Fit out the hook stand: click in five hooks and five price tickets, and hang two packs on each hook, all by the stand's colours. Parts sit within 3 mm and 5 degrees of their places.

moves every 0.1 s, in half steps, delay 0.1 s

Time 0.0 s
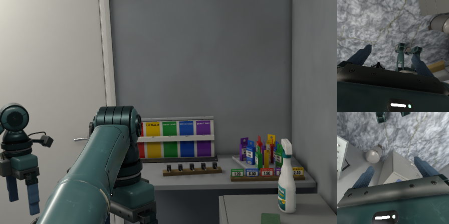C510 R474593398501600499432501573110e464559326 L405598472500600501568500426110e343571439

hold
R500498500 L500498500
R500490500e500490500 L500490500e500490500
R500480500e500478500 L500480500e500478500
R500470500e500468500 L500470500e500468500
R500462500e500462500 L500462500e500462500
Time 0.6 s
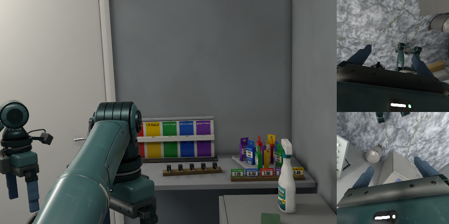C510 R474590398501600499432501574110e464557326 L405596472500600501568500426110e343569439

R500454500e499458502 L500454500e503458500
R500450500e499460504 L500450500e504456498
R500450500e499460504 L500450500e504456498
R500456500e500460500 L500456500e501458498
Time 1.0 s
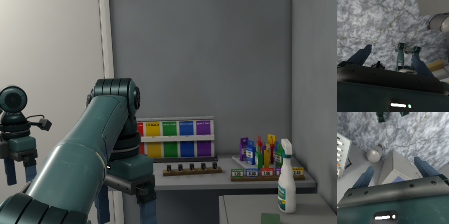C510 R474581398501600499432501574110e464549327 L405586472500600501568500426110e344560439

R500462500e501460498 L500462500e499460502
R500462500e501458498 L500462500e499460502
R500460500e500458500 L500460500e500460500
R500460500e500458500 L500460500e500460500
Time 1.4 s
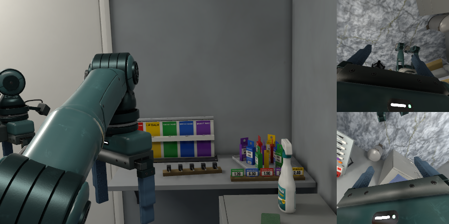C510 R474571398501600499432501573110e464540327 L405577472500600501568500426110e344551439

R500460500e500460500 L500460500e500460500
R500460500e500460500 L500460500e500460500
R500458500e500460500 L500460500e500460500
R500460500e500460500 L500462500e500460500
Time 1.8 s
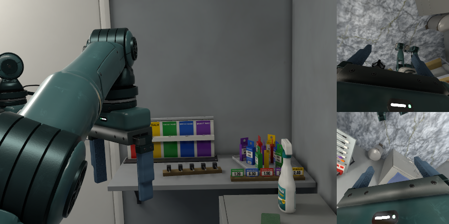C510 R474562398501600499432501574110e464531327 L405568472500600501568500426110e344542439

R500462500e500460500 L500460500e500460500
R500460500e500460500 L500458500e500460500
R500458500e500460500 L500458500e500460500
R500460500e500460500 L500460500e500460500
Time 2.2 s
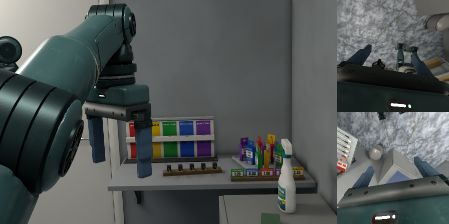C510 R474554398501600499432501574110e464522327 L405559472500600501568500426110e344534439

R500464500e500460500 L500464500e500460500
R500462500e500460500 L500464500e499460502
R500460500e500460500 L500460500e499460502
R500460500e500460500 L500460500e500460500
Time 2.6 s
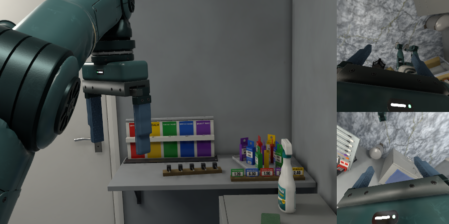C510 R474545398501600499432501573110e464513327 L405550472500600501568500426110e344525439

R500462500e501460498 L500462500e500460500
R500468500e502458497 L500466500e496462502
R500478500e502464497 L500476500e495468503
R500488500e501480498 L500488500e496482502
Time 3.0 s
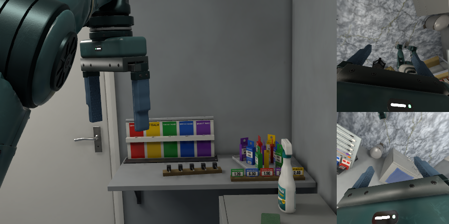C510 R474537398501600499432501574110e464504326 L405542472500600501568500426110e343516439

hold
hold
hold
R500498500
hold
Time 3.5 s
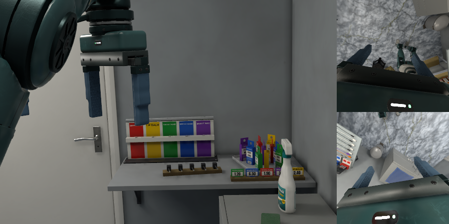C510 R474535398501600499432501574110e464502326 L405541472500600501568500426110e343514439

B501500500
B503501501
B507503503
B512505504
B516507505
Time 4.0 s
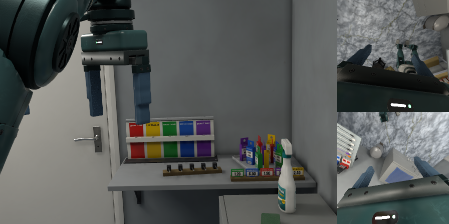C510 R474535399501600499432501573110e465502328 L405540473500600501568500427110e343514440

B520509507
B524510508
B528512509
B531514511
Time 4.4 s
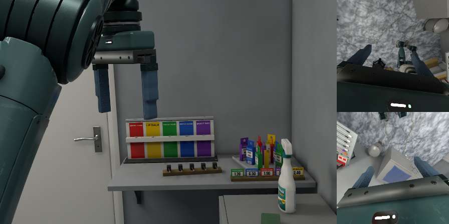C510 R477535409501600499430501572110e469502338 L406540482500600501569500428110e345514448

B535515512
B538516513
B542518514
B545520516
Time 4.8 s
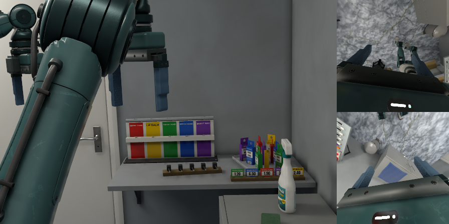C510 R481535427501600499428501569110e475502355 L407540497500600501572500430110e348514461

B548521517
B551522517
B553524518
B556525519
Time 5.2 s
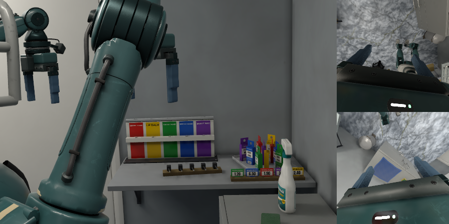C510 R485535453501600499425501566110e483502380 L408541519500600501575500434110e350514480

B559526520
B561527521
B562528522
B564529522
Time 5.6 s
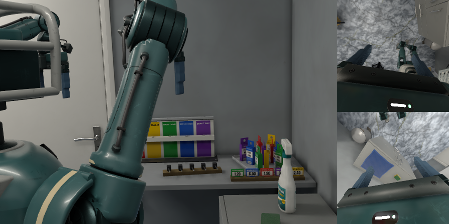C510 R489535484501600499421501561110e491502412 L408541546500600501579500439110e353514503

B565529522
B567529523
B567529523
B568530524
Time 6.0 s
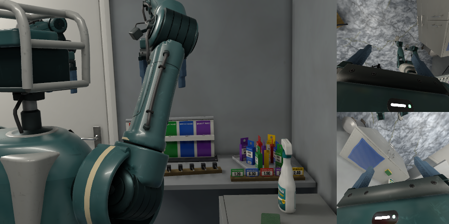C510 R491535519501600499417501555110e498502447 L406541575500600501583500444110e354514529

B568531524
B569531524
B569531523
B569531523
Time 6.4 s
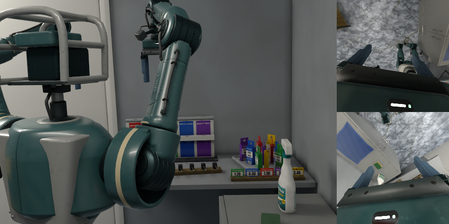C510 R490535556501600499413501549110e503502485 L401541606500600501587500450110e352514556

B567530523
B566529523
B566530523
B565529522
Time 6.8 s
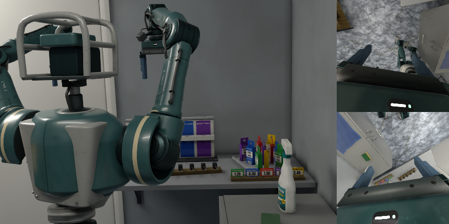C510 R487535593501600500410501543110e504502523 L395540636500600501590500457110e350514583

B563528522
B562527521
B561527521
B558526520
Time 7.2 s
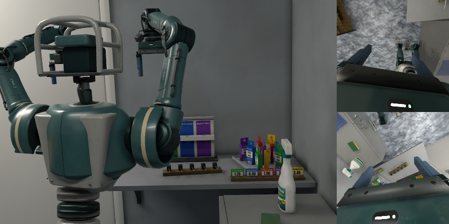C510 R481535627501600500407501537110e503502558 L386540664500600501593500463110e345514608

B555524519
B552523518
B550522517
B547520516
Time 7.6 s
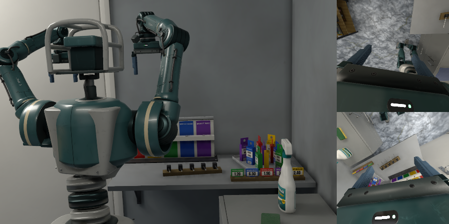C510 R474535657501600500405501531110e501502590 L378541688500600501595500468110e340514630

B545519515
B540518514
B537517513
B534515512
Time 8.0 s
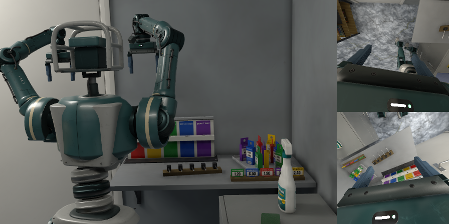C510 R468535680501600500404501527110e497502614 L370541707500600501596500473110e335514646

B530513510
B526511509
B522509508
B519508507
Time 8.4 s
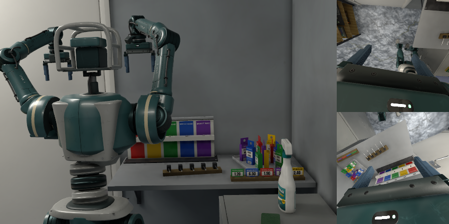C510 R463535696501600500403501524110e494502631 L364541720500600501597500476110e331514658

B515506505
B510504503
B506502502
hold
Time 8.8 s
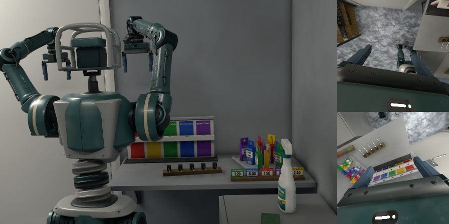C510 R460535704501600500403501522110e493502639 L361541726500600501597500477110e329514664

hold
hold
hold
hold
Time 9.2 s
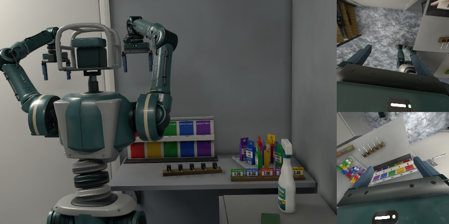C510 R460535704501600500402501522110e493502640 L361540726500600501597500478110e328514664

R512518507500512497460e512506507
R526538516498524496460e526512516
R540562524497538495460e539520525
R552576528497548490460e545528530
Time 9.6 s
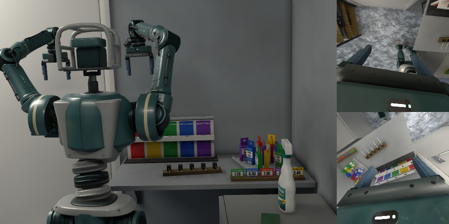C510 R464541706503600499406503534097e495503641 L361540726500600501597500478110e328514664

R554586528499554489460e546532529
R553590527500556490460e541530525
R551592523503554490463e541530522
R551596520504554488500e543534524
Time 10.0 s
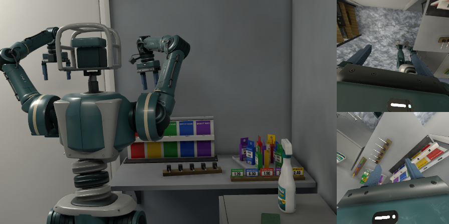C510 R475560712510599496427510568061e505509647 L361540726500600501597500478110e328514664

R549598516507554488500e548542523
R546598513510556490500e546544519
R541598510513556493500e546542513
R537598504515554494500e544542512
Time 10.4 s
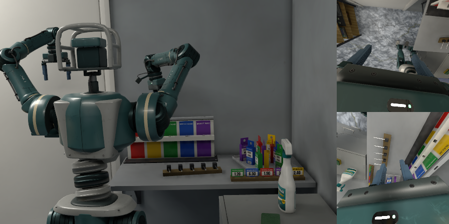C510 R485581715516599497461509592037e514518652 L361541726500600501597500478110e328514664

R533594501517552495500e544542509
R530594498518554497500e545548508
R524588496520554501500e546550503
R521584493522552502500e541546500
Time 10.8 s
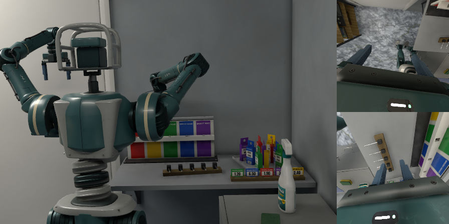C510 R492602715518598502500498600037e524528654 L361541726500600501597500478110e328514664

R516578490522552505500e539544495
R513574487522552507500e539544493
R508570486523550510500e537542489
R505564484524550511500e537544486
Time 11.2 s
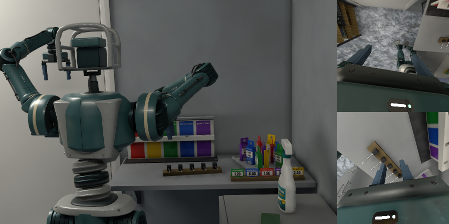C510 R495619713517598512538482591037e533538654 L361540726500600501597500478110e328514664

R502556481524548514500e535540482
R499550479523546516500e536544480
R497546478521546519500e536550477
R496542479521546522500
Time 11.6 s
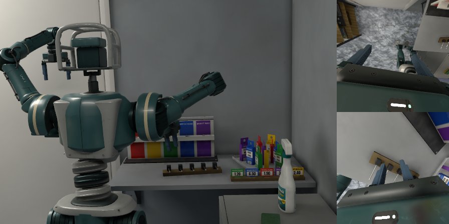C510 R496631709512596524569474568037e541547650 L361540726500600501597500478110e328514664

R495536478521546522500
R491528475520544523500
R491524473519542525500
R490520474517542526500
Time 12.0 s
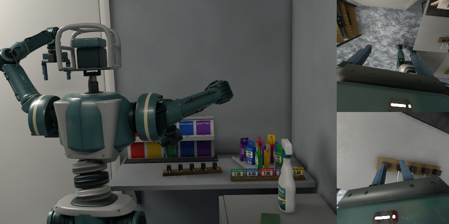C510 R494638703506593535591480538037e547556645 L361540726500600501597500478110e329514664

R489516476517540526500
R490510477516534525500
R492506481511526519500
R496504489506516512500
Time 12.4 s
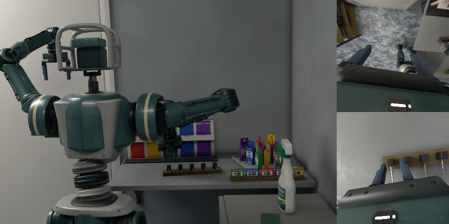C510 R492641698499589546599496510037e552563638 L361540726500600501597500478110e329514664

R498502496503508505500
hold
hold
hold
R495514503500498500500
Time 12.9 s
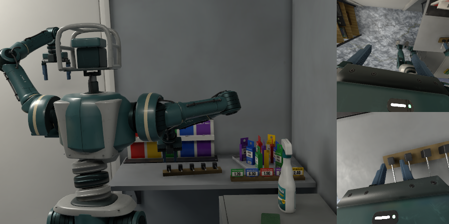C510 R491641697499588548600499504037e553566636 L361540726500600501597500478110e329514664

R491530508e494508521
R492536514e489512527
R495534516502500501500e491514521
R497530513
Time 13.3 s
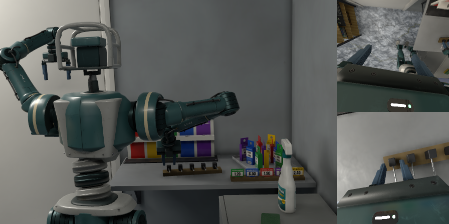C510 R490646699498588548600499505037e552567639 L361540726500600501597500478110e328514664

R498520512
R501512506
hold
R500500500
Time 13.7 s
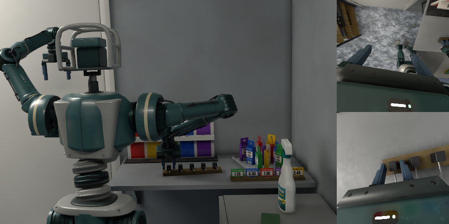C510 R489651701497588548600500505037e550570642 L361540726500600501597500478110e328514664

R500498500500500500463
hold
R500500500
hold
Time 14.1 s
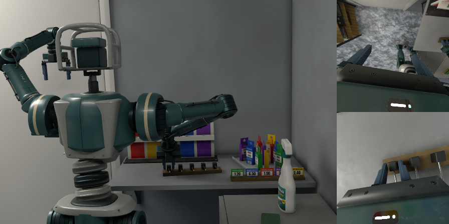C510 R489651701497588548600500505025e550570642 L361540726500600501597500478110e328514664

hold
hold
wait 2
R500480500
R496458505
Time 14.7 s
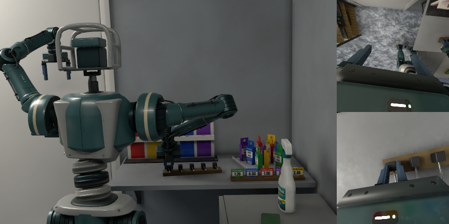C510 R489651701497588548600500505019e550570642 L361540726500600501597500478110e328514664

R484446523
R469448542500502500500e476462540
R455450564498504499500
R445452576498504499500
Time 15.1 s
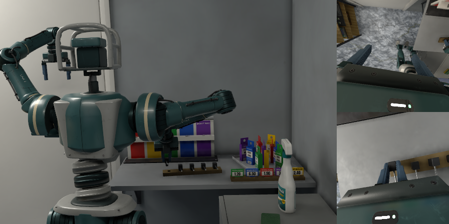C510 R486641706498588548600500505019e548564645 L361540726500600501597500478110e328514664

R441454581500504500500
R444454580502504501500
R444452580502504501500
R441452581500504500500e430478556
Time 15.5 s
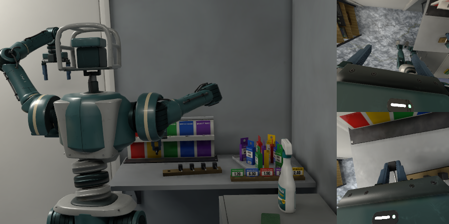C510 R474631723500588548600500501019e536559660 L361540726500600501597500478110e328514664

R442454579500504500500e426478551
R444454580500506500500
R444454580
R442456579501504498500
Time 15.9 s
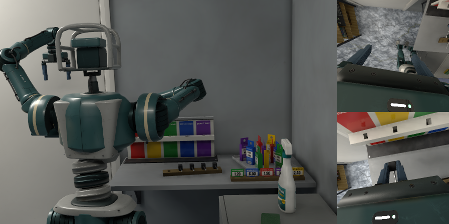C510 R461621740502588547600499497019e520555671 L361541726500600501597500478110e329514664

R447468573503506500500
R455484564
R474504543500504500500
R488518521
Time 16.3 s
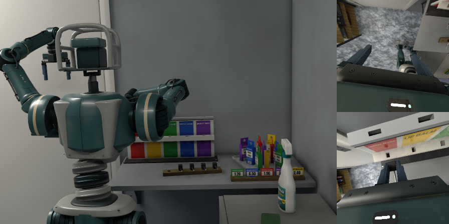C510 R449614756503588547600499494019e503555679 L360541726500600501597500478110e329514664

R498516509
R502506501
hold
hold
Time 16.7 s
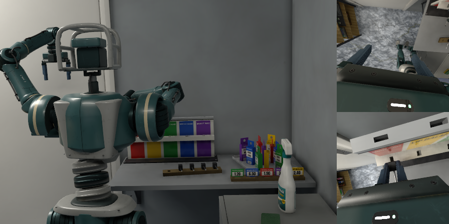C510 R448617759504588547600499493019e499558680 L361540726500600501597500478110e329514664

R499504520
R497510536502500501500
R496516530
R498520516
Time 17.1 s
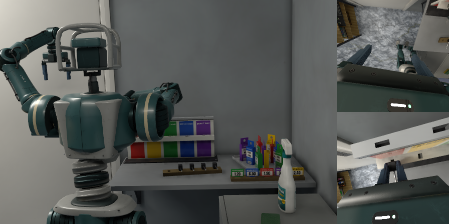C510 R447618762504588547600500493019e496560681 L361540726500600501597500478110e329514664

R499524507
R500526503
R500530500
R501532498
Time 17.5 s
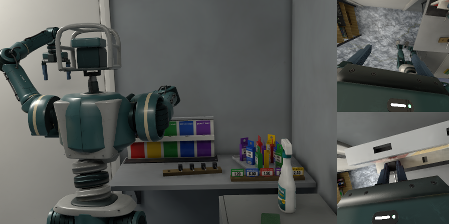C510 R447623765503588548600500493019e494563682 L361540726500600501597500478110e329514664

R501534498
R503544500498500499500
R503546500
hold
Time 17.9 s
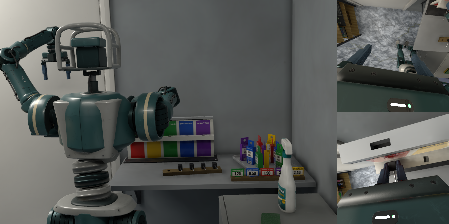C510 R447624765504587550600500493019e495564682 L360540725500600501597500478110e328514664

hold
R503530500
R503516500
R501506498
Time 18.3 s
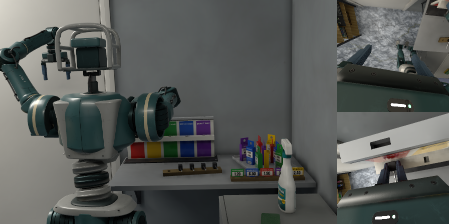C510 R447624765504586551600500493019e495564682 L360540725500600501597500478110e328514664

R501498498
R501496498
hold
hold
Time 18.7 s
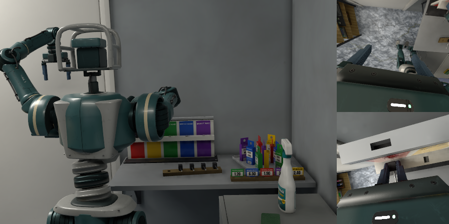C510 R447624765504587549600499493019e495563682 L361541726500600501597500478110e329514664

R500496500497500500516
hold
hold
hold
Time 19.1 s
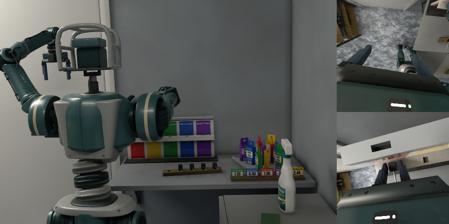C510 R447624765504587548600499493033e494563682 L361540726500600501597500478110e329514664

hold
hold
R500482487
R499462476
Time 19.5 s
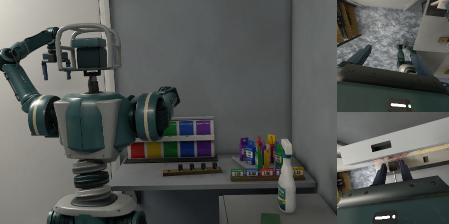C510 R447624764504588548600499493035e494563682 L361540726500600501597500478110e329514664

R497446465
R499446453502498501503
R512464446503496500500
R529490441e558470475
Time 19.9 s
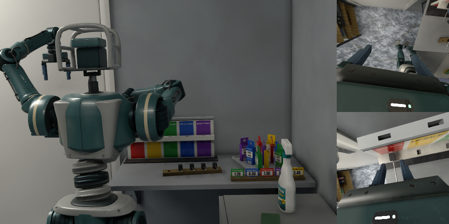C510 R447613756503587549600500494038e500556680 L360540726500600501597500478110e329514664

R547514435503498500500
R559530432503496500500
R566538430502496501500
R570540431502496501500
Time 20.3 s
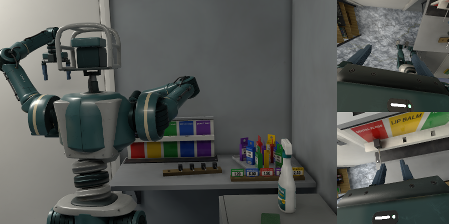C510 R458616741502586551600499497038e516552673 L361541726500600501597500478110e328514664

R569542432503496500500
R568544431503496500500e568512447
R568542431
R568540434503496500500
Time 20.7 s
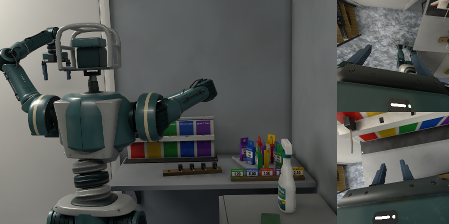C510 R473625727500585553600500500038e533555662 L361540726500600501597500478110e328514664

R569542432
R569542432503496500500
R569540432503496500500e552526416
R569542432503496500500e547524409
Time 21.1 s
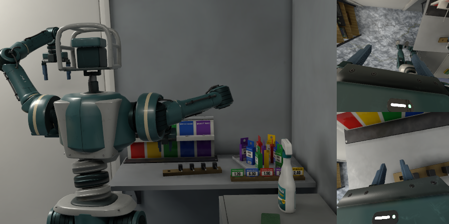C510 R488634712499584555600500503038e547561646 L361540726500600501597500478110e328514664

R564538436e542530406
R557534441501498498500e535538405
R545526456501498498500e523530423
R528518474e511520450
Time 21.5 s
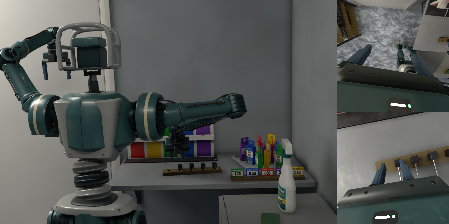C510 R501641698498583556600500505038e557567625 L361540726500600501597500478110e328514664

R513510487e506506477
R502504497500500500500
hold
R500500500
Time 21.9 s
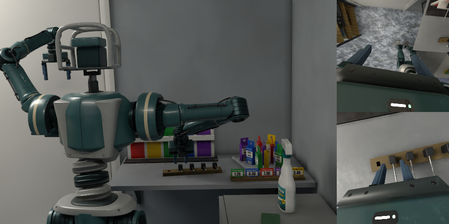C510 R504643696497582557600500505038e558570619 L361540726500600501597500478110e328514664

R502500501
R500510510
R498524516
R497528520
R499528520
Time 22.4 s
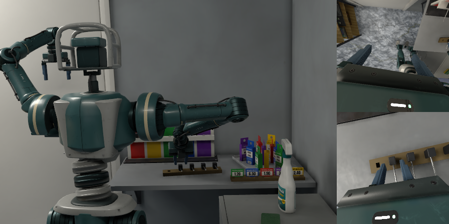C510 R504646698497582557600500505038e558570621 L361540726500600501597500478110e328514664

R499524517e497520513
R498520512e498520509
R499510507
hold
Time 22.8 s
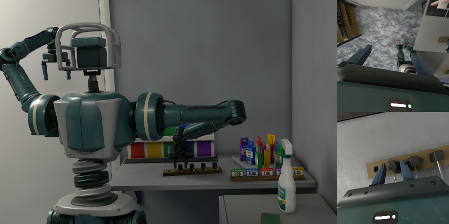C510 R503651701497582557600500505038e557574625 L361540726500600501597500478110e328514664

hold
R501500498502500501462
hold
hold
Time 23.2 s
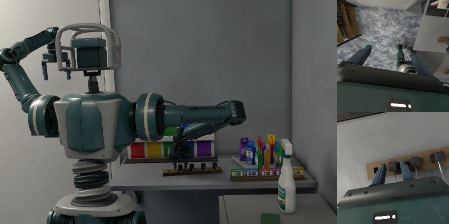C510 R503651702497582557600500505034e557574625 L361540726500600501597500478110e329514664

hold
hold
hold
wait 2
R499480502
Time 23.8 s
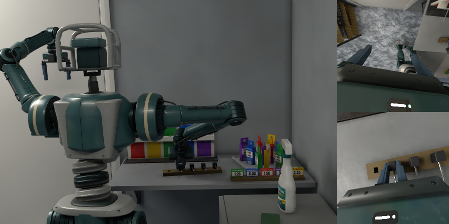C510 R503651702497582557600500505019e557574625 L361540726500600501597500478110e329514664

R496458505
R484448523
R472450544500502500500
R459454567498504499500e472474580
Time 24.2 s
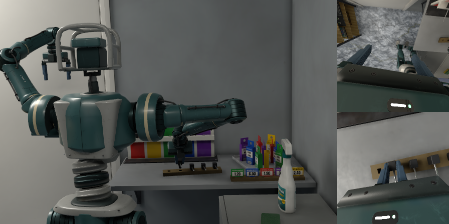C510 R502644704497582557600500505019e557572626 L361540726500600501597500478110e329514664

R449456580500506500500e460472596
R446456585500506500500e455474592
R447458586500504500500e451478584
R447458586500504500500e445478579
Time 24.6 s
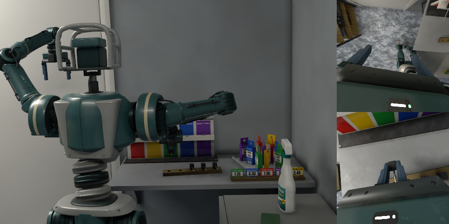C510 R492634720500582557600500501019e549566644 L361540726500600501597500478110e328514664

R447456586501506498500e442480574
R447456586501506498500e434480570
R448458584500506500500
R448460581502504501500
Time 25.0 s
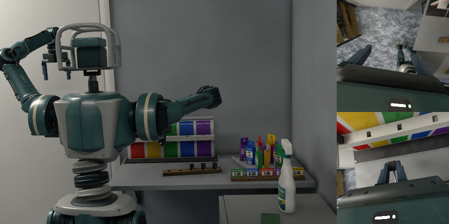C510 R480625739502582557600499497019e536562661 L361540726500600501597500478110e328514664

R453462575502504501500
R468474554
R478482534
R490492515
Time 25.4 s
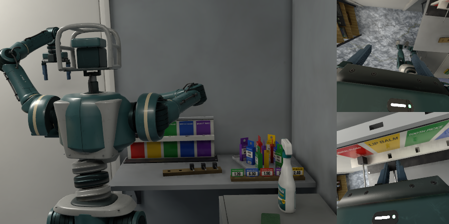C510 R470618754504583556600499494019e522560671 L360541726500600501597500478110e329514664

hold
R502500501500502500500
hold
hold
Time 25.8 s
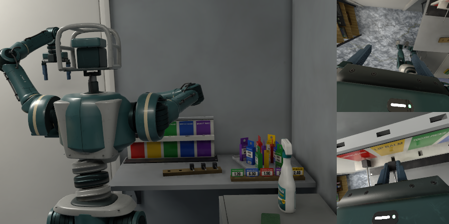C510 R469617756504582557600500494019e520560672 L361540726500600501597500478110e329514664

R502502517
R502506532
R501512531
R501516524
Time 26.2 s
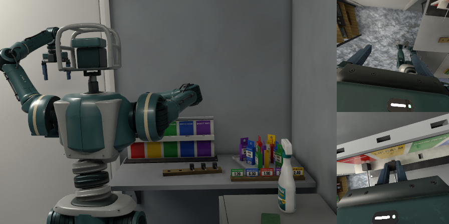C510 R469617760504582556600500493019e518561674 L361540726500600501597500478110e329514664

R502518514
R500520503
R500524500
R501526498
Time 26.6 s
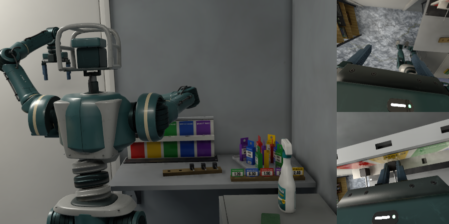C510 R469621763504582556600500493019e516564675 L361540726500600501597500478110e329514664

R500526500
R500528500
R501538498
R503544500
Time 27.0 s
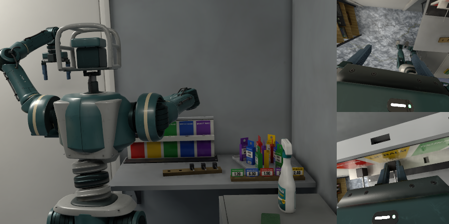C510 R469624763504581558600500493019e516565675 L361540725500600501597500478110e329514664

R503546500
hold
hold
R500530500
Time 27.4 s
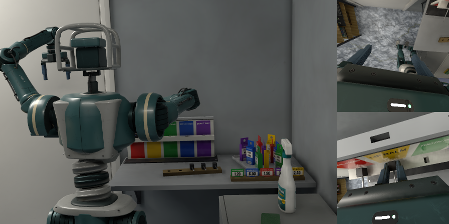C510 R469624763504580559600500493019e516566675 L360540725500600501597500478110e328514664

R500516500e492494504
R500506500e497494500
R500498500e495496503
R500496500
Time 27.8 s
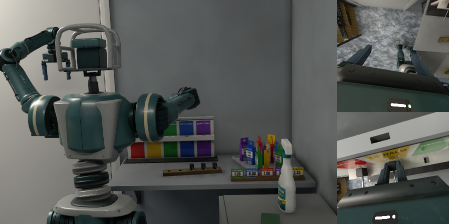C510 R469624763504581558600500494019e516565675 L361540726500600501597500478110e329514664

hold
hold
R500500500500500500500
hold
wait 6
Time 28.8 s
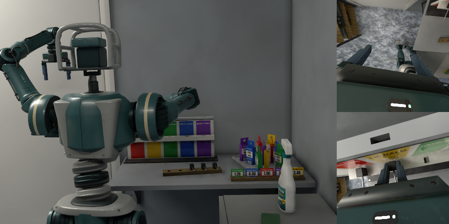C510 R469624763504582557600499494019e516564675 L361540726500600501597500478110e328514664

R500500500500500500516
hold
hold
hold
hold
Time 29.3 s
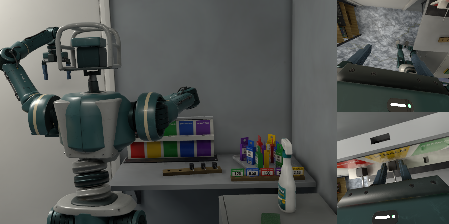C510 R469624763504582557600499494035e516564675 L361540726500600501597500478110e328514664

hold
R498480486497500500500
R498458470
R497444459
R499448450500498500503
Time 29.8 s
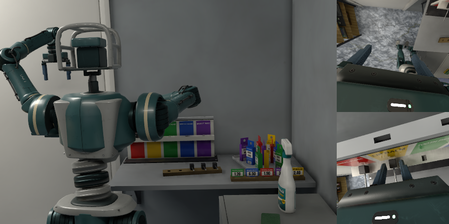C510 R469620760504582556600499494035e518562674 L361541726500600501597500478110e328514664

R510468442
R528494436500498500500
R548518430500496500500
R561534426498496499500
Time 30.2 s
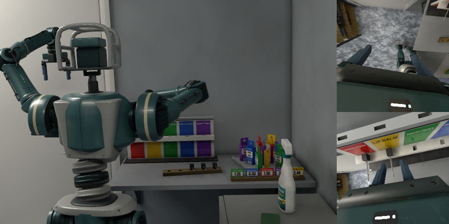C510 R472613748503582557600499495038e527557667 L360541726500600501597500478110e328514664

R565542424497496500500e571514434
R565546424499496502500e564514429
R564544426500496500500
R566544427498496499500
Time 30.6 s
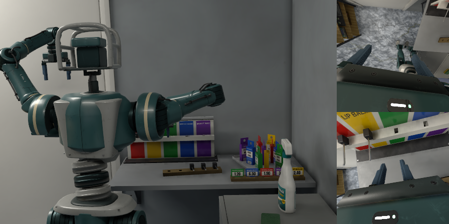C510 R486621731501582557600500498038e542560653 L361541726500600501597500478110e328514664

R566544427498496499500
R567546425500496500500
R565546424500496500500e540520401
R566544427498496499500e532520398
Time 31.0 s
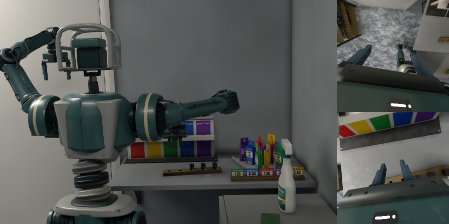C510 R500630716500582557600499501038e554566634 L361540726500600501597500478110e329514664

R563542430498496499500e523520401
R555538437499496502500
R543528452
R528520468
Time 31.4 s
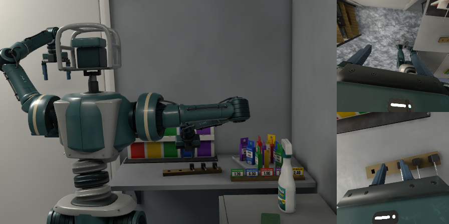C510 R513639700498583556600500504038e559570613 L361540726500600501597500478110e328514664

R513508487
hold
R500500500
hold
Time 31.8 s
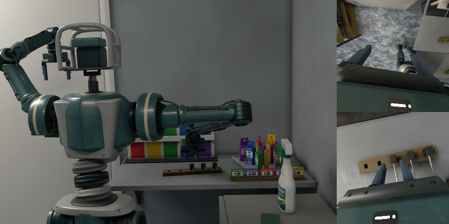C510 R517642696497583556600500505038e559571606 L361541726500600501597500478110e328514664

R499502502
R500516510501498498500
R501528518
R501534521
R499532520
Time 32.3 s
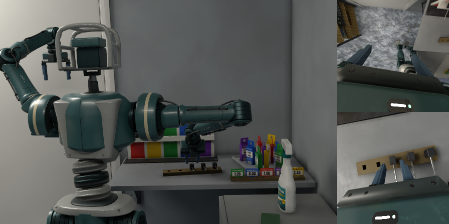C510 R517645698497582557600499506038e559572610 L361540726500600501597500478110e328514664

R498528519
R499522514
R501512508
hold
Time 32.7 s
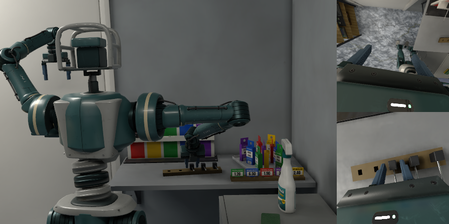C510 R517651702497583556600499506038e559573616 L361540726500600501597500478110e328514664

hold
R500498500500500500462
hold
R500500500
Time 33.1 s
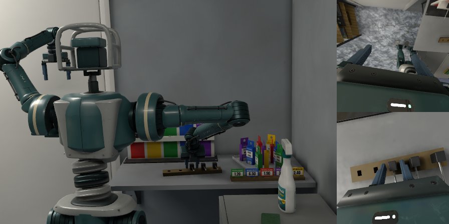C510 R517651703497582556600499506033e558573616 L361540726500600501597500478110e328514664

hold
hold
hold
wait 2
R500480500
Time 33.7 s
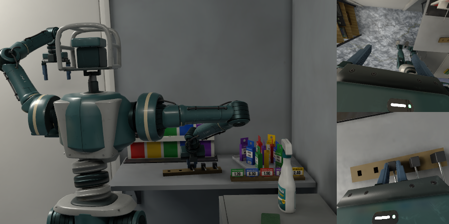C510 R517651703497582557600499506019e558573616 L361540726500600501597500478110e328514664

R495458503
R479442519500502500500e500480513
R464436535e493474541 Le497498500
R449434551500504500500e486470568
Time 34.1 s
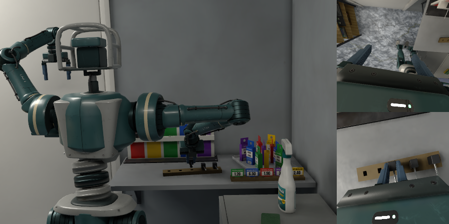C510 R515644704498582557600499505019e559571616 L361540726500600501597500478110e328514664

R440436560500506500500
R437438563500506500500
R438438565500504500500
R442440569502504501500e458466582
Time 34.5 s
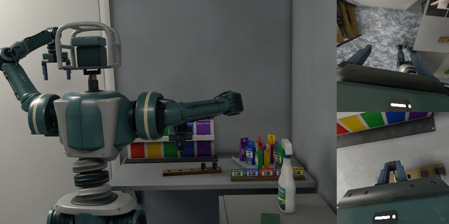C510 R503630716500583556600499501019e554565633 L361541726500600501597500478110e328513664

R447446576502506501500e452468579
R462458587500506500500e446474577
R474470597500506500500
R490484599
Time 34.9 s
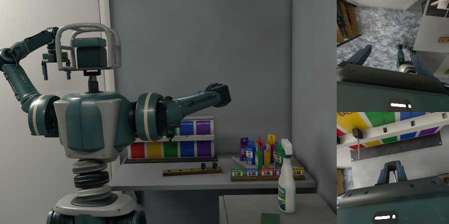C510 R492619733502583556600499497019e544558650 L361540726500600501597500478110e328514664

R501494592500504500500
R508500570
R506502543503502500500
R504502521
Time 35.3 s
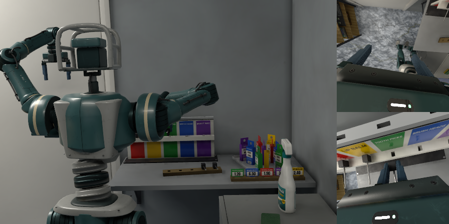C510 R491617752504583555600499494019e534559662 L361540726500600501597500478110e329514664

R502500507
hold
hold
R502504517498500499500
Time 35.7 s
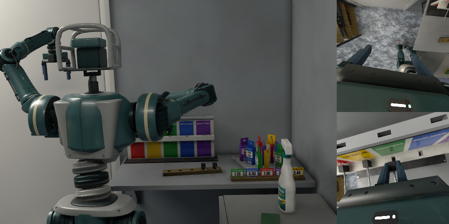C510 R491617755504582557600499494019e533560663 L361540726500600501597500478110e329514664

R505508532
R504514534
R503516525
R503518512
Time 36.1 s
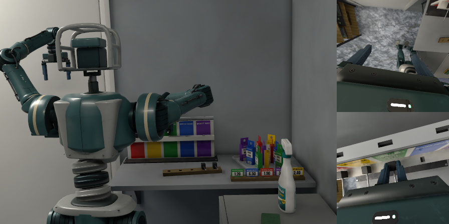C510 R492619761504583556600499494019e530561666 L361541726500600501597500478110e328514664

R500520503
R501522498
R501526498
R501528498499502502500e498506503
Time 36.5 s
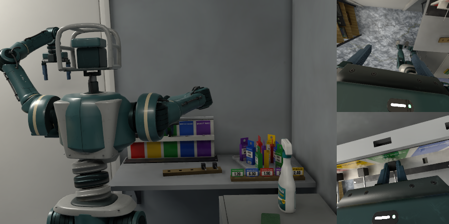C510 R492623762504582556600499494019e529564667 L361540726500600501597500478110e329514664

R501528498
R501538498
R501546498
R501548498
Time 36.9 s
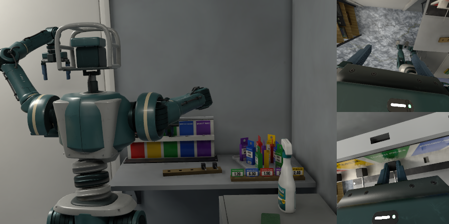C510 R492624762504581558600500493019e529564667 L360540725500600501597500478110e328514664

hold
hold
R501532498
R501518498
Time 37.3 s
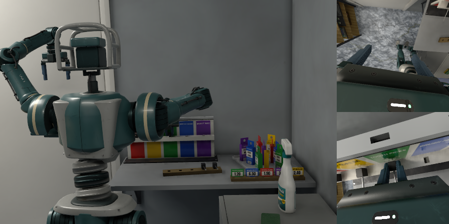C510 R492624762504581559600499493019e529564667 L360540725500600501597500478110e328514664

R501506498
R501498498
R501496498
hold
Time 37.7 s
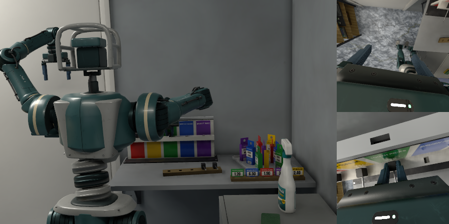C510 R492624762504582557600499493019e529564667 L361541726500600501597500478110e328514664

hold
R500500500500500500500
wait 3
R501500498500500500516
hold
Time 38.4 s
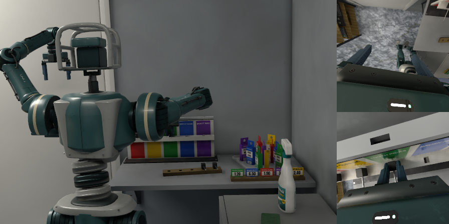C510 R492624762504582557600499493019e529564667 L361540726500600501597500478110e328514664

hold
hold
hold
hold
R498480486497500500500
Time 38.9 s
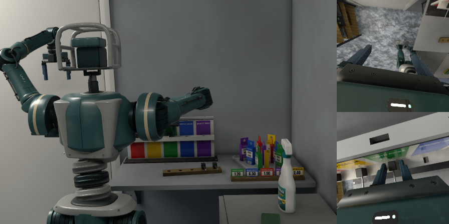C510 R492624761504582557600499493035e529564667 L361540726500600501597500478110e328514664

R496462469
R495460442500498500500
R495472417500498500503
R500488403500496500500
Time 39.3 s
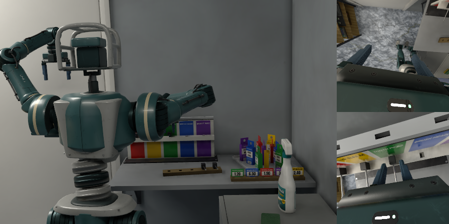C510 R491618755504583556600499494035e533560663 L361541726500600501597500478110e328514664

R508504399500496500500
R527522402498496499500e553500430
R547534412497494500500
R561542423499494502500
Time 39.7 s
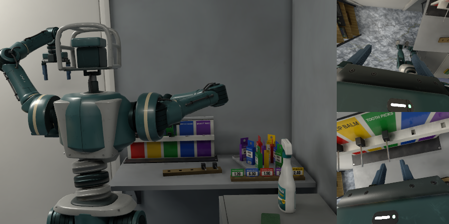C510 R494618733503582556600499496038e545559649 L361540726500600501597500478110e328514664

R569546429
R572548432500496500500
R571548434498494499500
R572548435
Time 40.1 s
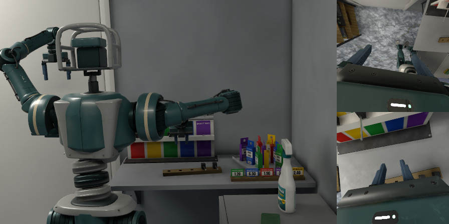C510 R508627718500583556600500500038e555565630 L361540726500600501597500478110e328514664

R571548436500496500500
R570546438500496500500
R563540443500496500500
R544530458
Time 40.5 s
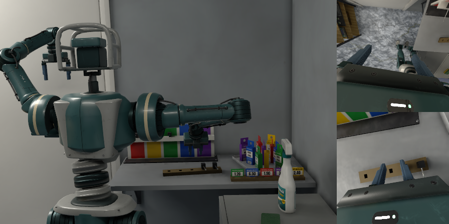C510 R524637704499583556600499504038e559571609 L361540726500600501597500478110e328514664

R528520474
R516510487
hold
hold
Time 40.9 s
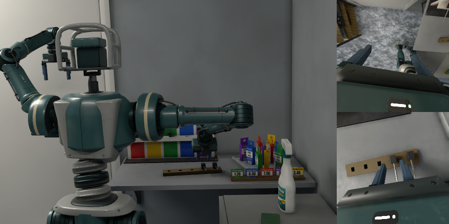C510 R531642697498583556600499505038e559572600 L361540726500600501597500478110e328514664

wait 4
R499500502
hold
hold
hold
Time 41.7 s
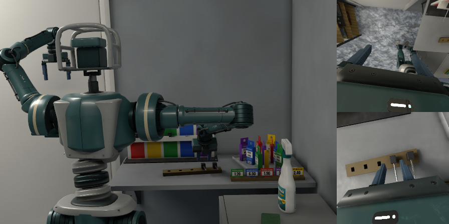C510 R531642697498583556600499505038e559572600 L361540726500600501597500478110e328514664

R501514508500498500500
R502528517
R499534520502498501500
R499530520e501498534
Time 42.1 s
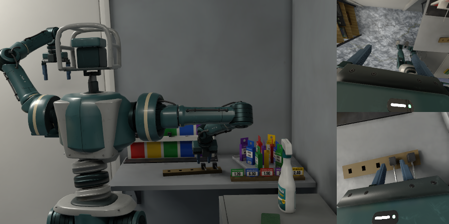C510 R531646700497583556600500506038e559572603 L361540726500600501597500478110e328514664

R499526517
R499520514500500500500
R499514507
hold
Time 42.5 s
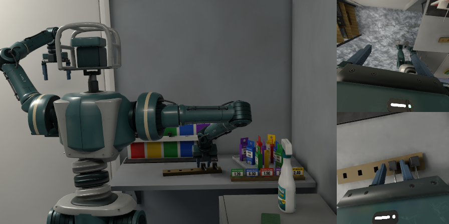C510 R531651703497582557600500506038e559572609 L361541726500600501597500478110e328514664

hold
R500498500500500500462
hold
hold
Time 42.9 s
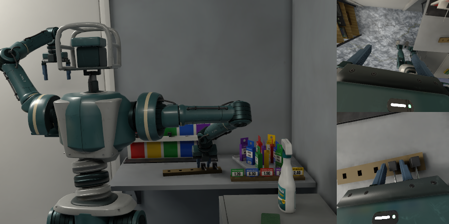C510 R530651703497582557600500506031e559572610 L361540726500600501597500478110e328514664

hold
hold
hold
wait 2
R500478500
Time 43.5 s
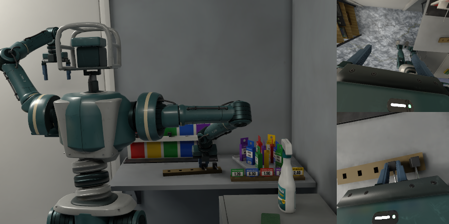C510 R531651703497582557600500506019e559572610 L361540726500600501597500478110e328514664

R498456506
R492446527500502500500
R483446550500504500500
R476448575498506499500e491476572
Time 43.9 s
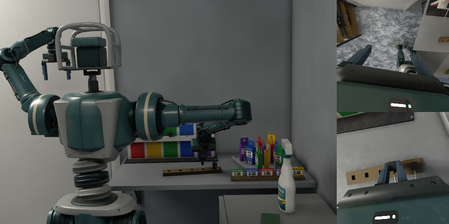C510 R529642707497582557600500505019e559571609 L361540726500600501597500478110e328514664

R470448589498506499500e486470588
R468446595500506500500e477474597
R469450593500506500500e472474590
R469452593500506500500
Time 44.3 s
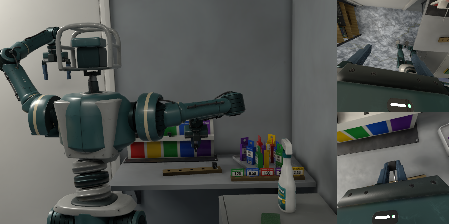C510 R523631726500583556600500500019e556566627 L361540726500600501597500478110e329514664

R469450593500508500500
R469450590
R472456580501506498500
R481466559
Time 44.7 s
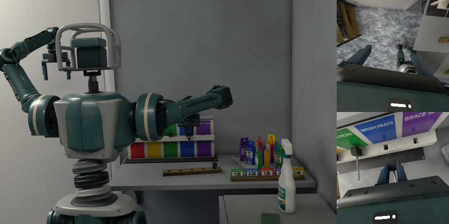C510 R516621746503583555600500496019e547561646 L361540726500600501597500478110e328514664

R489478537
R495490519502502501500
hold
R500500500500500500500
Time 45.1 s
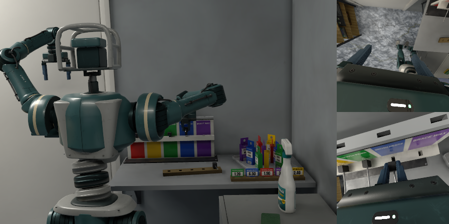C510 R514617753504583556600500493019e542560654 L361540726500600501597500478110e328514664

hold
R500500503
R502504517
R502508530
R504512531
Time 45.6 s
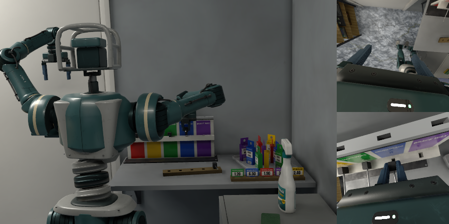C510 R514617756504583556600499494019e541560655 L361540726500600501597500478110e328514664

R501516524
R501518511
R500518503e498504503
R502522501e498502503
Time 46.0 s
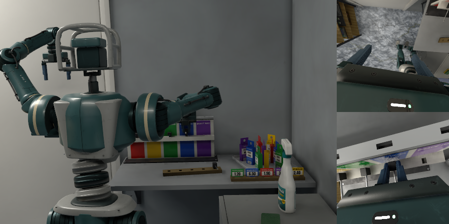C510 R514621760504583556600499494019e538562659 L361540726500600501597500478110e328514664

R501528498500500500500
R501528498
R501528498
R501538498
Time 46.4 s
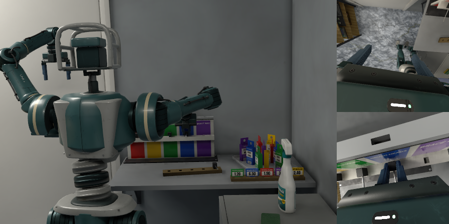C510 R514624760504582557600500494019e538563659 L360540726500600501597500478110e328514664

R501546498
R501546498
hold
hold
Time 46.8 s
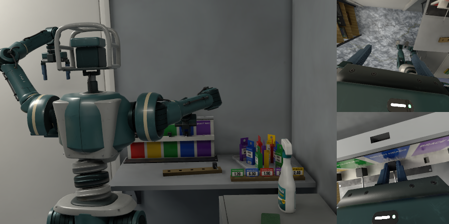C510 R514624760504581559600499494019e538564659 L360540725500600501597500478110e328514664

R501530498
R501516498
R501506498
R501498498
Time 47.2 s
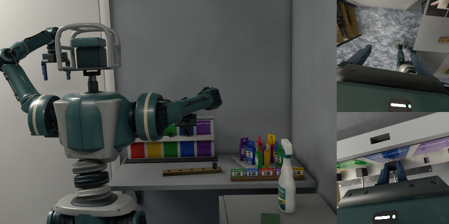C510 R514624760504581558600499494019e538564659 L360541726500600501597500478110e328514664

R501496498
hold
hold
R501494498497500500516
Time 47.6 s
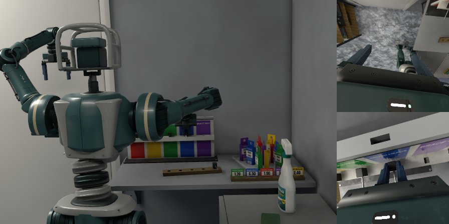C510 R514624760504582557600499494019e538564659 L361540726500600501597500478110e328514664

hold
R498500499
hold
hold
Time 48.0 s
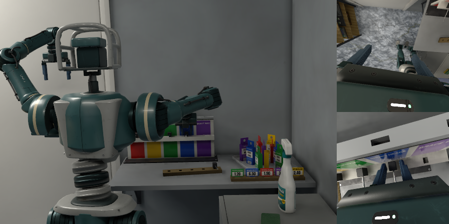C510 R514624760504583556600500494035e538563659 L361540726500600501597500478110e328514664

hold
hold
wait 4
R498484486
R498468470
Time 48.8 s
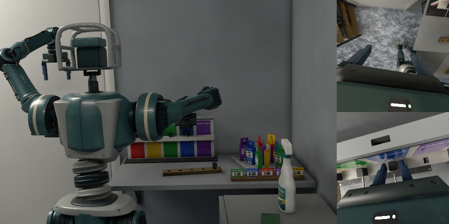C510 R514624760504583556600499494035e538563659 L361540726500600501597500478110e328514664

R497464446500498500500
R494472424500498500503
R497486411500496500500e544484432
R502502404500496500500e543492427
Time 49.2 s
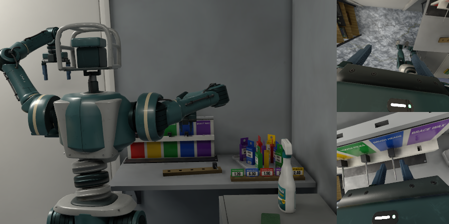C510 R513617747503582557600499495038e544559650 L361540726500600501597500478110e328514664

R516518406500496500500
R532532411500494500500
R546544419
R554550428497496500500
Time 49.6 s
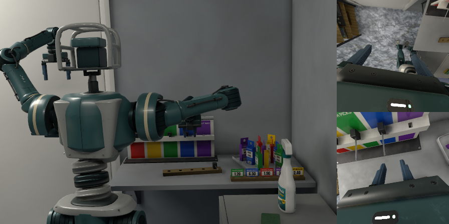C510 R519621727501582557600499499038e554561633 L361540726500600501597500478110e328514664

R557550435497494500500
R559552435500494500500
R558550436500496500500
R558550436500496500500
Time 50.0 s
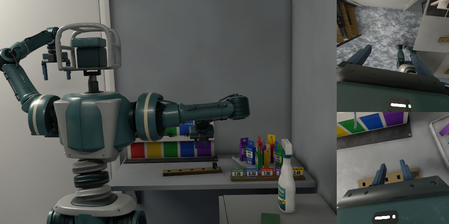C510 R531632712499582557600499502038e559567615 L361540726500600501597500478110e328514664

R554546441500496500500
R551542446
R538530461500498500500
R524520476
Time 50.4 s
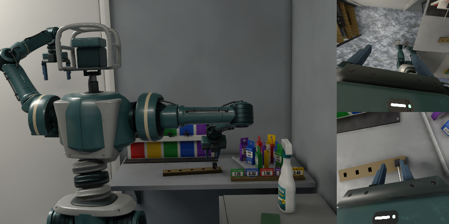C510 R543641700498582557600499505038e559572600 L361540726500600501597500478110e328514664

R512510489
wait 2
R500500500
R499502502
R498512509499498502500
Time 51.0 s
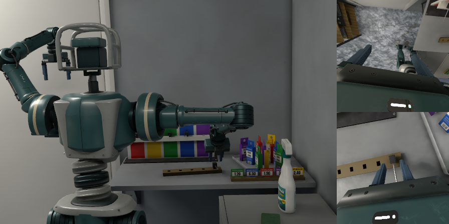C510 R545643698498582557600499505038e559572597 L361540726500600501597500478110e328514664

R499522517500498503500
R498528522
R498530522
R499524517
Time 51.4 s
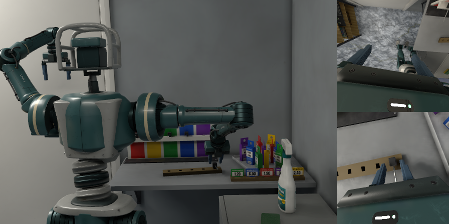C510 R545647701496582557600501506038e559572601 L361540726500600501597500478110e328514664

R500518513
R499510507
hold
hold
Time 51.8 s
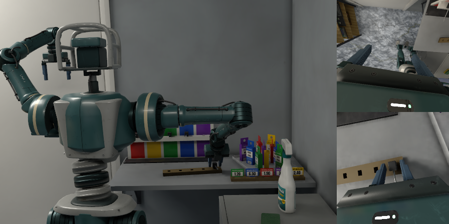C510 R544651704496582557600501506038e559573606 L361540726500600501597500478110e328514664

R500500500500500500462
hold
hold
hold
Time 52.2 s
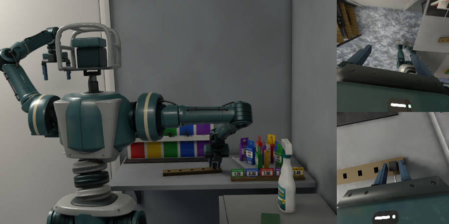C510 R544651704496582557600501506025e559573606 L361540726500600501597500478110e328514664

hold
hold
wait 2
R500480500
R499458504
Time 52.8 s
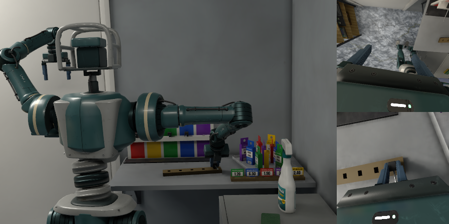C510 R544651704496582557600501506019e559573606 L361540726500600501597500478110e328514664

R494440523500502500500e501484506 Le502500501
R488434544500504500500e499478530
R482432565500504500500
R479432578500506500500
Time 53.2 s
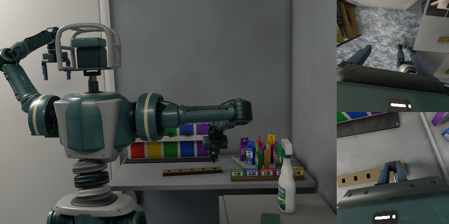C510 R543640709497582557600501505019e559570608 L361540726500600501597500478110e328514664

R477432584500506500500
R478434582500508500500
R481440585501508498500
R485452590500506497500e470468586
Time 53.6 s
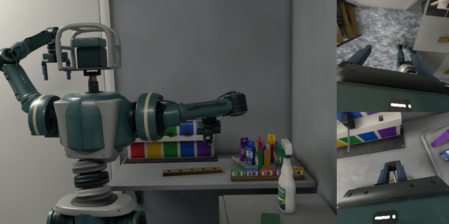C510 R538625726500582557600501500019e557564623 L361540726500600501597500478110e328514664

R492466591498506499500
R499476588501506498500
R502490565501504498500
R502496542
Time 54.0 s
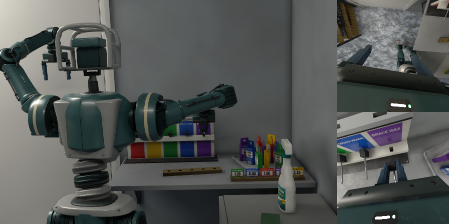C510 R536617746503583556600499495019e550560642 L361541726500600501597500478110e328514664

R502500520500502500500
hold
hold
hold
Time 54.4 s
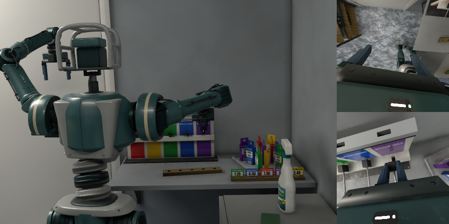C510 R536617752504583556600499494019e547560647 L361540726500600501597500478110e328514664

hold
R503502518
R504506534
R503510535
R502514527
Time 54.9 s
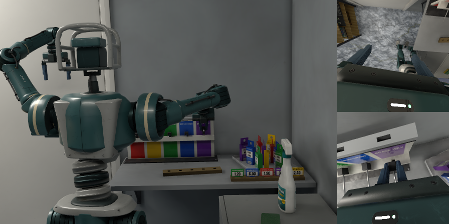C510 R537618755504583556600499494019e545561650 L361540726500600501597500478110e328514664

R502516514
R501520506
R502522501
R501526498
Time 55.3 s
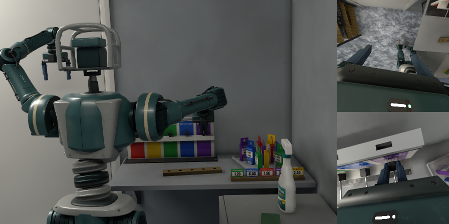C510 R537621759504583556600499494019e542563654 L361540726500600501597500478110e328514664

R500530500
R500528500
R501536498500500500500
R501544498
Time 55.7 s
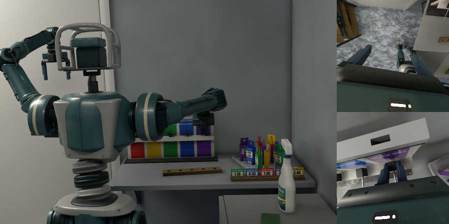C510 R537624759504582557600499494019e542565654 L360540726500600501597500478110e328514664

R503546500
hold
hold
hold
R502530501
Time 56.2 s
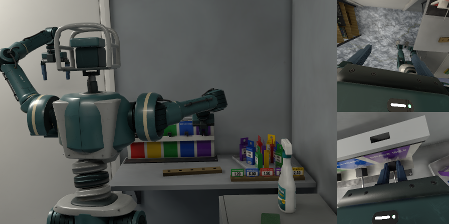C510 R537624759504581559600499494019e543565653 L360540725500600501597500478110e328514664

R502516501
R500506500
R500498500
hold
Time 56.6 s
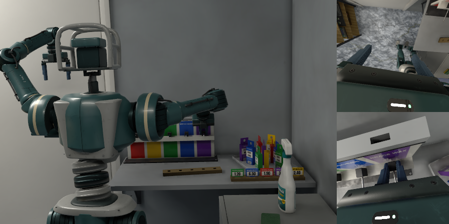C510 R537624759504581558600499494019e543565653 L361540726500600501597500478110e328514664

R500496500
hold
hold
R500500500500500500500
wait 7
R500500500500500500516
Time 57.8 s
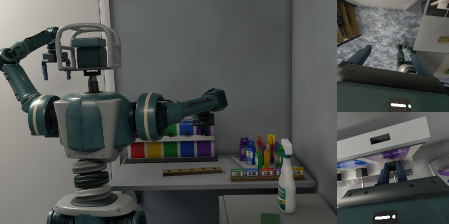C510 R537624759504582558600499494019e543565653 L361540726500600501597500478110e328514664

hold
hold
hold
hold
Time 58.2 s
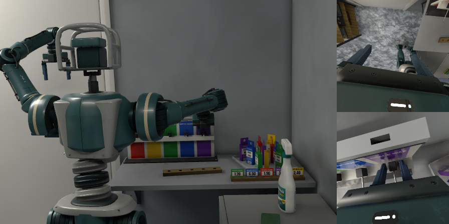C510 R537624759504582558600499494035e543565653 L361540726500600501597500478110e328514664

hold
R498482486497502500500
R498462468496504502500
R497460439496516505500
R500472413495528506489
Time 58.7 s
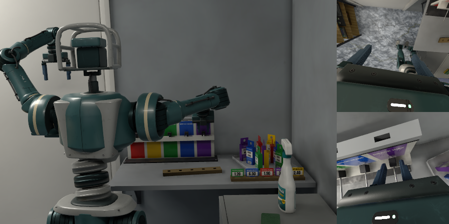C510 R537619754505583556600500491035e545562650 L361541726500600501597500478110e328514664

R517484398493540509500
R537494396490548513500
R554500400490550513500
R565500406490550513500e522498433
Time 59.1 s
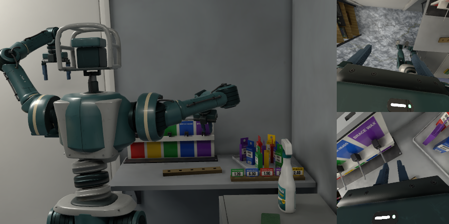C510 R542616732515586548592506461024e552559635 L361540726500600501597500478110e328514664

R571498408488550511500
R571498408488548511500
R572498406490550513500
R572498409490550513500
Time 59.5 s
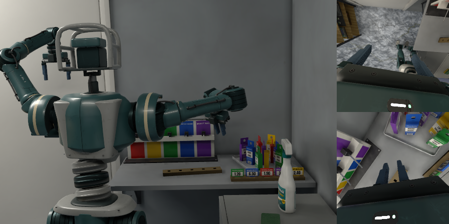C510 R557615712523591535571509430024e557560621 L361541726500600501597500478110e328514664

R571498411490548513500
R569498409488548511500
R569496407488548511500
R568496411490548513500
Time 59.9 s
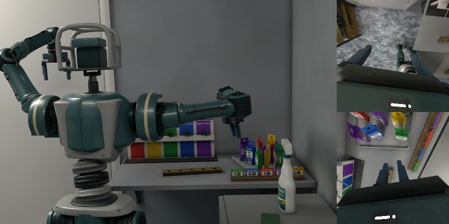C510 R572615693525595519540508409024e559564608 L361540726500600501597500478110e328514664

R569498409490548513500
R567498410490548510500
R563496415490546510500
R558496424493542509500
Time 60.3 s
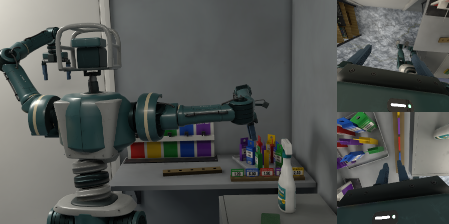C510 R587614673521598504504503400024e559568599 L361540726500600501597500478110e328514664

R543498442494530508500
R527500463495520503500
R514498483496510502500
hold
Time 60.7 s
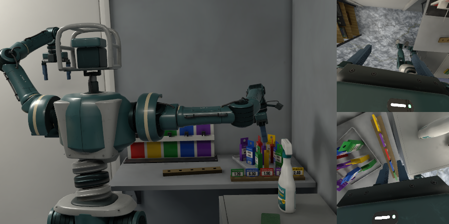C510 R596613662516599496483499401024e558570595 L361540726500600501597500478110e328514664

R500500500
hold
B501501501
B508505507
B521512517
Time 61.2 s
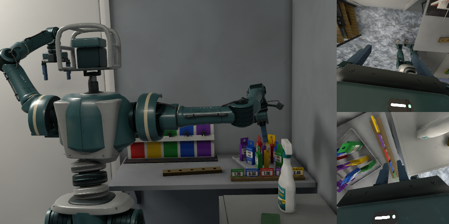C510 R596613662515599495483498401024e558570595 L360540726500600501597500478110e328514664

B533520526
B539524531
B537522529
B527516521
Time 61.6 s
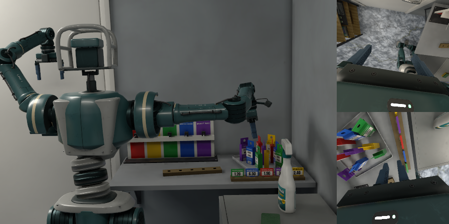C510 R587613688516599497490498401024e554570618 L348541736500600501599500484110e320514671

B512507510
hold
hold
hold
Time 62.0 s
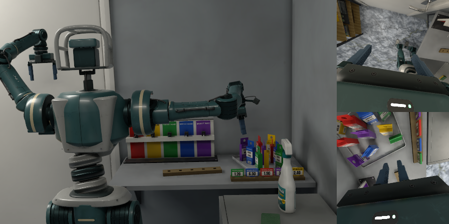C510 R581613702516599497494498400024e551569632 L340541740500600501599500488110e315514675

hold
hold
hold
hold
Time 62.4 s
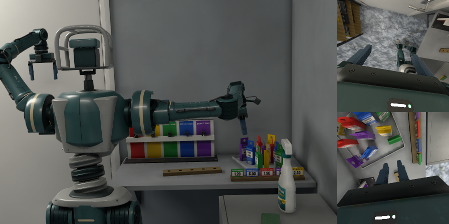C510 R581613701516599497494498400024e551570631 L340541740500600501599500488110e315514675

hold
hold
R507510485
R516520470
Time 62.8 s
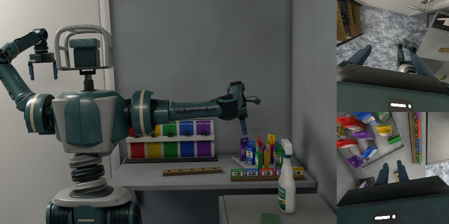C510 R581613702516599497494498400024e551570631 L340541740500600501599500488110e315514675

R526534451
R531542438
R535548431
R537548427
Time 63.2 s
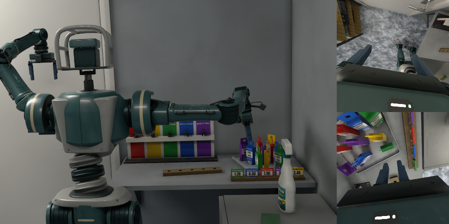C510 R586620692516599497494498400024e550574623 L340540740500600501599500488110e315514675

R537552427503500500500
R535554431e486526453
R530556440e487524464
R523554455
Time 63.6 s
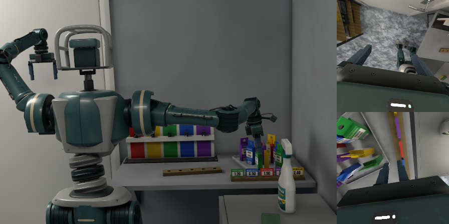C510 R594631676516599498494499400024e548579612 L340540740500600501599500488110e315514675

R515544471
R507530488
R501516498
hold
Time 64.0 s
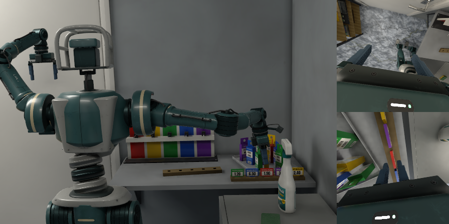C510 R598640669516599498494499400024e546581608 L340540740500600501599500488110e315514675

R500500500
hold
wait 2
R501514498
R503530500500502500500
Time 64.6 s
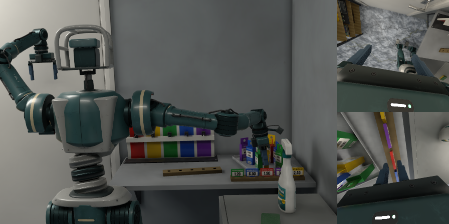C510 R598641669516599498494499400024e546581608 L340540740500600501599500488110e315514675

R506538499
R506536499
R504530498
R503524500
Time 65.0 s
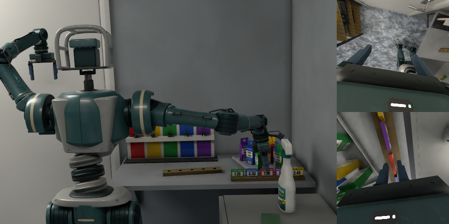C510 R599648669516599498493499400024e547580610 L340540740500600501599500488110e315514675

R503514500
hold
hold
R500498500500500500476
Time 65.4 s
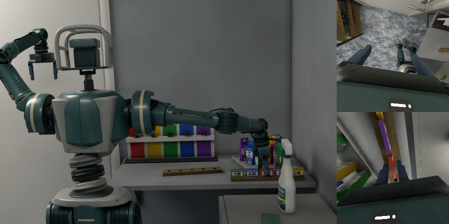C510 R599652669516599498493499400024e547580611 L340540740500600501599500488110e315514675

hold
R500500500
hold
hold
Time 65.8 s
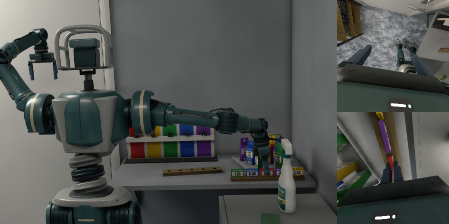C510 R599651669516599498493499400007e547580611 L340540740500600501599500488110e315514675

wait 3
R500480500e495508491
R500458500
R499446502
R495446503
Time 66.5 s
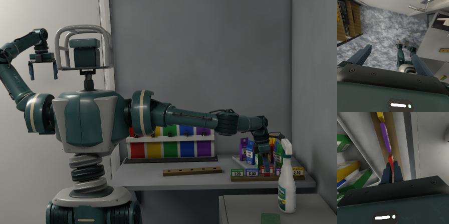C510 R600647669516599498493500400007e547581610 L340540740500600501599500488110e315514675

R477456513
R456464526500500500500
R434468542e498506499
R419470551503500500500
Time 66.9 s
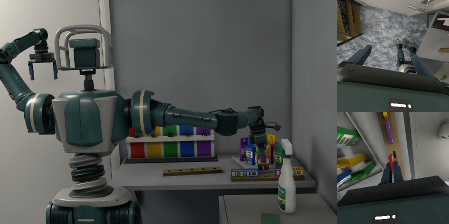C510 R594637672516599498493499400007e546580608 L340540740500600501599500488110e315514675

R414472554
R411474554
R411476554
R411476554
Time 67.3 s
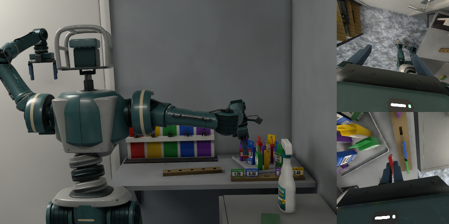C510 R576631683517599500493501400007e547580610 L340540740500600501599500488110e315514675

R414474554
R412474556502498501500
R412476553
R412474553502500501500
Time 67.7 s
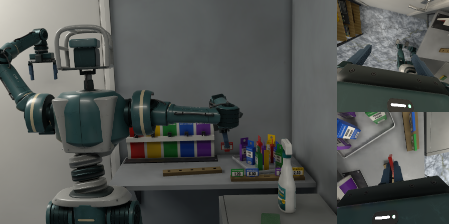C510 R557625695517599500494501400007e550575619 L340540740500600501599500488110e315514675

R412474556
R414474554502500501500
R411474554e497464577
R414474554e492460581
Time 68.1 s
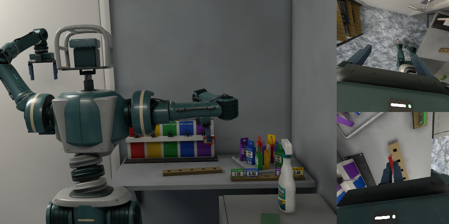C510 R537620707516599501494502400007e551569634 L340540740500600501599500488110e315514675

R414474554e487456581
R414474554503500500500
R414474554
R412476553
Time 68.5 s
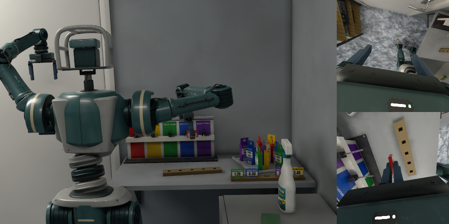C510 R518614718517599502493503400007e548560652 L340540740500600501599500488110e315514675

R411474554
R414474554502500501500e452464579
R414474554
R412474553
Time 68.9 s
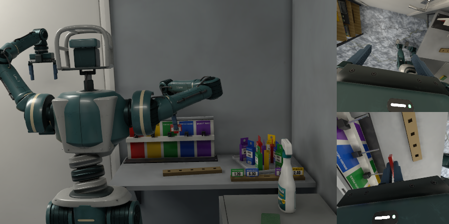C510 R499609730517599502493504400007e539552671 L340540740500600501599500488110e315514675

R411474554
R414474554503500500500
R413476551
R413476551
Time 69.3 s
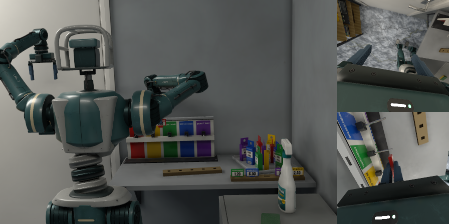C510 R479603742517599503493504400007e525547687 L340541740500600501599500488110e315514675

R414474554502498501500
R412474556
R416476551
R426478546503500500500
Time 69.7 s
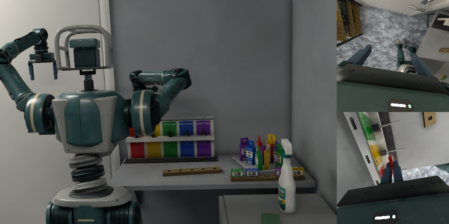C510 R460598753517599504494505400007e506545699 L340540740500600501599500488110e315514675

R445484533
R465490521
R486496512
hold
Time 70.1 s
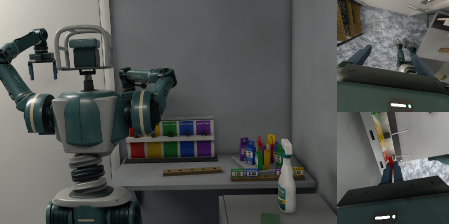C510 R448594760517598505494506400007e492544704 L340541740500600501599500488110e315514675

R500500500
hold
hold
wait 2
R503498500
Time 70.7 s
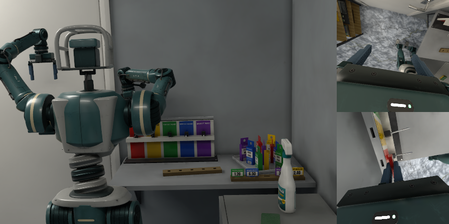C510 R447594761517598505494506400007e491544704 L340540740500600501599500488110e315514675

hold
hold
hold
R501502518
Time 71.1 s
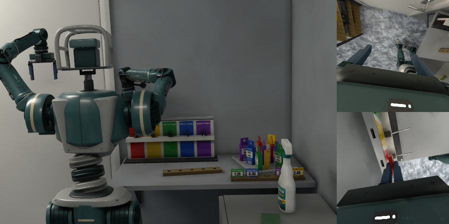C510 R447594761517598505494506400007e491544704 L340540740500600501599500488110e315514675

R501506534
R502508542502502501500
R503510541
R502514527
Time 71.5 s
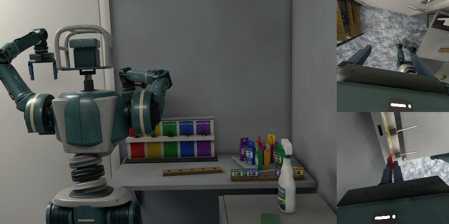C510 R448595768516599505493506400007e487546706 L340541740500600501599500488110e315514675

R500518513
R499520504
R500524500
R500526500
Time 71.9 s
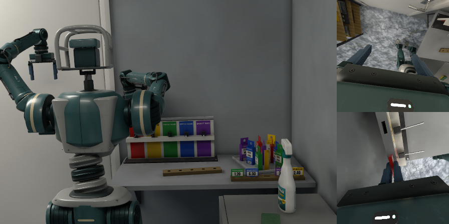C510 R448599771516598506493507400007e484548707 L340540740500600501599500488110e315514675

R500528500
R500538500
R500546500
R500548500
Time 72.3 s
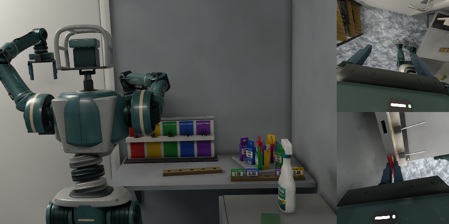C510 R448600771516598507493508401007e485549707 L340540739500600501599500488110e315514675

hold
hold
R500532500
R500516500
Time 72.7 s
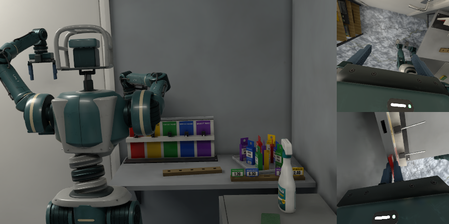C510 R448600771516598507493508401007e485549707 L340540739500600501599500488110e315514675

R500506500
R500498500
R500496500
hold
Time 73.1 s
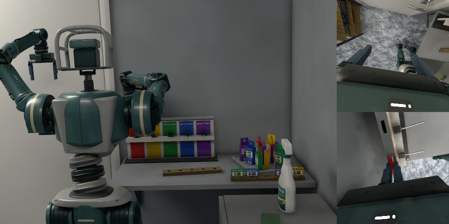C510 R448600771516599505493506400007e485549707 L340541740500600501599500488110e315514675

hold
R498496499501500498513
hold
hold
R500500500
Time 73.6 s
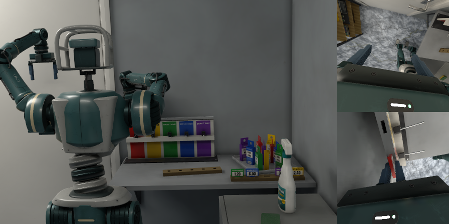C510 R448599770517598505493507400018e484549707 L340540740500600501599500488110e315514675

R502500501
hold
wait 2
R497480498
R494462495
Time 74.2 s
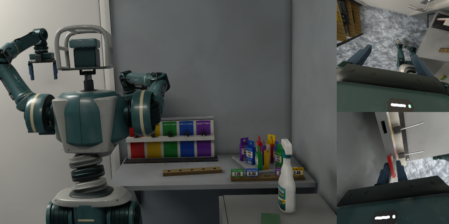C510 R448599770517598506493507400020e484549707 L340540740500600501599500488110e315514675

R491460483
R496474469498498499504
R516490457e546478483
R538506449498500499500
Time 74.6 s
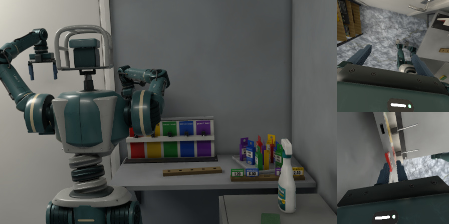C510 R447592767517598506493507400024e485545706 L340540740500600501599500488110e315514675

R565514447500502497500
R582518448
R592520448497500498500
R594522449495500496500
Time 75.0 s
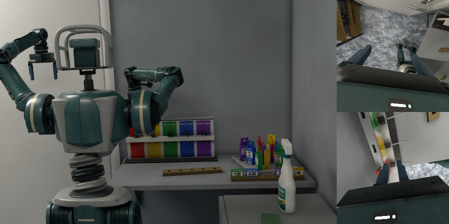C510 R459594756518598506493507400024e503542699 L340540740500600501599500488110e315514675

R594522449498500496500
R591520450498500496500
R594520449498500496500
R593520451498500496500
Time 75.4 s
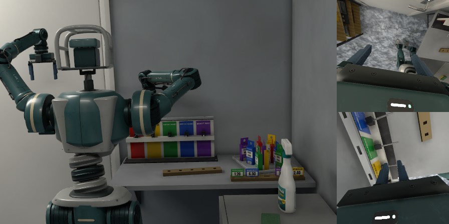C510 R480599745521598504493506400024e521545689 L340540740500600501599500488110e315514675

R593520451e563516433
R594520449498500496500e559516429
R594520449498500496500e552524431
R593520451498500496500e547526428
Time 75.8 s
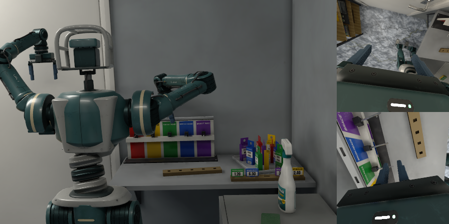C510 R500603734523597504494505400024e536549674 L340540740500600501599500488110e315514675

R593522451498500496500
R591520450498500496500
R591520450
R593520451498502496500
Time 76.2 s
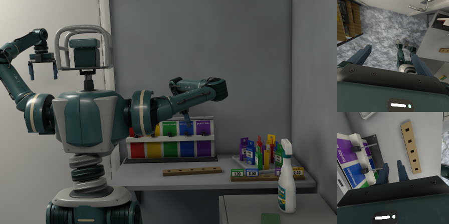C510 R520607724526597503494504400024e546555657 L340540740500600501599500488110e315514675

R593520451
R594520449498500496500
R593520451498500496500
R593520451498500496500
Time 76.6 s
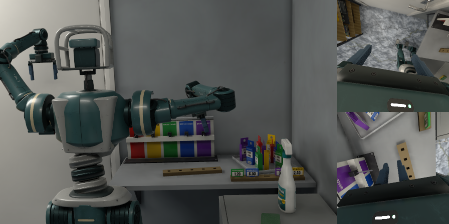C510 R541611713528596502494503400024e551564641 L340540740500600501599500488110e315514675

R593520451498500496500
R594520449498500496500
R593520451498500496500
R593520451e492528453
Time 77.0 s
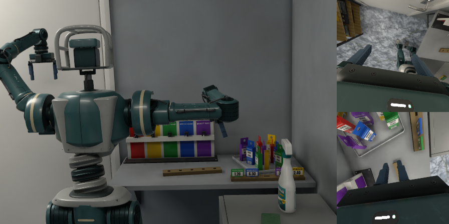C510 R561616702530595500494502400024e551572627 L340540740500600501599500488110e315514675

R593522451499500494500e492528458
R593520451e492526465
R593520451498502496500e493520474
R593520451
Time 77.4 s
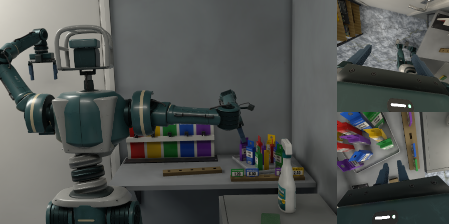C510 R581620691532595500494502400024e549578618 L340540740500600501599500488110e315514675

R590520451499500494500
R594520449
R591520453
R591520453498500496500
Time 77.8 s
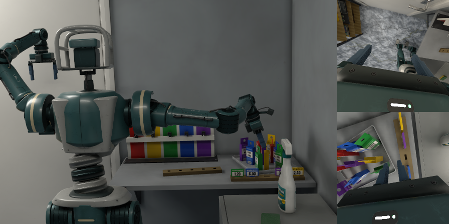C510 R602625681535594499493501400024e548579614 L340540740500600501599500488110e315514675

R591526453499500494500e501500508
R586534456499500494500e503496515
R569550465e505492522
R549562477498500496500e504486524
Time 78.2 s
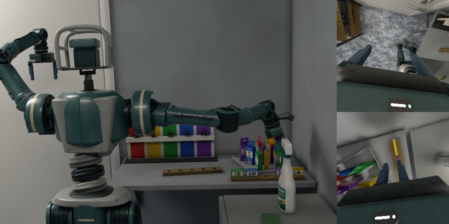C510 R621630670537593498493500400024e549578616 L340540740500600501599500488110e315514675

R527554488e503484518
R511538496500500497500e503488512
R503520500
hold
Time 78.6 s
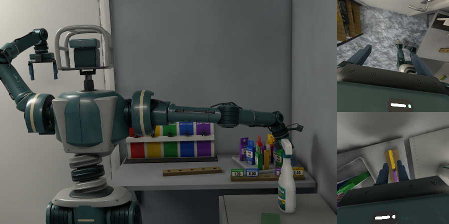C510 R628642666539592497494499400024e550576621 L340541740500600501599500488110e315514675

hold
hold
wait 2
R497500500
hold
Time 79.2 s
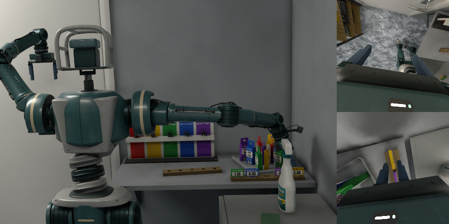C510 R628642667539592497494500400024e550576621 L340540740500600501599500488110e315514675

hold
hold
R509512502
R516524502500500497500
R519530502
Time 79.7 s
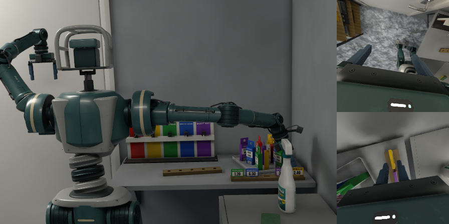C510 R629643667539592497494500400024e550575622 L340540740500600501599500488110e315514675

R517530501
R514524498
R511520499
hold
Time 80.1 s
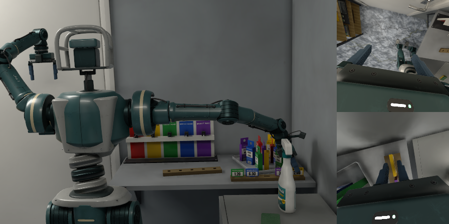C510 R632650667540592497493499400024e551574629 L340540740500600501599500488110e315514675

hold
hold
R500500500500500500476
hold
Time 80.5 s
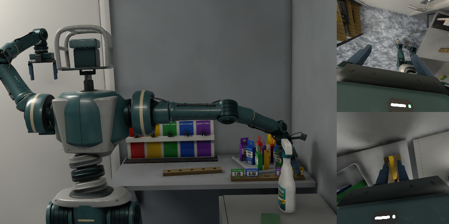C510 R633651667540592497494500400024e551573631 L340540740500600501599500488110e315514675

hold
hold
hold
hold
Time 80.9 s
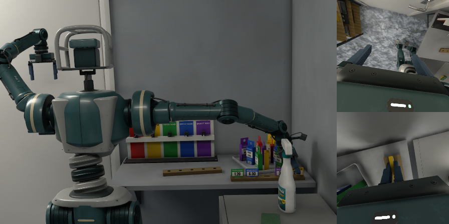C510 R633651667540592497494499400007e551573631 L340540740500600501599500488110e315514675

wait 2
R498480499
R498456496
R498436483
R496426473e495508442
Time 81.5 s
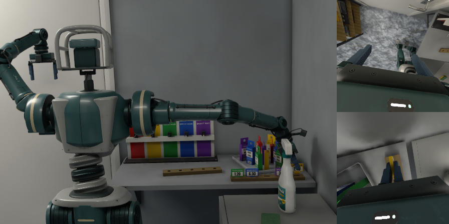C510 R633645666540592497494499400007e551574628 L340540740500600501599500488110e315514675

R481432479e490506441
R461442495500500500500e488508444
R438456520e489510456
R421466542e489506466
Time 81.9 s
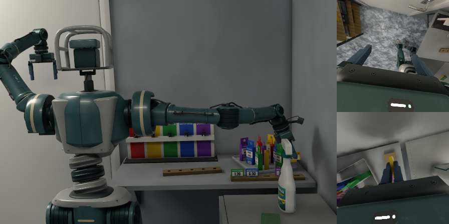C510 R627631664540592497493500400007e549576616 L340540740500600501599500488110e315514675

R411474554e492506478
R410480556502500501500
R410482559
R411484557
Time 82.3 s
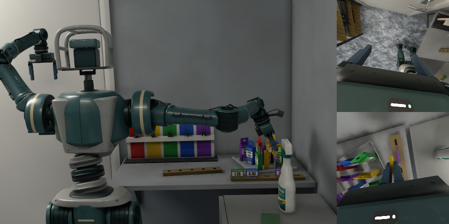C510 R608625675541591498494501400007e547577610 L340541740500600501599500488110e315514675

R408484557
R407482559
R410480559502500501500
R411482557
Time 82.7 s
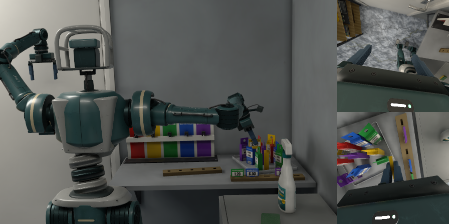C510 R588621687541591499493501400007e548575613 L340540740500600501599500488110e315514675

R408482557
R411480557
R412480556502500501500
R412480556
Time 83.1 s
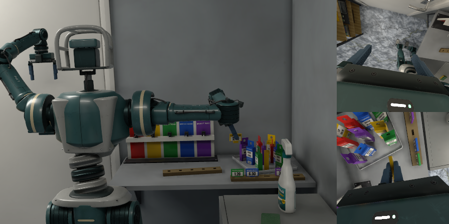C510 R569617699540591499493502400007e550573623 L340540740500600501599500488110e315514675

R411480557502500501500
R411480557e500474574 Le500500500
R412480556e495468577
R414478557e489468581
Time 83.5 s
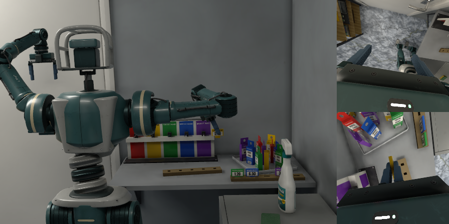C510 R549612711540592500493503400007e551568637 L340540740500600501599500488110e315514675

R412482556502500501500e484472582
R411480557e477470584
R412478556
R411478557
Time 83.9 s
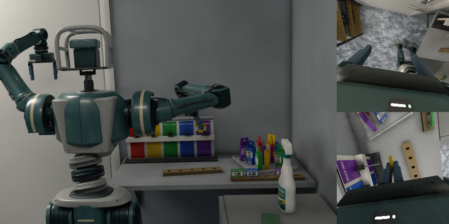C510 R530608723540592501493504400007e547562655 L340540740500600501599500488110e315514675

R412480556502500501500
R412480556
R412480556503498500500e443460575
R411480557e434448570
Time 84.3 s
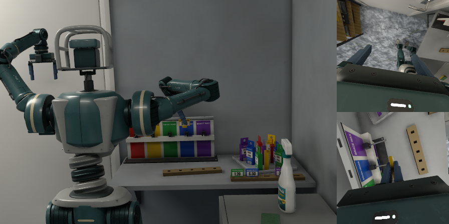C510 R510603735540592501493504400007e538557674 L340540740500600501599500488110e315514675

R411478557e425454568
R410480556502500501500e421460560
R412480556e420468556
R414478557
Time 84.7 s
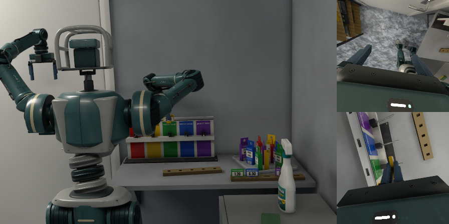C510 R491599748540592502493505400007e522546689 L340541740500600501599500488110e315514675

R418480552503500500500
R423484549
R444488535
R464492523
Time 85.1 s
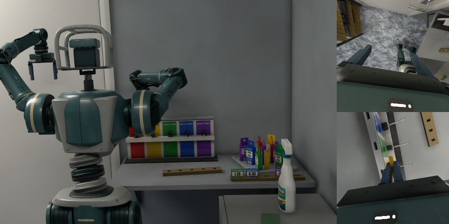C510 R474595758540591503493506400007e504544700 L340541740500600501599500488110e315514675

R484496510
hold
hold
hold
hold
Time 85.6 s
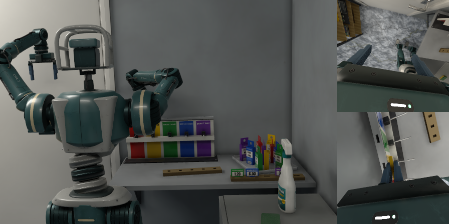C510 R470594760540592504493507400007e499544702 L340540740500600501599500488110e315514675

hold
R503500500
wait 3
R501500521
R503502541
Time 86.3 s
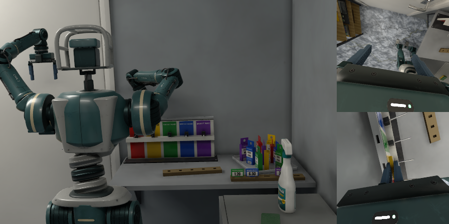C510 R471594760540592503493507400007e499544702 L340540740500600501599500488110e315514675

R505510542
R504514534502500501500
R502518517
R501522506
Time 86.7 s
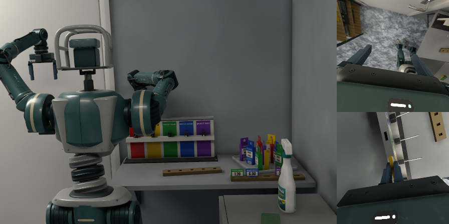C510 R471596768540592503493507400007e493547705 L340541740500600501599500488110e315514675

R500528500
R500532500
R500536500
R500544500
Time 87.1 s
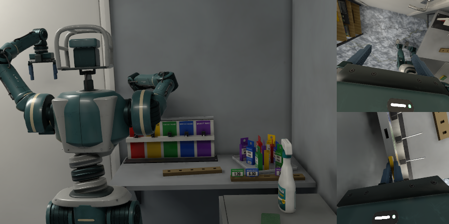C510 R472599769540592504493508401007e494548705 L340540739500600501599500488110e315514675

R500546500
hold
R500546500
hold
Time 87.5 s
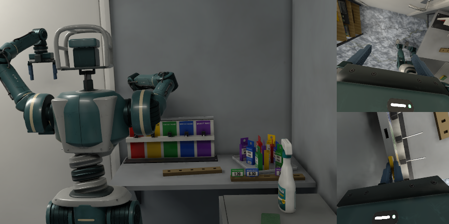C510 R471600769540591505493509401008e494549705 L340540739500600501599500488110e315514675

R500542500
R500530500496498502500
R500516500
R500506500
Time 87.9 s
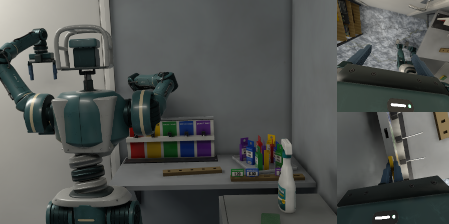C510 R471600769540592504493508401007e493549705 L340540739500600501599500488110e315514675

R500498500
R500496500
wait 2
R500500500500500500500
hold
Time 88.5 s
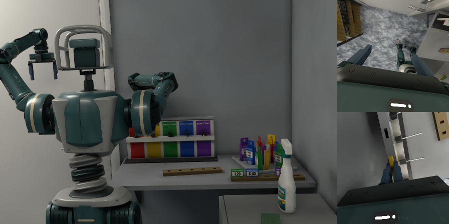C510 R471600769540592503493507400007e493549705 L340540740500600501599500488110e315514675

hold
hold
R500500500500500500513
hold
hold
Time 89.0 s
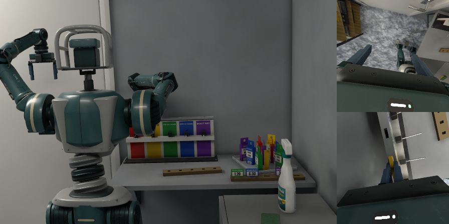C510 R471600769540592503493506400007e493549705 L340540740500600501599500488110e315514675

hold
hold
hold
R491478498502500501500
R484456498
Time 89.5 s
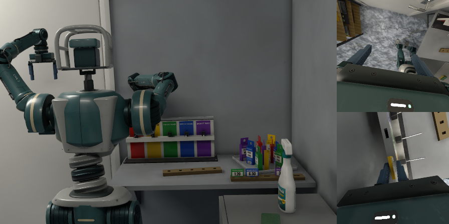C510 R471600769540592503493506400020e493549705 L340540740500600501599500488110e315514675

R484446498
R491450495500500500504
R511470483
R529492470e542480480
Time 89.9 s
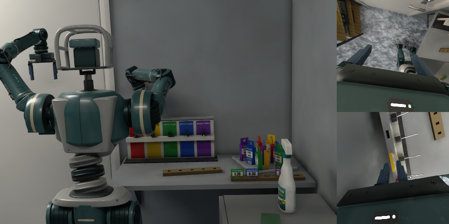C510 R469590768539592504493507400023e490544704 L340540740500600501599500488110e315514675

R549516452497500500500e567478467
R563530437
R568538431
R569542429497500500500
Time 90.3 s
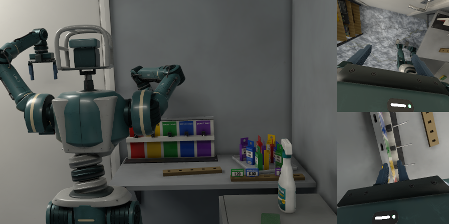C510 R478591759539592503493506400024e504540698 L340540740500600501599500488110e315514675

R569542429
R567542428
R568542427
R569540429497500500500
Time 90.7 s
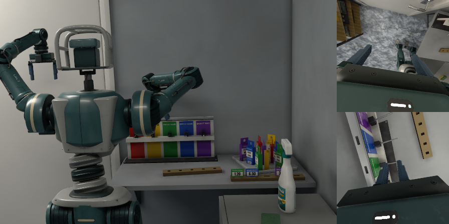C510 R493600743539592502493505400024e523544687 L340540740500600501599500488110e315514675

R568542431
R568542431
R569542429497500500500e554528423
R569540429e549536419
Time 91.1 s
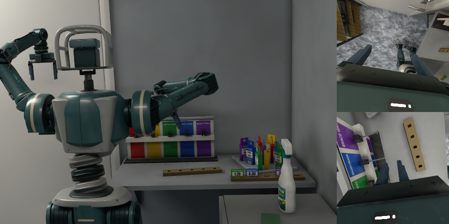C510 R508609728539592502494504400024e538550672 L340541740500600501599500488110e315514675

R569540429e546546414
R569542429
R569542429497500500500
R569542429
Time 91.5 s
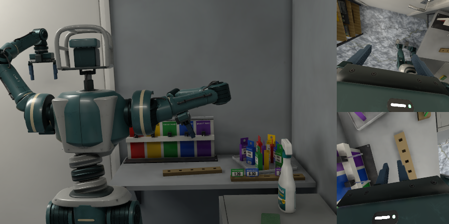C510 R524618713539592501494504400024e548559652 L340540740500600501599500488110e315514675

R568540431
R569542429498500499500
R567542428
R566542430498500499500
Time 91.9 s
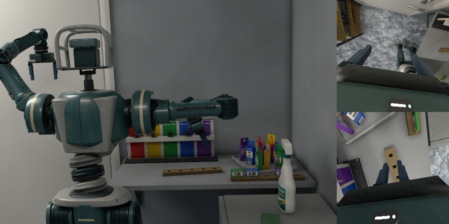C510 R539627698538592500494502400024e551571630 L340540740500600501599500488110e315514675

R569540429
R570540431497502500500e472540414
R566538433
R557534441498500499500
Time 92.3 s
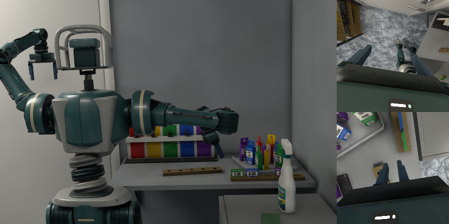C510 R554636682538592498494501400024e547581609 L340540740500600501599500488110e315514675

R543526455
R528516471
R513508487
R502502497
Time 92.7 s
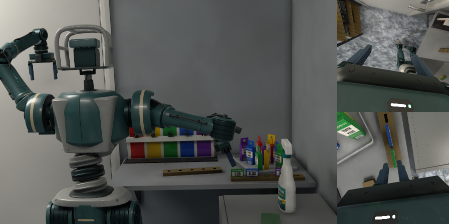C510 R564642672539592498494500400024e542584598 L340540740500600501599500488110e315514675

R500500500
hold
hold
hold
R499500502
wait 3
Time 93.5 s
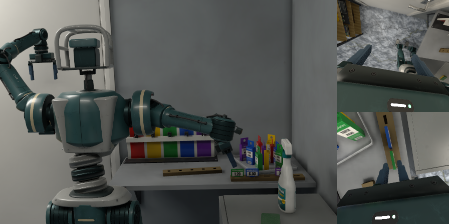C510 R564642672539592498494500400024e541584598 L340540740500600501599500488110e315514675

R503514500
R508528499498500499500
R514534498e502506507
R514532498e502504504
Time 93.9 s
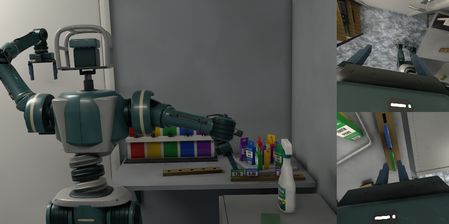C510 R565646672539592497493499400024e542583599 L340540740500600501599500488110e315514675

R511528499e502500504
R508522499
R506512499
hold
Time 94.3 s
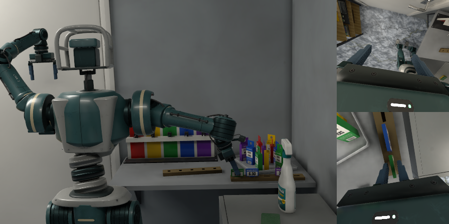C510 R568652671539592497494499400024e542584600 L340540740500600501599500488110e315514675

hold
R500498500500500500476
hold
R500500500
hold
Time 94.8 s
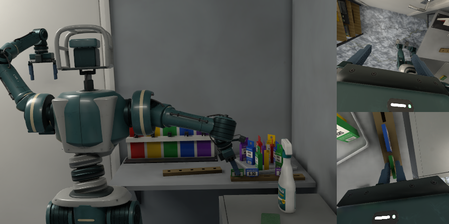C510 R568652671539592497494499400011e542584600 L340540740500600501599500488110e315514675

hold
hold
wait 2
R499480502
R496458505
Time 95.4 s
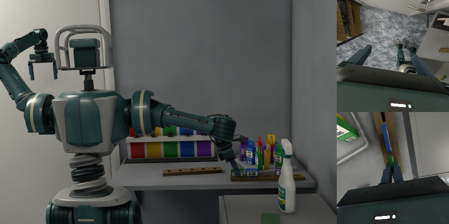C510 R568652671539592497494499400007e542584600 L340540740500600501599500488110e315514675

R483450522
R465452541
R450454560e526490554
R442456569503500500500
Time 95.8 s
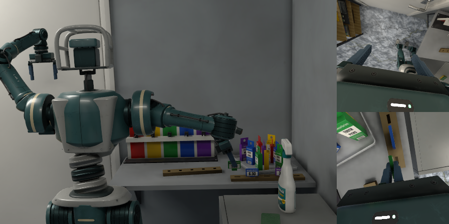C510 R564642676539592497494500400007e544582603 L340540740500600501599500488110e315514675

R439458574
R437458575502500501500
R437456575502500501500
R437456575
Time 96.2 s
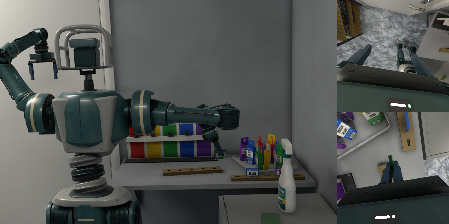C510 R550633691540592498494501400007e550576620 L340540740500600501599500488110e315514675

R437458575502500501500
R437458575503500500500
R437458573
R437456573502500501500e478450592
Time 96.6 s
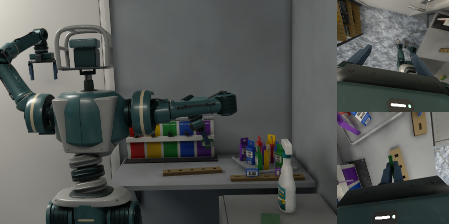C510 R537623708540592499493502400007e551566642 L340540740500600501599500488110e315514675

R439456574e470450589
R439456574503500500500e465454582
R439458574
R439458574503500500500
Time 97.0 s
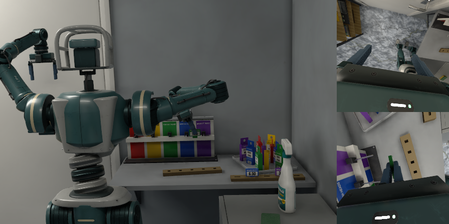C510 R523614724540592500493503400007e544555662 L340540740500600501599500488110e315514675

R439458574
R439456574504498501500
R439458574
R439458574
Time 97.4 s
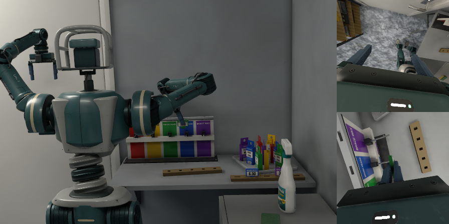C510 R509605740540592502493505400007e533549678 L340540740500600501599500488110e315514675

R442460569
R447464563503500500500
R461472546
R476482527
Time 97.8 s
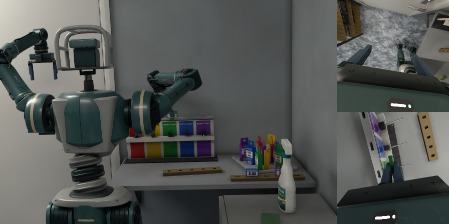C510 R496596755539592503493506400007e518545691 L340541740500600501599500488110e315514675

R490492513
hold
hold
R500500500
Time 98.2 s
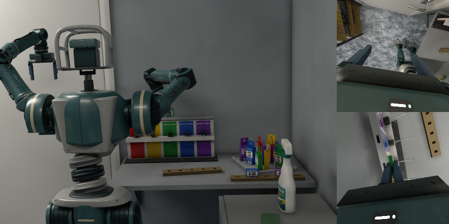C510 R493594759539592504494507400007e514544694 L340540740500600501599500488110e315514675

R499500504
R501504521
R505508539
R505512539
R504516531
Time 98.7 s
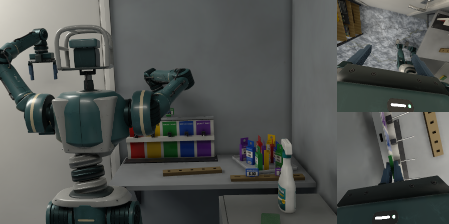C510 R493594763539592503493506400007e511545696 L340540740500600501599500488110e315514675

R502520517
R501522506
R500528500
R500532500
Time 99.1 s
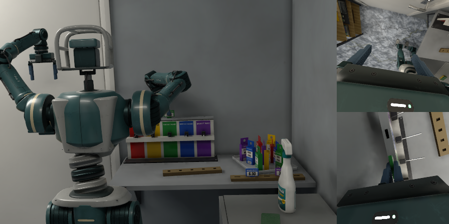C510 R494598767539592504494507400007e508548699 L340540740500600501599500488110e315514675

R500534500
R500544500
R500546500
hold
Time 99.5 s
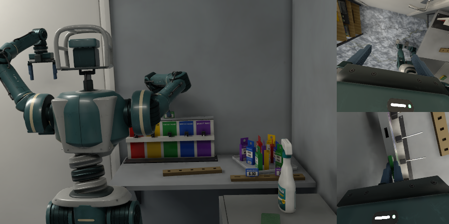C510 R494600767540592504493508401007e508549699 L340540739500600501599500488110e315514675

hold
hold
R501528498
R501516498
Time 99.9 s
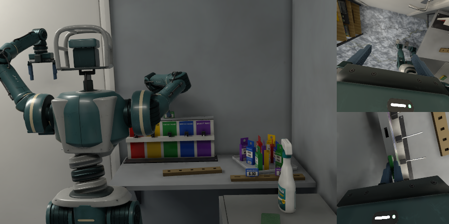C510 R494600767540591504493508401007e508549699 L340540739500600501599500488110e315514675

R501504498
R501498498
R500496500
hold
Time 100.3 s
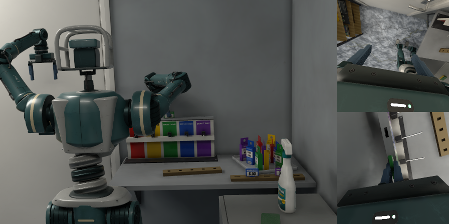C510 R494600767540592503494506400007e508549699 L340541740500600501599500488110e315514675

hold
R501494498502500501513
hold
R500496500
hold
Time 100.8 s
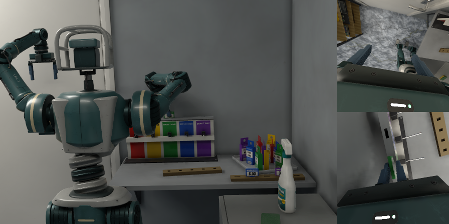C510 R494599767540592503494507400020e508548699 L340540740500600501599500488110e315514675

hold
hold
hold
R491480498
R484460498e486476499
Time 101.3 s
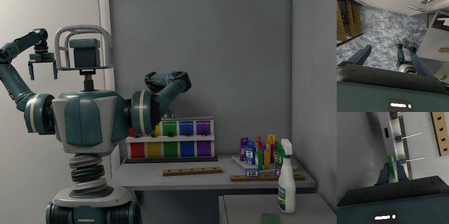C510 R494599767539592504494507400020e508548699 L340540740500600501599500488110e315514675

R484450498
R491452495500500500504
R507470485
R525492471
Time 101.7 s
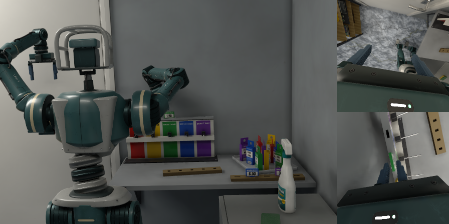C510 R491590767539592504494507400022e506543698 L340540740500600501599500488110e315514675

R545514454
R556528440497500500500
R562538432
R564542429
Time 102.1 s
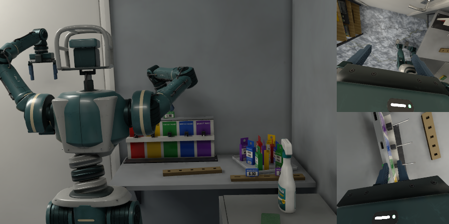C510 R499591758539592503494506400024e517543691 L340540740500600501599500488110e315514675

R566542430
R564540429
R564540429497502500500
R563542430e550522430
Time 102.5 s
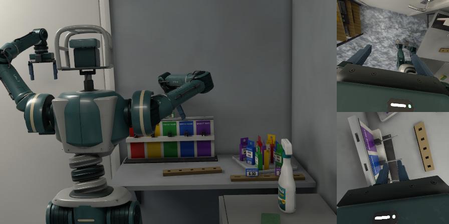C510 R514600742539592503494506400024e534548677 L340540740500600501599500488110e315514675

R563542430497500500500
R563542430
R564542429498500499500
R564540429
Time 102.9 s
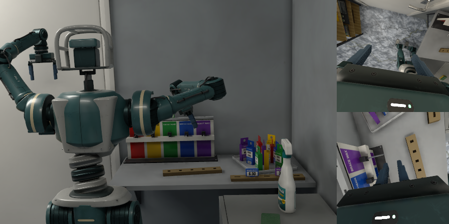C510 R528609727539592502493504400024e544555661 L340541740500600501599500488110e315514675

R564540429497500500500
R566542430
R566542430
R563542430498500499500
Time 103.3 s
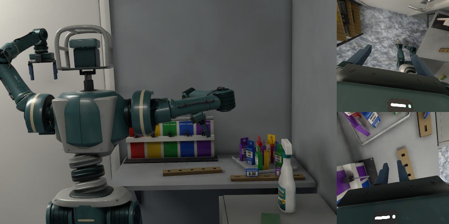C510 R542618711539592501494503400024e551565642 L340540740500600501599500488110e315514675

R563542430496500499500
R564542429
R563540430e485546416
R564540429e478548421
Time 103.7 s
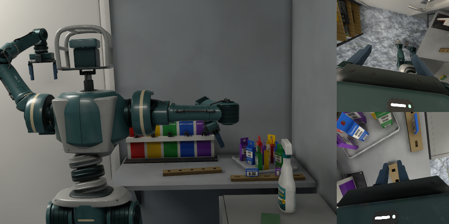C510 R556627696539592499494501400024e550575623 L340540740500600501599500488110e315514675

R563540430
R563540430498500499500
R561538433
R554534441
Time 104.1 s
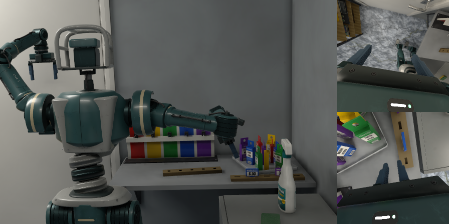C510 R570636681539592498494501400024e545583606 L340540740500600501599500488110e315514675

R540526456e482514468
R524516473e490512487
R512508489
R505502497
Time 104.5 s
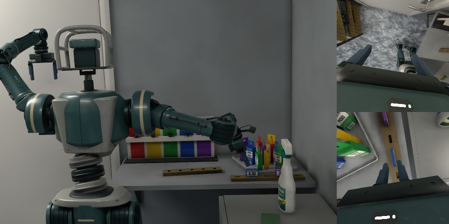C510 R579642671539592498494501400024e541586598 L340540740500600501599500488110e315514675

hold
R500500500499502502500
hold
hold
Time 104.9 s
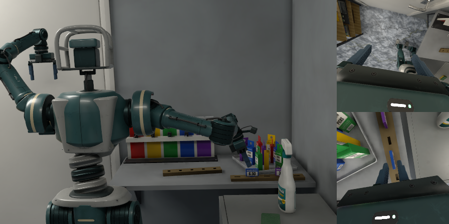C510 R580642670539592498493500400024e541586598 L340540740500600501599500488110e315514675

R504512501498498499500
R512526502
R516534500
R514534498
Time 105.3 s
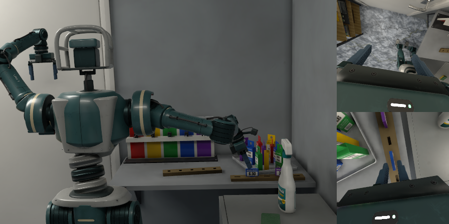C510 R581645671539592497494499400024e542586599 L340540740500600501599500488110e315514675

R511528499
R510520500
R506512499
hold
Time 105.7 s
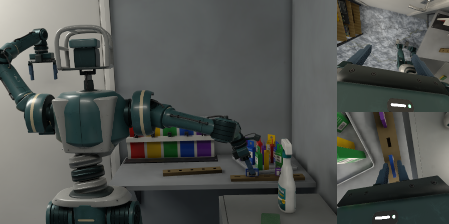C510 R584651670539592497494499400024e543585601 L340540740500600501599500488110e315514675

hold
R499498502500500500476
hold
R500500500
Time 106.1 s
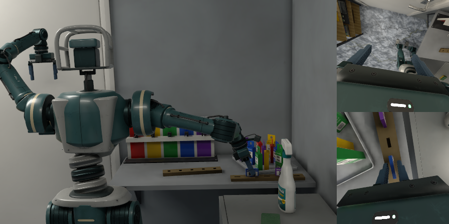C510 R584651670539592497494499400022e543585601 L340540740500600501599500488110e315514675

hold
hold
hold
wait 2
R499480502e497508498
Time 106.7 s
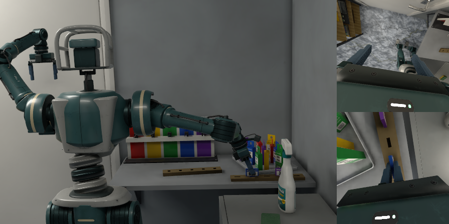C510 R584651670539592497494499400007e543585601 L340540740500600501599500488110e315514675

R496460505
R484452520
R472452539
R457454558501500498500
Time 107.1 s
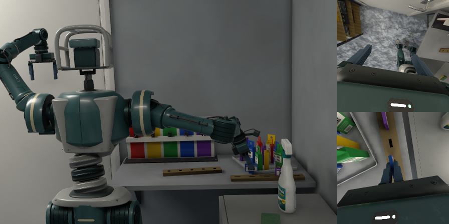C510 R582644672539592497494499400007e543585601 L340540740500600501599500488110e315514675

R447456570503500500500
R443458575
R443458575502500501500
R442456576
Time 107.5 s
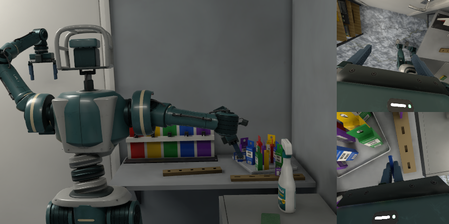C510 R572635686540592498494501400007e547580612 L340540740500600501599500488110e315514675

R442458574502500501500
R442458574
R443458572503500500500
R443456575
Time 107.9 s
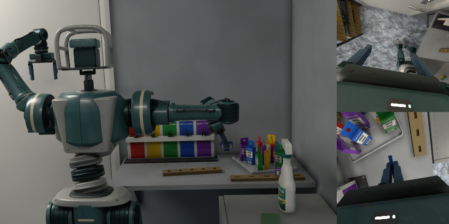C510 R559626702539592499494501400007e551572628 L340540740500600501599500488110e315514675

R443458575e492450583
R444458573502500501500
R444456573
R442458574503500500500
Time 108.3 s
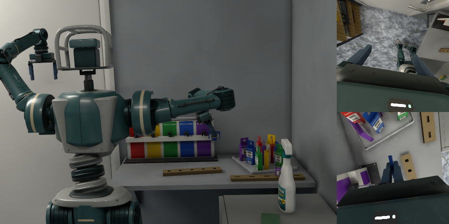C510 R546616718540592500494503400007e549562647 L340541740500600501599500488110e315514675

R442458574
R443456575503500500500
R443456575
R443458575503500500500e451464571
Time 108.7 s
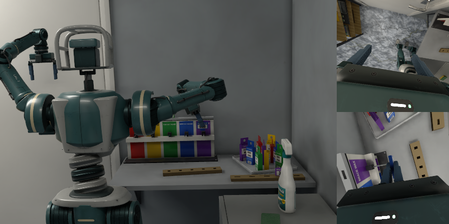C510 R533607734540592501493504400007e543554664 L340540740500600501599500488110e315514675

R443458572
R445458569
R451466561503498500500
R467474545
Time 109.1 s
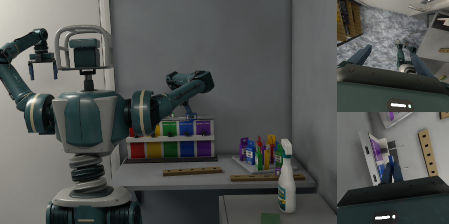C510 R521598750540592502493505400007e531547680 L340540740500600501599500488110e315514675

R480484528502500501500
R490492513
hold
hold
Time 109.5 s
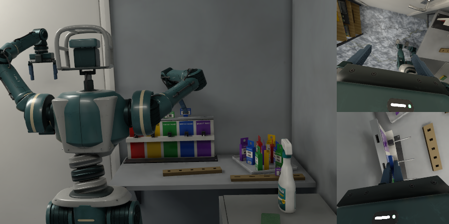C510 R515594757539592503493506400007e525545686 L340540740500600501599500488110e315514675

hold
hold
R504502521
R506504541
R504510544
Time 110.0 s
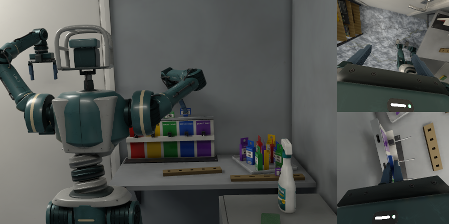C510 R516594759539592504493507400007e524545687 L340540740500600501599500488110e315514675

R504516534501500498500
R502520517
R502522504
R500526500
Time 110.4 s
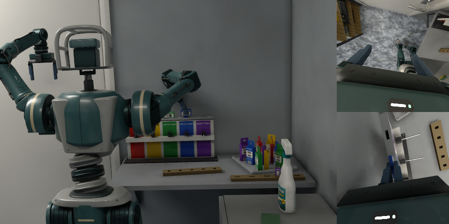C510 R516597766540592503493507400007e519548692 L340541740500600501599500488110e315514675

R502532501
R502534501
R503544500
R503546500
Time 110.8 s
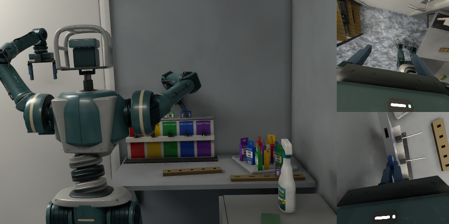C510 R516599766540592505493508401007e519549692 L340540739500600501599500488110e315514675

hold
hold
hold
R503530500
R503516500
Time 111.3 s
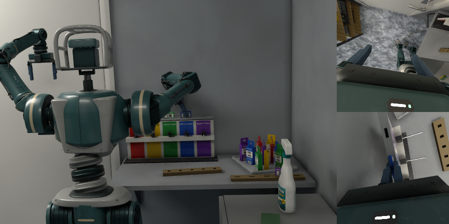C510 R516600766541591505493509401007e519549692 L340540739500600501599500488110e315514675

R503506500
R501498498
R501496498
hold
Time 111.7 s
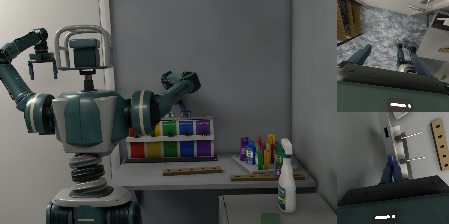C510 R516600766540591503493506400007e519549692 L340541740500600501599500488110e315514675

hold
R501500498500500500500
hold
hold
hold
R500500500
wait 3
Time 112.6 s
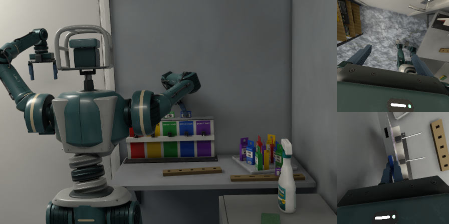C510 R516600766540592503493506400007e519549693 L340540740500600501599500488110e315514675

R501500498500500500513
hold
R500500500
hold
hold
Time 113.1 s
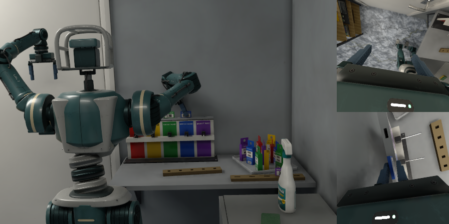C510 R516600766540592502493506400020e519549693 L340540740500600501599500488110e315514675

hold
R498496499
R491476498502500501500
R486456499
R486446499
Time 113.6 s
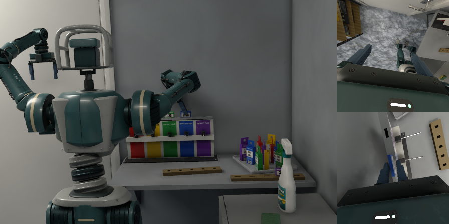C510 R515596766540592503493507400020e519548692 L340540740500600501599500488110e315514675

R494452495500500500504
R513472480
R535494462
R558512444
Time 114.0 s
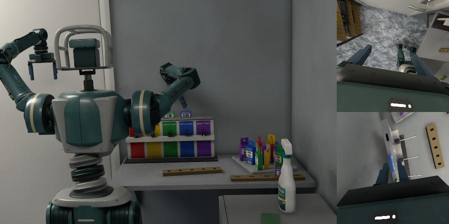C510 R516588763540592503493507400024e518544691 L340541740500600501599500488110e315514675

R569526432497500500500
R574532429
R576534427
R575534424
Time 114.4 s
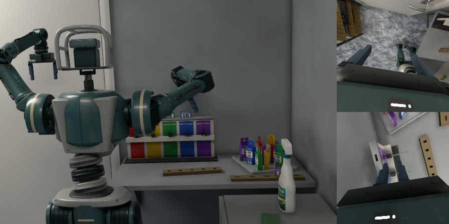C510 R531593748540592503493506400024e533547678 L340540740500600501599500488110e315514675

R575534424497500500500
R575534424e543528420
R574534426
R574534426
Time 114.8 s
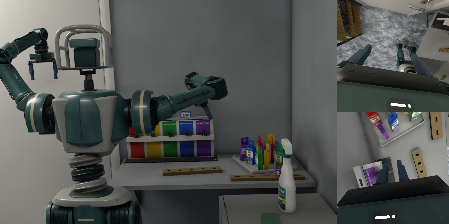C510 R547600732540592502493505400024e544553660 L340540740500600501599500488110e315514675

R576534427
R577534426497500500500
R574534426
R574534426
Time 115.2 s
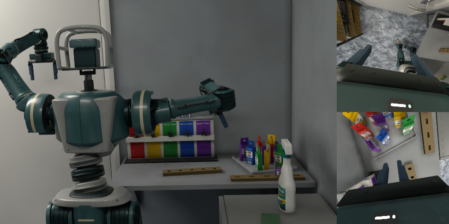C510 R564608716539592501494504400024e550563643 L340540740500600501599500488110e315514675

R576532427498500499500
R577534426
R574534426
R575534424e489544440
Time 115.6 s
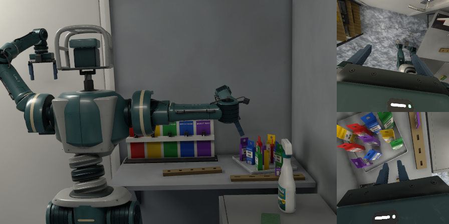C510 R581615700539592500494503400024e551572627 L340540740500600501599500488110e315514675

R574532426497500500500
R576534427
R575536424
R573540428498500499500
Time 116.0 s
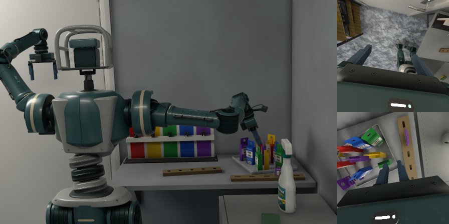C510 R597622684539592499494502400024e549580616 L340540740500600501599500488110e315514675

R569546432e488522473
R555558447
R541570461498500499500
R522560479
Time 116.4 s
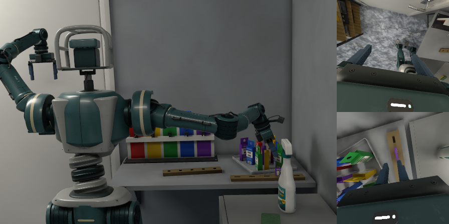C510 R611634671539592498494501400024e546584610 L340540740500600501599500488110e315514675

R509542492
R500522500
hold
hold
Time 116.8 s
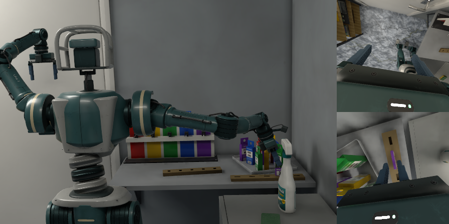C510 R613642669540592498494500400024e546584609 L340540740500600501599500488110e315514675

hold
R505514497499502502500
R511528496
R515534497
R515534497498500499500
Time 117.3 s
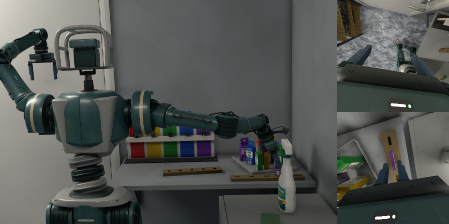C510 R614645668539592497493500400024e547583611 L340540740500600501599500488110e315514675

R512528497
R508520499
R504510501
hold
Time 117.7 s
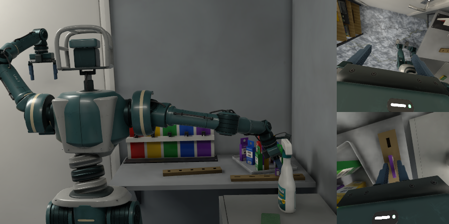C510 R616651668539592496493499400024e548582614 L340540740500600501599500488110e315514675

hold
R500500500500500500476
hold
hold
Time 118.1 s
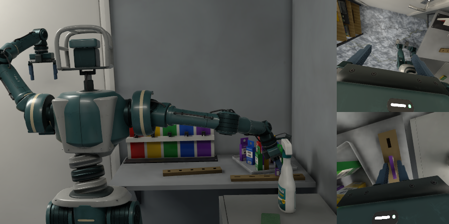C510 R617651668539592496493499400021e548581614 L340540740500600501599500488110e315514675

hold
hold
hold
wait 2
R500480500
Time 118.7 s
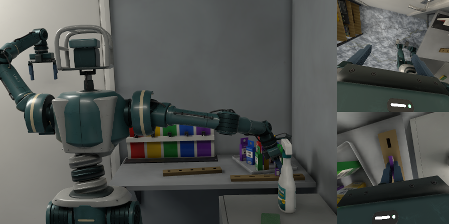C510 R617651668539592496493499400007e548581614 L340540740500600501599500488110e315514675

R500454500
R498428499502500501500
R497412500
R490408510
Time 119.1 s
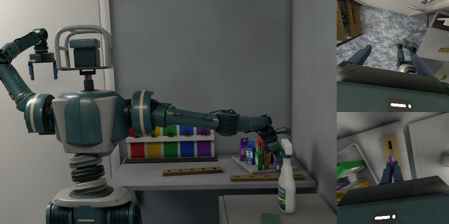C510 R617642668539592497493500400007e547582612 L340540740500600501599500488110e315514675

R480412525501500498500
R463428547e504494514
R445444563e509494527
R437460573502500501500
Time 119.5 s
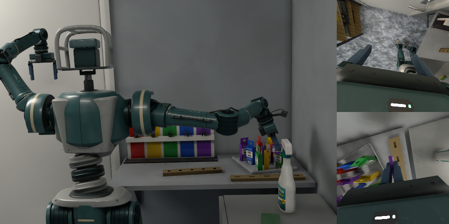C510 R612624673540592498493501400007e548580612 L340540740500600501599500488110e315514675

R433470577
R432474579
R432474579
R431474578503500500500
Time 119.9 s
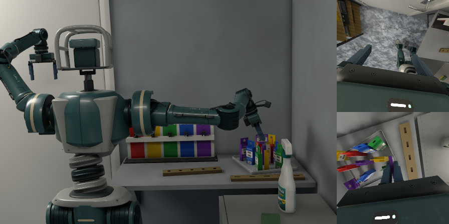C510 R597616690540592499493502400007e550576620 L340540740500600501599500488110e315514675

R431474578
R433472577
R433472577502500501500
R433472577
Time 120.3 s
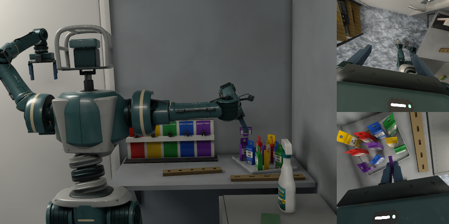C510 R582610706540592500493503400007e551569632 L340540740500600501599500488110e315514675

R433474577e491460569
R433474577503500500500e486458568
R432470579
R431472578
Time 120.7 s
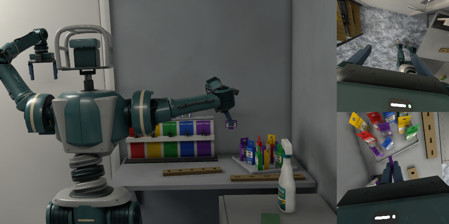C510 R568605723540592501493504400007e549561647 L340540740500600501599500488110e315514675

R432474576502498501500
R433474577
R435474576503500500500
R437474573
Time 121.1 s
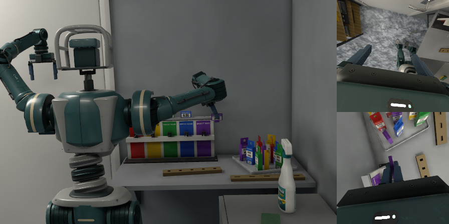C510 R552599740539592502493505400007e543554664 L340540740500600501599500488110e315514675

R443476565
R457482550
R474490530
R489496514
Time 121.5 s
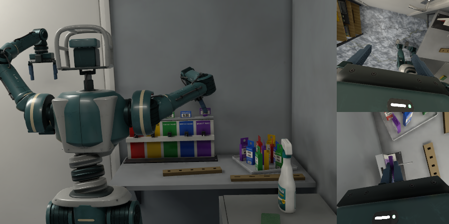C510 R540594754540592503493506400007e533550678 L340541740500600501599500488110e315514675

R496498505503500500500
hold
hold
hold
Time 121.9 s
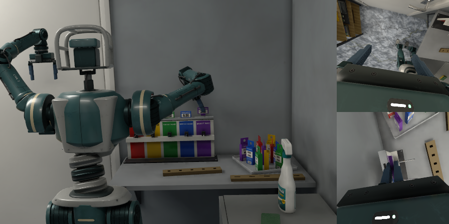C510 R538593756540592504493507400007e532550680 L340540740500600501599500488110e315514675

hold
R502502520
R503504538499500502500
R500512541
R501518531
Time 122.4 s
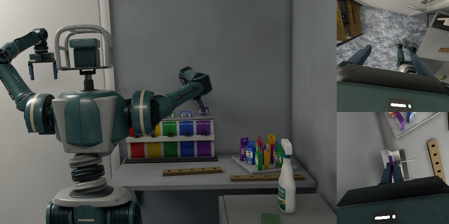C510 R539594760539592503493507400007e529550684 L340540740500600501599500488110e315514675

R502520514
R502522504
R500526500
R501530498
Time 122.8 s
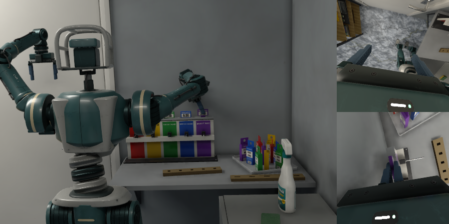C510 R539598764539592504493507400007e527552687 L340540740500600501599500488110e315514675

R501532498
R501540498
R501542498e503508500
hold
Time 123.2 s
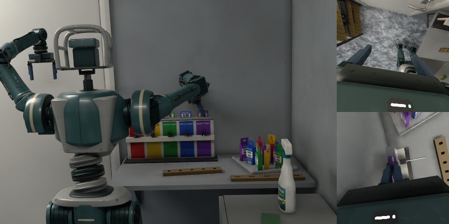C510 R539599764540592505493508401007e527553687 L340540739500600501599500488110e315514675

hold
hold
R501528498
R501514498
R501504498
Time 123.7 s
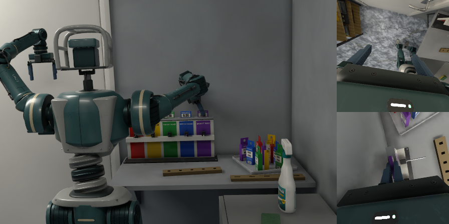C510 R539599764540592505493508401007e527552687 L340541739500600501599500488110e315514675

R500496497
R500494497500498500500
hold
hold
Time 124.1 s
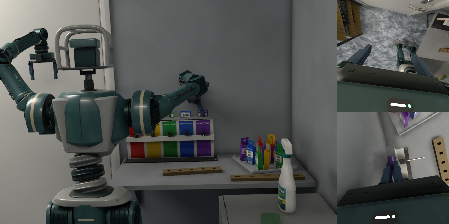C510 R539599764540592503493506400007e526552687 L340541740500600501599500488110e315514675

R500498497500500500500
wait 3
R500500500
hold
hold
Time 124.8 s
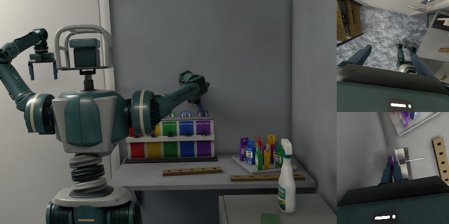C510 R539599764540592502493505400007e526552688 L340540740500600501599500488110e315514675

hold
R501500498500500500513
hold
hold
hold
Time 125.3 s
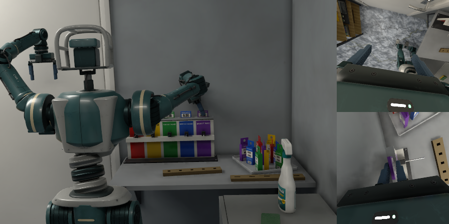C510 R539600764540592502493505400020e526552688 L340540740500600501599500488110e315514675

hold
hold
R491476498503500500500
R484452495
R482434484500500500500
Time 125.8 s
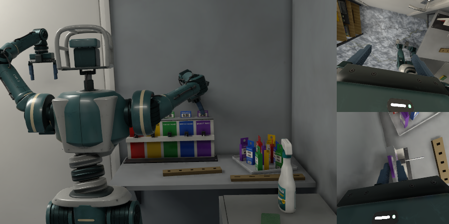C510 R538596764540592504493507400020e526551687 L340540740500600501599500488110e315514675

R488432470497498500539
R505446461
R524470457498500499500
R547500453497500498500
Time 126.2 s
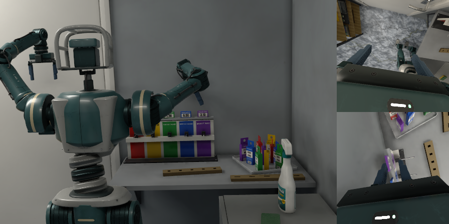C510 R537583757540592503494506400036e528546683 L340540740500600501599500488110e315514675

R567526451497500498500
R577544451497500498500
R579550453497500498500
R577552454496500499500
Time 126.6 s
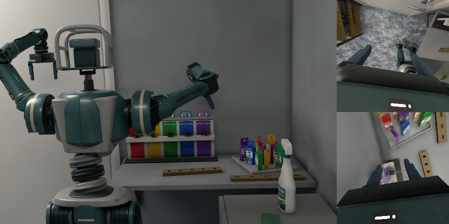C510 R552589747542591501494504400059e537549673 L340540740500600501599500488110e315514675

R580552454496500499500
R580550454
R579550455498500499500e523522455
R575548457498500496500e518518461
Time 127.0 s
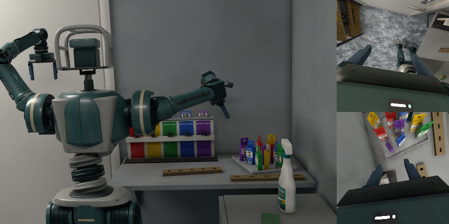C510 R569600737542591499495501400059e544556663 L340540740500600501599500488110e315514675

R565542463
R549532470498498499500
R532520482
R515510491
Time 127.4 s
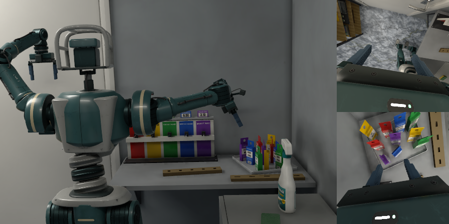C510 R582608730543590498495500400059e547559656 L340540740500600501599500488110e315514675

hold
hold
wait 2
B500496501
B501488504
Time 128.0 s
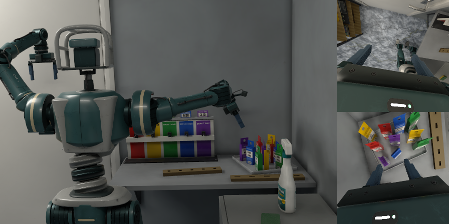C510 R583609729544590498495500400059e547560655 L340540740500600501599500488110e315514675

B503480507
B504474508
B504470509
B503469510
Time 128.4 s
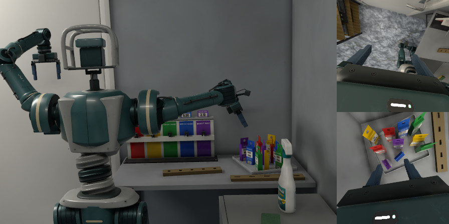C510 R589609732544590499497500400059e554560657 L346540739500600501600500490110e322514673

B503470510
B503474509
B503480507
B502488504
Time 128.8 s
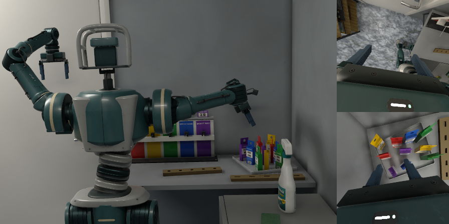C510 R599609737544590500500500400059e567560661 L356540736500600501600500493110e334514670

hold
hold
hold
hold
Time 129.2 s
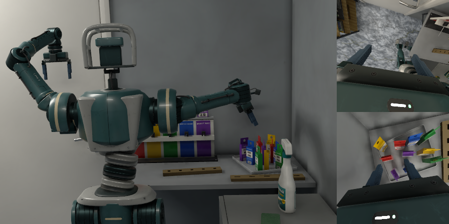C510 R601609738544590501501500400059e569560663 L358540736500600501600500494110e336514670

hold
hold
hold
R500500497
R497508478
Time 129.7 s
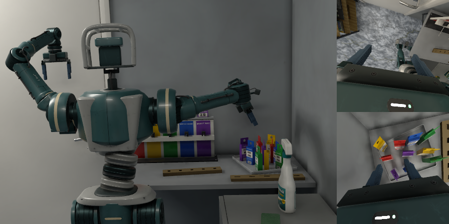C510 R601609738544590501501500400059e569560663 L358540736500600501600500494110e336514670

R496516453500498500500
R494524427
R489530407498498499500
R488534399498498499500
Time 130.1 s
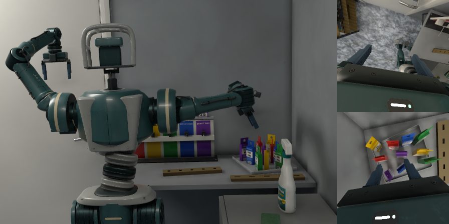C510 R600612729544590501502500400059e573564653 L358541736500600501600500494110e336514670

R490536397
R492534401499498502500
R491532406497496500500e488550412
R492524430
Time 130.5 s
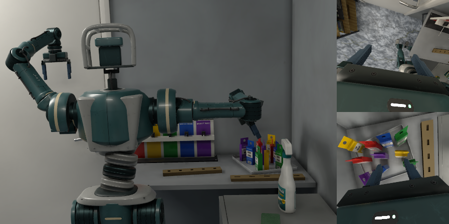C510 R598620707544590501503500400059e574574631 L358540736500600501600500494110e336514670

R495516458
R498508480
R499502494
hold
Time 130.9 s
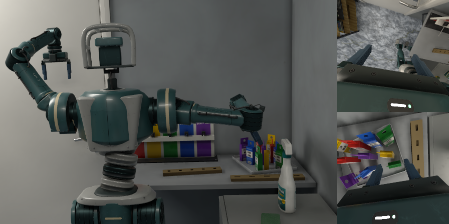C510 R597623696544590501505499400059e572580620 L358540736500600501600500494110e336514670

hold
R500522500
R500544500500498500500
R500556500
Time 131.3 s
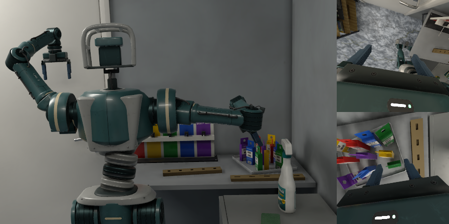C510 R597626696544590501505499400059e572580620 L358540736500600501600500494110e336514670

R500558500500500500497
R500550500
R500538500500500500497
R500520500
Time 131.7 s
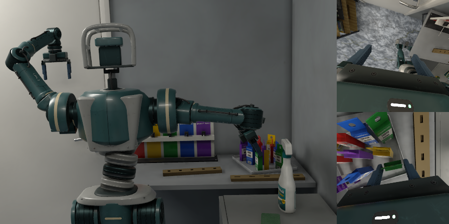C510 R597638696544590501505499400053e572579620 L358540736500600501600500494110e336514670

R500506500502500501497
hold
R500498500500500500497
R500498500
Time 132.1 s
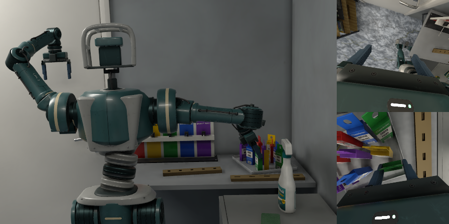C510 R597640696544590502505499400047e572579620 L358540736500600501600500494110e336514670

R500500500500500500497
hold
R500500500500500500497
R500498500
R500480500
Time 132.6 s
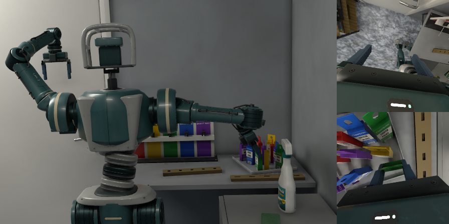C510 R597639696544590501505499400045e572579620 L358540736500600501600500494110e336514670

R496458502500498500500e498508496
R481450508500492500500e498510496
R462452516500484500500
R437470524500476500500
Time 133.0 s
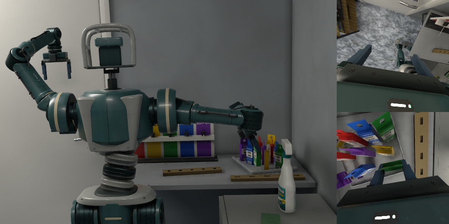C510 R594631697544590504510499400045e572580620 L358540736500600501600500494110e336514670

R415490532500466500500
R403500538500462500500
R399502540500460500500
R398502539499460502500
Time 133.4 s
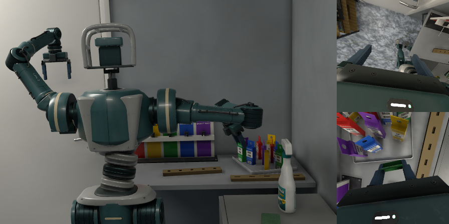C510 R576628704542590514534499406045e573578622 L358540736500600501600500494110e336514670

R399502537499460502500
R398500539500458500500
R400502538500460500500
R399502540500460500500
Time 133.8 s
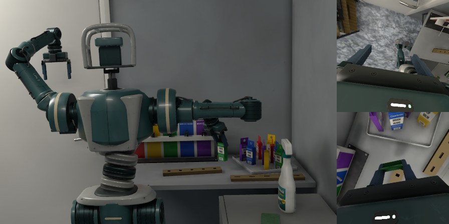C510 R553629712536590526561499421045e574573633 L358540736500600501600500494110e336514670

R398502539499460502500
R399500537500460503500e489468578
R397500536500458503500e482462583
R397500536500460500500
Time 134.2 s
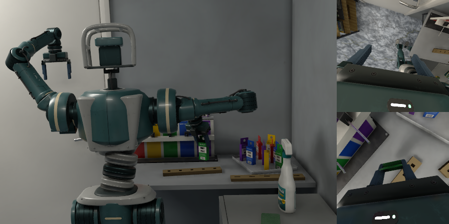C510 R531629720526590535582499443045e573567650 L358540736500600501600500494110e336514670

R397502536500460500500
R396500538502458501500
R400500536500460503500
R404500534499462502500e455478576
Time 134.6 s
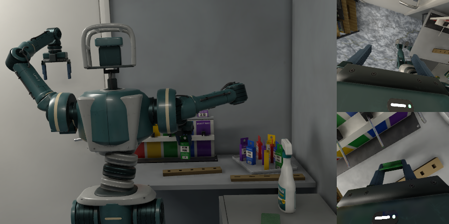C510 R509630728514590541595499470045e567561669 L358540736500600501600500494110e336514670

R415500530500466500500e455480566
R436500523502476501500
R459500513502484501500
R482500506500492500500
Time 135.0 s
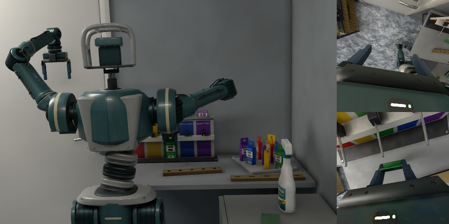C510 R492630733504590543600499491045e558557683 L358541736500600501600500494110e336514670

R493500502
hold
hold
R503498512
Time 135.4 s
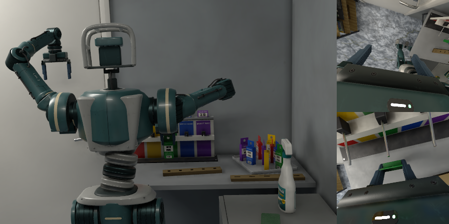C510 R490630734504590543600499494045e556557685 L358540736500600501600500494110e336514670

R500498526499500502500
R499500530
R500504528
R503504528
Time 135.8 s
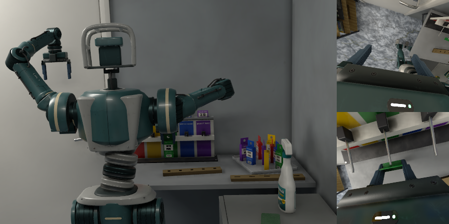C510 R490630739503591542600500494045e555557686 L358541736500600501600500494110e336514670

R504504534
R503504541e486500514
R502506542e486496514
R503504535
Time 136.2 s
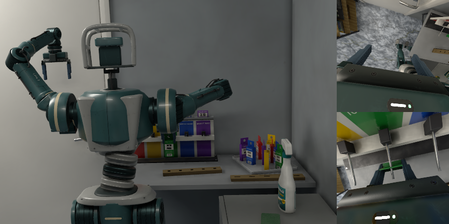C510 R491631747503591542600500494045e553558689 L358541736500600501600500494110e336514670

R503502525
R502500514
hold
hold
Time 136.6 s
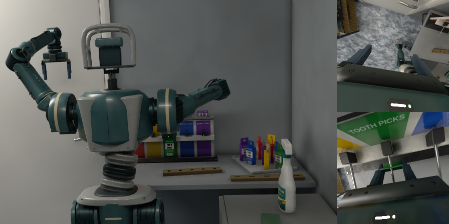C510 R492632752503591542600500494045e551558691 L358540736500600501600500494110e336514670

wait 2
R500502500
R500504500500500500513
R500504500
hold
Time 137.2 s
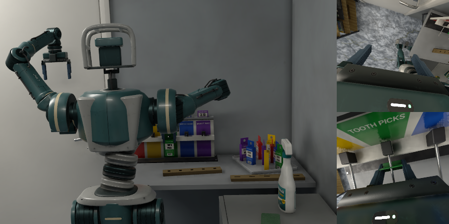C510 R491632752503591542600500494048e551558691 L358540736500600501600500494110e336514670

hold
hold
hold
R500482490
R498460480
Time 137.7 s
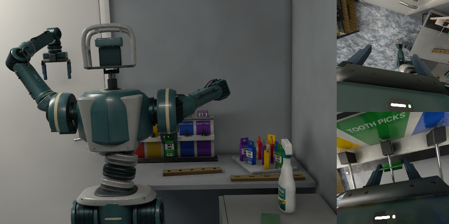C510 R492632751503591542600500494058e551558691 L358540736500600501600500494110e336514670

R497440475
R498432473
R503440480500498500500e511470476
R513458490497494500500
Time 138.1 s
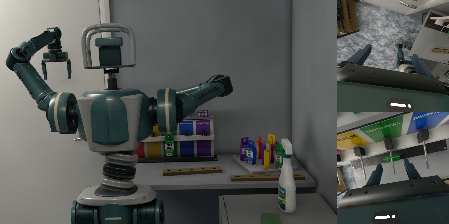C510 R491619746503590542600500494058e554554687 L358540736500600501600500494110e336514670

R537476496497492500500
R564488497497492500500
R586498494496490499500
R598502496496490499500
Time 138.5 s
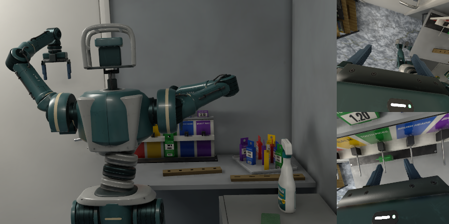C510 R501614745500591541600500500058e560553679 L358541736500600501600500494110e336514670

R601506496496490499500e540524430
R601508496496488499500e535520431
R601508496497488498500
R603508495497488498500
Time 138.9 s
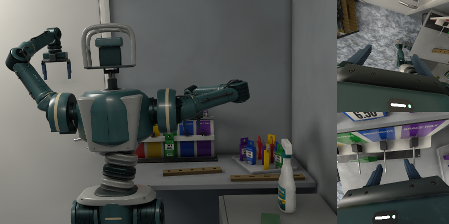C510 R523615744497593538600499508058e568558664 L358540736500600501600500494110e336514670

R602508494496488499500
R602506494496490499500
R601506496496490499500
R601506496497488498500
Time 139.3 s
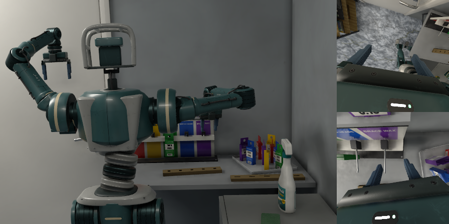C510 R546617743495594535599499516058e572564653 L358540736500600501600500494110e336514670

R603508495498488499500
R603508495497488500500
R603508495496488499500
R599510494497488498500
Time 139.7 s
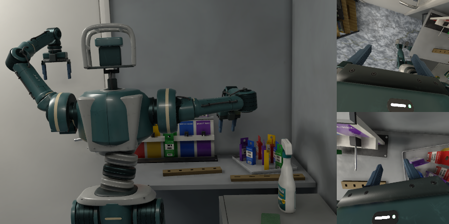C510 R568618742492595532597500525058e573566649 L358540736500600501600500494110e336514670

R591518495497488498500e496492518
R579526497497490498500
R552528498497492498500
R522528497
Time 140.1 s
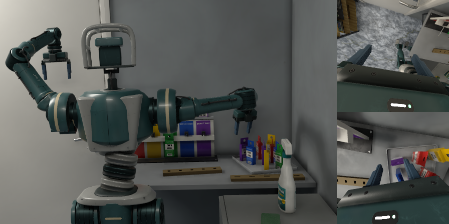C510 R586623741490595528594500533058e573565652 L358540736500600501600500494110e336514670

R506516499500498500500
R500506500
hold
hold
R500520503500500497500
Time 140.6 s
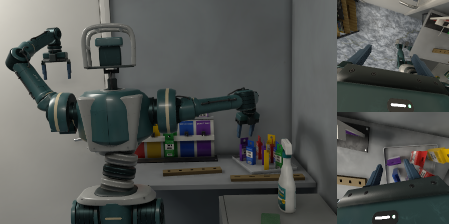C510 R588626741490596528594500534058e573566654 L358540736500600501600500494110e336514670

R502540504498500496500
R502552504
R502554501500500500497
R500548500
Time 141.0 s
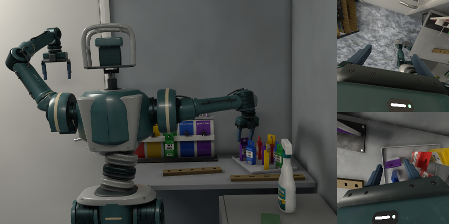C510 R588633742491596527594499534058e572567655 L358540736500600501600500494110e336514670

R500536500500500500497
R500518500
R500506500500500500497
hold
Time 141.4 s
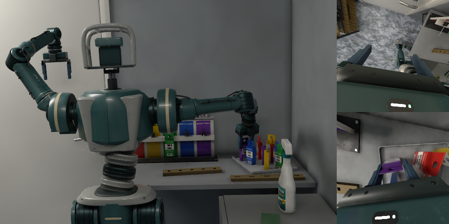C510 R588641742491596527594499535052e572569657 L358540736500600501600500494110e336514670

R500498500500500500497
hold
R500500500500500500497
hold
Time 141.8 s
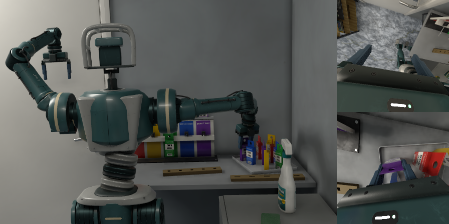C510 R588641742491596527594499535046e572569657 L358540736500600501600500494110e336514670

hold
R500480500
R497458498
R482448494500502500500
R463452489500506500500
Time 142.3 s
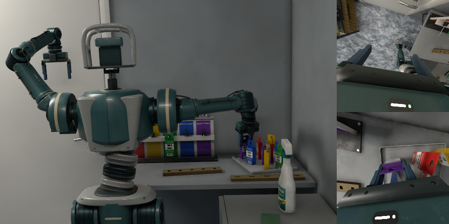C510 R588637742491596527594499535045e572568656 L358540736500600501600500494110e336514670

R441470481500512500500
R420490475500516500500
R408500471500518500500
R404502470502520501500
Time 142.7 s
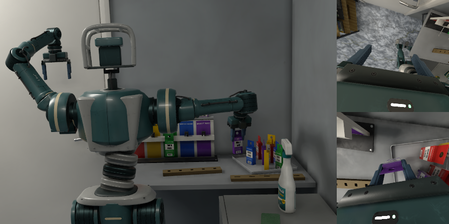C510 R576630738494596528596499527045e574568647 L358540736500600501600500494110e336514670

R404502470502520501500
R404504470499518502500
R401504470499520502500
R406504474499520502500
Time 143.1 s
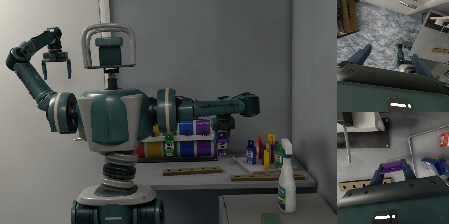C510 R555630731498596529599498513045e574570642 L358540736500600501600500494110e336514670

R417502488500520503500
R432502505500518503500e495480542 Le500500500
R459502519499514502500
R484498526500510500500
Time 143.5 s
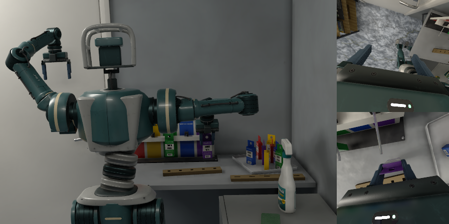C510 R537631728501596529600499498045e574568647 L358540736500600501600500494110e336514670

R498502516
R501500506
hold
hold
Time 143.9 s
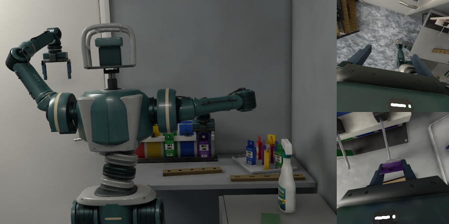C510 R535631731502596529600499494045e573566652 L358540736500600501600500494110e336514670

R503500512499502502500
R506502528
R505504535
R501504537
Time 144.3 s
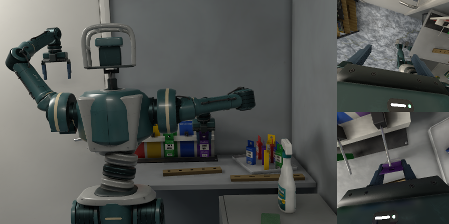C510 R536631735502596528600500493045e572565654 L358540736500600501600500494110e336514670

R502504542
R503506548
R502506545
R504504534
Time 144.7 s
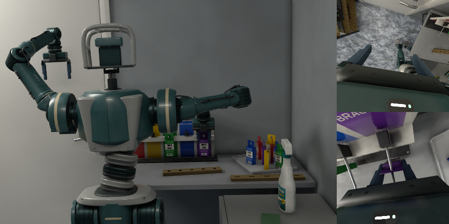C510 R536633745502596528600500493045e570564662 L358540736500600501600500494110e336514670

R503500518
R501500506
hold
hold
R500502500
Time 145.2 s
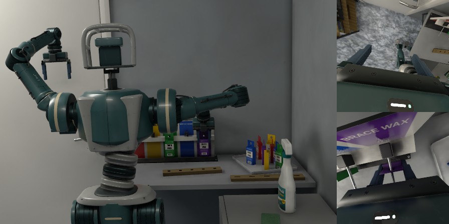C510 R536633748502596528600500493045e568563666 L358540736500600501600500494110e336514670

R500502500500500500513
hold
hold
hold
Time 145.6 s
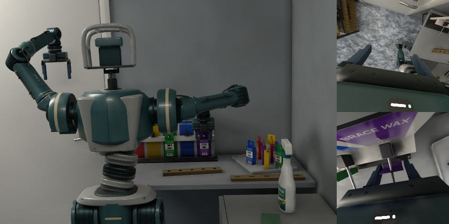C510 R536633748502596529600500493058e568564666 L358540736500600501600500494110e336514670

hold
hold
R499480494
R497458488
R498438483500502500500
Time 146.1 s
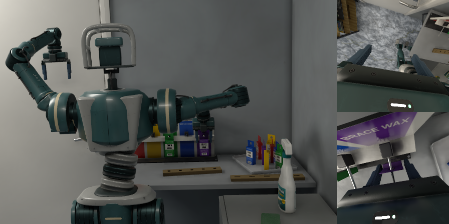C510 R536632748502596528600500493058e569563666 L358541736500600501600500494110e336514670

R499430482500506500500e506478477
R503440487500514500500e504480482
R512458494501520498500
R533478501502530497500
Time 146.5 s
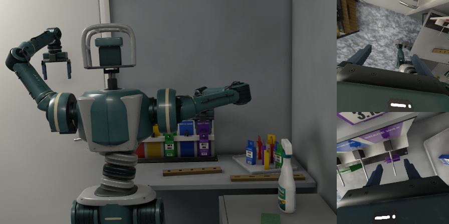C510 R537618744504596529599500488058e570560662 L358540736500600501600500494110e336514670

R556490504502540497500
R577502505502546497500
R593510505504552495500
R597514503504554495500
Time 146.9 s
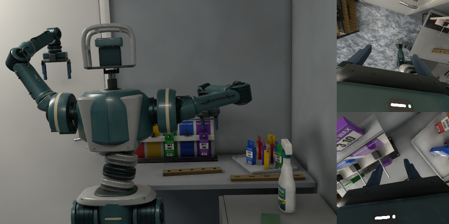C510 R548615745514595528592498461058e570560660 L358540736500600501600500494110e336514670

R597514503504552495500
R597514503505552494500e498496506
R597514503505552494500
R596512505504552495500
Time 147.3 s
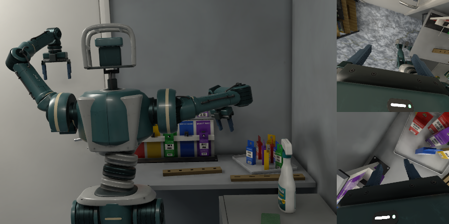C510 R569619746528593523569497428058e570561660 L358540736500600501600500494110e336514670

R596516502504554495500
R594514501504552495500
R594514501504552495500
R586512502504548495500
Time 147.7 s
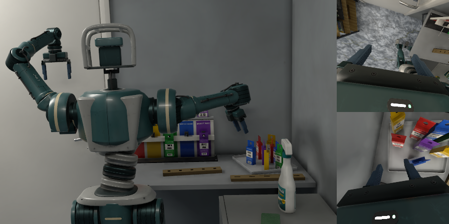C510 R590621747538592512536498407058e569562665 L358540736500600501600500494110e336514670

R578512501504544495500
R558508500504534495500
R536504503502520497500
R516502502501510498500
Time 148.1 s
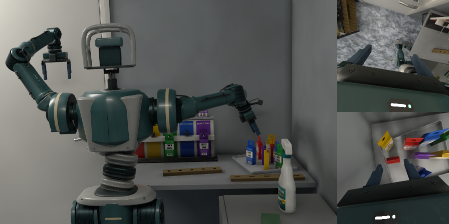C510 R606624747543590502504500400058e565563673 L358540736500600501600500494110e336514670

R504500501
hold
hold
R502520501498496499500
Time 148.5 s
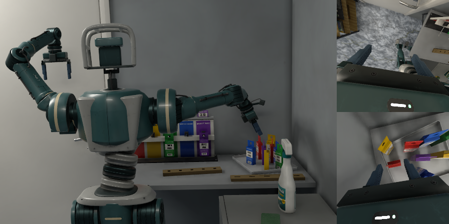C510 R609624747544590500500500400058e564564675 L358540736500600501600500494110e336514670

R503542500
R503556500498496499500
R502556501500498500497
R500548500500500500500
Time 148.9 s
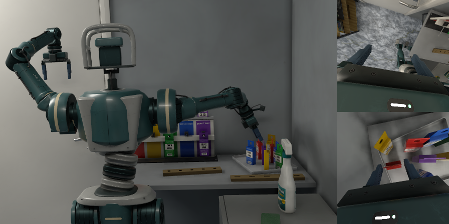C510 R609633747544590500502499400058e564566676 L358540736500600501600500494110e336514670

R499536502500500500497
R500520500
R500508500500500500497
hold
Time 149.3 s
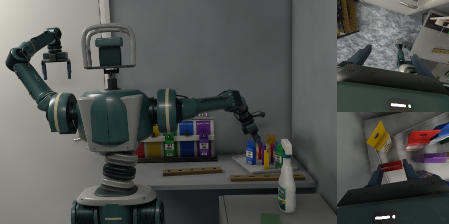C510 R609640747544590500502499400049e563570677 L358540736500600501600500494110e336514670

R500498500500500500497
hold
R500500500500500500496
hold
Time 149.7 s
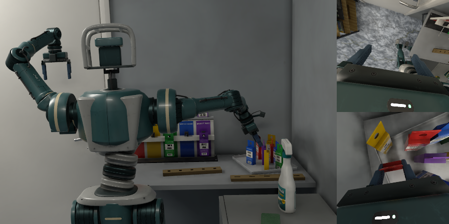C510 R609640747544590500502499400046e563570677 L358540736500600501600500494110e336514670

hold
R498478499e502486497
R500452497e505472491
R499426492
R495410483
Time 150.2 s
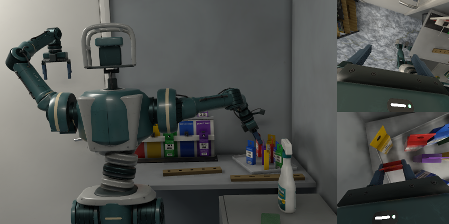C510 R609635747544590500502499400045e564567676 L358540736500600501600500494110e336514670

R490404474500498500500
R482408468500496500500
R454424471500490500500
R427444480500486500500
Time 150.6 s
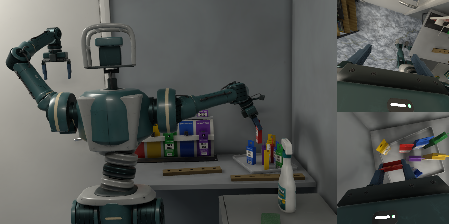C510 R607615742544590501504500400045e568560667 L358540736500600501600500494110e336514670

R408464488500482500500
R397478492499478502500
R393486494497478500500e503494487
R393488494497478500500e501492493
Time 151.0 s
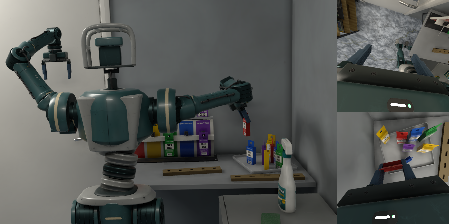C510 R588606738544590507517500401045e570559659 L358540736500600501600500494110e336514670

R391488495500478500500e497486500
R391488495500478500500
R391488495499478502500
R391488495499476502500
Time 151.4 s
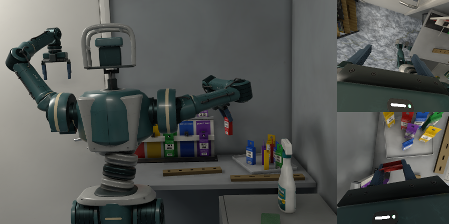C510 R565603737543589514533499406045e570556659 L358541736500600501600500494110e336514670

R390488494499476502500
R391486495499478502500
R391486495499478502500e477470538
R391486495500478500500e472464542
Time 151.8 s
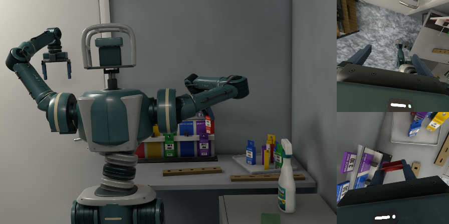C510 R541600735539590521549499413045e567553664 L358540736500600501600500494110e336514670

R390486494500478500500e470466545
R393486494499478502500e463466547
R393486494499478502500
R391486495502478501500
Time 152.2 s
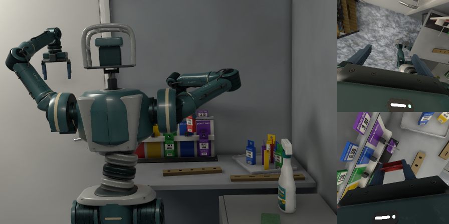C510 R518597734535590527563499422045e560545674 L358541736500600501600500494110e336514670

R390488494500476500500
R393486494499476502500
R393484494499478502500e435468546
R393486494502478501500e430468544
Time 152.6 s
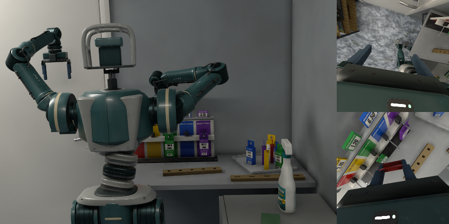C510 R494594732530590533575499434045e548539686 L358540736500600501600500494110e336514670

R393486494502478501500e426472541
R393486494499478502500
R393486494500478500500
R393492494500476500500
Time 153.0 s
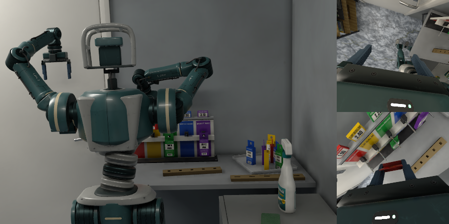C510 R471591731524590537585499447045e532532695 L358540736500600501600500494110e336514670

R404512498500474500500
R419534505500472503500
R447564512500474503500
R471590518500474500500e484540526
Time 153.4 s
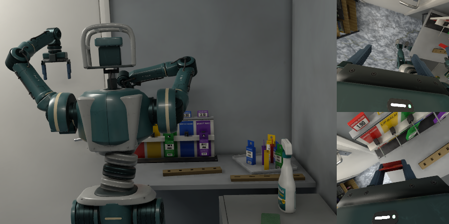C510 R450593730516590541593499465045e516533702 L358541736500600501600500494110e336514670

R488602518500476500500e494546523
R497604520500478500500
R501598518502478501500
R502592517502480501500
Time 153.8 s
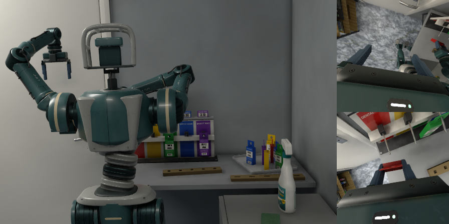C510 R445614734509590543598499482045e513543708 L358540736500600501600500494110e336514670

R500568513500486500500
R499544507500492500500
R500520503500496500500
R502506501500498500500
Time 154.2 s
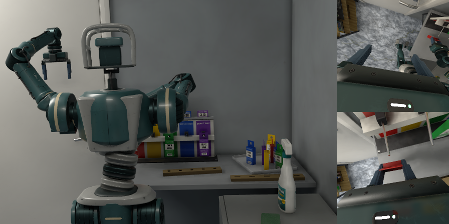C510 R445629736503590544600500493045e514552711 L358540736500600501600500494110e336514670

hold
R500498500
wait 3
R500498500
hold
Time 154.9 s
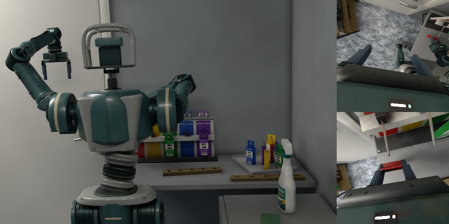C510 R445630737503590544600500494045e514552711 L358540736500600501600500494110e336514670

hold
hold
R500500513
R502502527498500499500
R502504530e497500500
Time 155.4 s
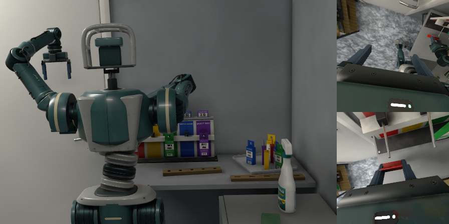C510 R445630738503590544600500494045e514552711 L358540736500600501600500494110e336514670

R502504530e497500500
R501502531e499504502
R502504532e499504502
R503506538
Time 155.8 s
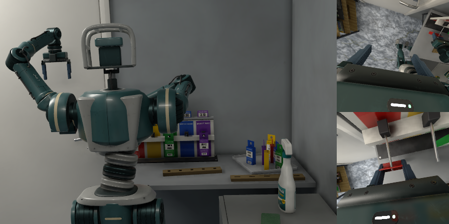C510 R446630745503590543600499494045e514553711 L358540736500600501600500494110e336514670

R504506544
R503504538
R503502528
R502500514
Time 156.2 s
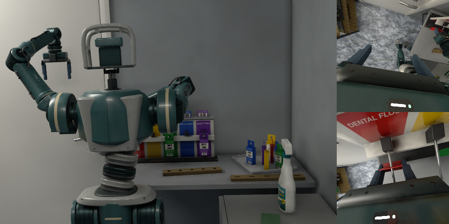C510 R446632754504590543600499494045e513555711 L358541736500600501600500494110e336514670

R501500506
hold
hold
R500502500
R501504498500500500513
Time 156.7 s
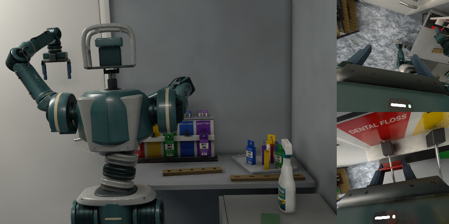C510 R447632755503590543600499494045e513555712 L358540736500600501600500494110e336514670

hold
hold
hold
hold
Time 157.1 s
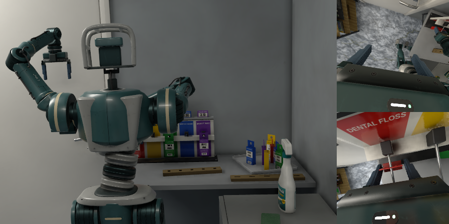C510 R447632755503590543600499494058e513556712 L358540736500600501600500494110e336514670

hold
R497478490
R498456480
R498436473
R500430472500502500500
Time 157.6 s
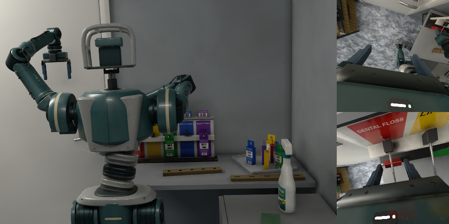C510 R446626752503590543600499494058e514553711 L358541736500600501600500494110e336514670

R506442482500504500500
R522458492500506500500
R552476498500508500500e539478480
R581488498500512500500e562486473
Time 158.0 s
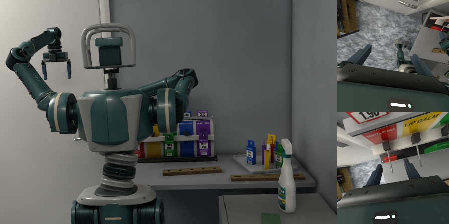C510 R450615749505590543600499491058e517546708 L358541736500600501600500494110e336514670

R599496497501514498500e577496467
R609500497501512498500e581502459
R612500497501512498500
R611502496501514498500
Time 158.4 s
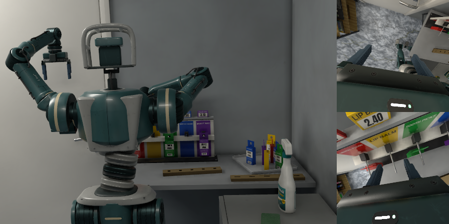C510 R472614748509590544598499481058e533544701 L358541736500600501600500494110e336514670

R611502496501514498500
R612502497501514498500e571512439
R612502497501512498500e567512435
R611502496501512498500e559518435
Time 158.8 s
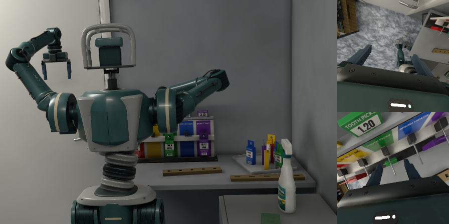C510 R496614748514589543596498471058e550547688 L358540736500600501600500494110e336514670

R612500497501514498500e555522434
R609502497501514498500e549524435
R612502497503514500500e542526434
R611502496501514498500
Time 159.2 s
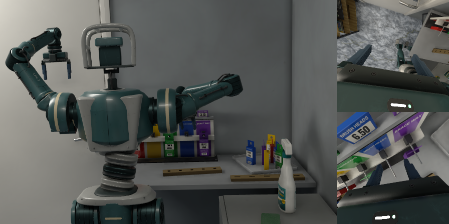C510 R520614747519588543593499462058e563552674 L358540736500600501600500494110e336514670

R612500497501514498500
R612500497501514498500
R611502496501512498500
R611502496502512497500
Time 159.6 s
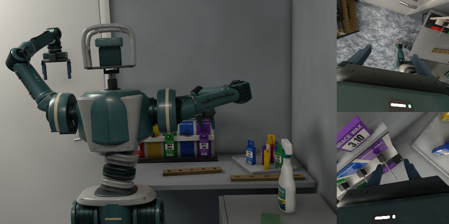C510 R545614747524588542588498453058e570558660 L358540736500600501600500494110e336514670

R611502496504514498500e511516460
R611500496503514500500
R609500497501514498500
R611502496501514498500
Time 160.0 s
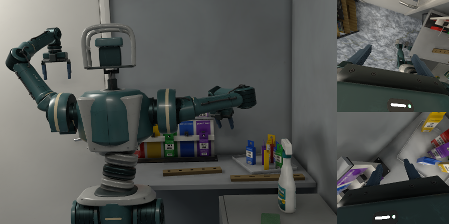C510 R569614746528587541583499445058e573563651 L358540736500600501600500494110e336514670

R611502496501514498500
R611500496501512498500
R611500496503512500500
R609502497504514498500
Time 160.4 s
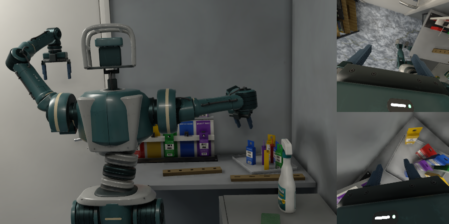C510 R593615745533586538577499437058e573565649 L358540736500600501600500494110e336514670

R611504499502514497500e495488519
R606506502501514498500
R596512515501514498500
R578524527501514498500
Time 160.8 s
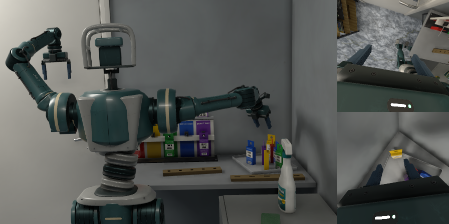C510 R617616745537586536570499429058e572563653 L358540736500600501600500494110e336514670

R548526533502510497500
R519524531501506498500
R503514518
R499504507501502498500
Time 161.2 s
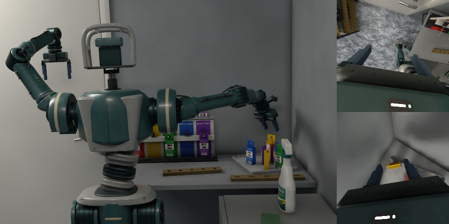C510 R626621752540585534566499425058e568564666 L358540736500600501600500494110e336514670

hold
hold
R498522499
R498544499
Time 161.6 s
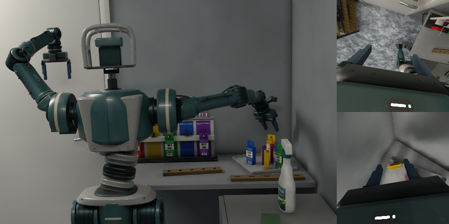C510 R626622752541585534565499424058e568564667 L358540736500600501600500494110e336514670

R500556500
R500556500500500500497
R500550500
R500538500500500500497
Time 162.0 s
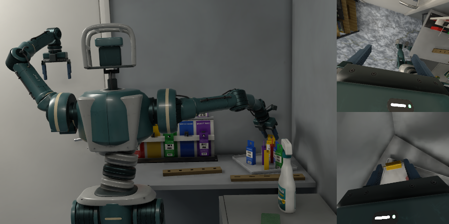C510 R626634752541585534565499424055e568568669 L358540736500600501600500494110e336514670

R500520500500500500497
hold
R500500500500500500497
hold
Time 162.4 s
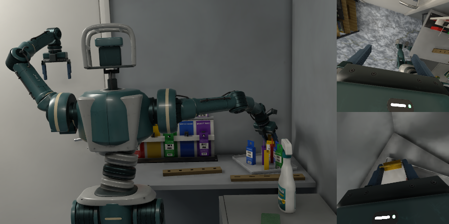C510 R626638752541585534565499424049e567570670 L358540736500600501600500494110e336514670

R500500500500500500497
hold
R500500500500500500497
hold
R500496500
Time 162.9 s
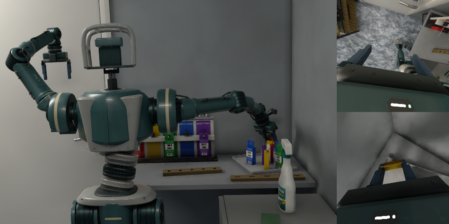C510 R626638752541585534565499424045e567570670 L358540736500600501600500494110e336514670

R498478499
R498456499
R498430493
R497410485
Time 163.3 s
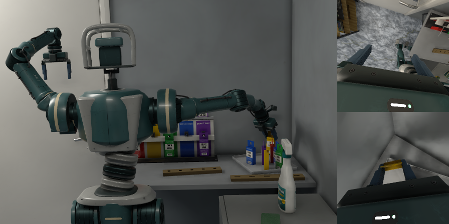C510 R626631751541585534565499424045e568568668 L358540736500600501600500494110e336514670

R493404474
R484408469500498500500e514470447
R457426471500494500500
R429444477500492500500
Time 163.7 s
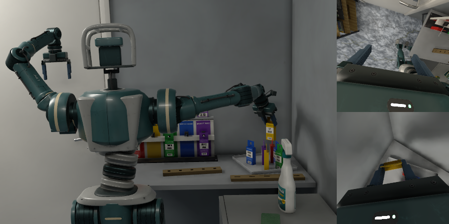C510 R623611746541584535566499425045e571562659 L358540736500600501600500494110e336514670

R411464483499490502500
R400476487499488502500
R395484491500488500500
R394486492500488500500
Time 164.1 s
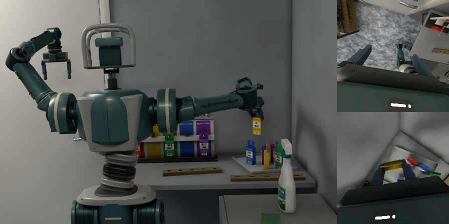C510 R603603742538585538572499430045e573563647 L358541736500600501600500494110e336514670

R392488491499488502500
R392488491499488502500
R392488491499488502500
R394488492499486502500
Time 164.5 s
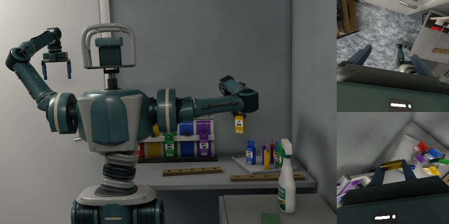C510 R580600740535584541577499437045e574565643 L358540736500600501600500494110e336514670

R393488494499486502500
R392488491499488502500e495478519
R392488491499488502500e495474522
R394486492500488500500e493470528
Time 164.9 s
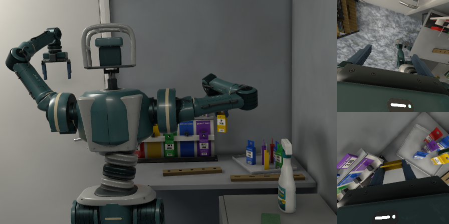C510 R557597738531585544583499444045e574563646 L358541736500600501600500494110e336514670

R393488489499488502500e490468535
R393486489499488502500e486462540
R395486491499486502500e481456543
R394484492500486500500e476452550
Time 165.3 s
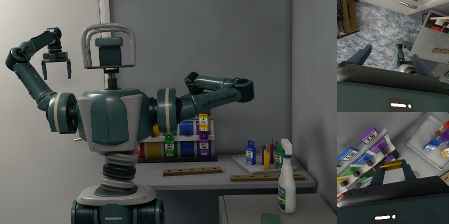C510 R534594735526585546588499452045e571556653 L358540736500600501600500494110e336514670

R393486489500488500500e469452555
R393486489500488500500e464450555
R395486491499488502500e457448558
R397484492499488502500e451450558
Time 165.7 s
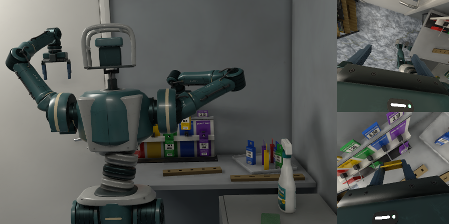C510 R511591733522585548592499460045e565545665 L358541736500600501600500494110e336514670

R395486491502488501500e444452558
R393488489500486500500e435454556
R395488491499486502500e429456554
R397492492499486502500
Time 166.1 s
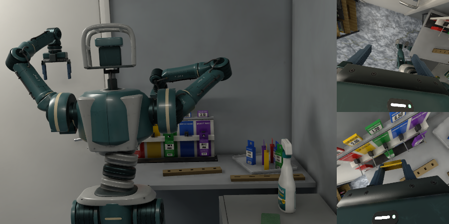C510 R488588731517585550595499469045e552534677 L358541736500600501600500494110e336514670

R407512498502486501500
R425540502500486500500
R451568510500486500500
R478590515500486500500
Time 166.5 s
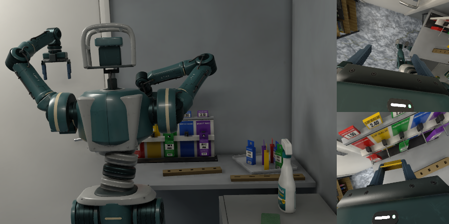C510 R469593730512585551598499479045e537529689 L358541736500600501600500494110e336514670

R494602518500486503500e495546532
R498602519500488503500e495546529
R499598517500488500500
R500586516500490500500
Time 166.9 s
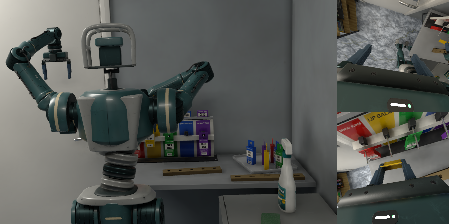C510 R468615734506585552599500488045e534538697 L358540736500600501600500494110e336514670

R501564511500492500500
R502542507
R500518503500498500500
hold
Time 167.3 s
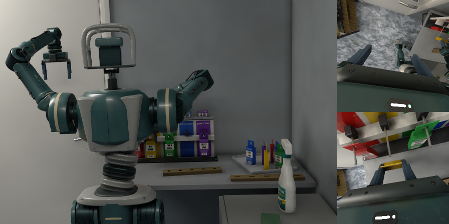C510 R468627736504585552600500493045e534547701 L358540736500600501600500494110e336514670

hold
hold
R503500515
R505502529
R505504535e500498500
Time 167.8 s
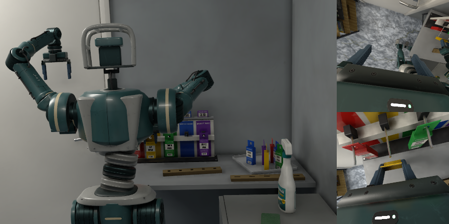C510 R468627737504585552600500494045e534548701 L358540736500600501600500494110e336514670

R504504537
R504504544503500500500
R503506548
R504506544500500500500
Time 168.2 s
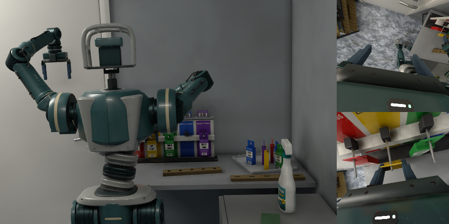C510 R469628745504585553600500494045e534549702 L358540736500600501600500494110e336514670

R503504535
R502502520
R501500506
hold
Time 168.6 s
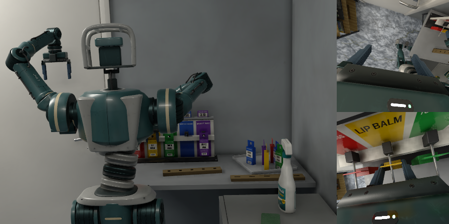C510 R469630753504585553600499494045e533551703 L358540736500600501600500494110e336514670

hold
R498502499
R498504499500500500513
hold
hold
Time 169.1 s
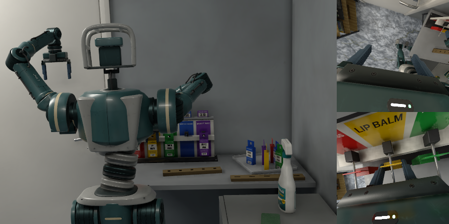C510 R469630753504585553600500494050e533551703 L358540736500600501600500494110e336514670

hold
hold
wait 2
R497480488e499482494
R497458475e506468487
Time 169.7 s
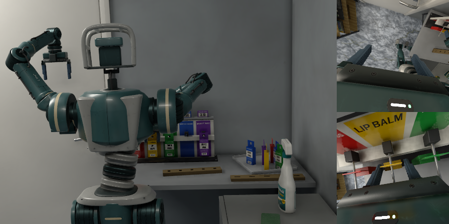C510 R469630753504585553600500494058e533551703 L358540736500600501600500494110e336514670

R496440466500498500500e512462479
R499434466500496500500e518462474
R507444475498492499500e522470472
R520462485498488499500e532482469
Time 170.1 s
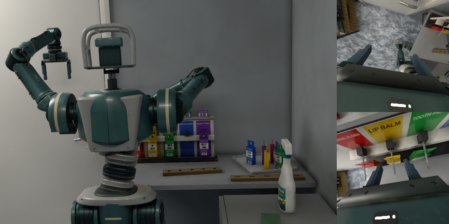C510 R469619747503585553600500495058e535543699 L358541736500600501600500494110e336514670

R545480485497480498500e559498455
R574494477497474498500e583512434
R595504471497472498500e597524413
R602508468497472498500
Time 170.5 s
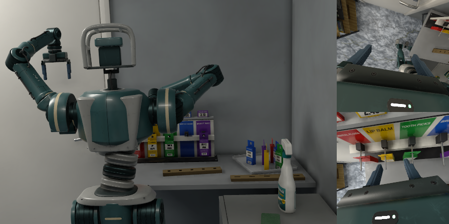C510 R478613743497586551600498509058e547542689 L358541736500600501600500494110e336514670

R600510467496472499500
R600512467495470496500
R601512466495470496500
R604510465495470496500
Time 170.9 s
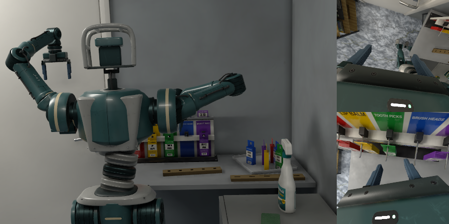C510 R500615736488587547595497530058e567553666 L358540736500600501600500494110e336514670

R603512467497472498500
R603512467497472498500
R605510468497470495500
R602510468497470495500
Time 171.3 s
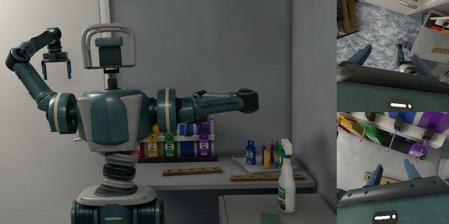C510 R523617728479589541587497550058e574568642 L358540736500600501600500494110e336514670

R603510467495470496500
R603510467495470496500
R604512465498470496500
R601512466498470496500e495522481
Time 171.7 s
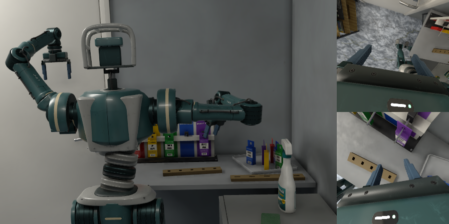C510 R545619721473590533574497568058e574576629 L358540736500600501600500494110e336514670

R603510467495470496500
R603510467495470496500
R603512467497470495500
R603510467497470495500
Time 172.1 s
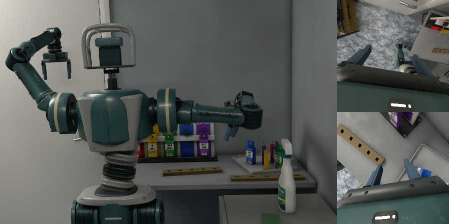C510 R568621714468591525557498582058e573579626 L358540736500600501600500494110e336514670

R606510467497472495500
R605510468498472496500
R600510467497472498500
R592510471495474496500
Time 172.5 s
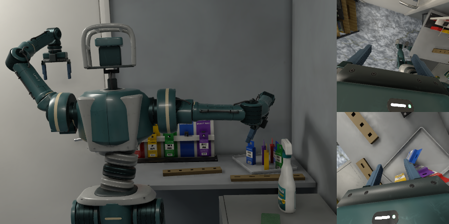C510 R590623707465592516539499592058e574575631 L358540736500600501600500494110e336514670

R569508481497480495500
R544504489498486496500
R521502493
hold
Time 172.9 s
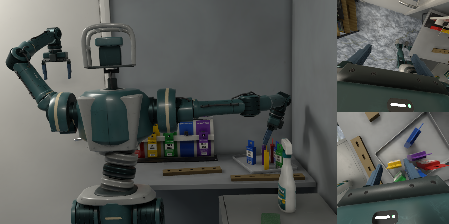C510 R605625702465593509524500597058e574569641 L358540736500600501600500494110e336514670

R502500501
hold
hold
hold
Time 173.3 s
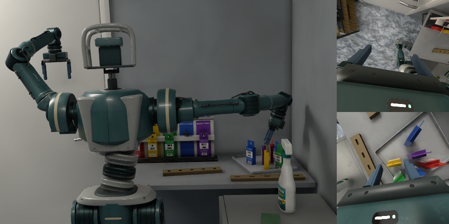C510 R606625702465593508523500597058e574569642 L358540736500600501600500494110e336514670

hold
R500502500
hold
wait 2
R501520498
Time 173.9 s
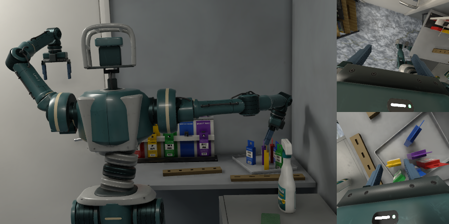C510 R606625702465593508523500597058e574569642 L358540736500600501600500494110e336514670

R503542500500500497500
R502556501
R502556501500498500497
R501548498
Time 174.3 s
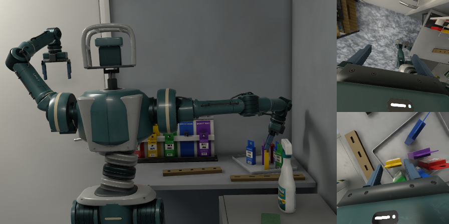C510 R606633702466594508523500597058e574570643 L358540736500600501600500494110e336514670

R501536498500500500497
R500520500
R500506500501500498497
hold
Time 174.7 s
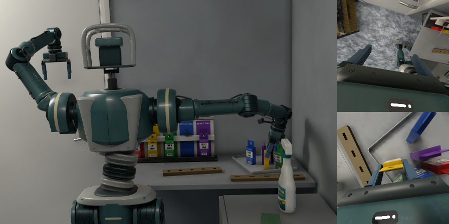C510 R607641702466594507522501597053e574571646 L358540736500600501600500494110e336514670

R500498500500502500497
R500500500
R500500500500500500497
hold
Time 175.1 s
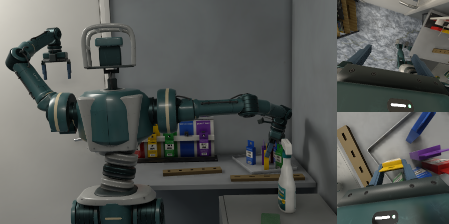C510 R607641702466594508523500597047e574571645 L358540736500600501600500494110e336514670

R500500500500500500497
R500496500
R500478500
R496460502
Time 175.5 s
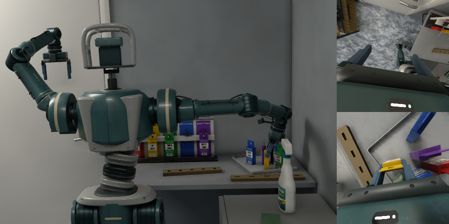C510 R607641701466594508523500597045e574571645 L358540736500600501600500494110e336514670

R479450507500504500500
R458452510500512500500
R434470516500520500500
R413490523499524502500
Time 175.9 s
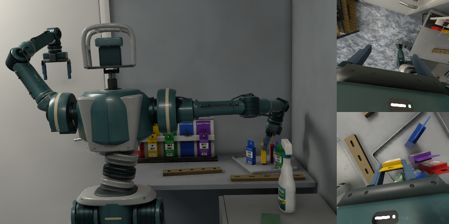C510 R602631703467594509527500596045e574571638 L358540736500600501600500494110e336514670

R400498526499528502500
R398500526500530500500
R398500526502530501500
R396500528500530503500
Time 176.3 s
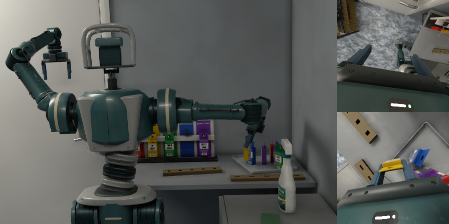C510 R582630708470594515546500589045e574575628 L358540736500600501600500494110e336514670

R398502529499530502500
R398502529500530500500
R399500527502530501500
R399500524500530503500
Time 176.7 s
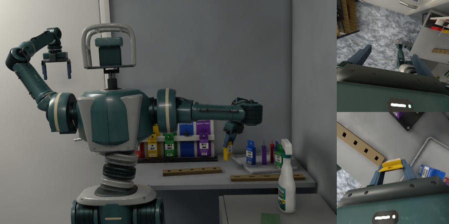C510 R560630714474594522564500576045e573575626 L358540736500600501600500494110e336514670

R398500526499530502500
R400500526500530500500
R400502526502530501500
R400500526500530503500
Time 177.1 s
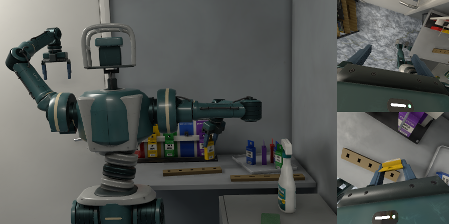C510 R537630719480594528580499561045e574573633 L358540736500600501600500494110e336514670

R400500526499530502500
R400500526500530500500e487470600 Le500500500
R399500524500532500500e476466611
R400500526502532501500e465468615
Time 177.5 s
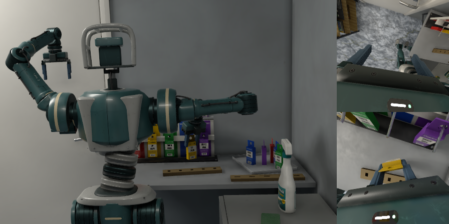C510 R515631725486594532591499542045e573568651 L358540736500600501600500494110e336514670

R400502526502530501500
R400500526500530503500
R400500526499530502500
R399500524500530500500
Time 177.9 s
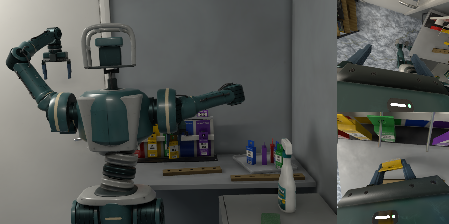C510 R494631730493594535598499520045e563562677 L358540736500600501600500494110e336514670

R407500523500528500500e413490594
R415500520502526501500e413490577
R436498516502520501500
R460500509500512500500
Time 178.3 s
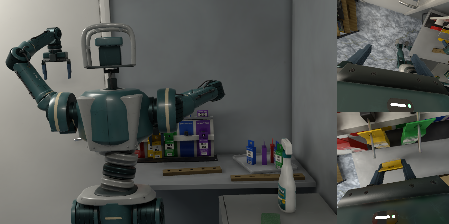C510 R473631735501594535600499500045e544560698 L358541736500600501600500494110e336514670

R482500503500506500500
hold
hold
hold
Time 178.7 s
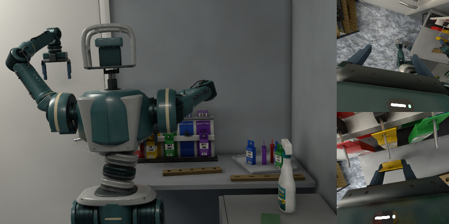C510 R468631736503593535600499493045e538560702 L358540736500600501600500494110e336514670

R502500514499500502500
R503500528
R504502531
R502504532
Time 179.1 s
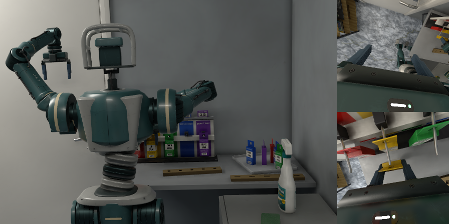C510 R468631740503594535600500493045e538560702 L358540736500600501600500494110e336514670

R502504532
R502506527
R500504516
R501502506
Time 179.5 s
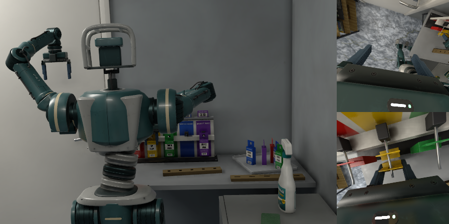C510 R469632746502594535600500494045e537562703 L358540736500600501600500494110e336514670

hold
hold
R500502500
R500504500500500500513
hold
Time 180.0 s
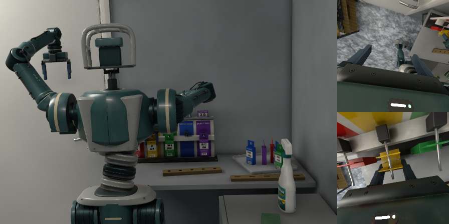C510 R469633746502594535600500494045e537562703 L358540736500600501600500494110e336514670

hold
hold
hold
hold
R499480492
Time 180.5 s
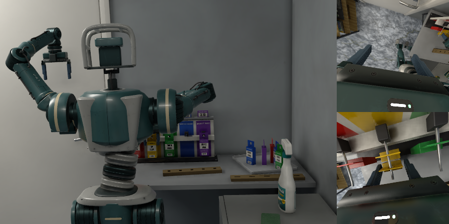C510 R469633746502594535600500494058e537562703 L358540736500600501600500494110e336514670

R499456482e503472492
R499436476500502500500e507458488
R500428477500504500500
R507440485499510502500
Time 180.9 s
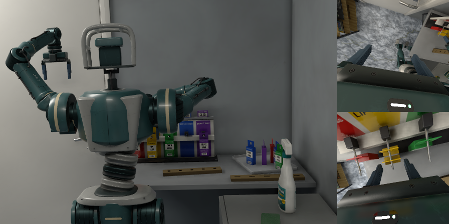C510 R468622742503594535600500493058e538557702 L358540736500600501600500494110e336514670

R519458492499516502500
R547476492500522500500
R577488490500528500500
R598498489499532502500
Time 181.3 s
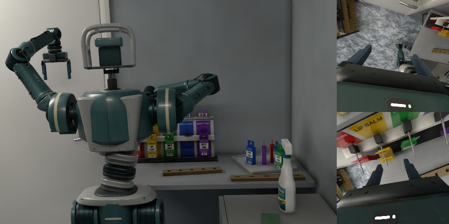C510 R476614740507594534598500479058e542552698 L358541736500600501600500494110e336514670

R608504486497534500500
R611506486497536500500e560506438
R609506485499536502500
R606504485500534500500
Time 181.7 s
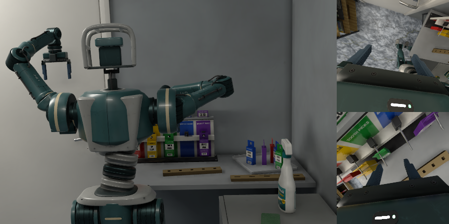C510 R499615738514594530589501455058e555554686 L358540736500600501600500494110e336514670

R609506485500534500500
R609506485499534502500
R608506483497534500500
R609504485498536499500
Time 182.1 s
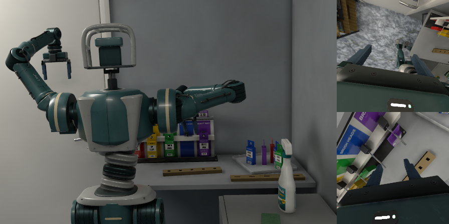C510 R523616734520595526575502433058e566559670 L358540736500600501600500494110e336514670

R608504486500534500500e521516445
R609504485499534502500e518512445
R606504485499534502500
R606504485500536500500
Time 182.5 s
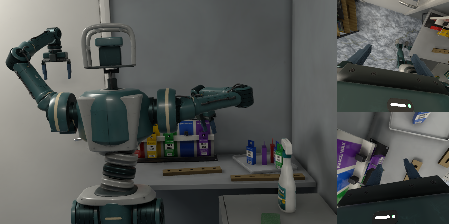C510 R547617731525595518555502416058e571563657 L358541736500600501600500494110e336514670

R606506485498536499500
R608506483497534500500
R609504485499534502500
R606504485500534500500
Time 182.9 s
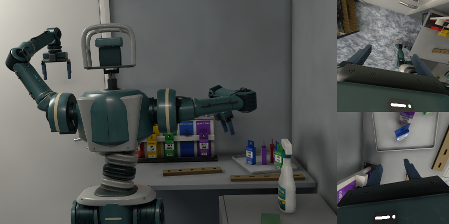C510 R570618728529595510531501405058e573566650 L358540736500600501600500494110e336514670

R606504485500534500500
R605506484500534500500
R604508485500536500500
R598516486500536500500e496494518
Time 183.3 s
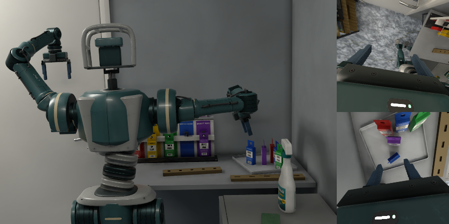C510 R593619725530595502505501400058e574568647 L358540736500600501600500494110e336514670

R584524488497534500500e494488526
R556528494498526499500e496496525
R525528497500518500500
R508518499
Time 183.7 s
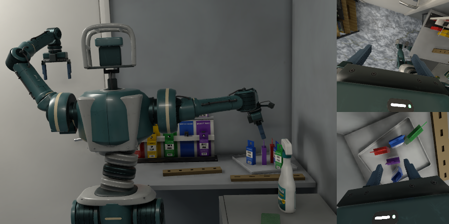C510 R609624722529596494483499401058e573566652 L358541736500600501600500494110e336514670

R502504501501502498500
hold
hold
R499520502500498500500
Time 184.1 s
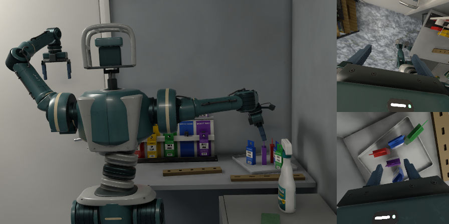C510 R609626722529596494481500402058e573567653 L358540736500600501600500494110e336514670

R499540502500496500500
R499554502
R499556502500498500497
R500548500
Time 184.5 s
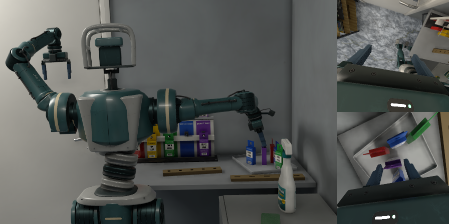C510 R609634723529596495482500402058e573568654 L358540736500600501600500494110e336514670

R500536500500500500497
R500518500
R500506500500500500497
hold
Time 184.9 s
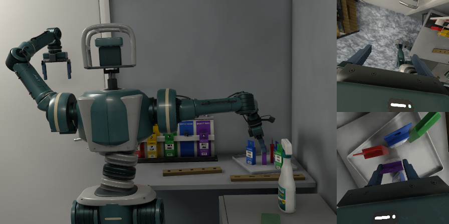C510 R609641723529596495483500402050e572570655 L358540736500600501600500494110e336514670

R500500500500500500497
hold
R500500500500500500497
hold
R500498500500500500497
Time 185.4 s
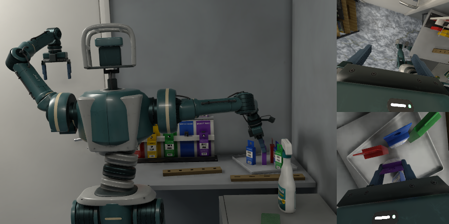C510 R609641723529596495483500402045e572570655 L358540736500600501600500494110e336514670

R500496500
R500478500
R499460494500498500500
R498450480500490500500
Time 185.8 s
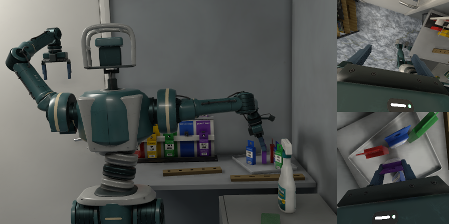C510 R609638723529596495483500401045e572570655 L358540736500600501600500494110e336514670

R497452462500480500500
R494470439500468500500
R487490426500458500500
R472500439500452500500
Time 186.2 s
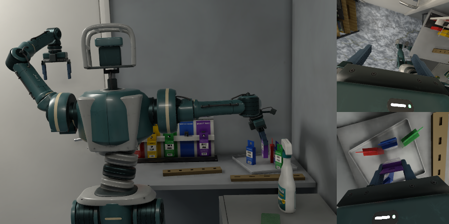C510 R608630713530596500501500400045e574570642 L358541736500600501600500494110e336514670

R453500463500448500500
R431502494498446499500e492520453
R417502518500446500500
R406500535499446502500
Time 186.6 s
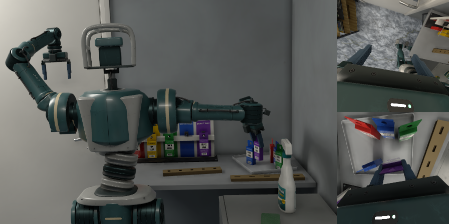C510 R596630707528595512540500408045e573575625 L358540736500600501600500494110e336514670

R402502540499448502500
R398502544500450500500
R398502544500450500500
R398500544499448502500
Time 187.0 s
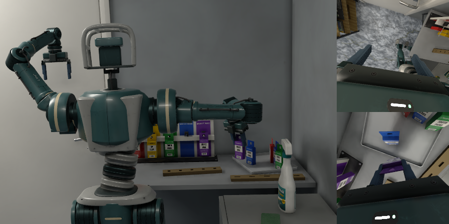C510 R575630715521595521572499430045e574574628 L358540736500600501600500494110e336514670

R401500544499448502500
R402502542500448500500
R401502541502448501500
R405500539502452501500
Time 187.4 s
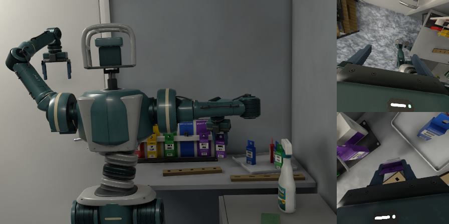C510 R553631724512596527593499463045e574571638 L358540736500600501600500494110e336514670

R416500535500458500500e492482558
R436500526499468502500e494482543
R461500517500478500500e495488529
R482500506
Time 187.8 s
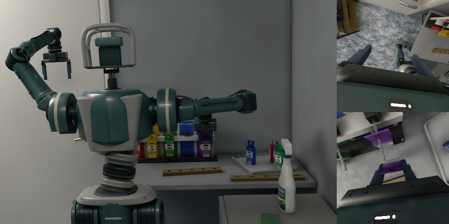C510 R536631731503596529600499491045e573568650 L358541736500600501600500494110e336514670

hold
R500498500500500503500
hold
R502500501500500500500
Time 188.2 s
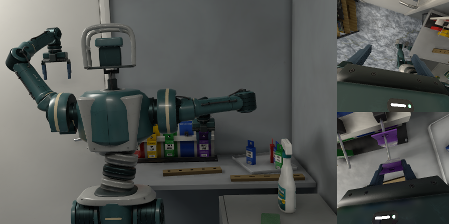C510 R535631731502596529600500494045e573567651 L358540736500600501600500494110e336514670

R500502503
R502502514
R504502527500502500500
R504504534
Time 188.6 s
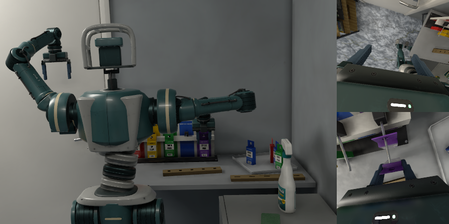C510 R535631733502596529600500494045e573567653 L358540736500600501600500494110e336514670

R502506532
R502506530
R503504528
R501502518
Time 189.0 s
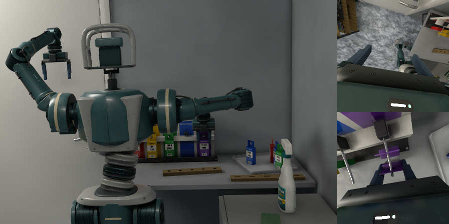C510 R536632740502596529600500493045e571566659 L358540736500600501600500494110e336514670

hold
R500500500
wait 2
R500502500
R501504498500500500513
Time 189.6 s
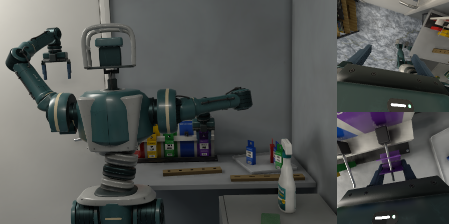C510 R536632742502596529600500493045e571566661 L358540736500600501600500494110e336514670

hold
hold
hold
hold
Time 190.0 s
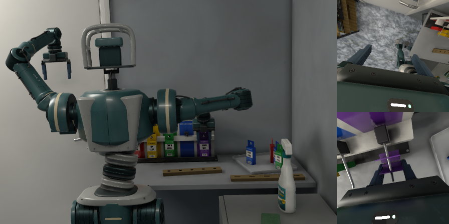C510 R536633742502596529600500493050e571566661 L358540736500600501600500494110e336514670

hold
hold
hold
R498480493
R497456488
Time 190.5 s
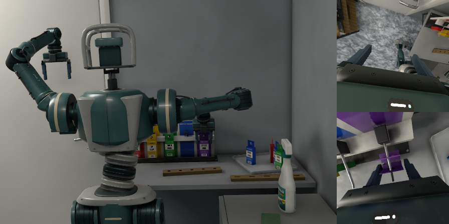C510 R536633742502596529600500493058e571566661 L358540736500600501600500494110e336514670

R498436483500502500500
R499428482500506500500
R504440485500512500500
R513460490498518499500
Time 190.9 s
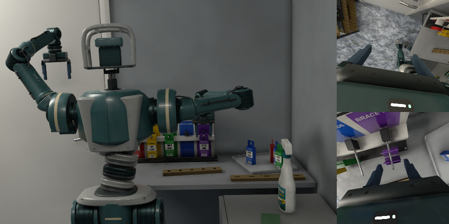C510 R536621739503596529600500491058e572565657 L358540736500600501600500494110e336514670

R540482491498528499500
R568498488500536500500
R590510480500544500500
R601518476500548500500
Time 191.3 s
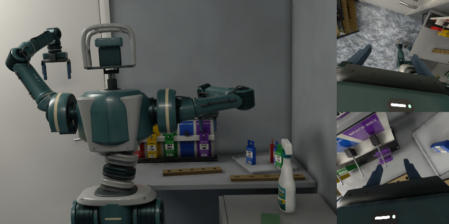C510 R544615736509596528596499472058e573565653 L358541736500600501600500494110e336514670

R605522477500548500500
R604522478500546500500
R603522477501546498500
R604522475501546498500
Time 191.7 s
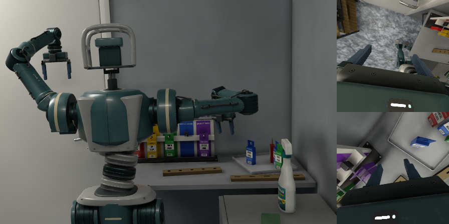C510 R566619731518596523580500440058e574568645 L358540736500600501600500494110e336514670

R598520476500546500500
R587518480500540500500
R565514485501530498500
R542508490500518497500
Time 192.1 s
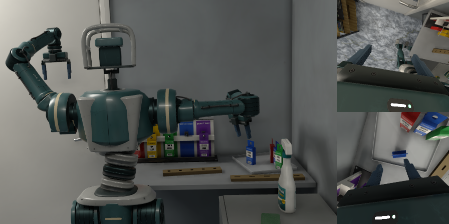C510 R588624727524596516556500417058e574570642 L358540736500600501600500494110e336514670

R519504495498510499500
R506500499
hold
hold
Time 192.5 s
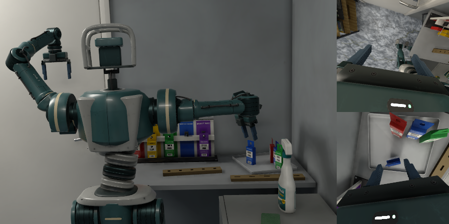C510 R593625725526596513548499412058e574570642 L358540736500600501600500494110e336514670

hold
hold
R499520502500496500500
R499542502500494500500
R502556501
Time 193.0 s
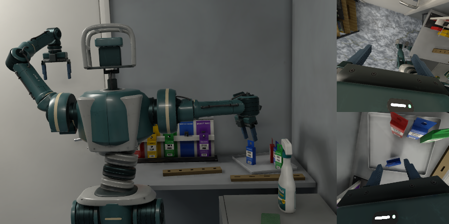C510 R593628725526596514550499413058e574570642 L358540736500600501600500494110e336514670

R502560501502498501497
R500550500
R500536500500500500500
R500520500500500500497
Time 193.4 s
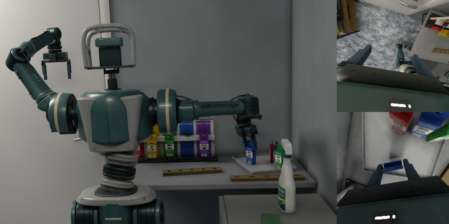C510 R593639725525596515551500414055e574571643 L358540736500600501600500494110e336514670

hold
R500500500500500500497
hold
R500500500500500500497
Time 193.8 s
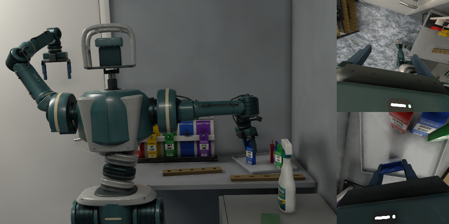C510 R593641725525596515551500414049e574572644 L358540736500600501600500494110e336514670

hold
R500500500500500500497
hold
R500496500
R498480499
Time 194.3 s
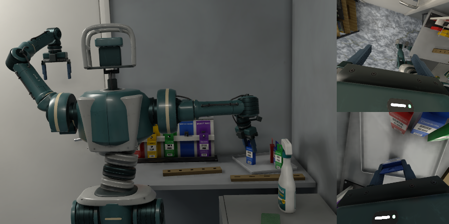C510 R593641725525596514551499414045e574572644 L358540736500600501600500494110e336514670

R496460499
R483450499500496500500
R463452501500488500500
R435470502500478500500
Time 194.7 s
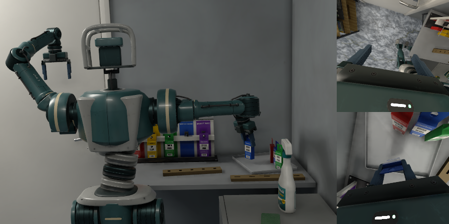C510 R590633725525596515553500415045e574571642 L358540736500600501600500494110e336514670

R413488500500472500500
R403500500500470500500
R398502500500468500500
R393502502500466500500
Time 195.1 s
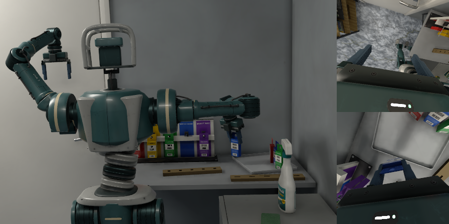C510 R572630725522595520569500428045e574571640 L358540736500600501600500494110e336514670

R393502502500466500500
R396502502500466500500
R398502500499466502500
R398502500499468502500e495488539 Le500500500
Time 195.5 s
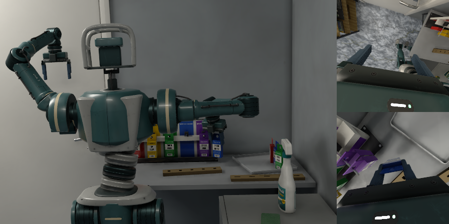C510 R549630726516595525585499448045e574571643 L358540736500600501600500494110e336514670

R395502501500468500500
R396500502500466500500
R398502503499466502500
R409502517499466502500
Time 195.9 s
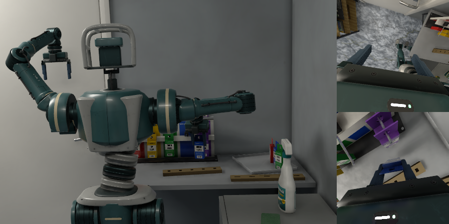C510 R526631725509596528596499471045e573569653 L358540736500600501600500494110e336514670

R426502528500466500500
R454500532500474500500
R481498531500484500500
R495498519502492501500e493492512
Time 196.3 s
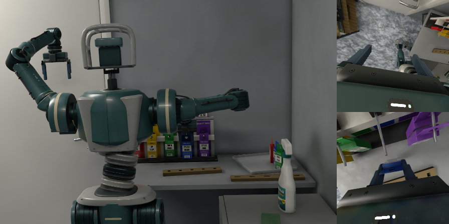C510 R513631731503596529600499492045e569568666 L358541736500600501600500494110e336514670

R501500506
hold
hold
R502500514
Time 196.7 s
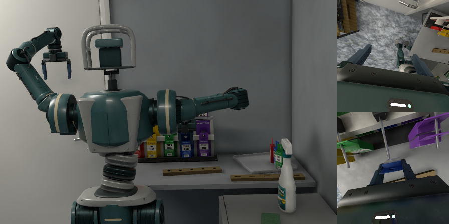C510 R513631732502596530600499494045e568567667 L358540736500600501600500494110e337515670

R502500530497502500500
R501502537
R503504538
R505506542
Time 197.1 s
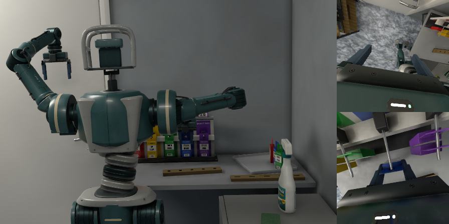C510 R513631739502596528600500493045e566566671 L358541736500600501600500494110e337515670

R504506547
R504504544
R503504535
R501502521
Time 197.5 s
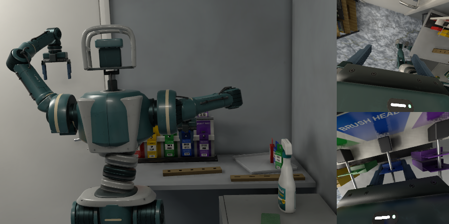C510 R514632748502596528600500493045e563567677 L358541736500600501600500494110e337515670

hold
hold
hold
R501502498
R503502500500500500513
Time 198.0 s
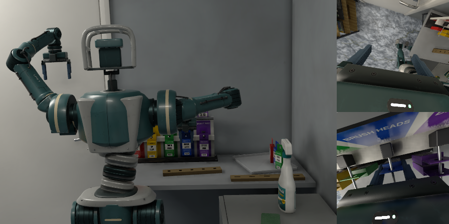C510 R514633750502596528600500493045e562567679 L358540736500600501600500494110e337515670

hold
R500500500
hold
hold
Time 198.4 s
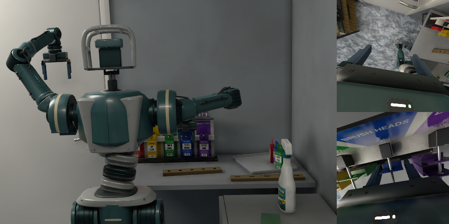C510 R514633750502596528600500493058e562567678 L358540736500600501600500494110e337515670

hold
R499480494
R498454486
R499428482501506498500e504468485
R501416480501512498500
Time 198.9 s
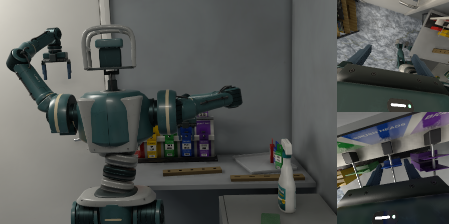C510 R514626748503596528600499493058e563566677 L358540736500600501600500494110e337515670

R503420487501520498500
R513436493501528498500
R543460494500540497500
R573480492502548497500
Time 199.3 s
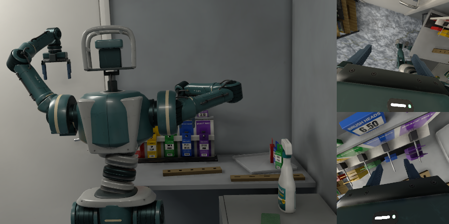C510 R516611745509595529597498475058e563559675 L358540736500600501600500494110e337515670

R594498488502550497500
R606510485501550496500
R606518485502550494500e519512464
R609518485502550494500e517508462
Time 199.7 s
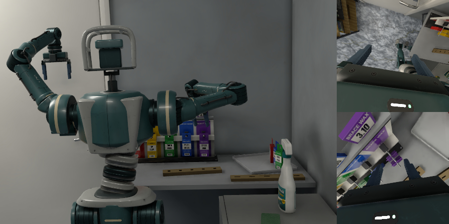C510 R537611743522594524580496441058e567561668 L358540736500600501600500494110e337515670

R608518483504548495500
R609518485504550495500
R608518483501550496500
R605516484501548496500
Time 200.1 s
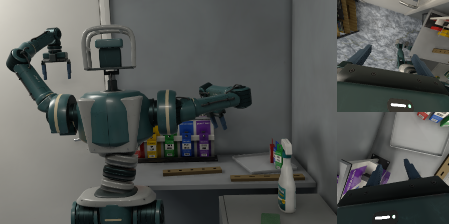C510 R561614740533593516553496415058e570564661 L358540736500600501600500494110e337515670

R606516482502548494500
R606516482504550495500
R606518482504550495500
R605518484504550495500e497498510
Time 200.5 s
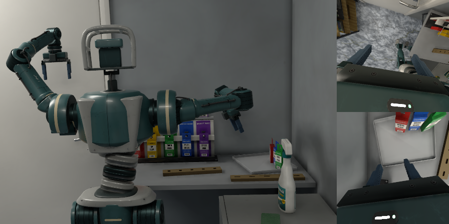C510 R584618736540592504518496402058e571566658 L358540736500600501600500494110e337515670

R602518484502548494500
R602514484502548494500
R598516483501546496500
R587514487502540497500
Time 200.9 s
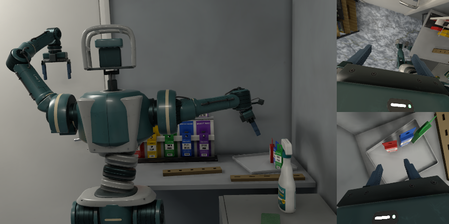C510 R607622732542590490481498402058e570566662 L358541736500600501600500494110e337515670

R563510491502530497500
R541506494502520497500
R518502499
hold
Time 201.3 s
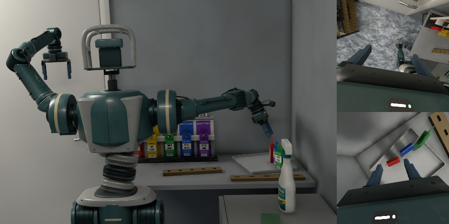C510 R619624730540590483461500408058e567568670 L358540736500600501600500494110e337515670

hold
hold
R502522501
R502544501498498499500
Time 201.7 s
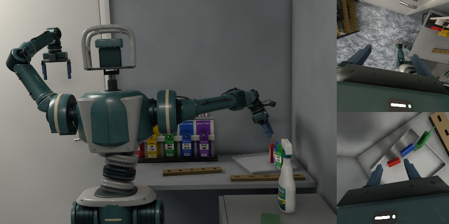C510 R619624730541590483462500408058e567568671 L358540736500600501600500494110e337515670

R502556501
R502556501500500500497
R500550500
R500538500500500500497
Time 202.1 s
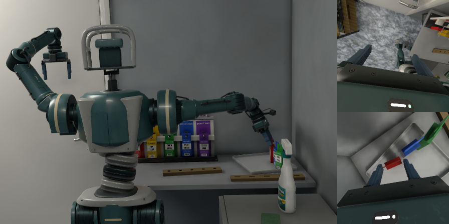C510 R620636730541589483462500408055e566572672 L358540736500600501600500494110e337515670

R500520500
R500506500500500500497
hold
R500500500500500500496
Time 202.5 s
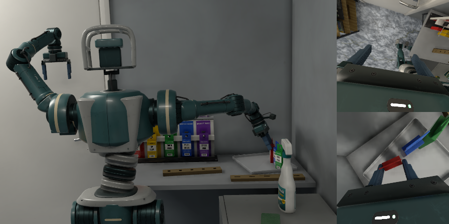C510 R620640730541589483462499408050e566574673 L358540736500600501600500494110e337515670

hold
hold
hold
R500498500500500500497
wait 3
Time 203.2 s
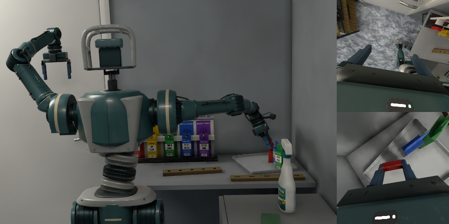C510 R620640730541589483462499408045e566574673 L358540736500600501600500494110e337515670

R498478499
R496456499500498500500
R478448498500494500500
R455454495500490500500
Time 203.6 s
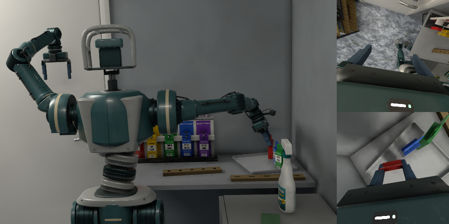C510 R619634730541589483463500407045e566572672 L358540736500600501600500494110e337515670

R428472491500484500500e521480445
R406490489500478500500e519486444
R396500489500474500500
R393502489499474502500
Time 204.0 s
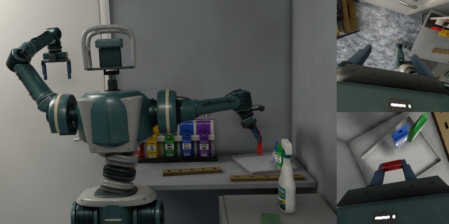C510 R602628728544589489476500403045e571568661 L358540736500600501600500494110e337515670

R392502491499474502500
R393502489499474502500
R392502488499474502500
R393500489499474502500
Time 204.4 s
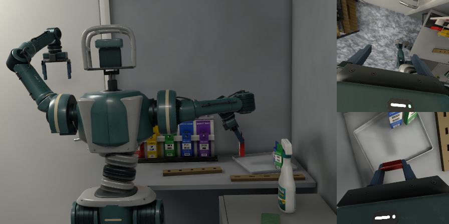C510 R579629726545589498496500400045e572569654 L358540736500600501600500494110e337515670

R392502491499474502500
R391502490499474502500e494492521
R391502490500474500500e492490529
R391502490500474500500e490488535
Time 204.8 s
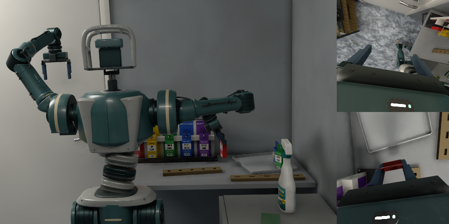C510 R556629723544589506515500401045e572568656 L358540736500600501600500494110e337515670

R389502489499474502500
R393500489499474502500
R392500491499474502500
R391502490499474502500
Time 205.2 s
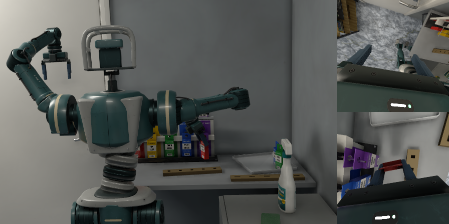C510 R532629721542589515535500406045e569566665 L358540736500600501600500494110e337515670

R391502490500474500500
R392502488500474500500e449486580
R392500488499474502500
R391500490499474502500
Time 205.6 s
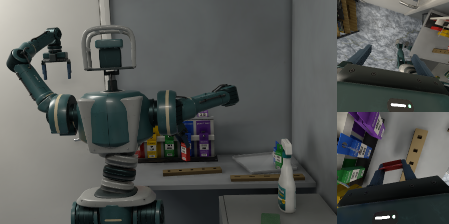C510 R509629718538590523552499415045e560564682 L358540736500600501600500494110e337515670

R391502490500474500500
R393502489500474500500
R392500488499474502500e409492566
R392500488499474502500
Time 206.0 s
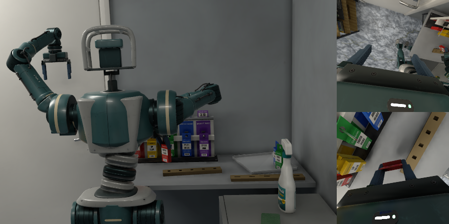C510 R485629715533590529568499427045e543564699 L358541736500600501600500494110e337515670

R391500490500474500500
R392502491500474500500
R393500497499472502500
R399500509499470502500
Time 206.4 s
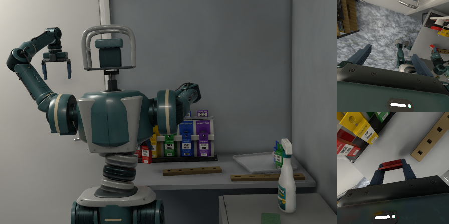C510 R461629713527590535581499442045e521563711 L358541736500600501600500494110e337515670

R419500535500468503500
R445500563502468501500
R473500586500472500500e508494499
R495500590500476500500e527492496
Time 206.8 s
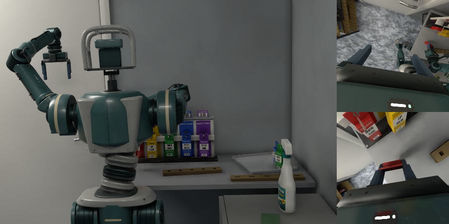C510 R445630722517590540592499462045e508564714 L358540736500600501600500494110e337515670

R504500572502482501500e522494495
R504500547502488501500
R503498522
hold
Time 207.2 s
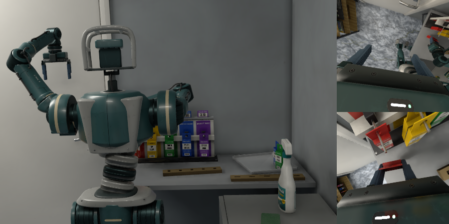C510 R445630735513590542596499473045e512563713 L358540736500600501600500494110e337515670

R502500501
hold
R502500501500498500500
R502500501499492502500
R500500503499486502500
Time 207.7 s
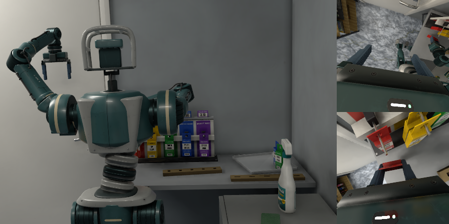C510 R445630736512590542597499474045e512563713 L358540736500600501600500494110e337515670

R501498506500480500500
R501498508498476499500
R502500507497480500500
R502500504499486502500
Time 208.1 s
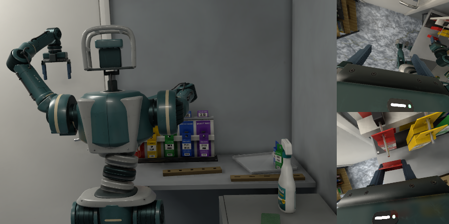C510 R445629737505590542599499489045e516563712 L358540736500600501600500494110e337515670

hold
R500500500500498500500
hold
hold
R502500514
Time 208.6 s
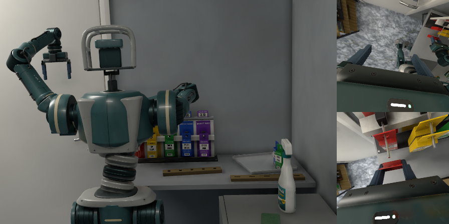C510 R445629737503591542600500494045e518563711 L358540736500600501600500494110e337515670

R502502527
R502504532501500498500
R502504532
R502504532
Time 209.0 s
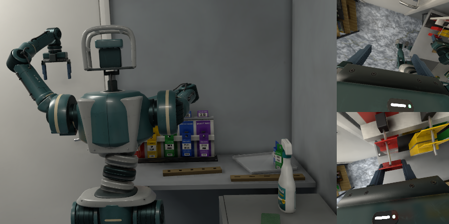C510 R446630742503591542600499494045e518564712 L358540736500600501600500494110e337515670

R502506527
R500504516
R501502506
hold
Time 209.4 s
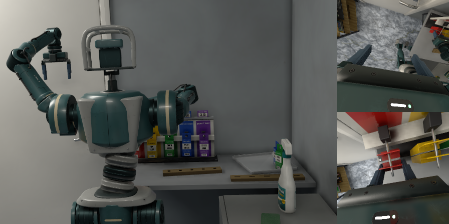C510 R446631748503590542600499494045e517565712 L358540736500600501600500494110e337515670

hold
R500502500
R502504501500500500513
hold
hold
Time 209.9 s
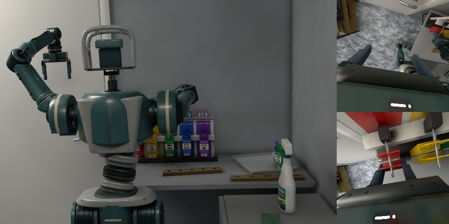C510 R446632748503590543600499494046e517565712 L358540736500600501600500494110e337515670

hold
hold
hold
R497480490
R496460479
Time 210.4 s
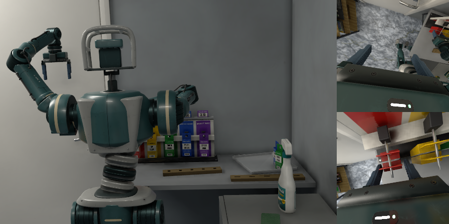C510 R446632748503590543600499494058e517565712 L358540736500600501600500494110e337515670

R497444465500502500500e505462494
R498442455499504502500e503460492
R507460452497506500500
R520488455497508500500
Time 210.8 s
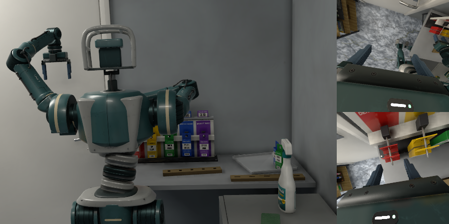C510 R446621741503590543600500492058e518558711 L358540736500600501600500494110e337515670

R550500463497510500500
R579504468496514502500
R598506473496516502500
R604506475496514502500
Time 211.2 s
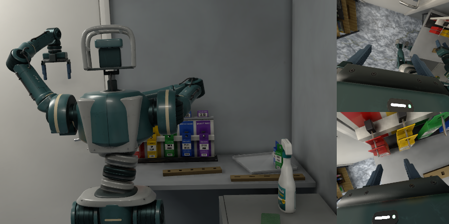C510 R456619733506591540599500485058e528557707 L358541736500600501600500494110e337515670

R605504477496514502500e594504439
R605504477496516502500e592502430
R607504478496516502500e585508422
R607506478496516502500e581516414
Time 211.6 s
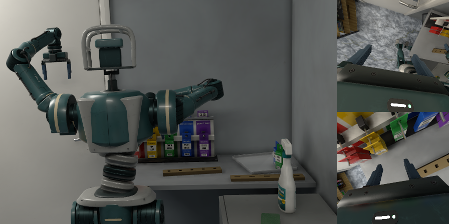C510 R479620728508592537596502474058e548559694 L358540736500600501600500494110e337515670

R604504478497514500500e572518409
R605504477496514499500e564518403
R604504478494516501500
R604504478496516502500
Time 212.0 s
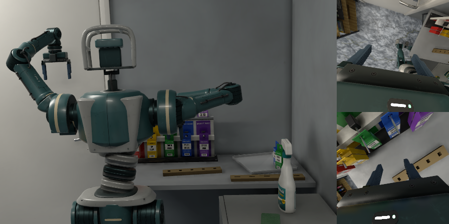C510 R502621723511594533593502463058e565562674 L358541736500600501600500494110e337515670

R607504478496516502500
R607506478497516500500
R607504478497516500500
R607504478496514502500
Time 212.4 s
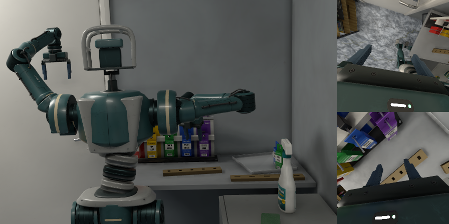C510 R525622718513595529588502452058e573569651 L358540736500600501600500494110e337515670

R605504477496514502500
R604504478497516500500
R604504478497516500500
R604504478496516502500
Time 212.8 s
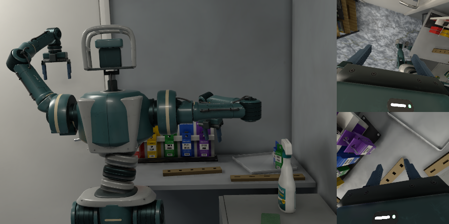C510 R548623713515596525582502443058e574573632 L358540736500600501600500494110e337515670

R605504477496516502500e491518460
R605504477497516500500
R604504478497514500500
R604504478496514502500
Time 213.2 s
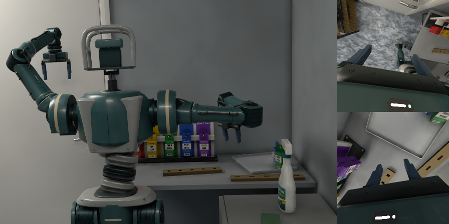C510 R571624709516596521575502433058e573577622 L358540736500600501600500494110e337515670

R604504478496516502500
R604504478497516500500
R604504478497516500500e501504508
R604504478497514500500
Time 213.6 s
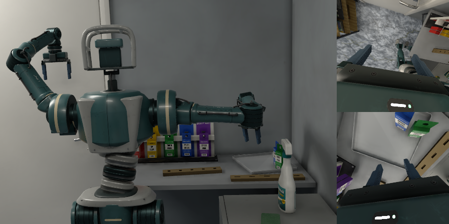C510 R594625704517597516567501425058e572576620 L358540736500600501600500494110e337515670

R599504479497514500500
R589504481497512500500
R567502487497510500500
R542500492498506499500
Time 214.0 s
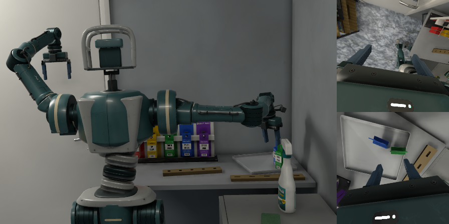C510 R616626699517598512559500419058e573576624 L358540736500600501600500494110e337515670

R520500498500504500500
hold
hold
hold
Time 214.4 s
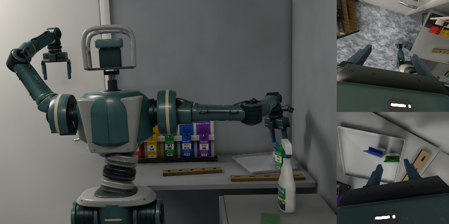C510 R621626698517598511556500417058e574575627 L358540736500600501600500494110e337515670

R500520503
R501540506500500497500
R500554503
R499556502500500500497
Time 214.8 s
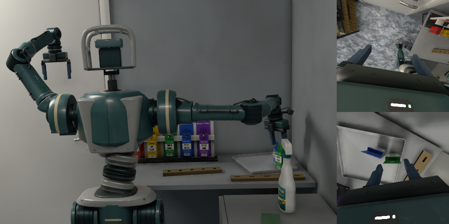C510 R621630699518598511556499417058e574575627 L358540736500600501600500494110e337515670

R500548500
R500534500
R500518500
R500506500
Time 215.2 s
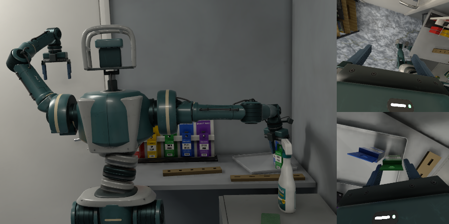C510 R621640699518598511556499417058e574575628 L358540736500600501600500494110e337515670

R500500500500500500497
R500500500500500500497
hold
R500500500500500500497
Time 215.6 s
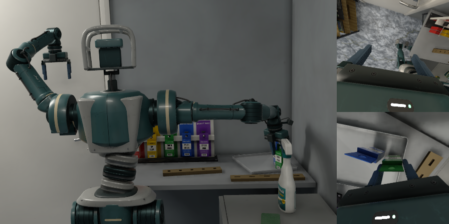C510 R621641699518598511556499417052e574575628 L358540736500600501600500494110e337515670

hold
R500500500500500500497
hold
R500500500500500500497
R500500500500500500497
hold
R500500500500500500497
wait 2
R500478500
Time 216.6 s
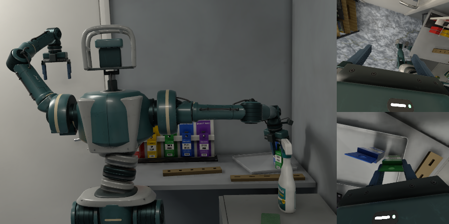C510 R621641699518598511556499417048e574575628 L358540736500600501600500494110e337515670

R497456500500498500500
R481448505500494500500
R458454510500490500500e496510486
R431470519500484500500
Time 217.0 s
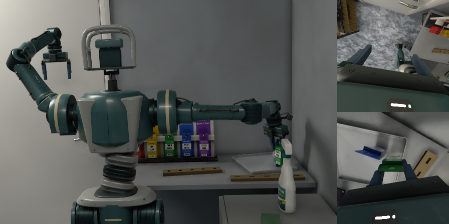C510 R620634699518598511557499418048e574575627 L358540736500600501600500494110e337515670

R410488526500478500500
R400500526498474499500
R399502527500474500500
R398502529499476502500
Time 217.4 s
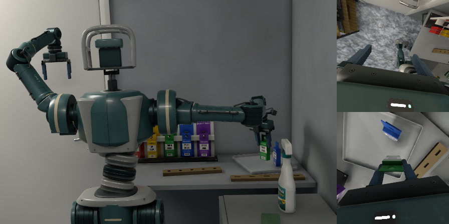C510 R602630704517598514569498428048e573576623 L358540736500600501600500494110e337515670

R395502529499474502500
R395500529499474502500
R396500528500474503500
R396502528502474501500
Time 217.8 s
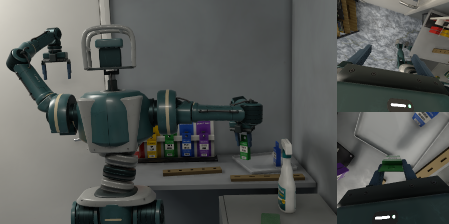C510 R579630710513598516582498442048e573575626 L358540736500600501600500494110e337515670

R396502528500476500500
R398500529499476502500
R398500529499474502500
R395502529502474501500
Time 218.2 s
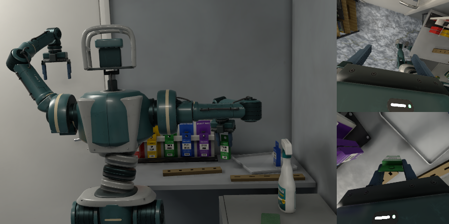C510 R557630716510598518591499458048e574573634 L358540736500600501600500494110e337515670

R396502528502474501500e496484569 Le500500500
R396500528500474500500
R398498529500474500500
R396502528499474502500
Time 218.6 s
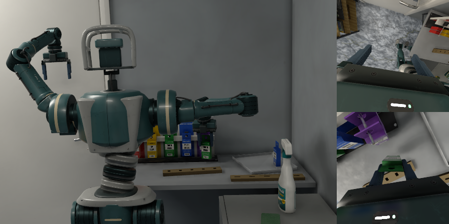C510 R534631722506598520597499477048e573570649 L358540736500600501600500494110e337515670

R396500528499476502500
R396500528502476501500e465478589
R398500526502474501500e459480587
R405500527500476500500
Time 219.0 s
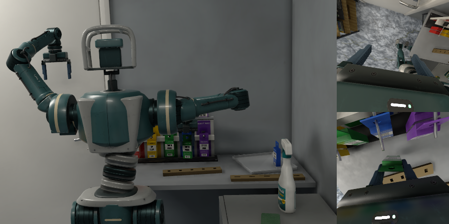C510 R511631728502598520600499496048e568566668 L358540736500600501600500494110e337515670

R413502523499478502500
R435500517500484503500
R458500510502490501500
R481500505
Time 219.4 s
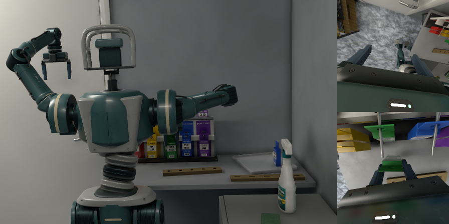C510 R493631732498598520599500512048e558564684 L358541736500600501600500494110e337515670

R493498502500498500500
hold
hold
R504500514
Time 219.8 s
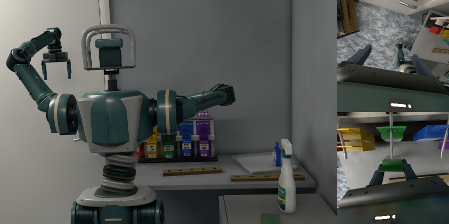C510 R490631733498598520599499514047e557564686 L358540736500600501600500494110e337515670

R506502528
R504504534
R503504535
R502504532
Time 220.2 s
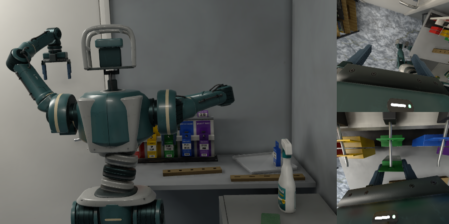C510 R491632738498598520599500514047e556564687 L358540736500600501600500494110e337515670

R503506528
R502504517
hold
hold
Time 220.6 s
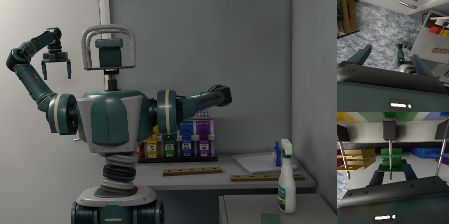C510 R491633743498598520599499514047e554565690 L358541736500600501600500494110e337515670

hold
hold
R498502499500498500510
hold
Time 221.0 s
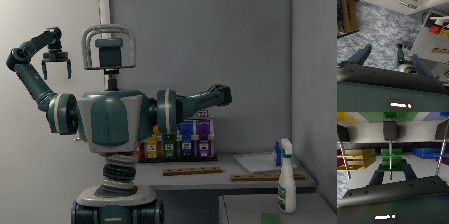C510 R491633743498598520599499514047e554565690 L358540736500600501600500494110e337515670

R500500500500500500500
R500500500
hold
hold
R501478496e501482496
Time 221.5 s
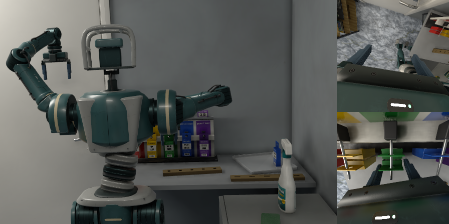C510 R491633743498598520599499515057e554565690 L358540736500600501600500494110e337515670

R502454488
R502432478500504500500
R504424470500508500500
R507440465501514498500
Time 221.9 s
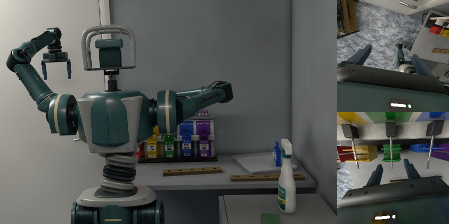C510 R491622740498598520599500513057e555561687 L358540736500600501600500494110e337515670

R519460464501520498500
R548480469501528498500
R578492473502536497500
R600504477502538497500
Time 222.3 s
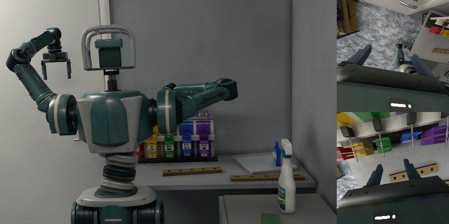C510 R499614733503598522600498495057e559558681 L358541736500600501600500494110e337515670

R606508482502536497500e543518427
R609510485502536497500e536516426
R608510486502538497500
R606510485502538497500
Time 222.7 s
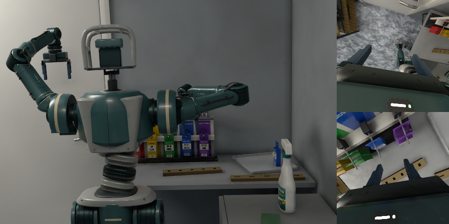C510 R522616729511597522595497468057e568561665 L358541736500600501600500494110e337515670

R609510485502538497500
R609510485504536495500
R609508485504536495500
R606508485502536497500
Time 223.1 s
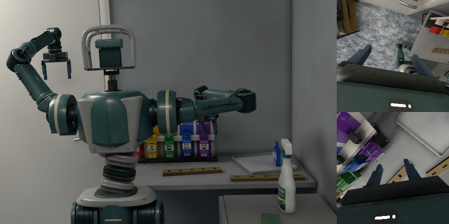C510 R546618726519596520582496443057e573567651 L358540736500600501600500494110e337515670

R606510485504536498500
R606510485504536498500
R608510483504536495500
R605508484504536495500
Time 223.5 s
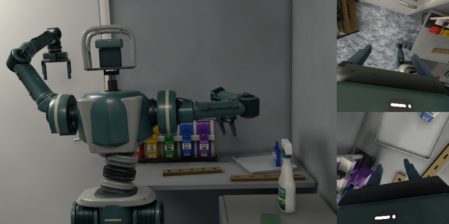C510 R569620723525595517563497422057e574571641 L358540736500600501600500494110e337515670

R606508485502538497500
R608510483502538497500
R606510482502536497500
R606510482502536497500
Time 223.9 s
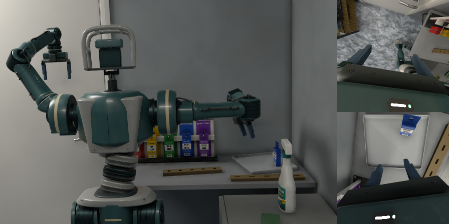C510 R593622719532594510539497408057e574572638 L358541736500600501600500494110e337515670

R605508484504536495500
R601508486504534495500
R590508487502532497500
R566506491502524497500
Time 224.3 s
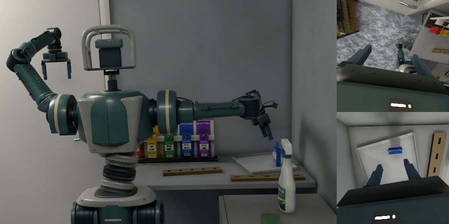C510 R615624716535593504513499401057e574572640 L358540736500600501600500494110e337515670

R542502495502514497500e498492516
R520500498501506498500e498492509
R504500501e499496504
Re499500502
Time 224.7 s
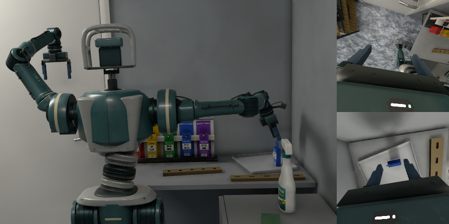C510 R623624715537593501504500400057e574570644 L358540736500600501600500494110e337514670

hold
hold
R498522499
R500544497
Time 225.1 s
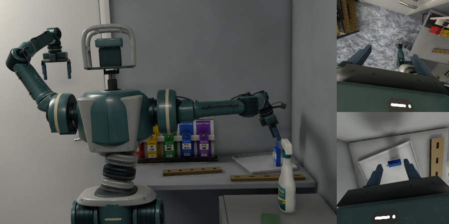C510 R623625715537593501504500400057e574570644 L358540736500600501600500494110e337514670

R501558498
R500560500500500500497
R500550500
R500538500500500500497
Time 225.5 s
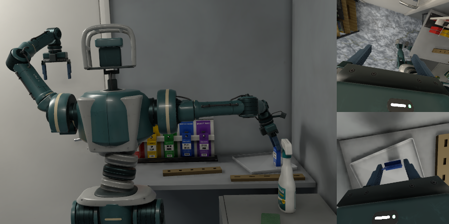C510 R623637714537593501504499400054e574572645 L358540736500600501600500494110e337514670

R500522500500500500497
hold
R500498500500500500497
R500498500
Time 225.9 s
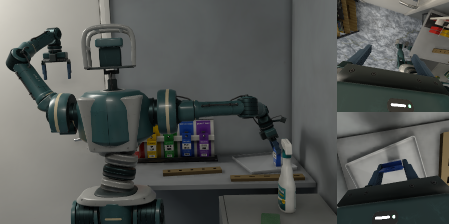C510 R623641714537593501504499400048e574572646 L358540736500600501600500494110e337514670

R500500500500500500497
R500500500
R500500500500500500497
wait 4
R501498498
hold
hold
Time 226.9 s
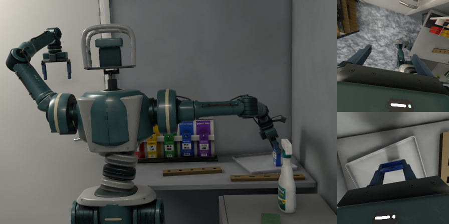C510 R623641714537593501504499400045e574572646 L358540736500600501600500494110e337514670

hold
R499478502
R494456501
R478448503500492500500
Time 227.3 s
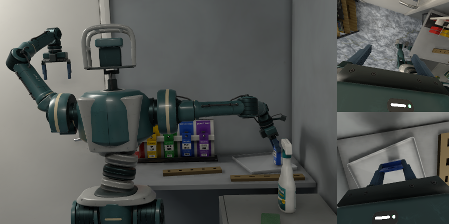C510 R623637715537593501504500400045e574572646 L358540736500600501600500494110e337514670

R458454505500484500500
R430472508500474500500
R406490512500466500500
R396500512500462500500
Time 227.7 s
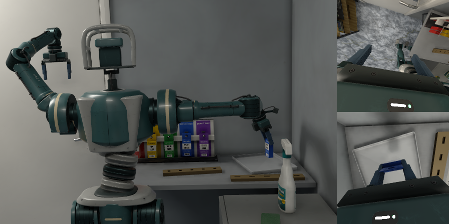C510 R611629716536593507518500402045e574572640 L358540736500600501600500494110e337514670

R393502512500462500500
R393502512499462502500
R389502514499460502500
R390502513499460502500
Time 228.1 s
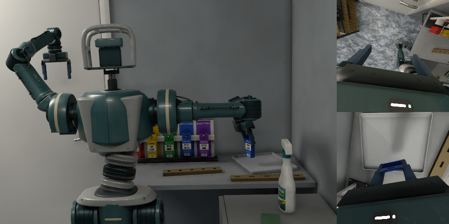C510 R588630718533593516546499411045e574572634 L358540736500600501600500494110e337514670

R392502511500460500500
R390502513500460500500
R392500514499462502500
R390500513499462502500
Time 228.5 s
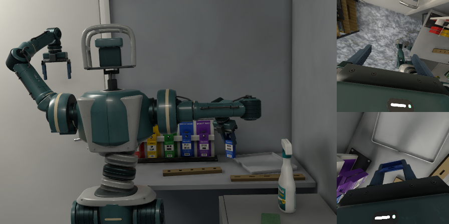C510 R564630721527593525570499429045e574572635 L358540736500600501600500494110e337514670

R392502511499462502500
R392502511500460500500
R390500513500460500500e496490553 Le500500500
R390500513499460502500
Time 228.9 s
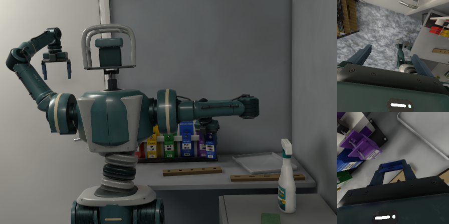C510 R540630723518593532588499452045e574572643 L358540736500600501600500494110e337514670

R392498517500460500500
R402502524500460500500
R416502535499460502500
R447500537499468502500
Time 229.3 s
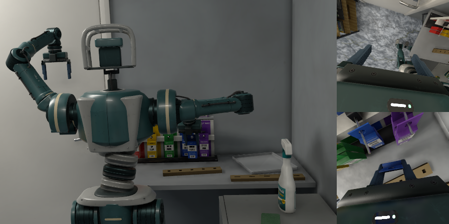C510 R518630727508593535598499481045e572570658 L358540736500600501600500494110e337514670

R478500534500480500500
R494500521
R501500506502498501500
hold
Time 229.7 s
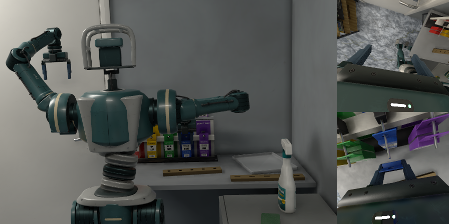C510 R513630733504593536600499494045e569570666 L358540736500600501600500494110e337514670

hold
R502504514499500502500
R502506527498500503500
R501506534e491492521
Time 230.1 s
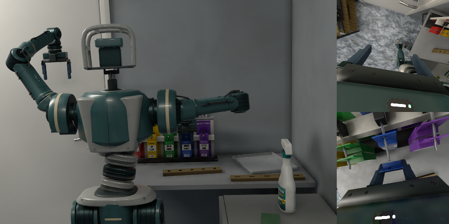C510 R513631735502593535600500494045e569570666 L358540736500600501600500494110e337514670

R501506534
R502504532
R503506528
R502504517
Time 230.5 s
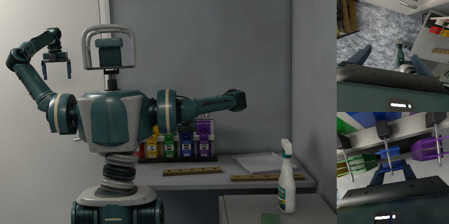C510 R513632742502594535600500494045e567569671 L358540736500600501600500494110e337514670

hold
hold
hold
hold
R498502499500500500513
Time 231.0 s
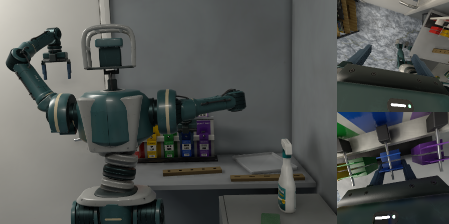C510 R513632743502594535600500494045e566569672 L358540736500600501600500494110e337514670

hold
hold
hold
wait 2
R499480492
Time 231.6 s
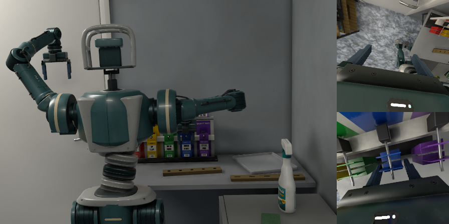C510 R513633743502594535600500494058e566569672 L358540736500600501600500494110e337514670

R499456482
R499434466
R497426449
R495434429
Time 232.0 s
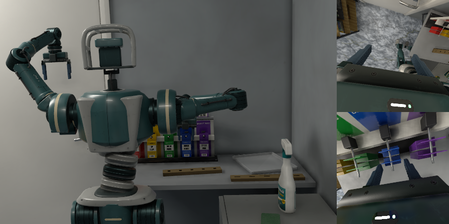C510 R513624739502594535600500494058e568567669 L358540736500600501600500494110e337514670

R493448418
R493458415
R494462421
R496472441
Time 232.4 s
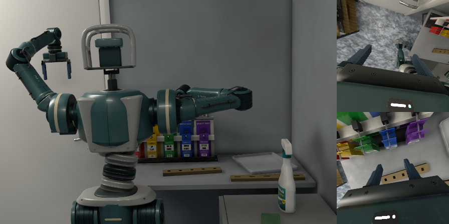C510 R512612723502593536600500494058e571566658 L358540736500600501600500494110e337514670

R498482460
R498492480
hold
R500500500
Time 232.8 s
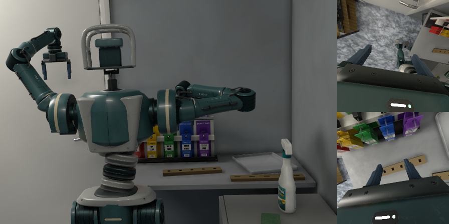C510 R511607713502594535600500494058e573566652 L358540736500600501600500494110e337514670

hold
hold
hold
hold
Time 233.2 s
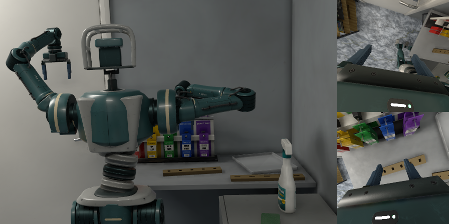C510 R511607713502594535600500494058e573566652 L358540736500600501600500494110e337514670

hold
hold
hold
hold
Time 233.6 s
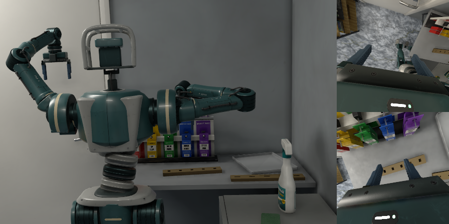C510 R511607713502594535600500494058e573566652 L358540736500600501600500494110e337514670

done
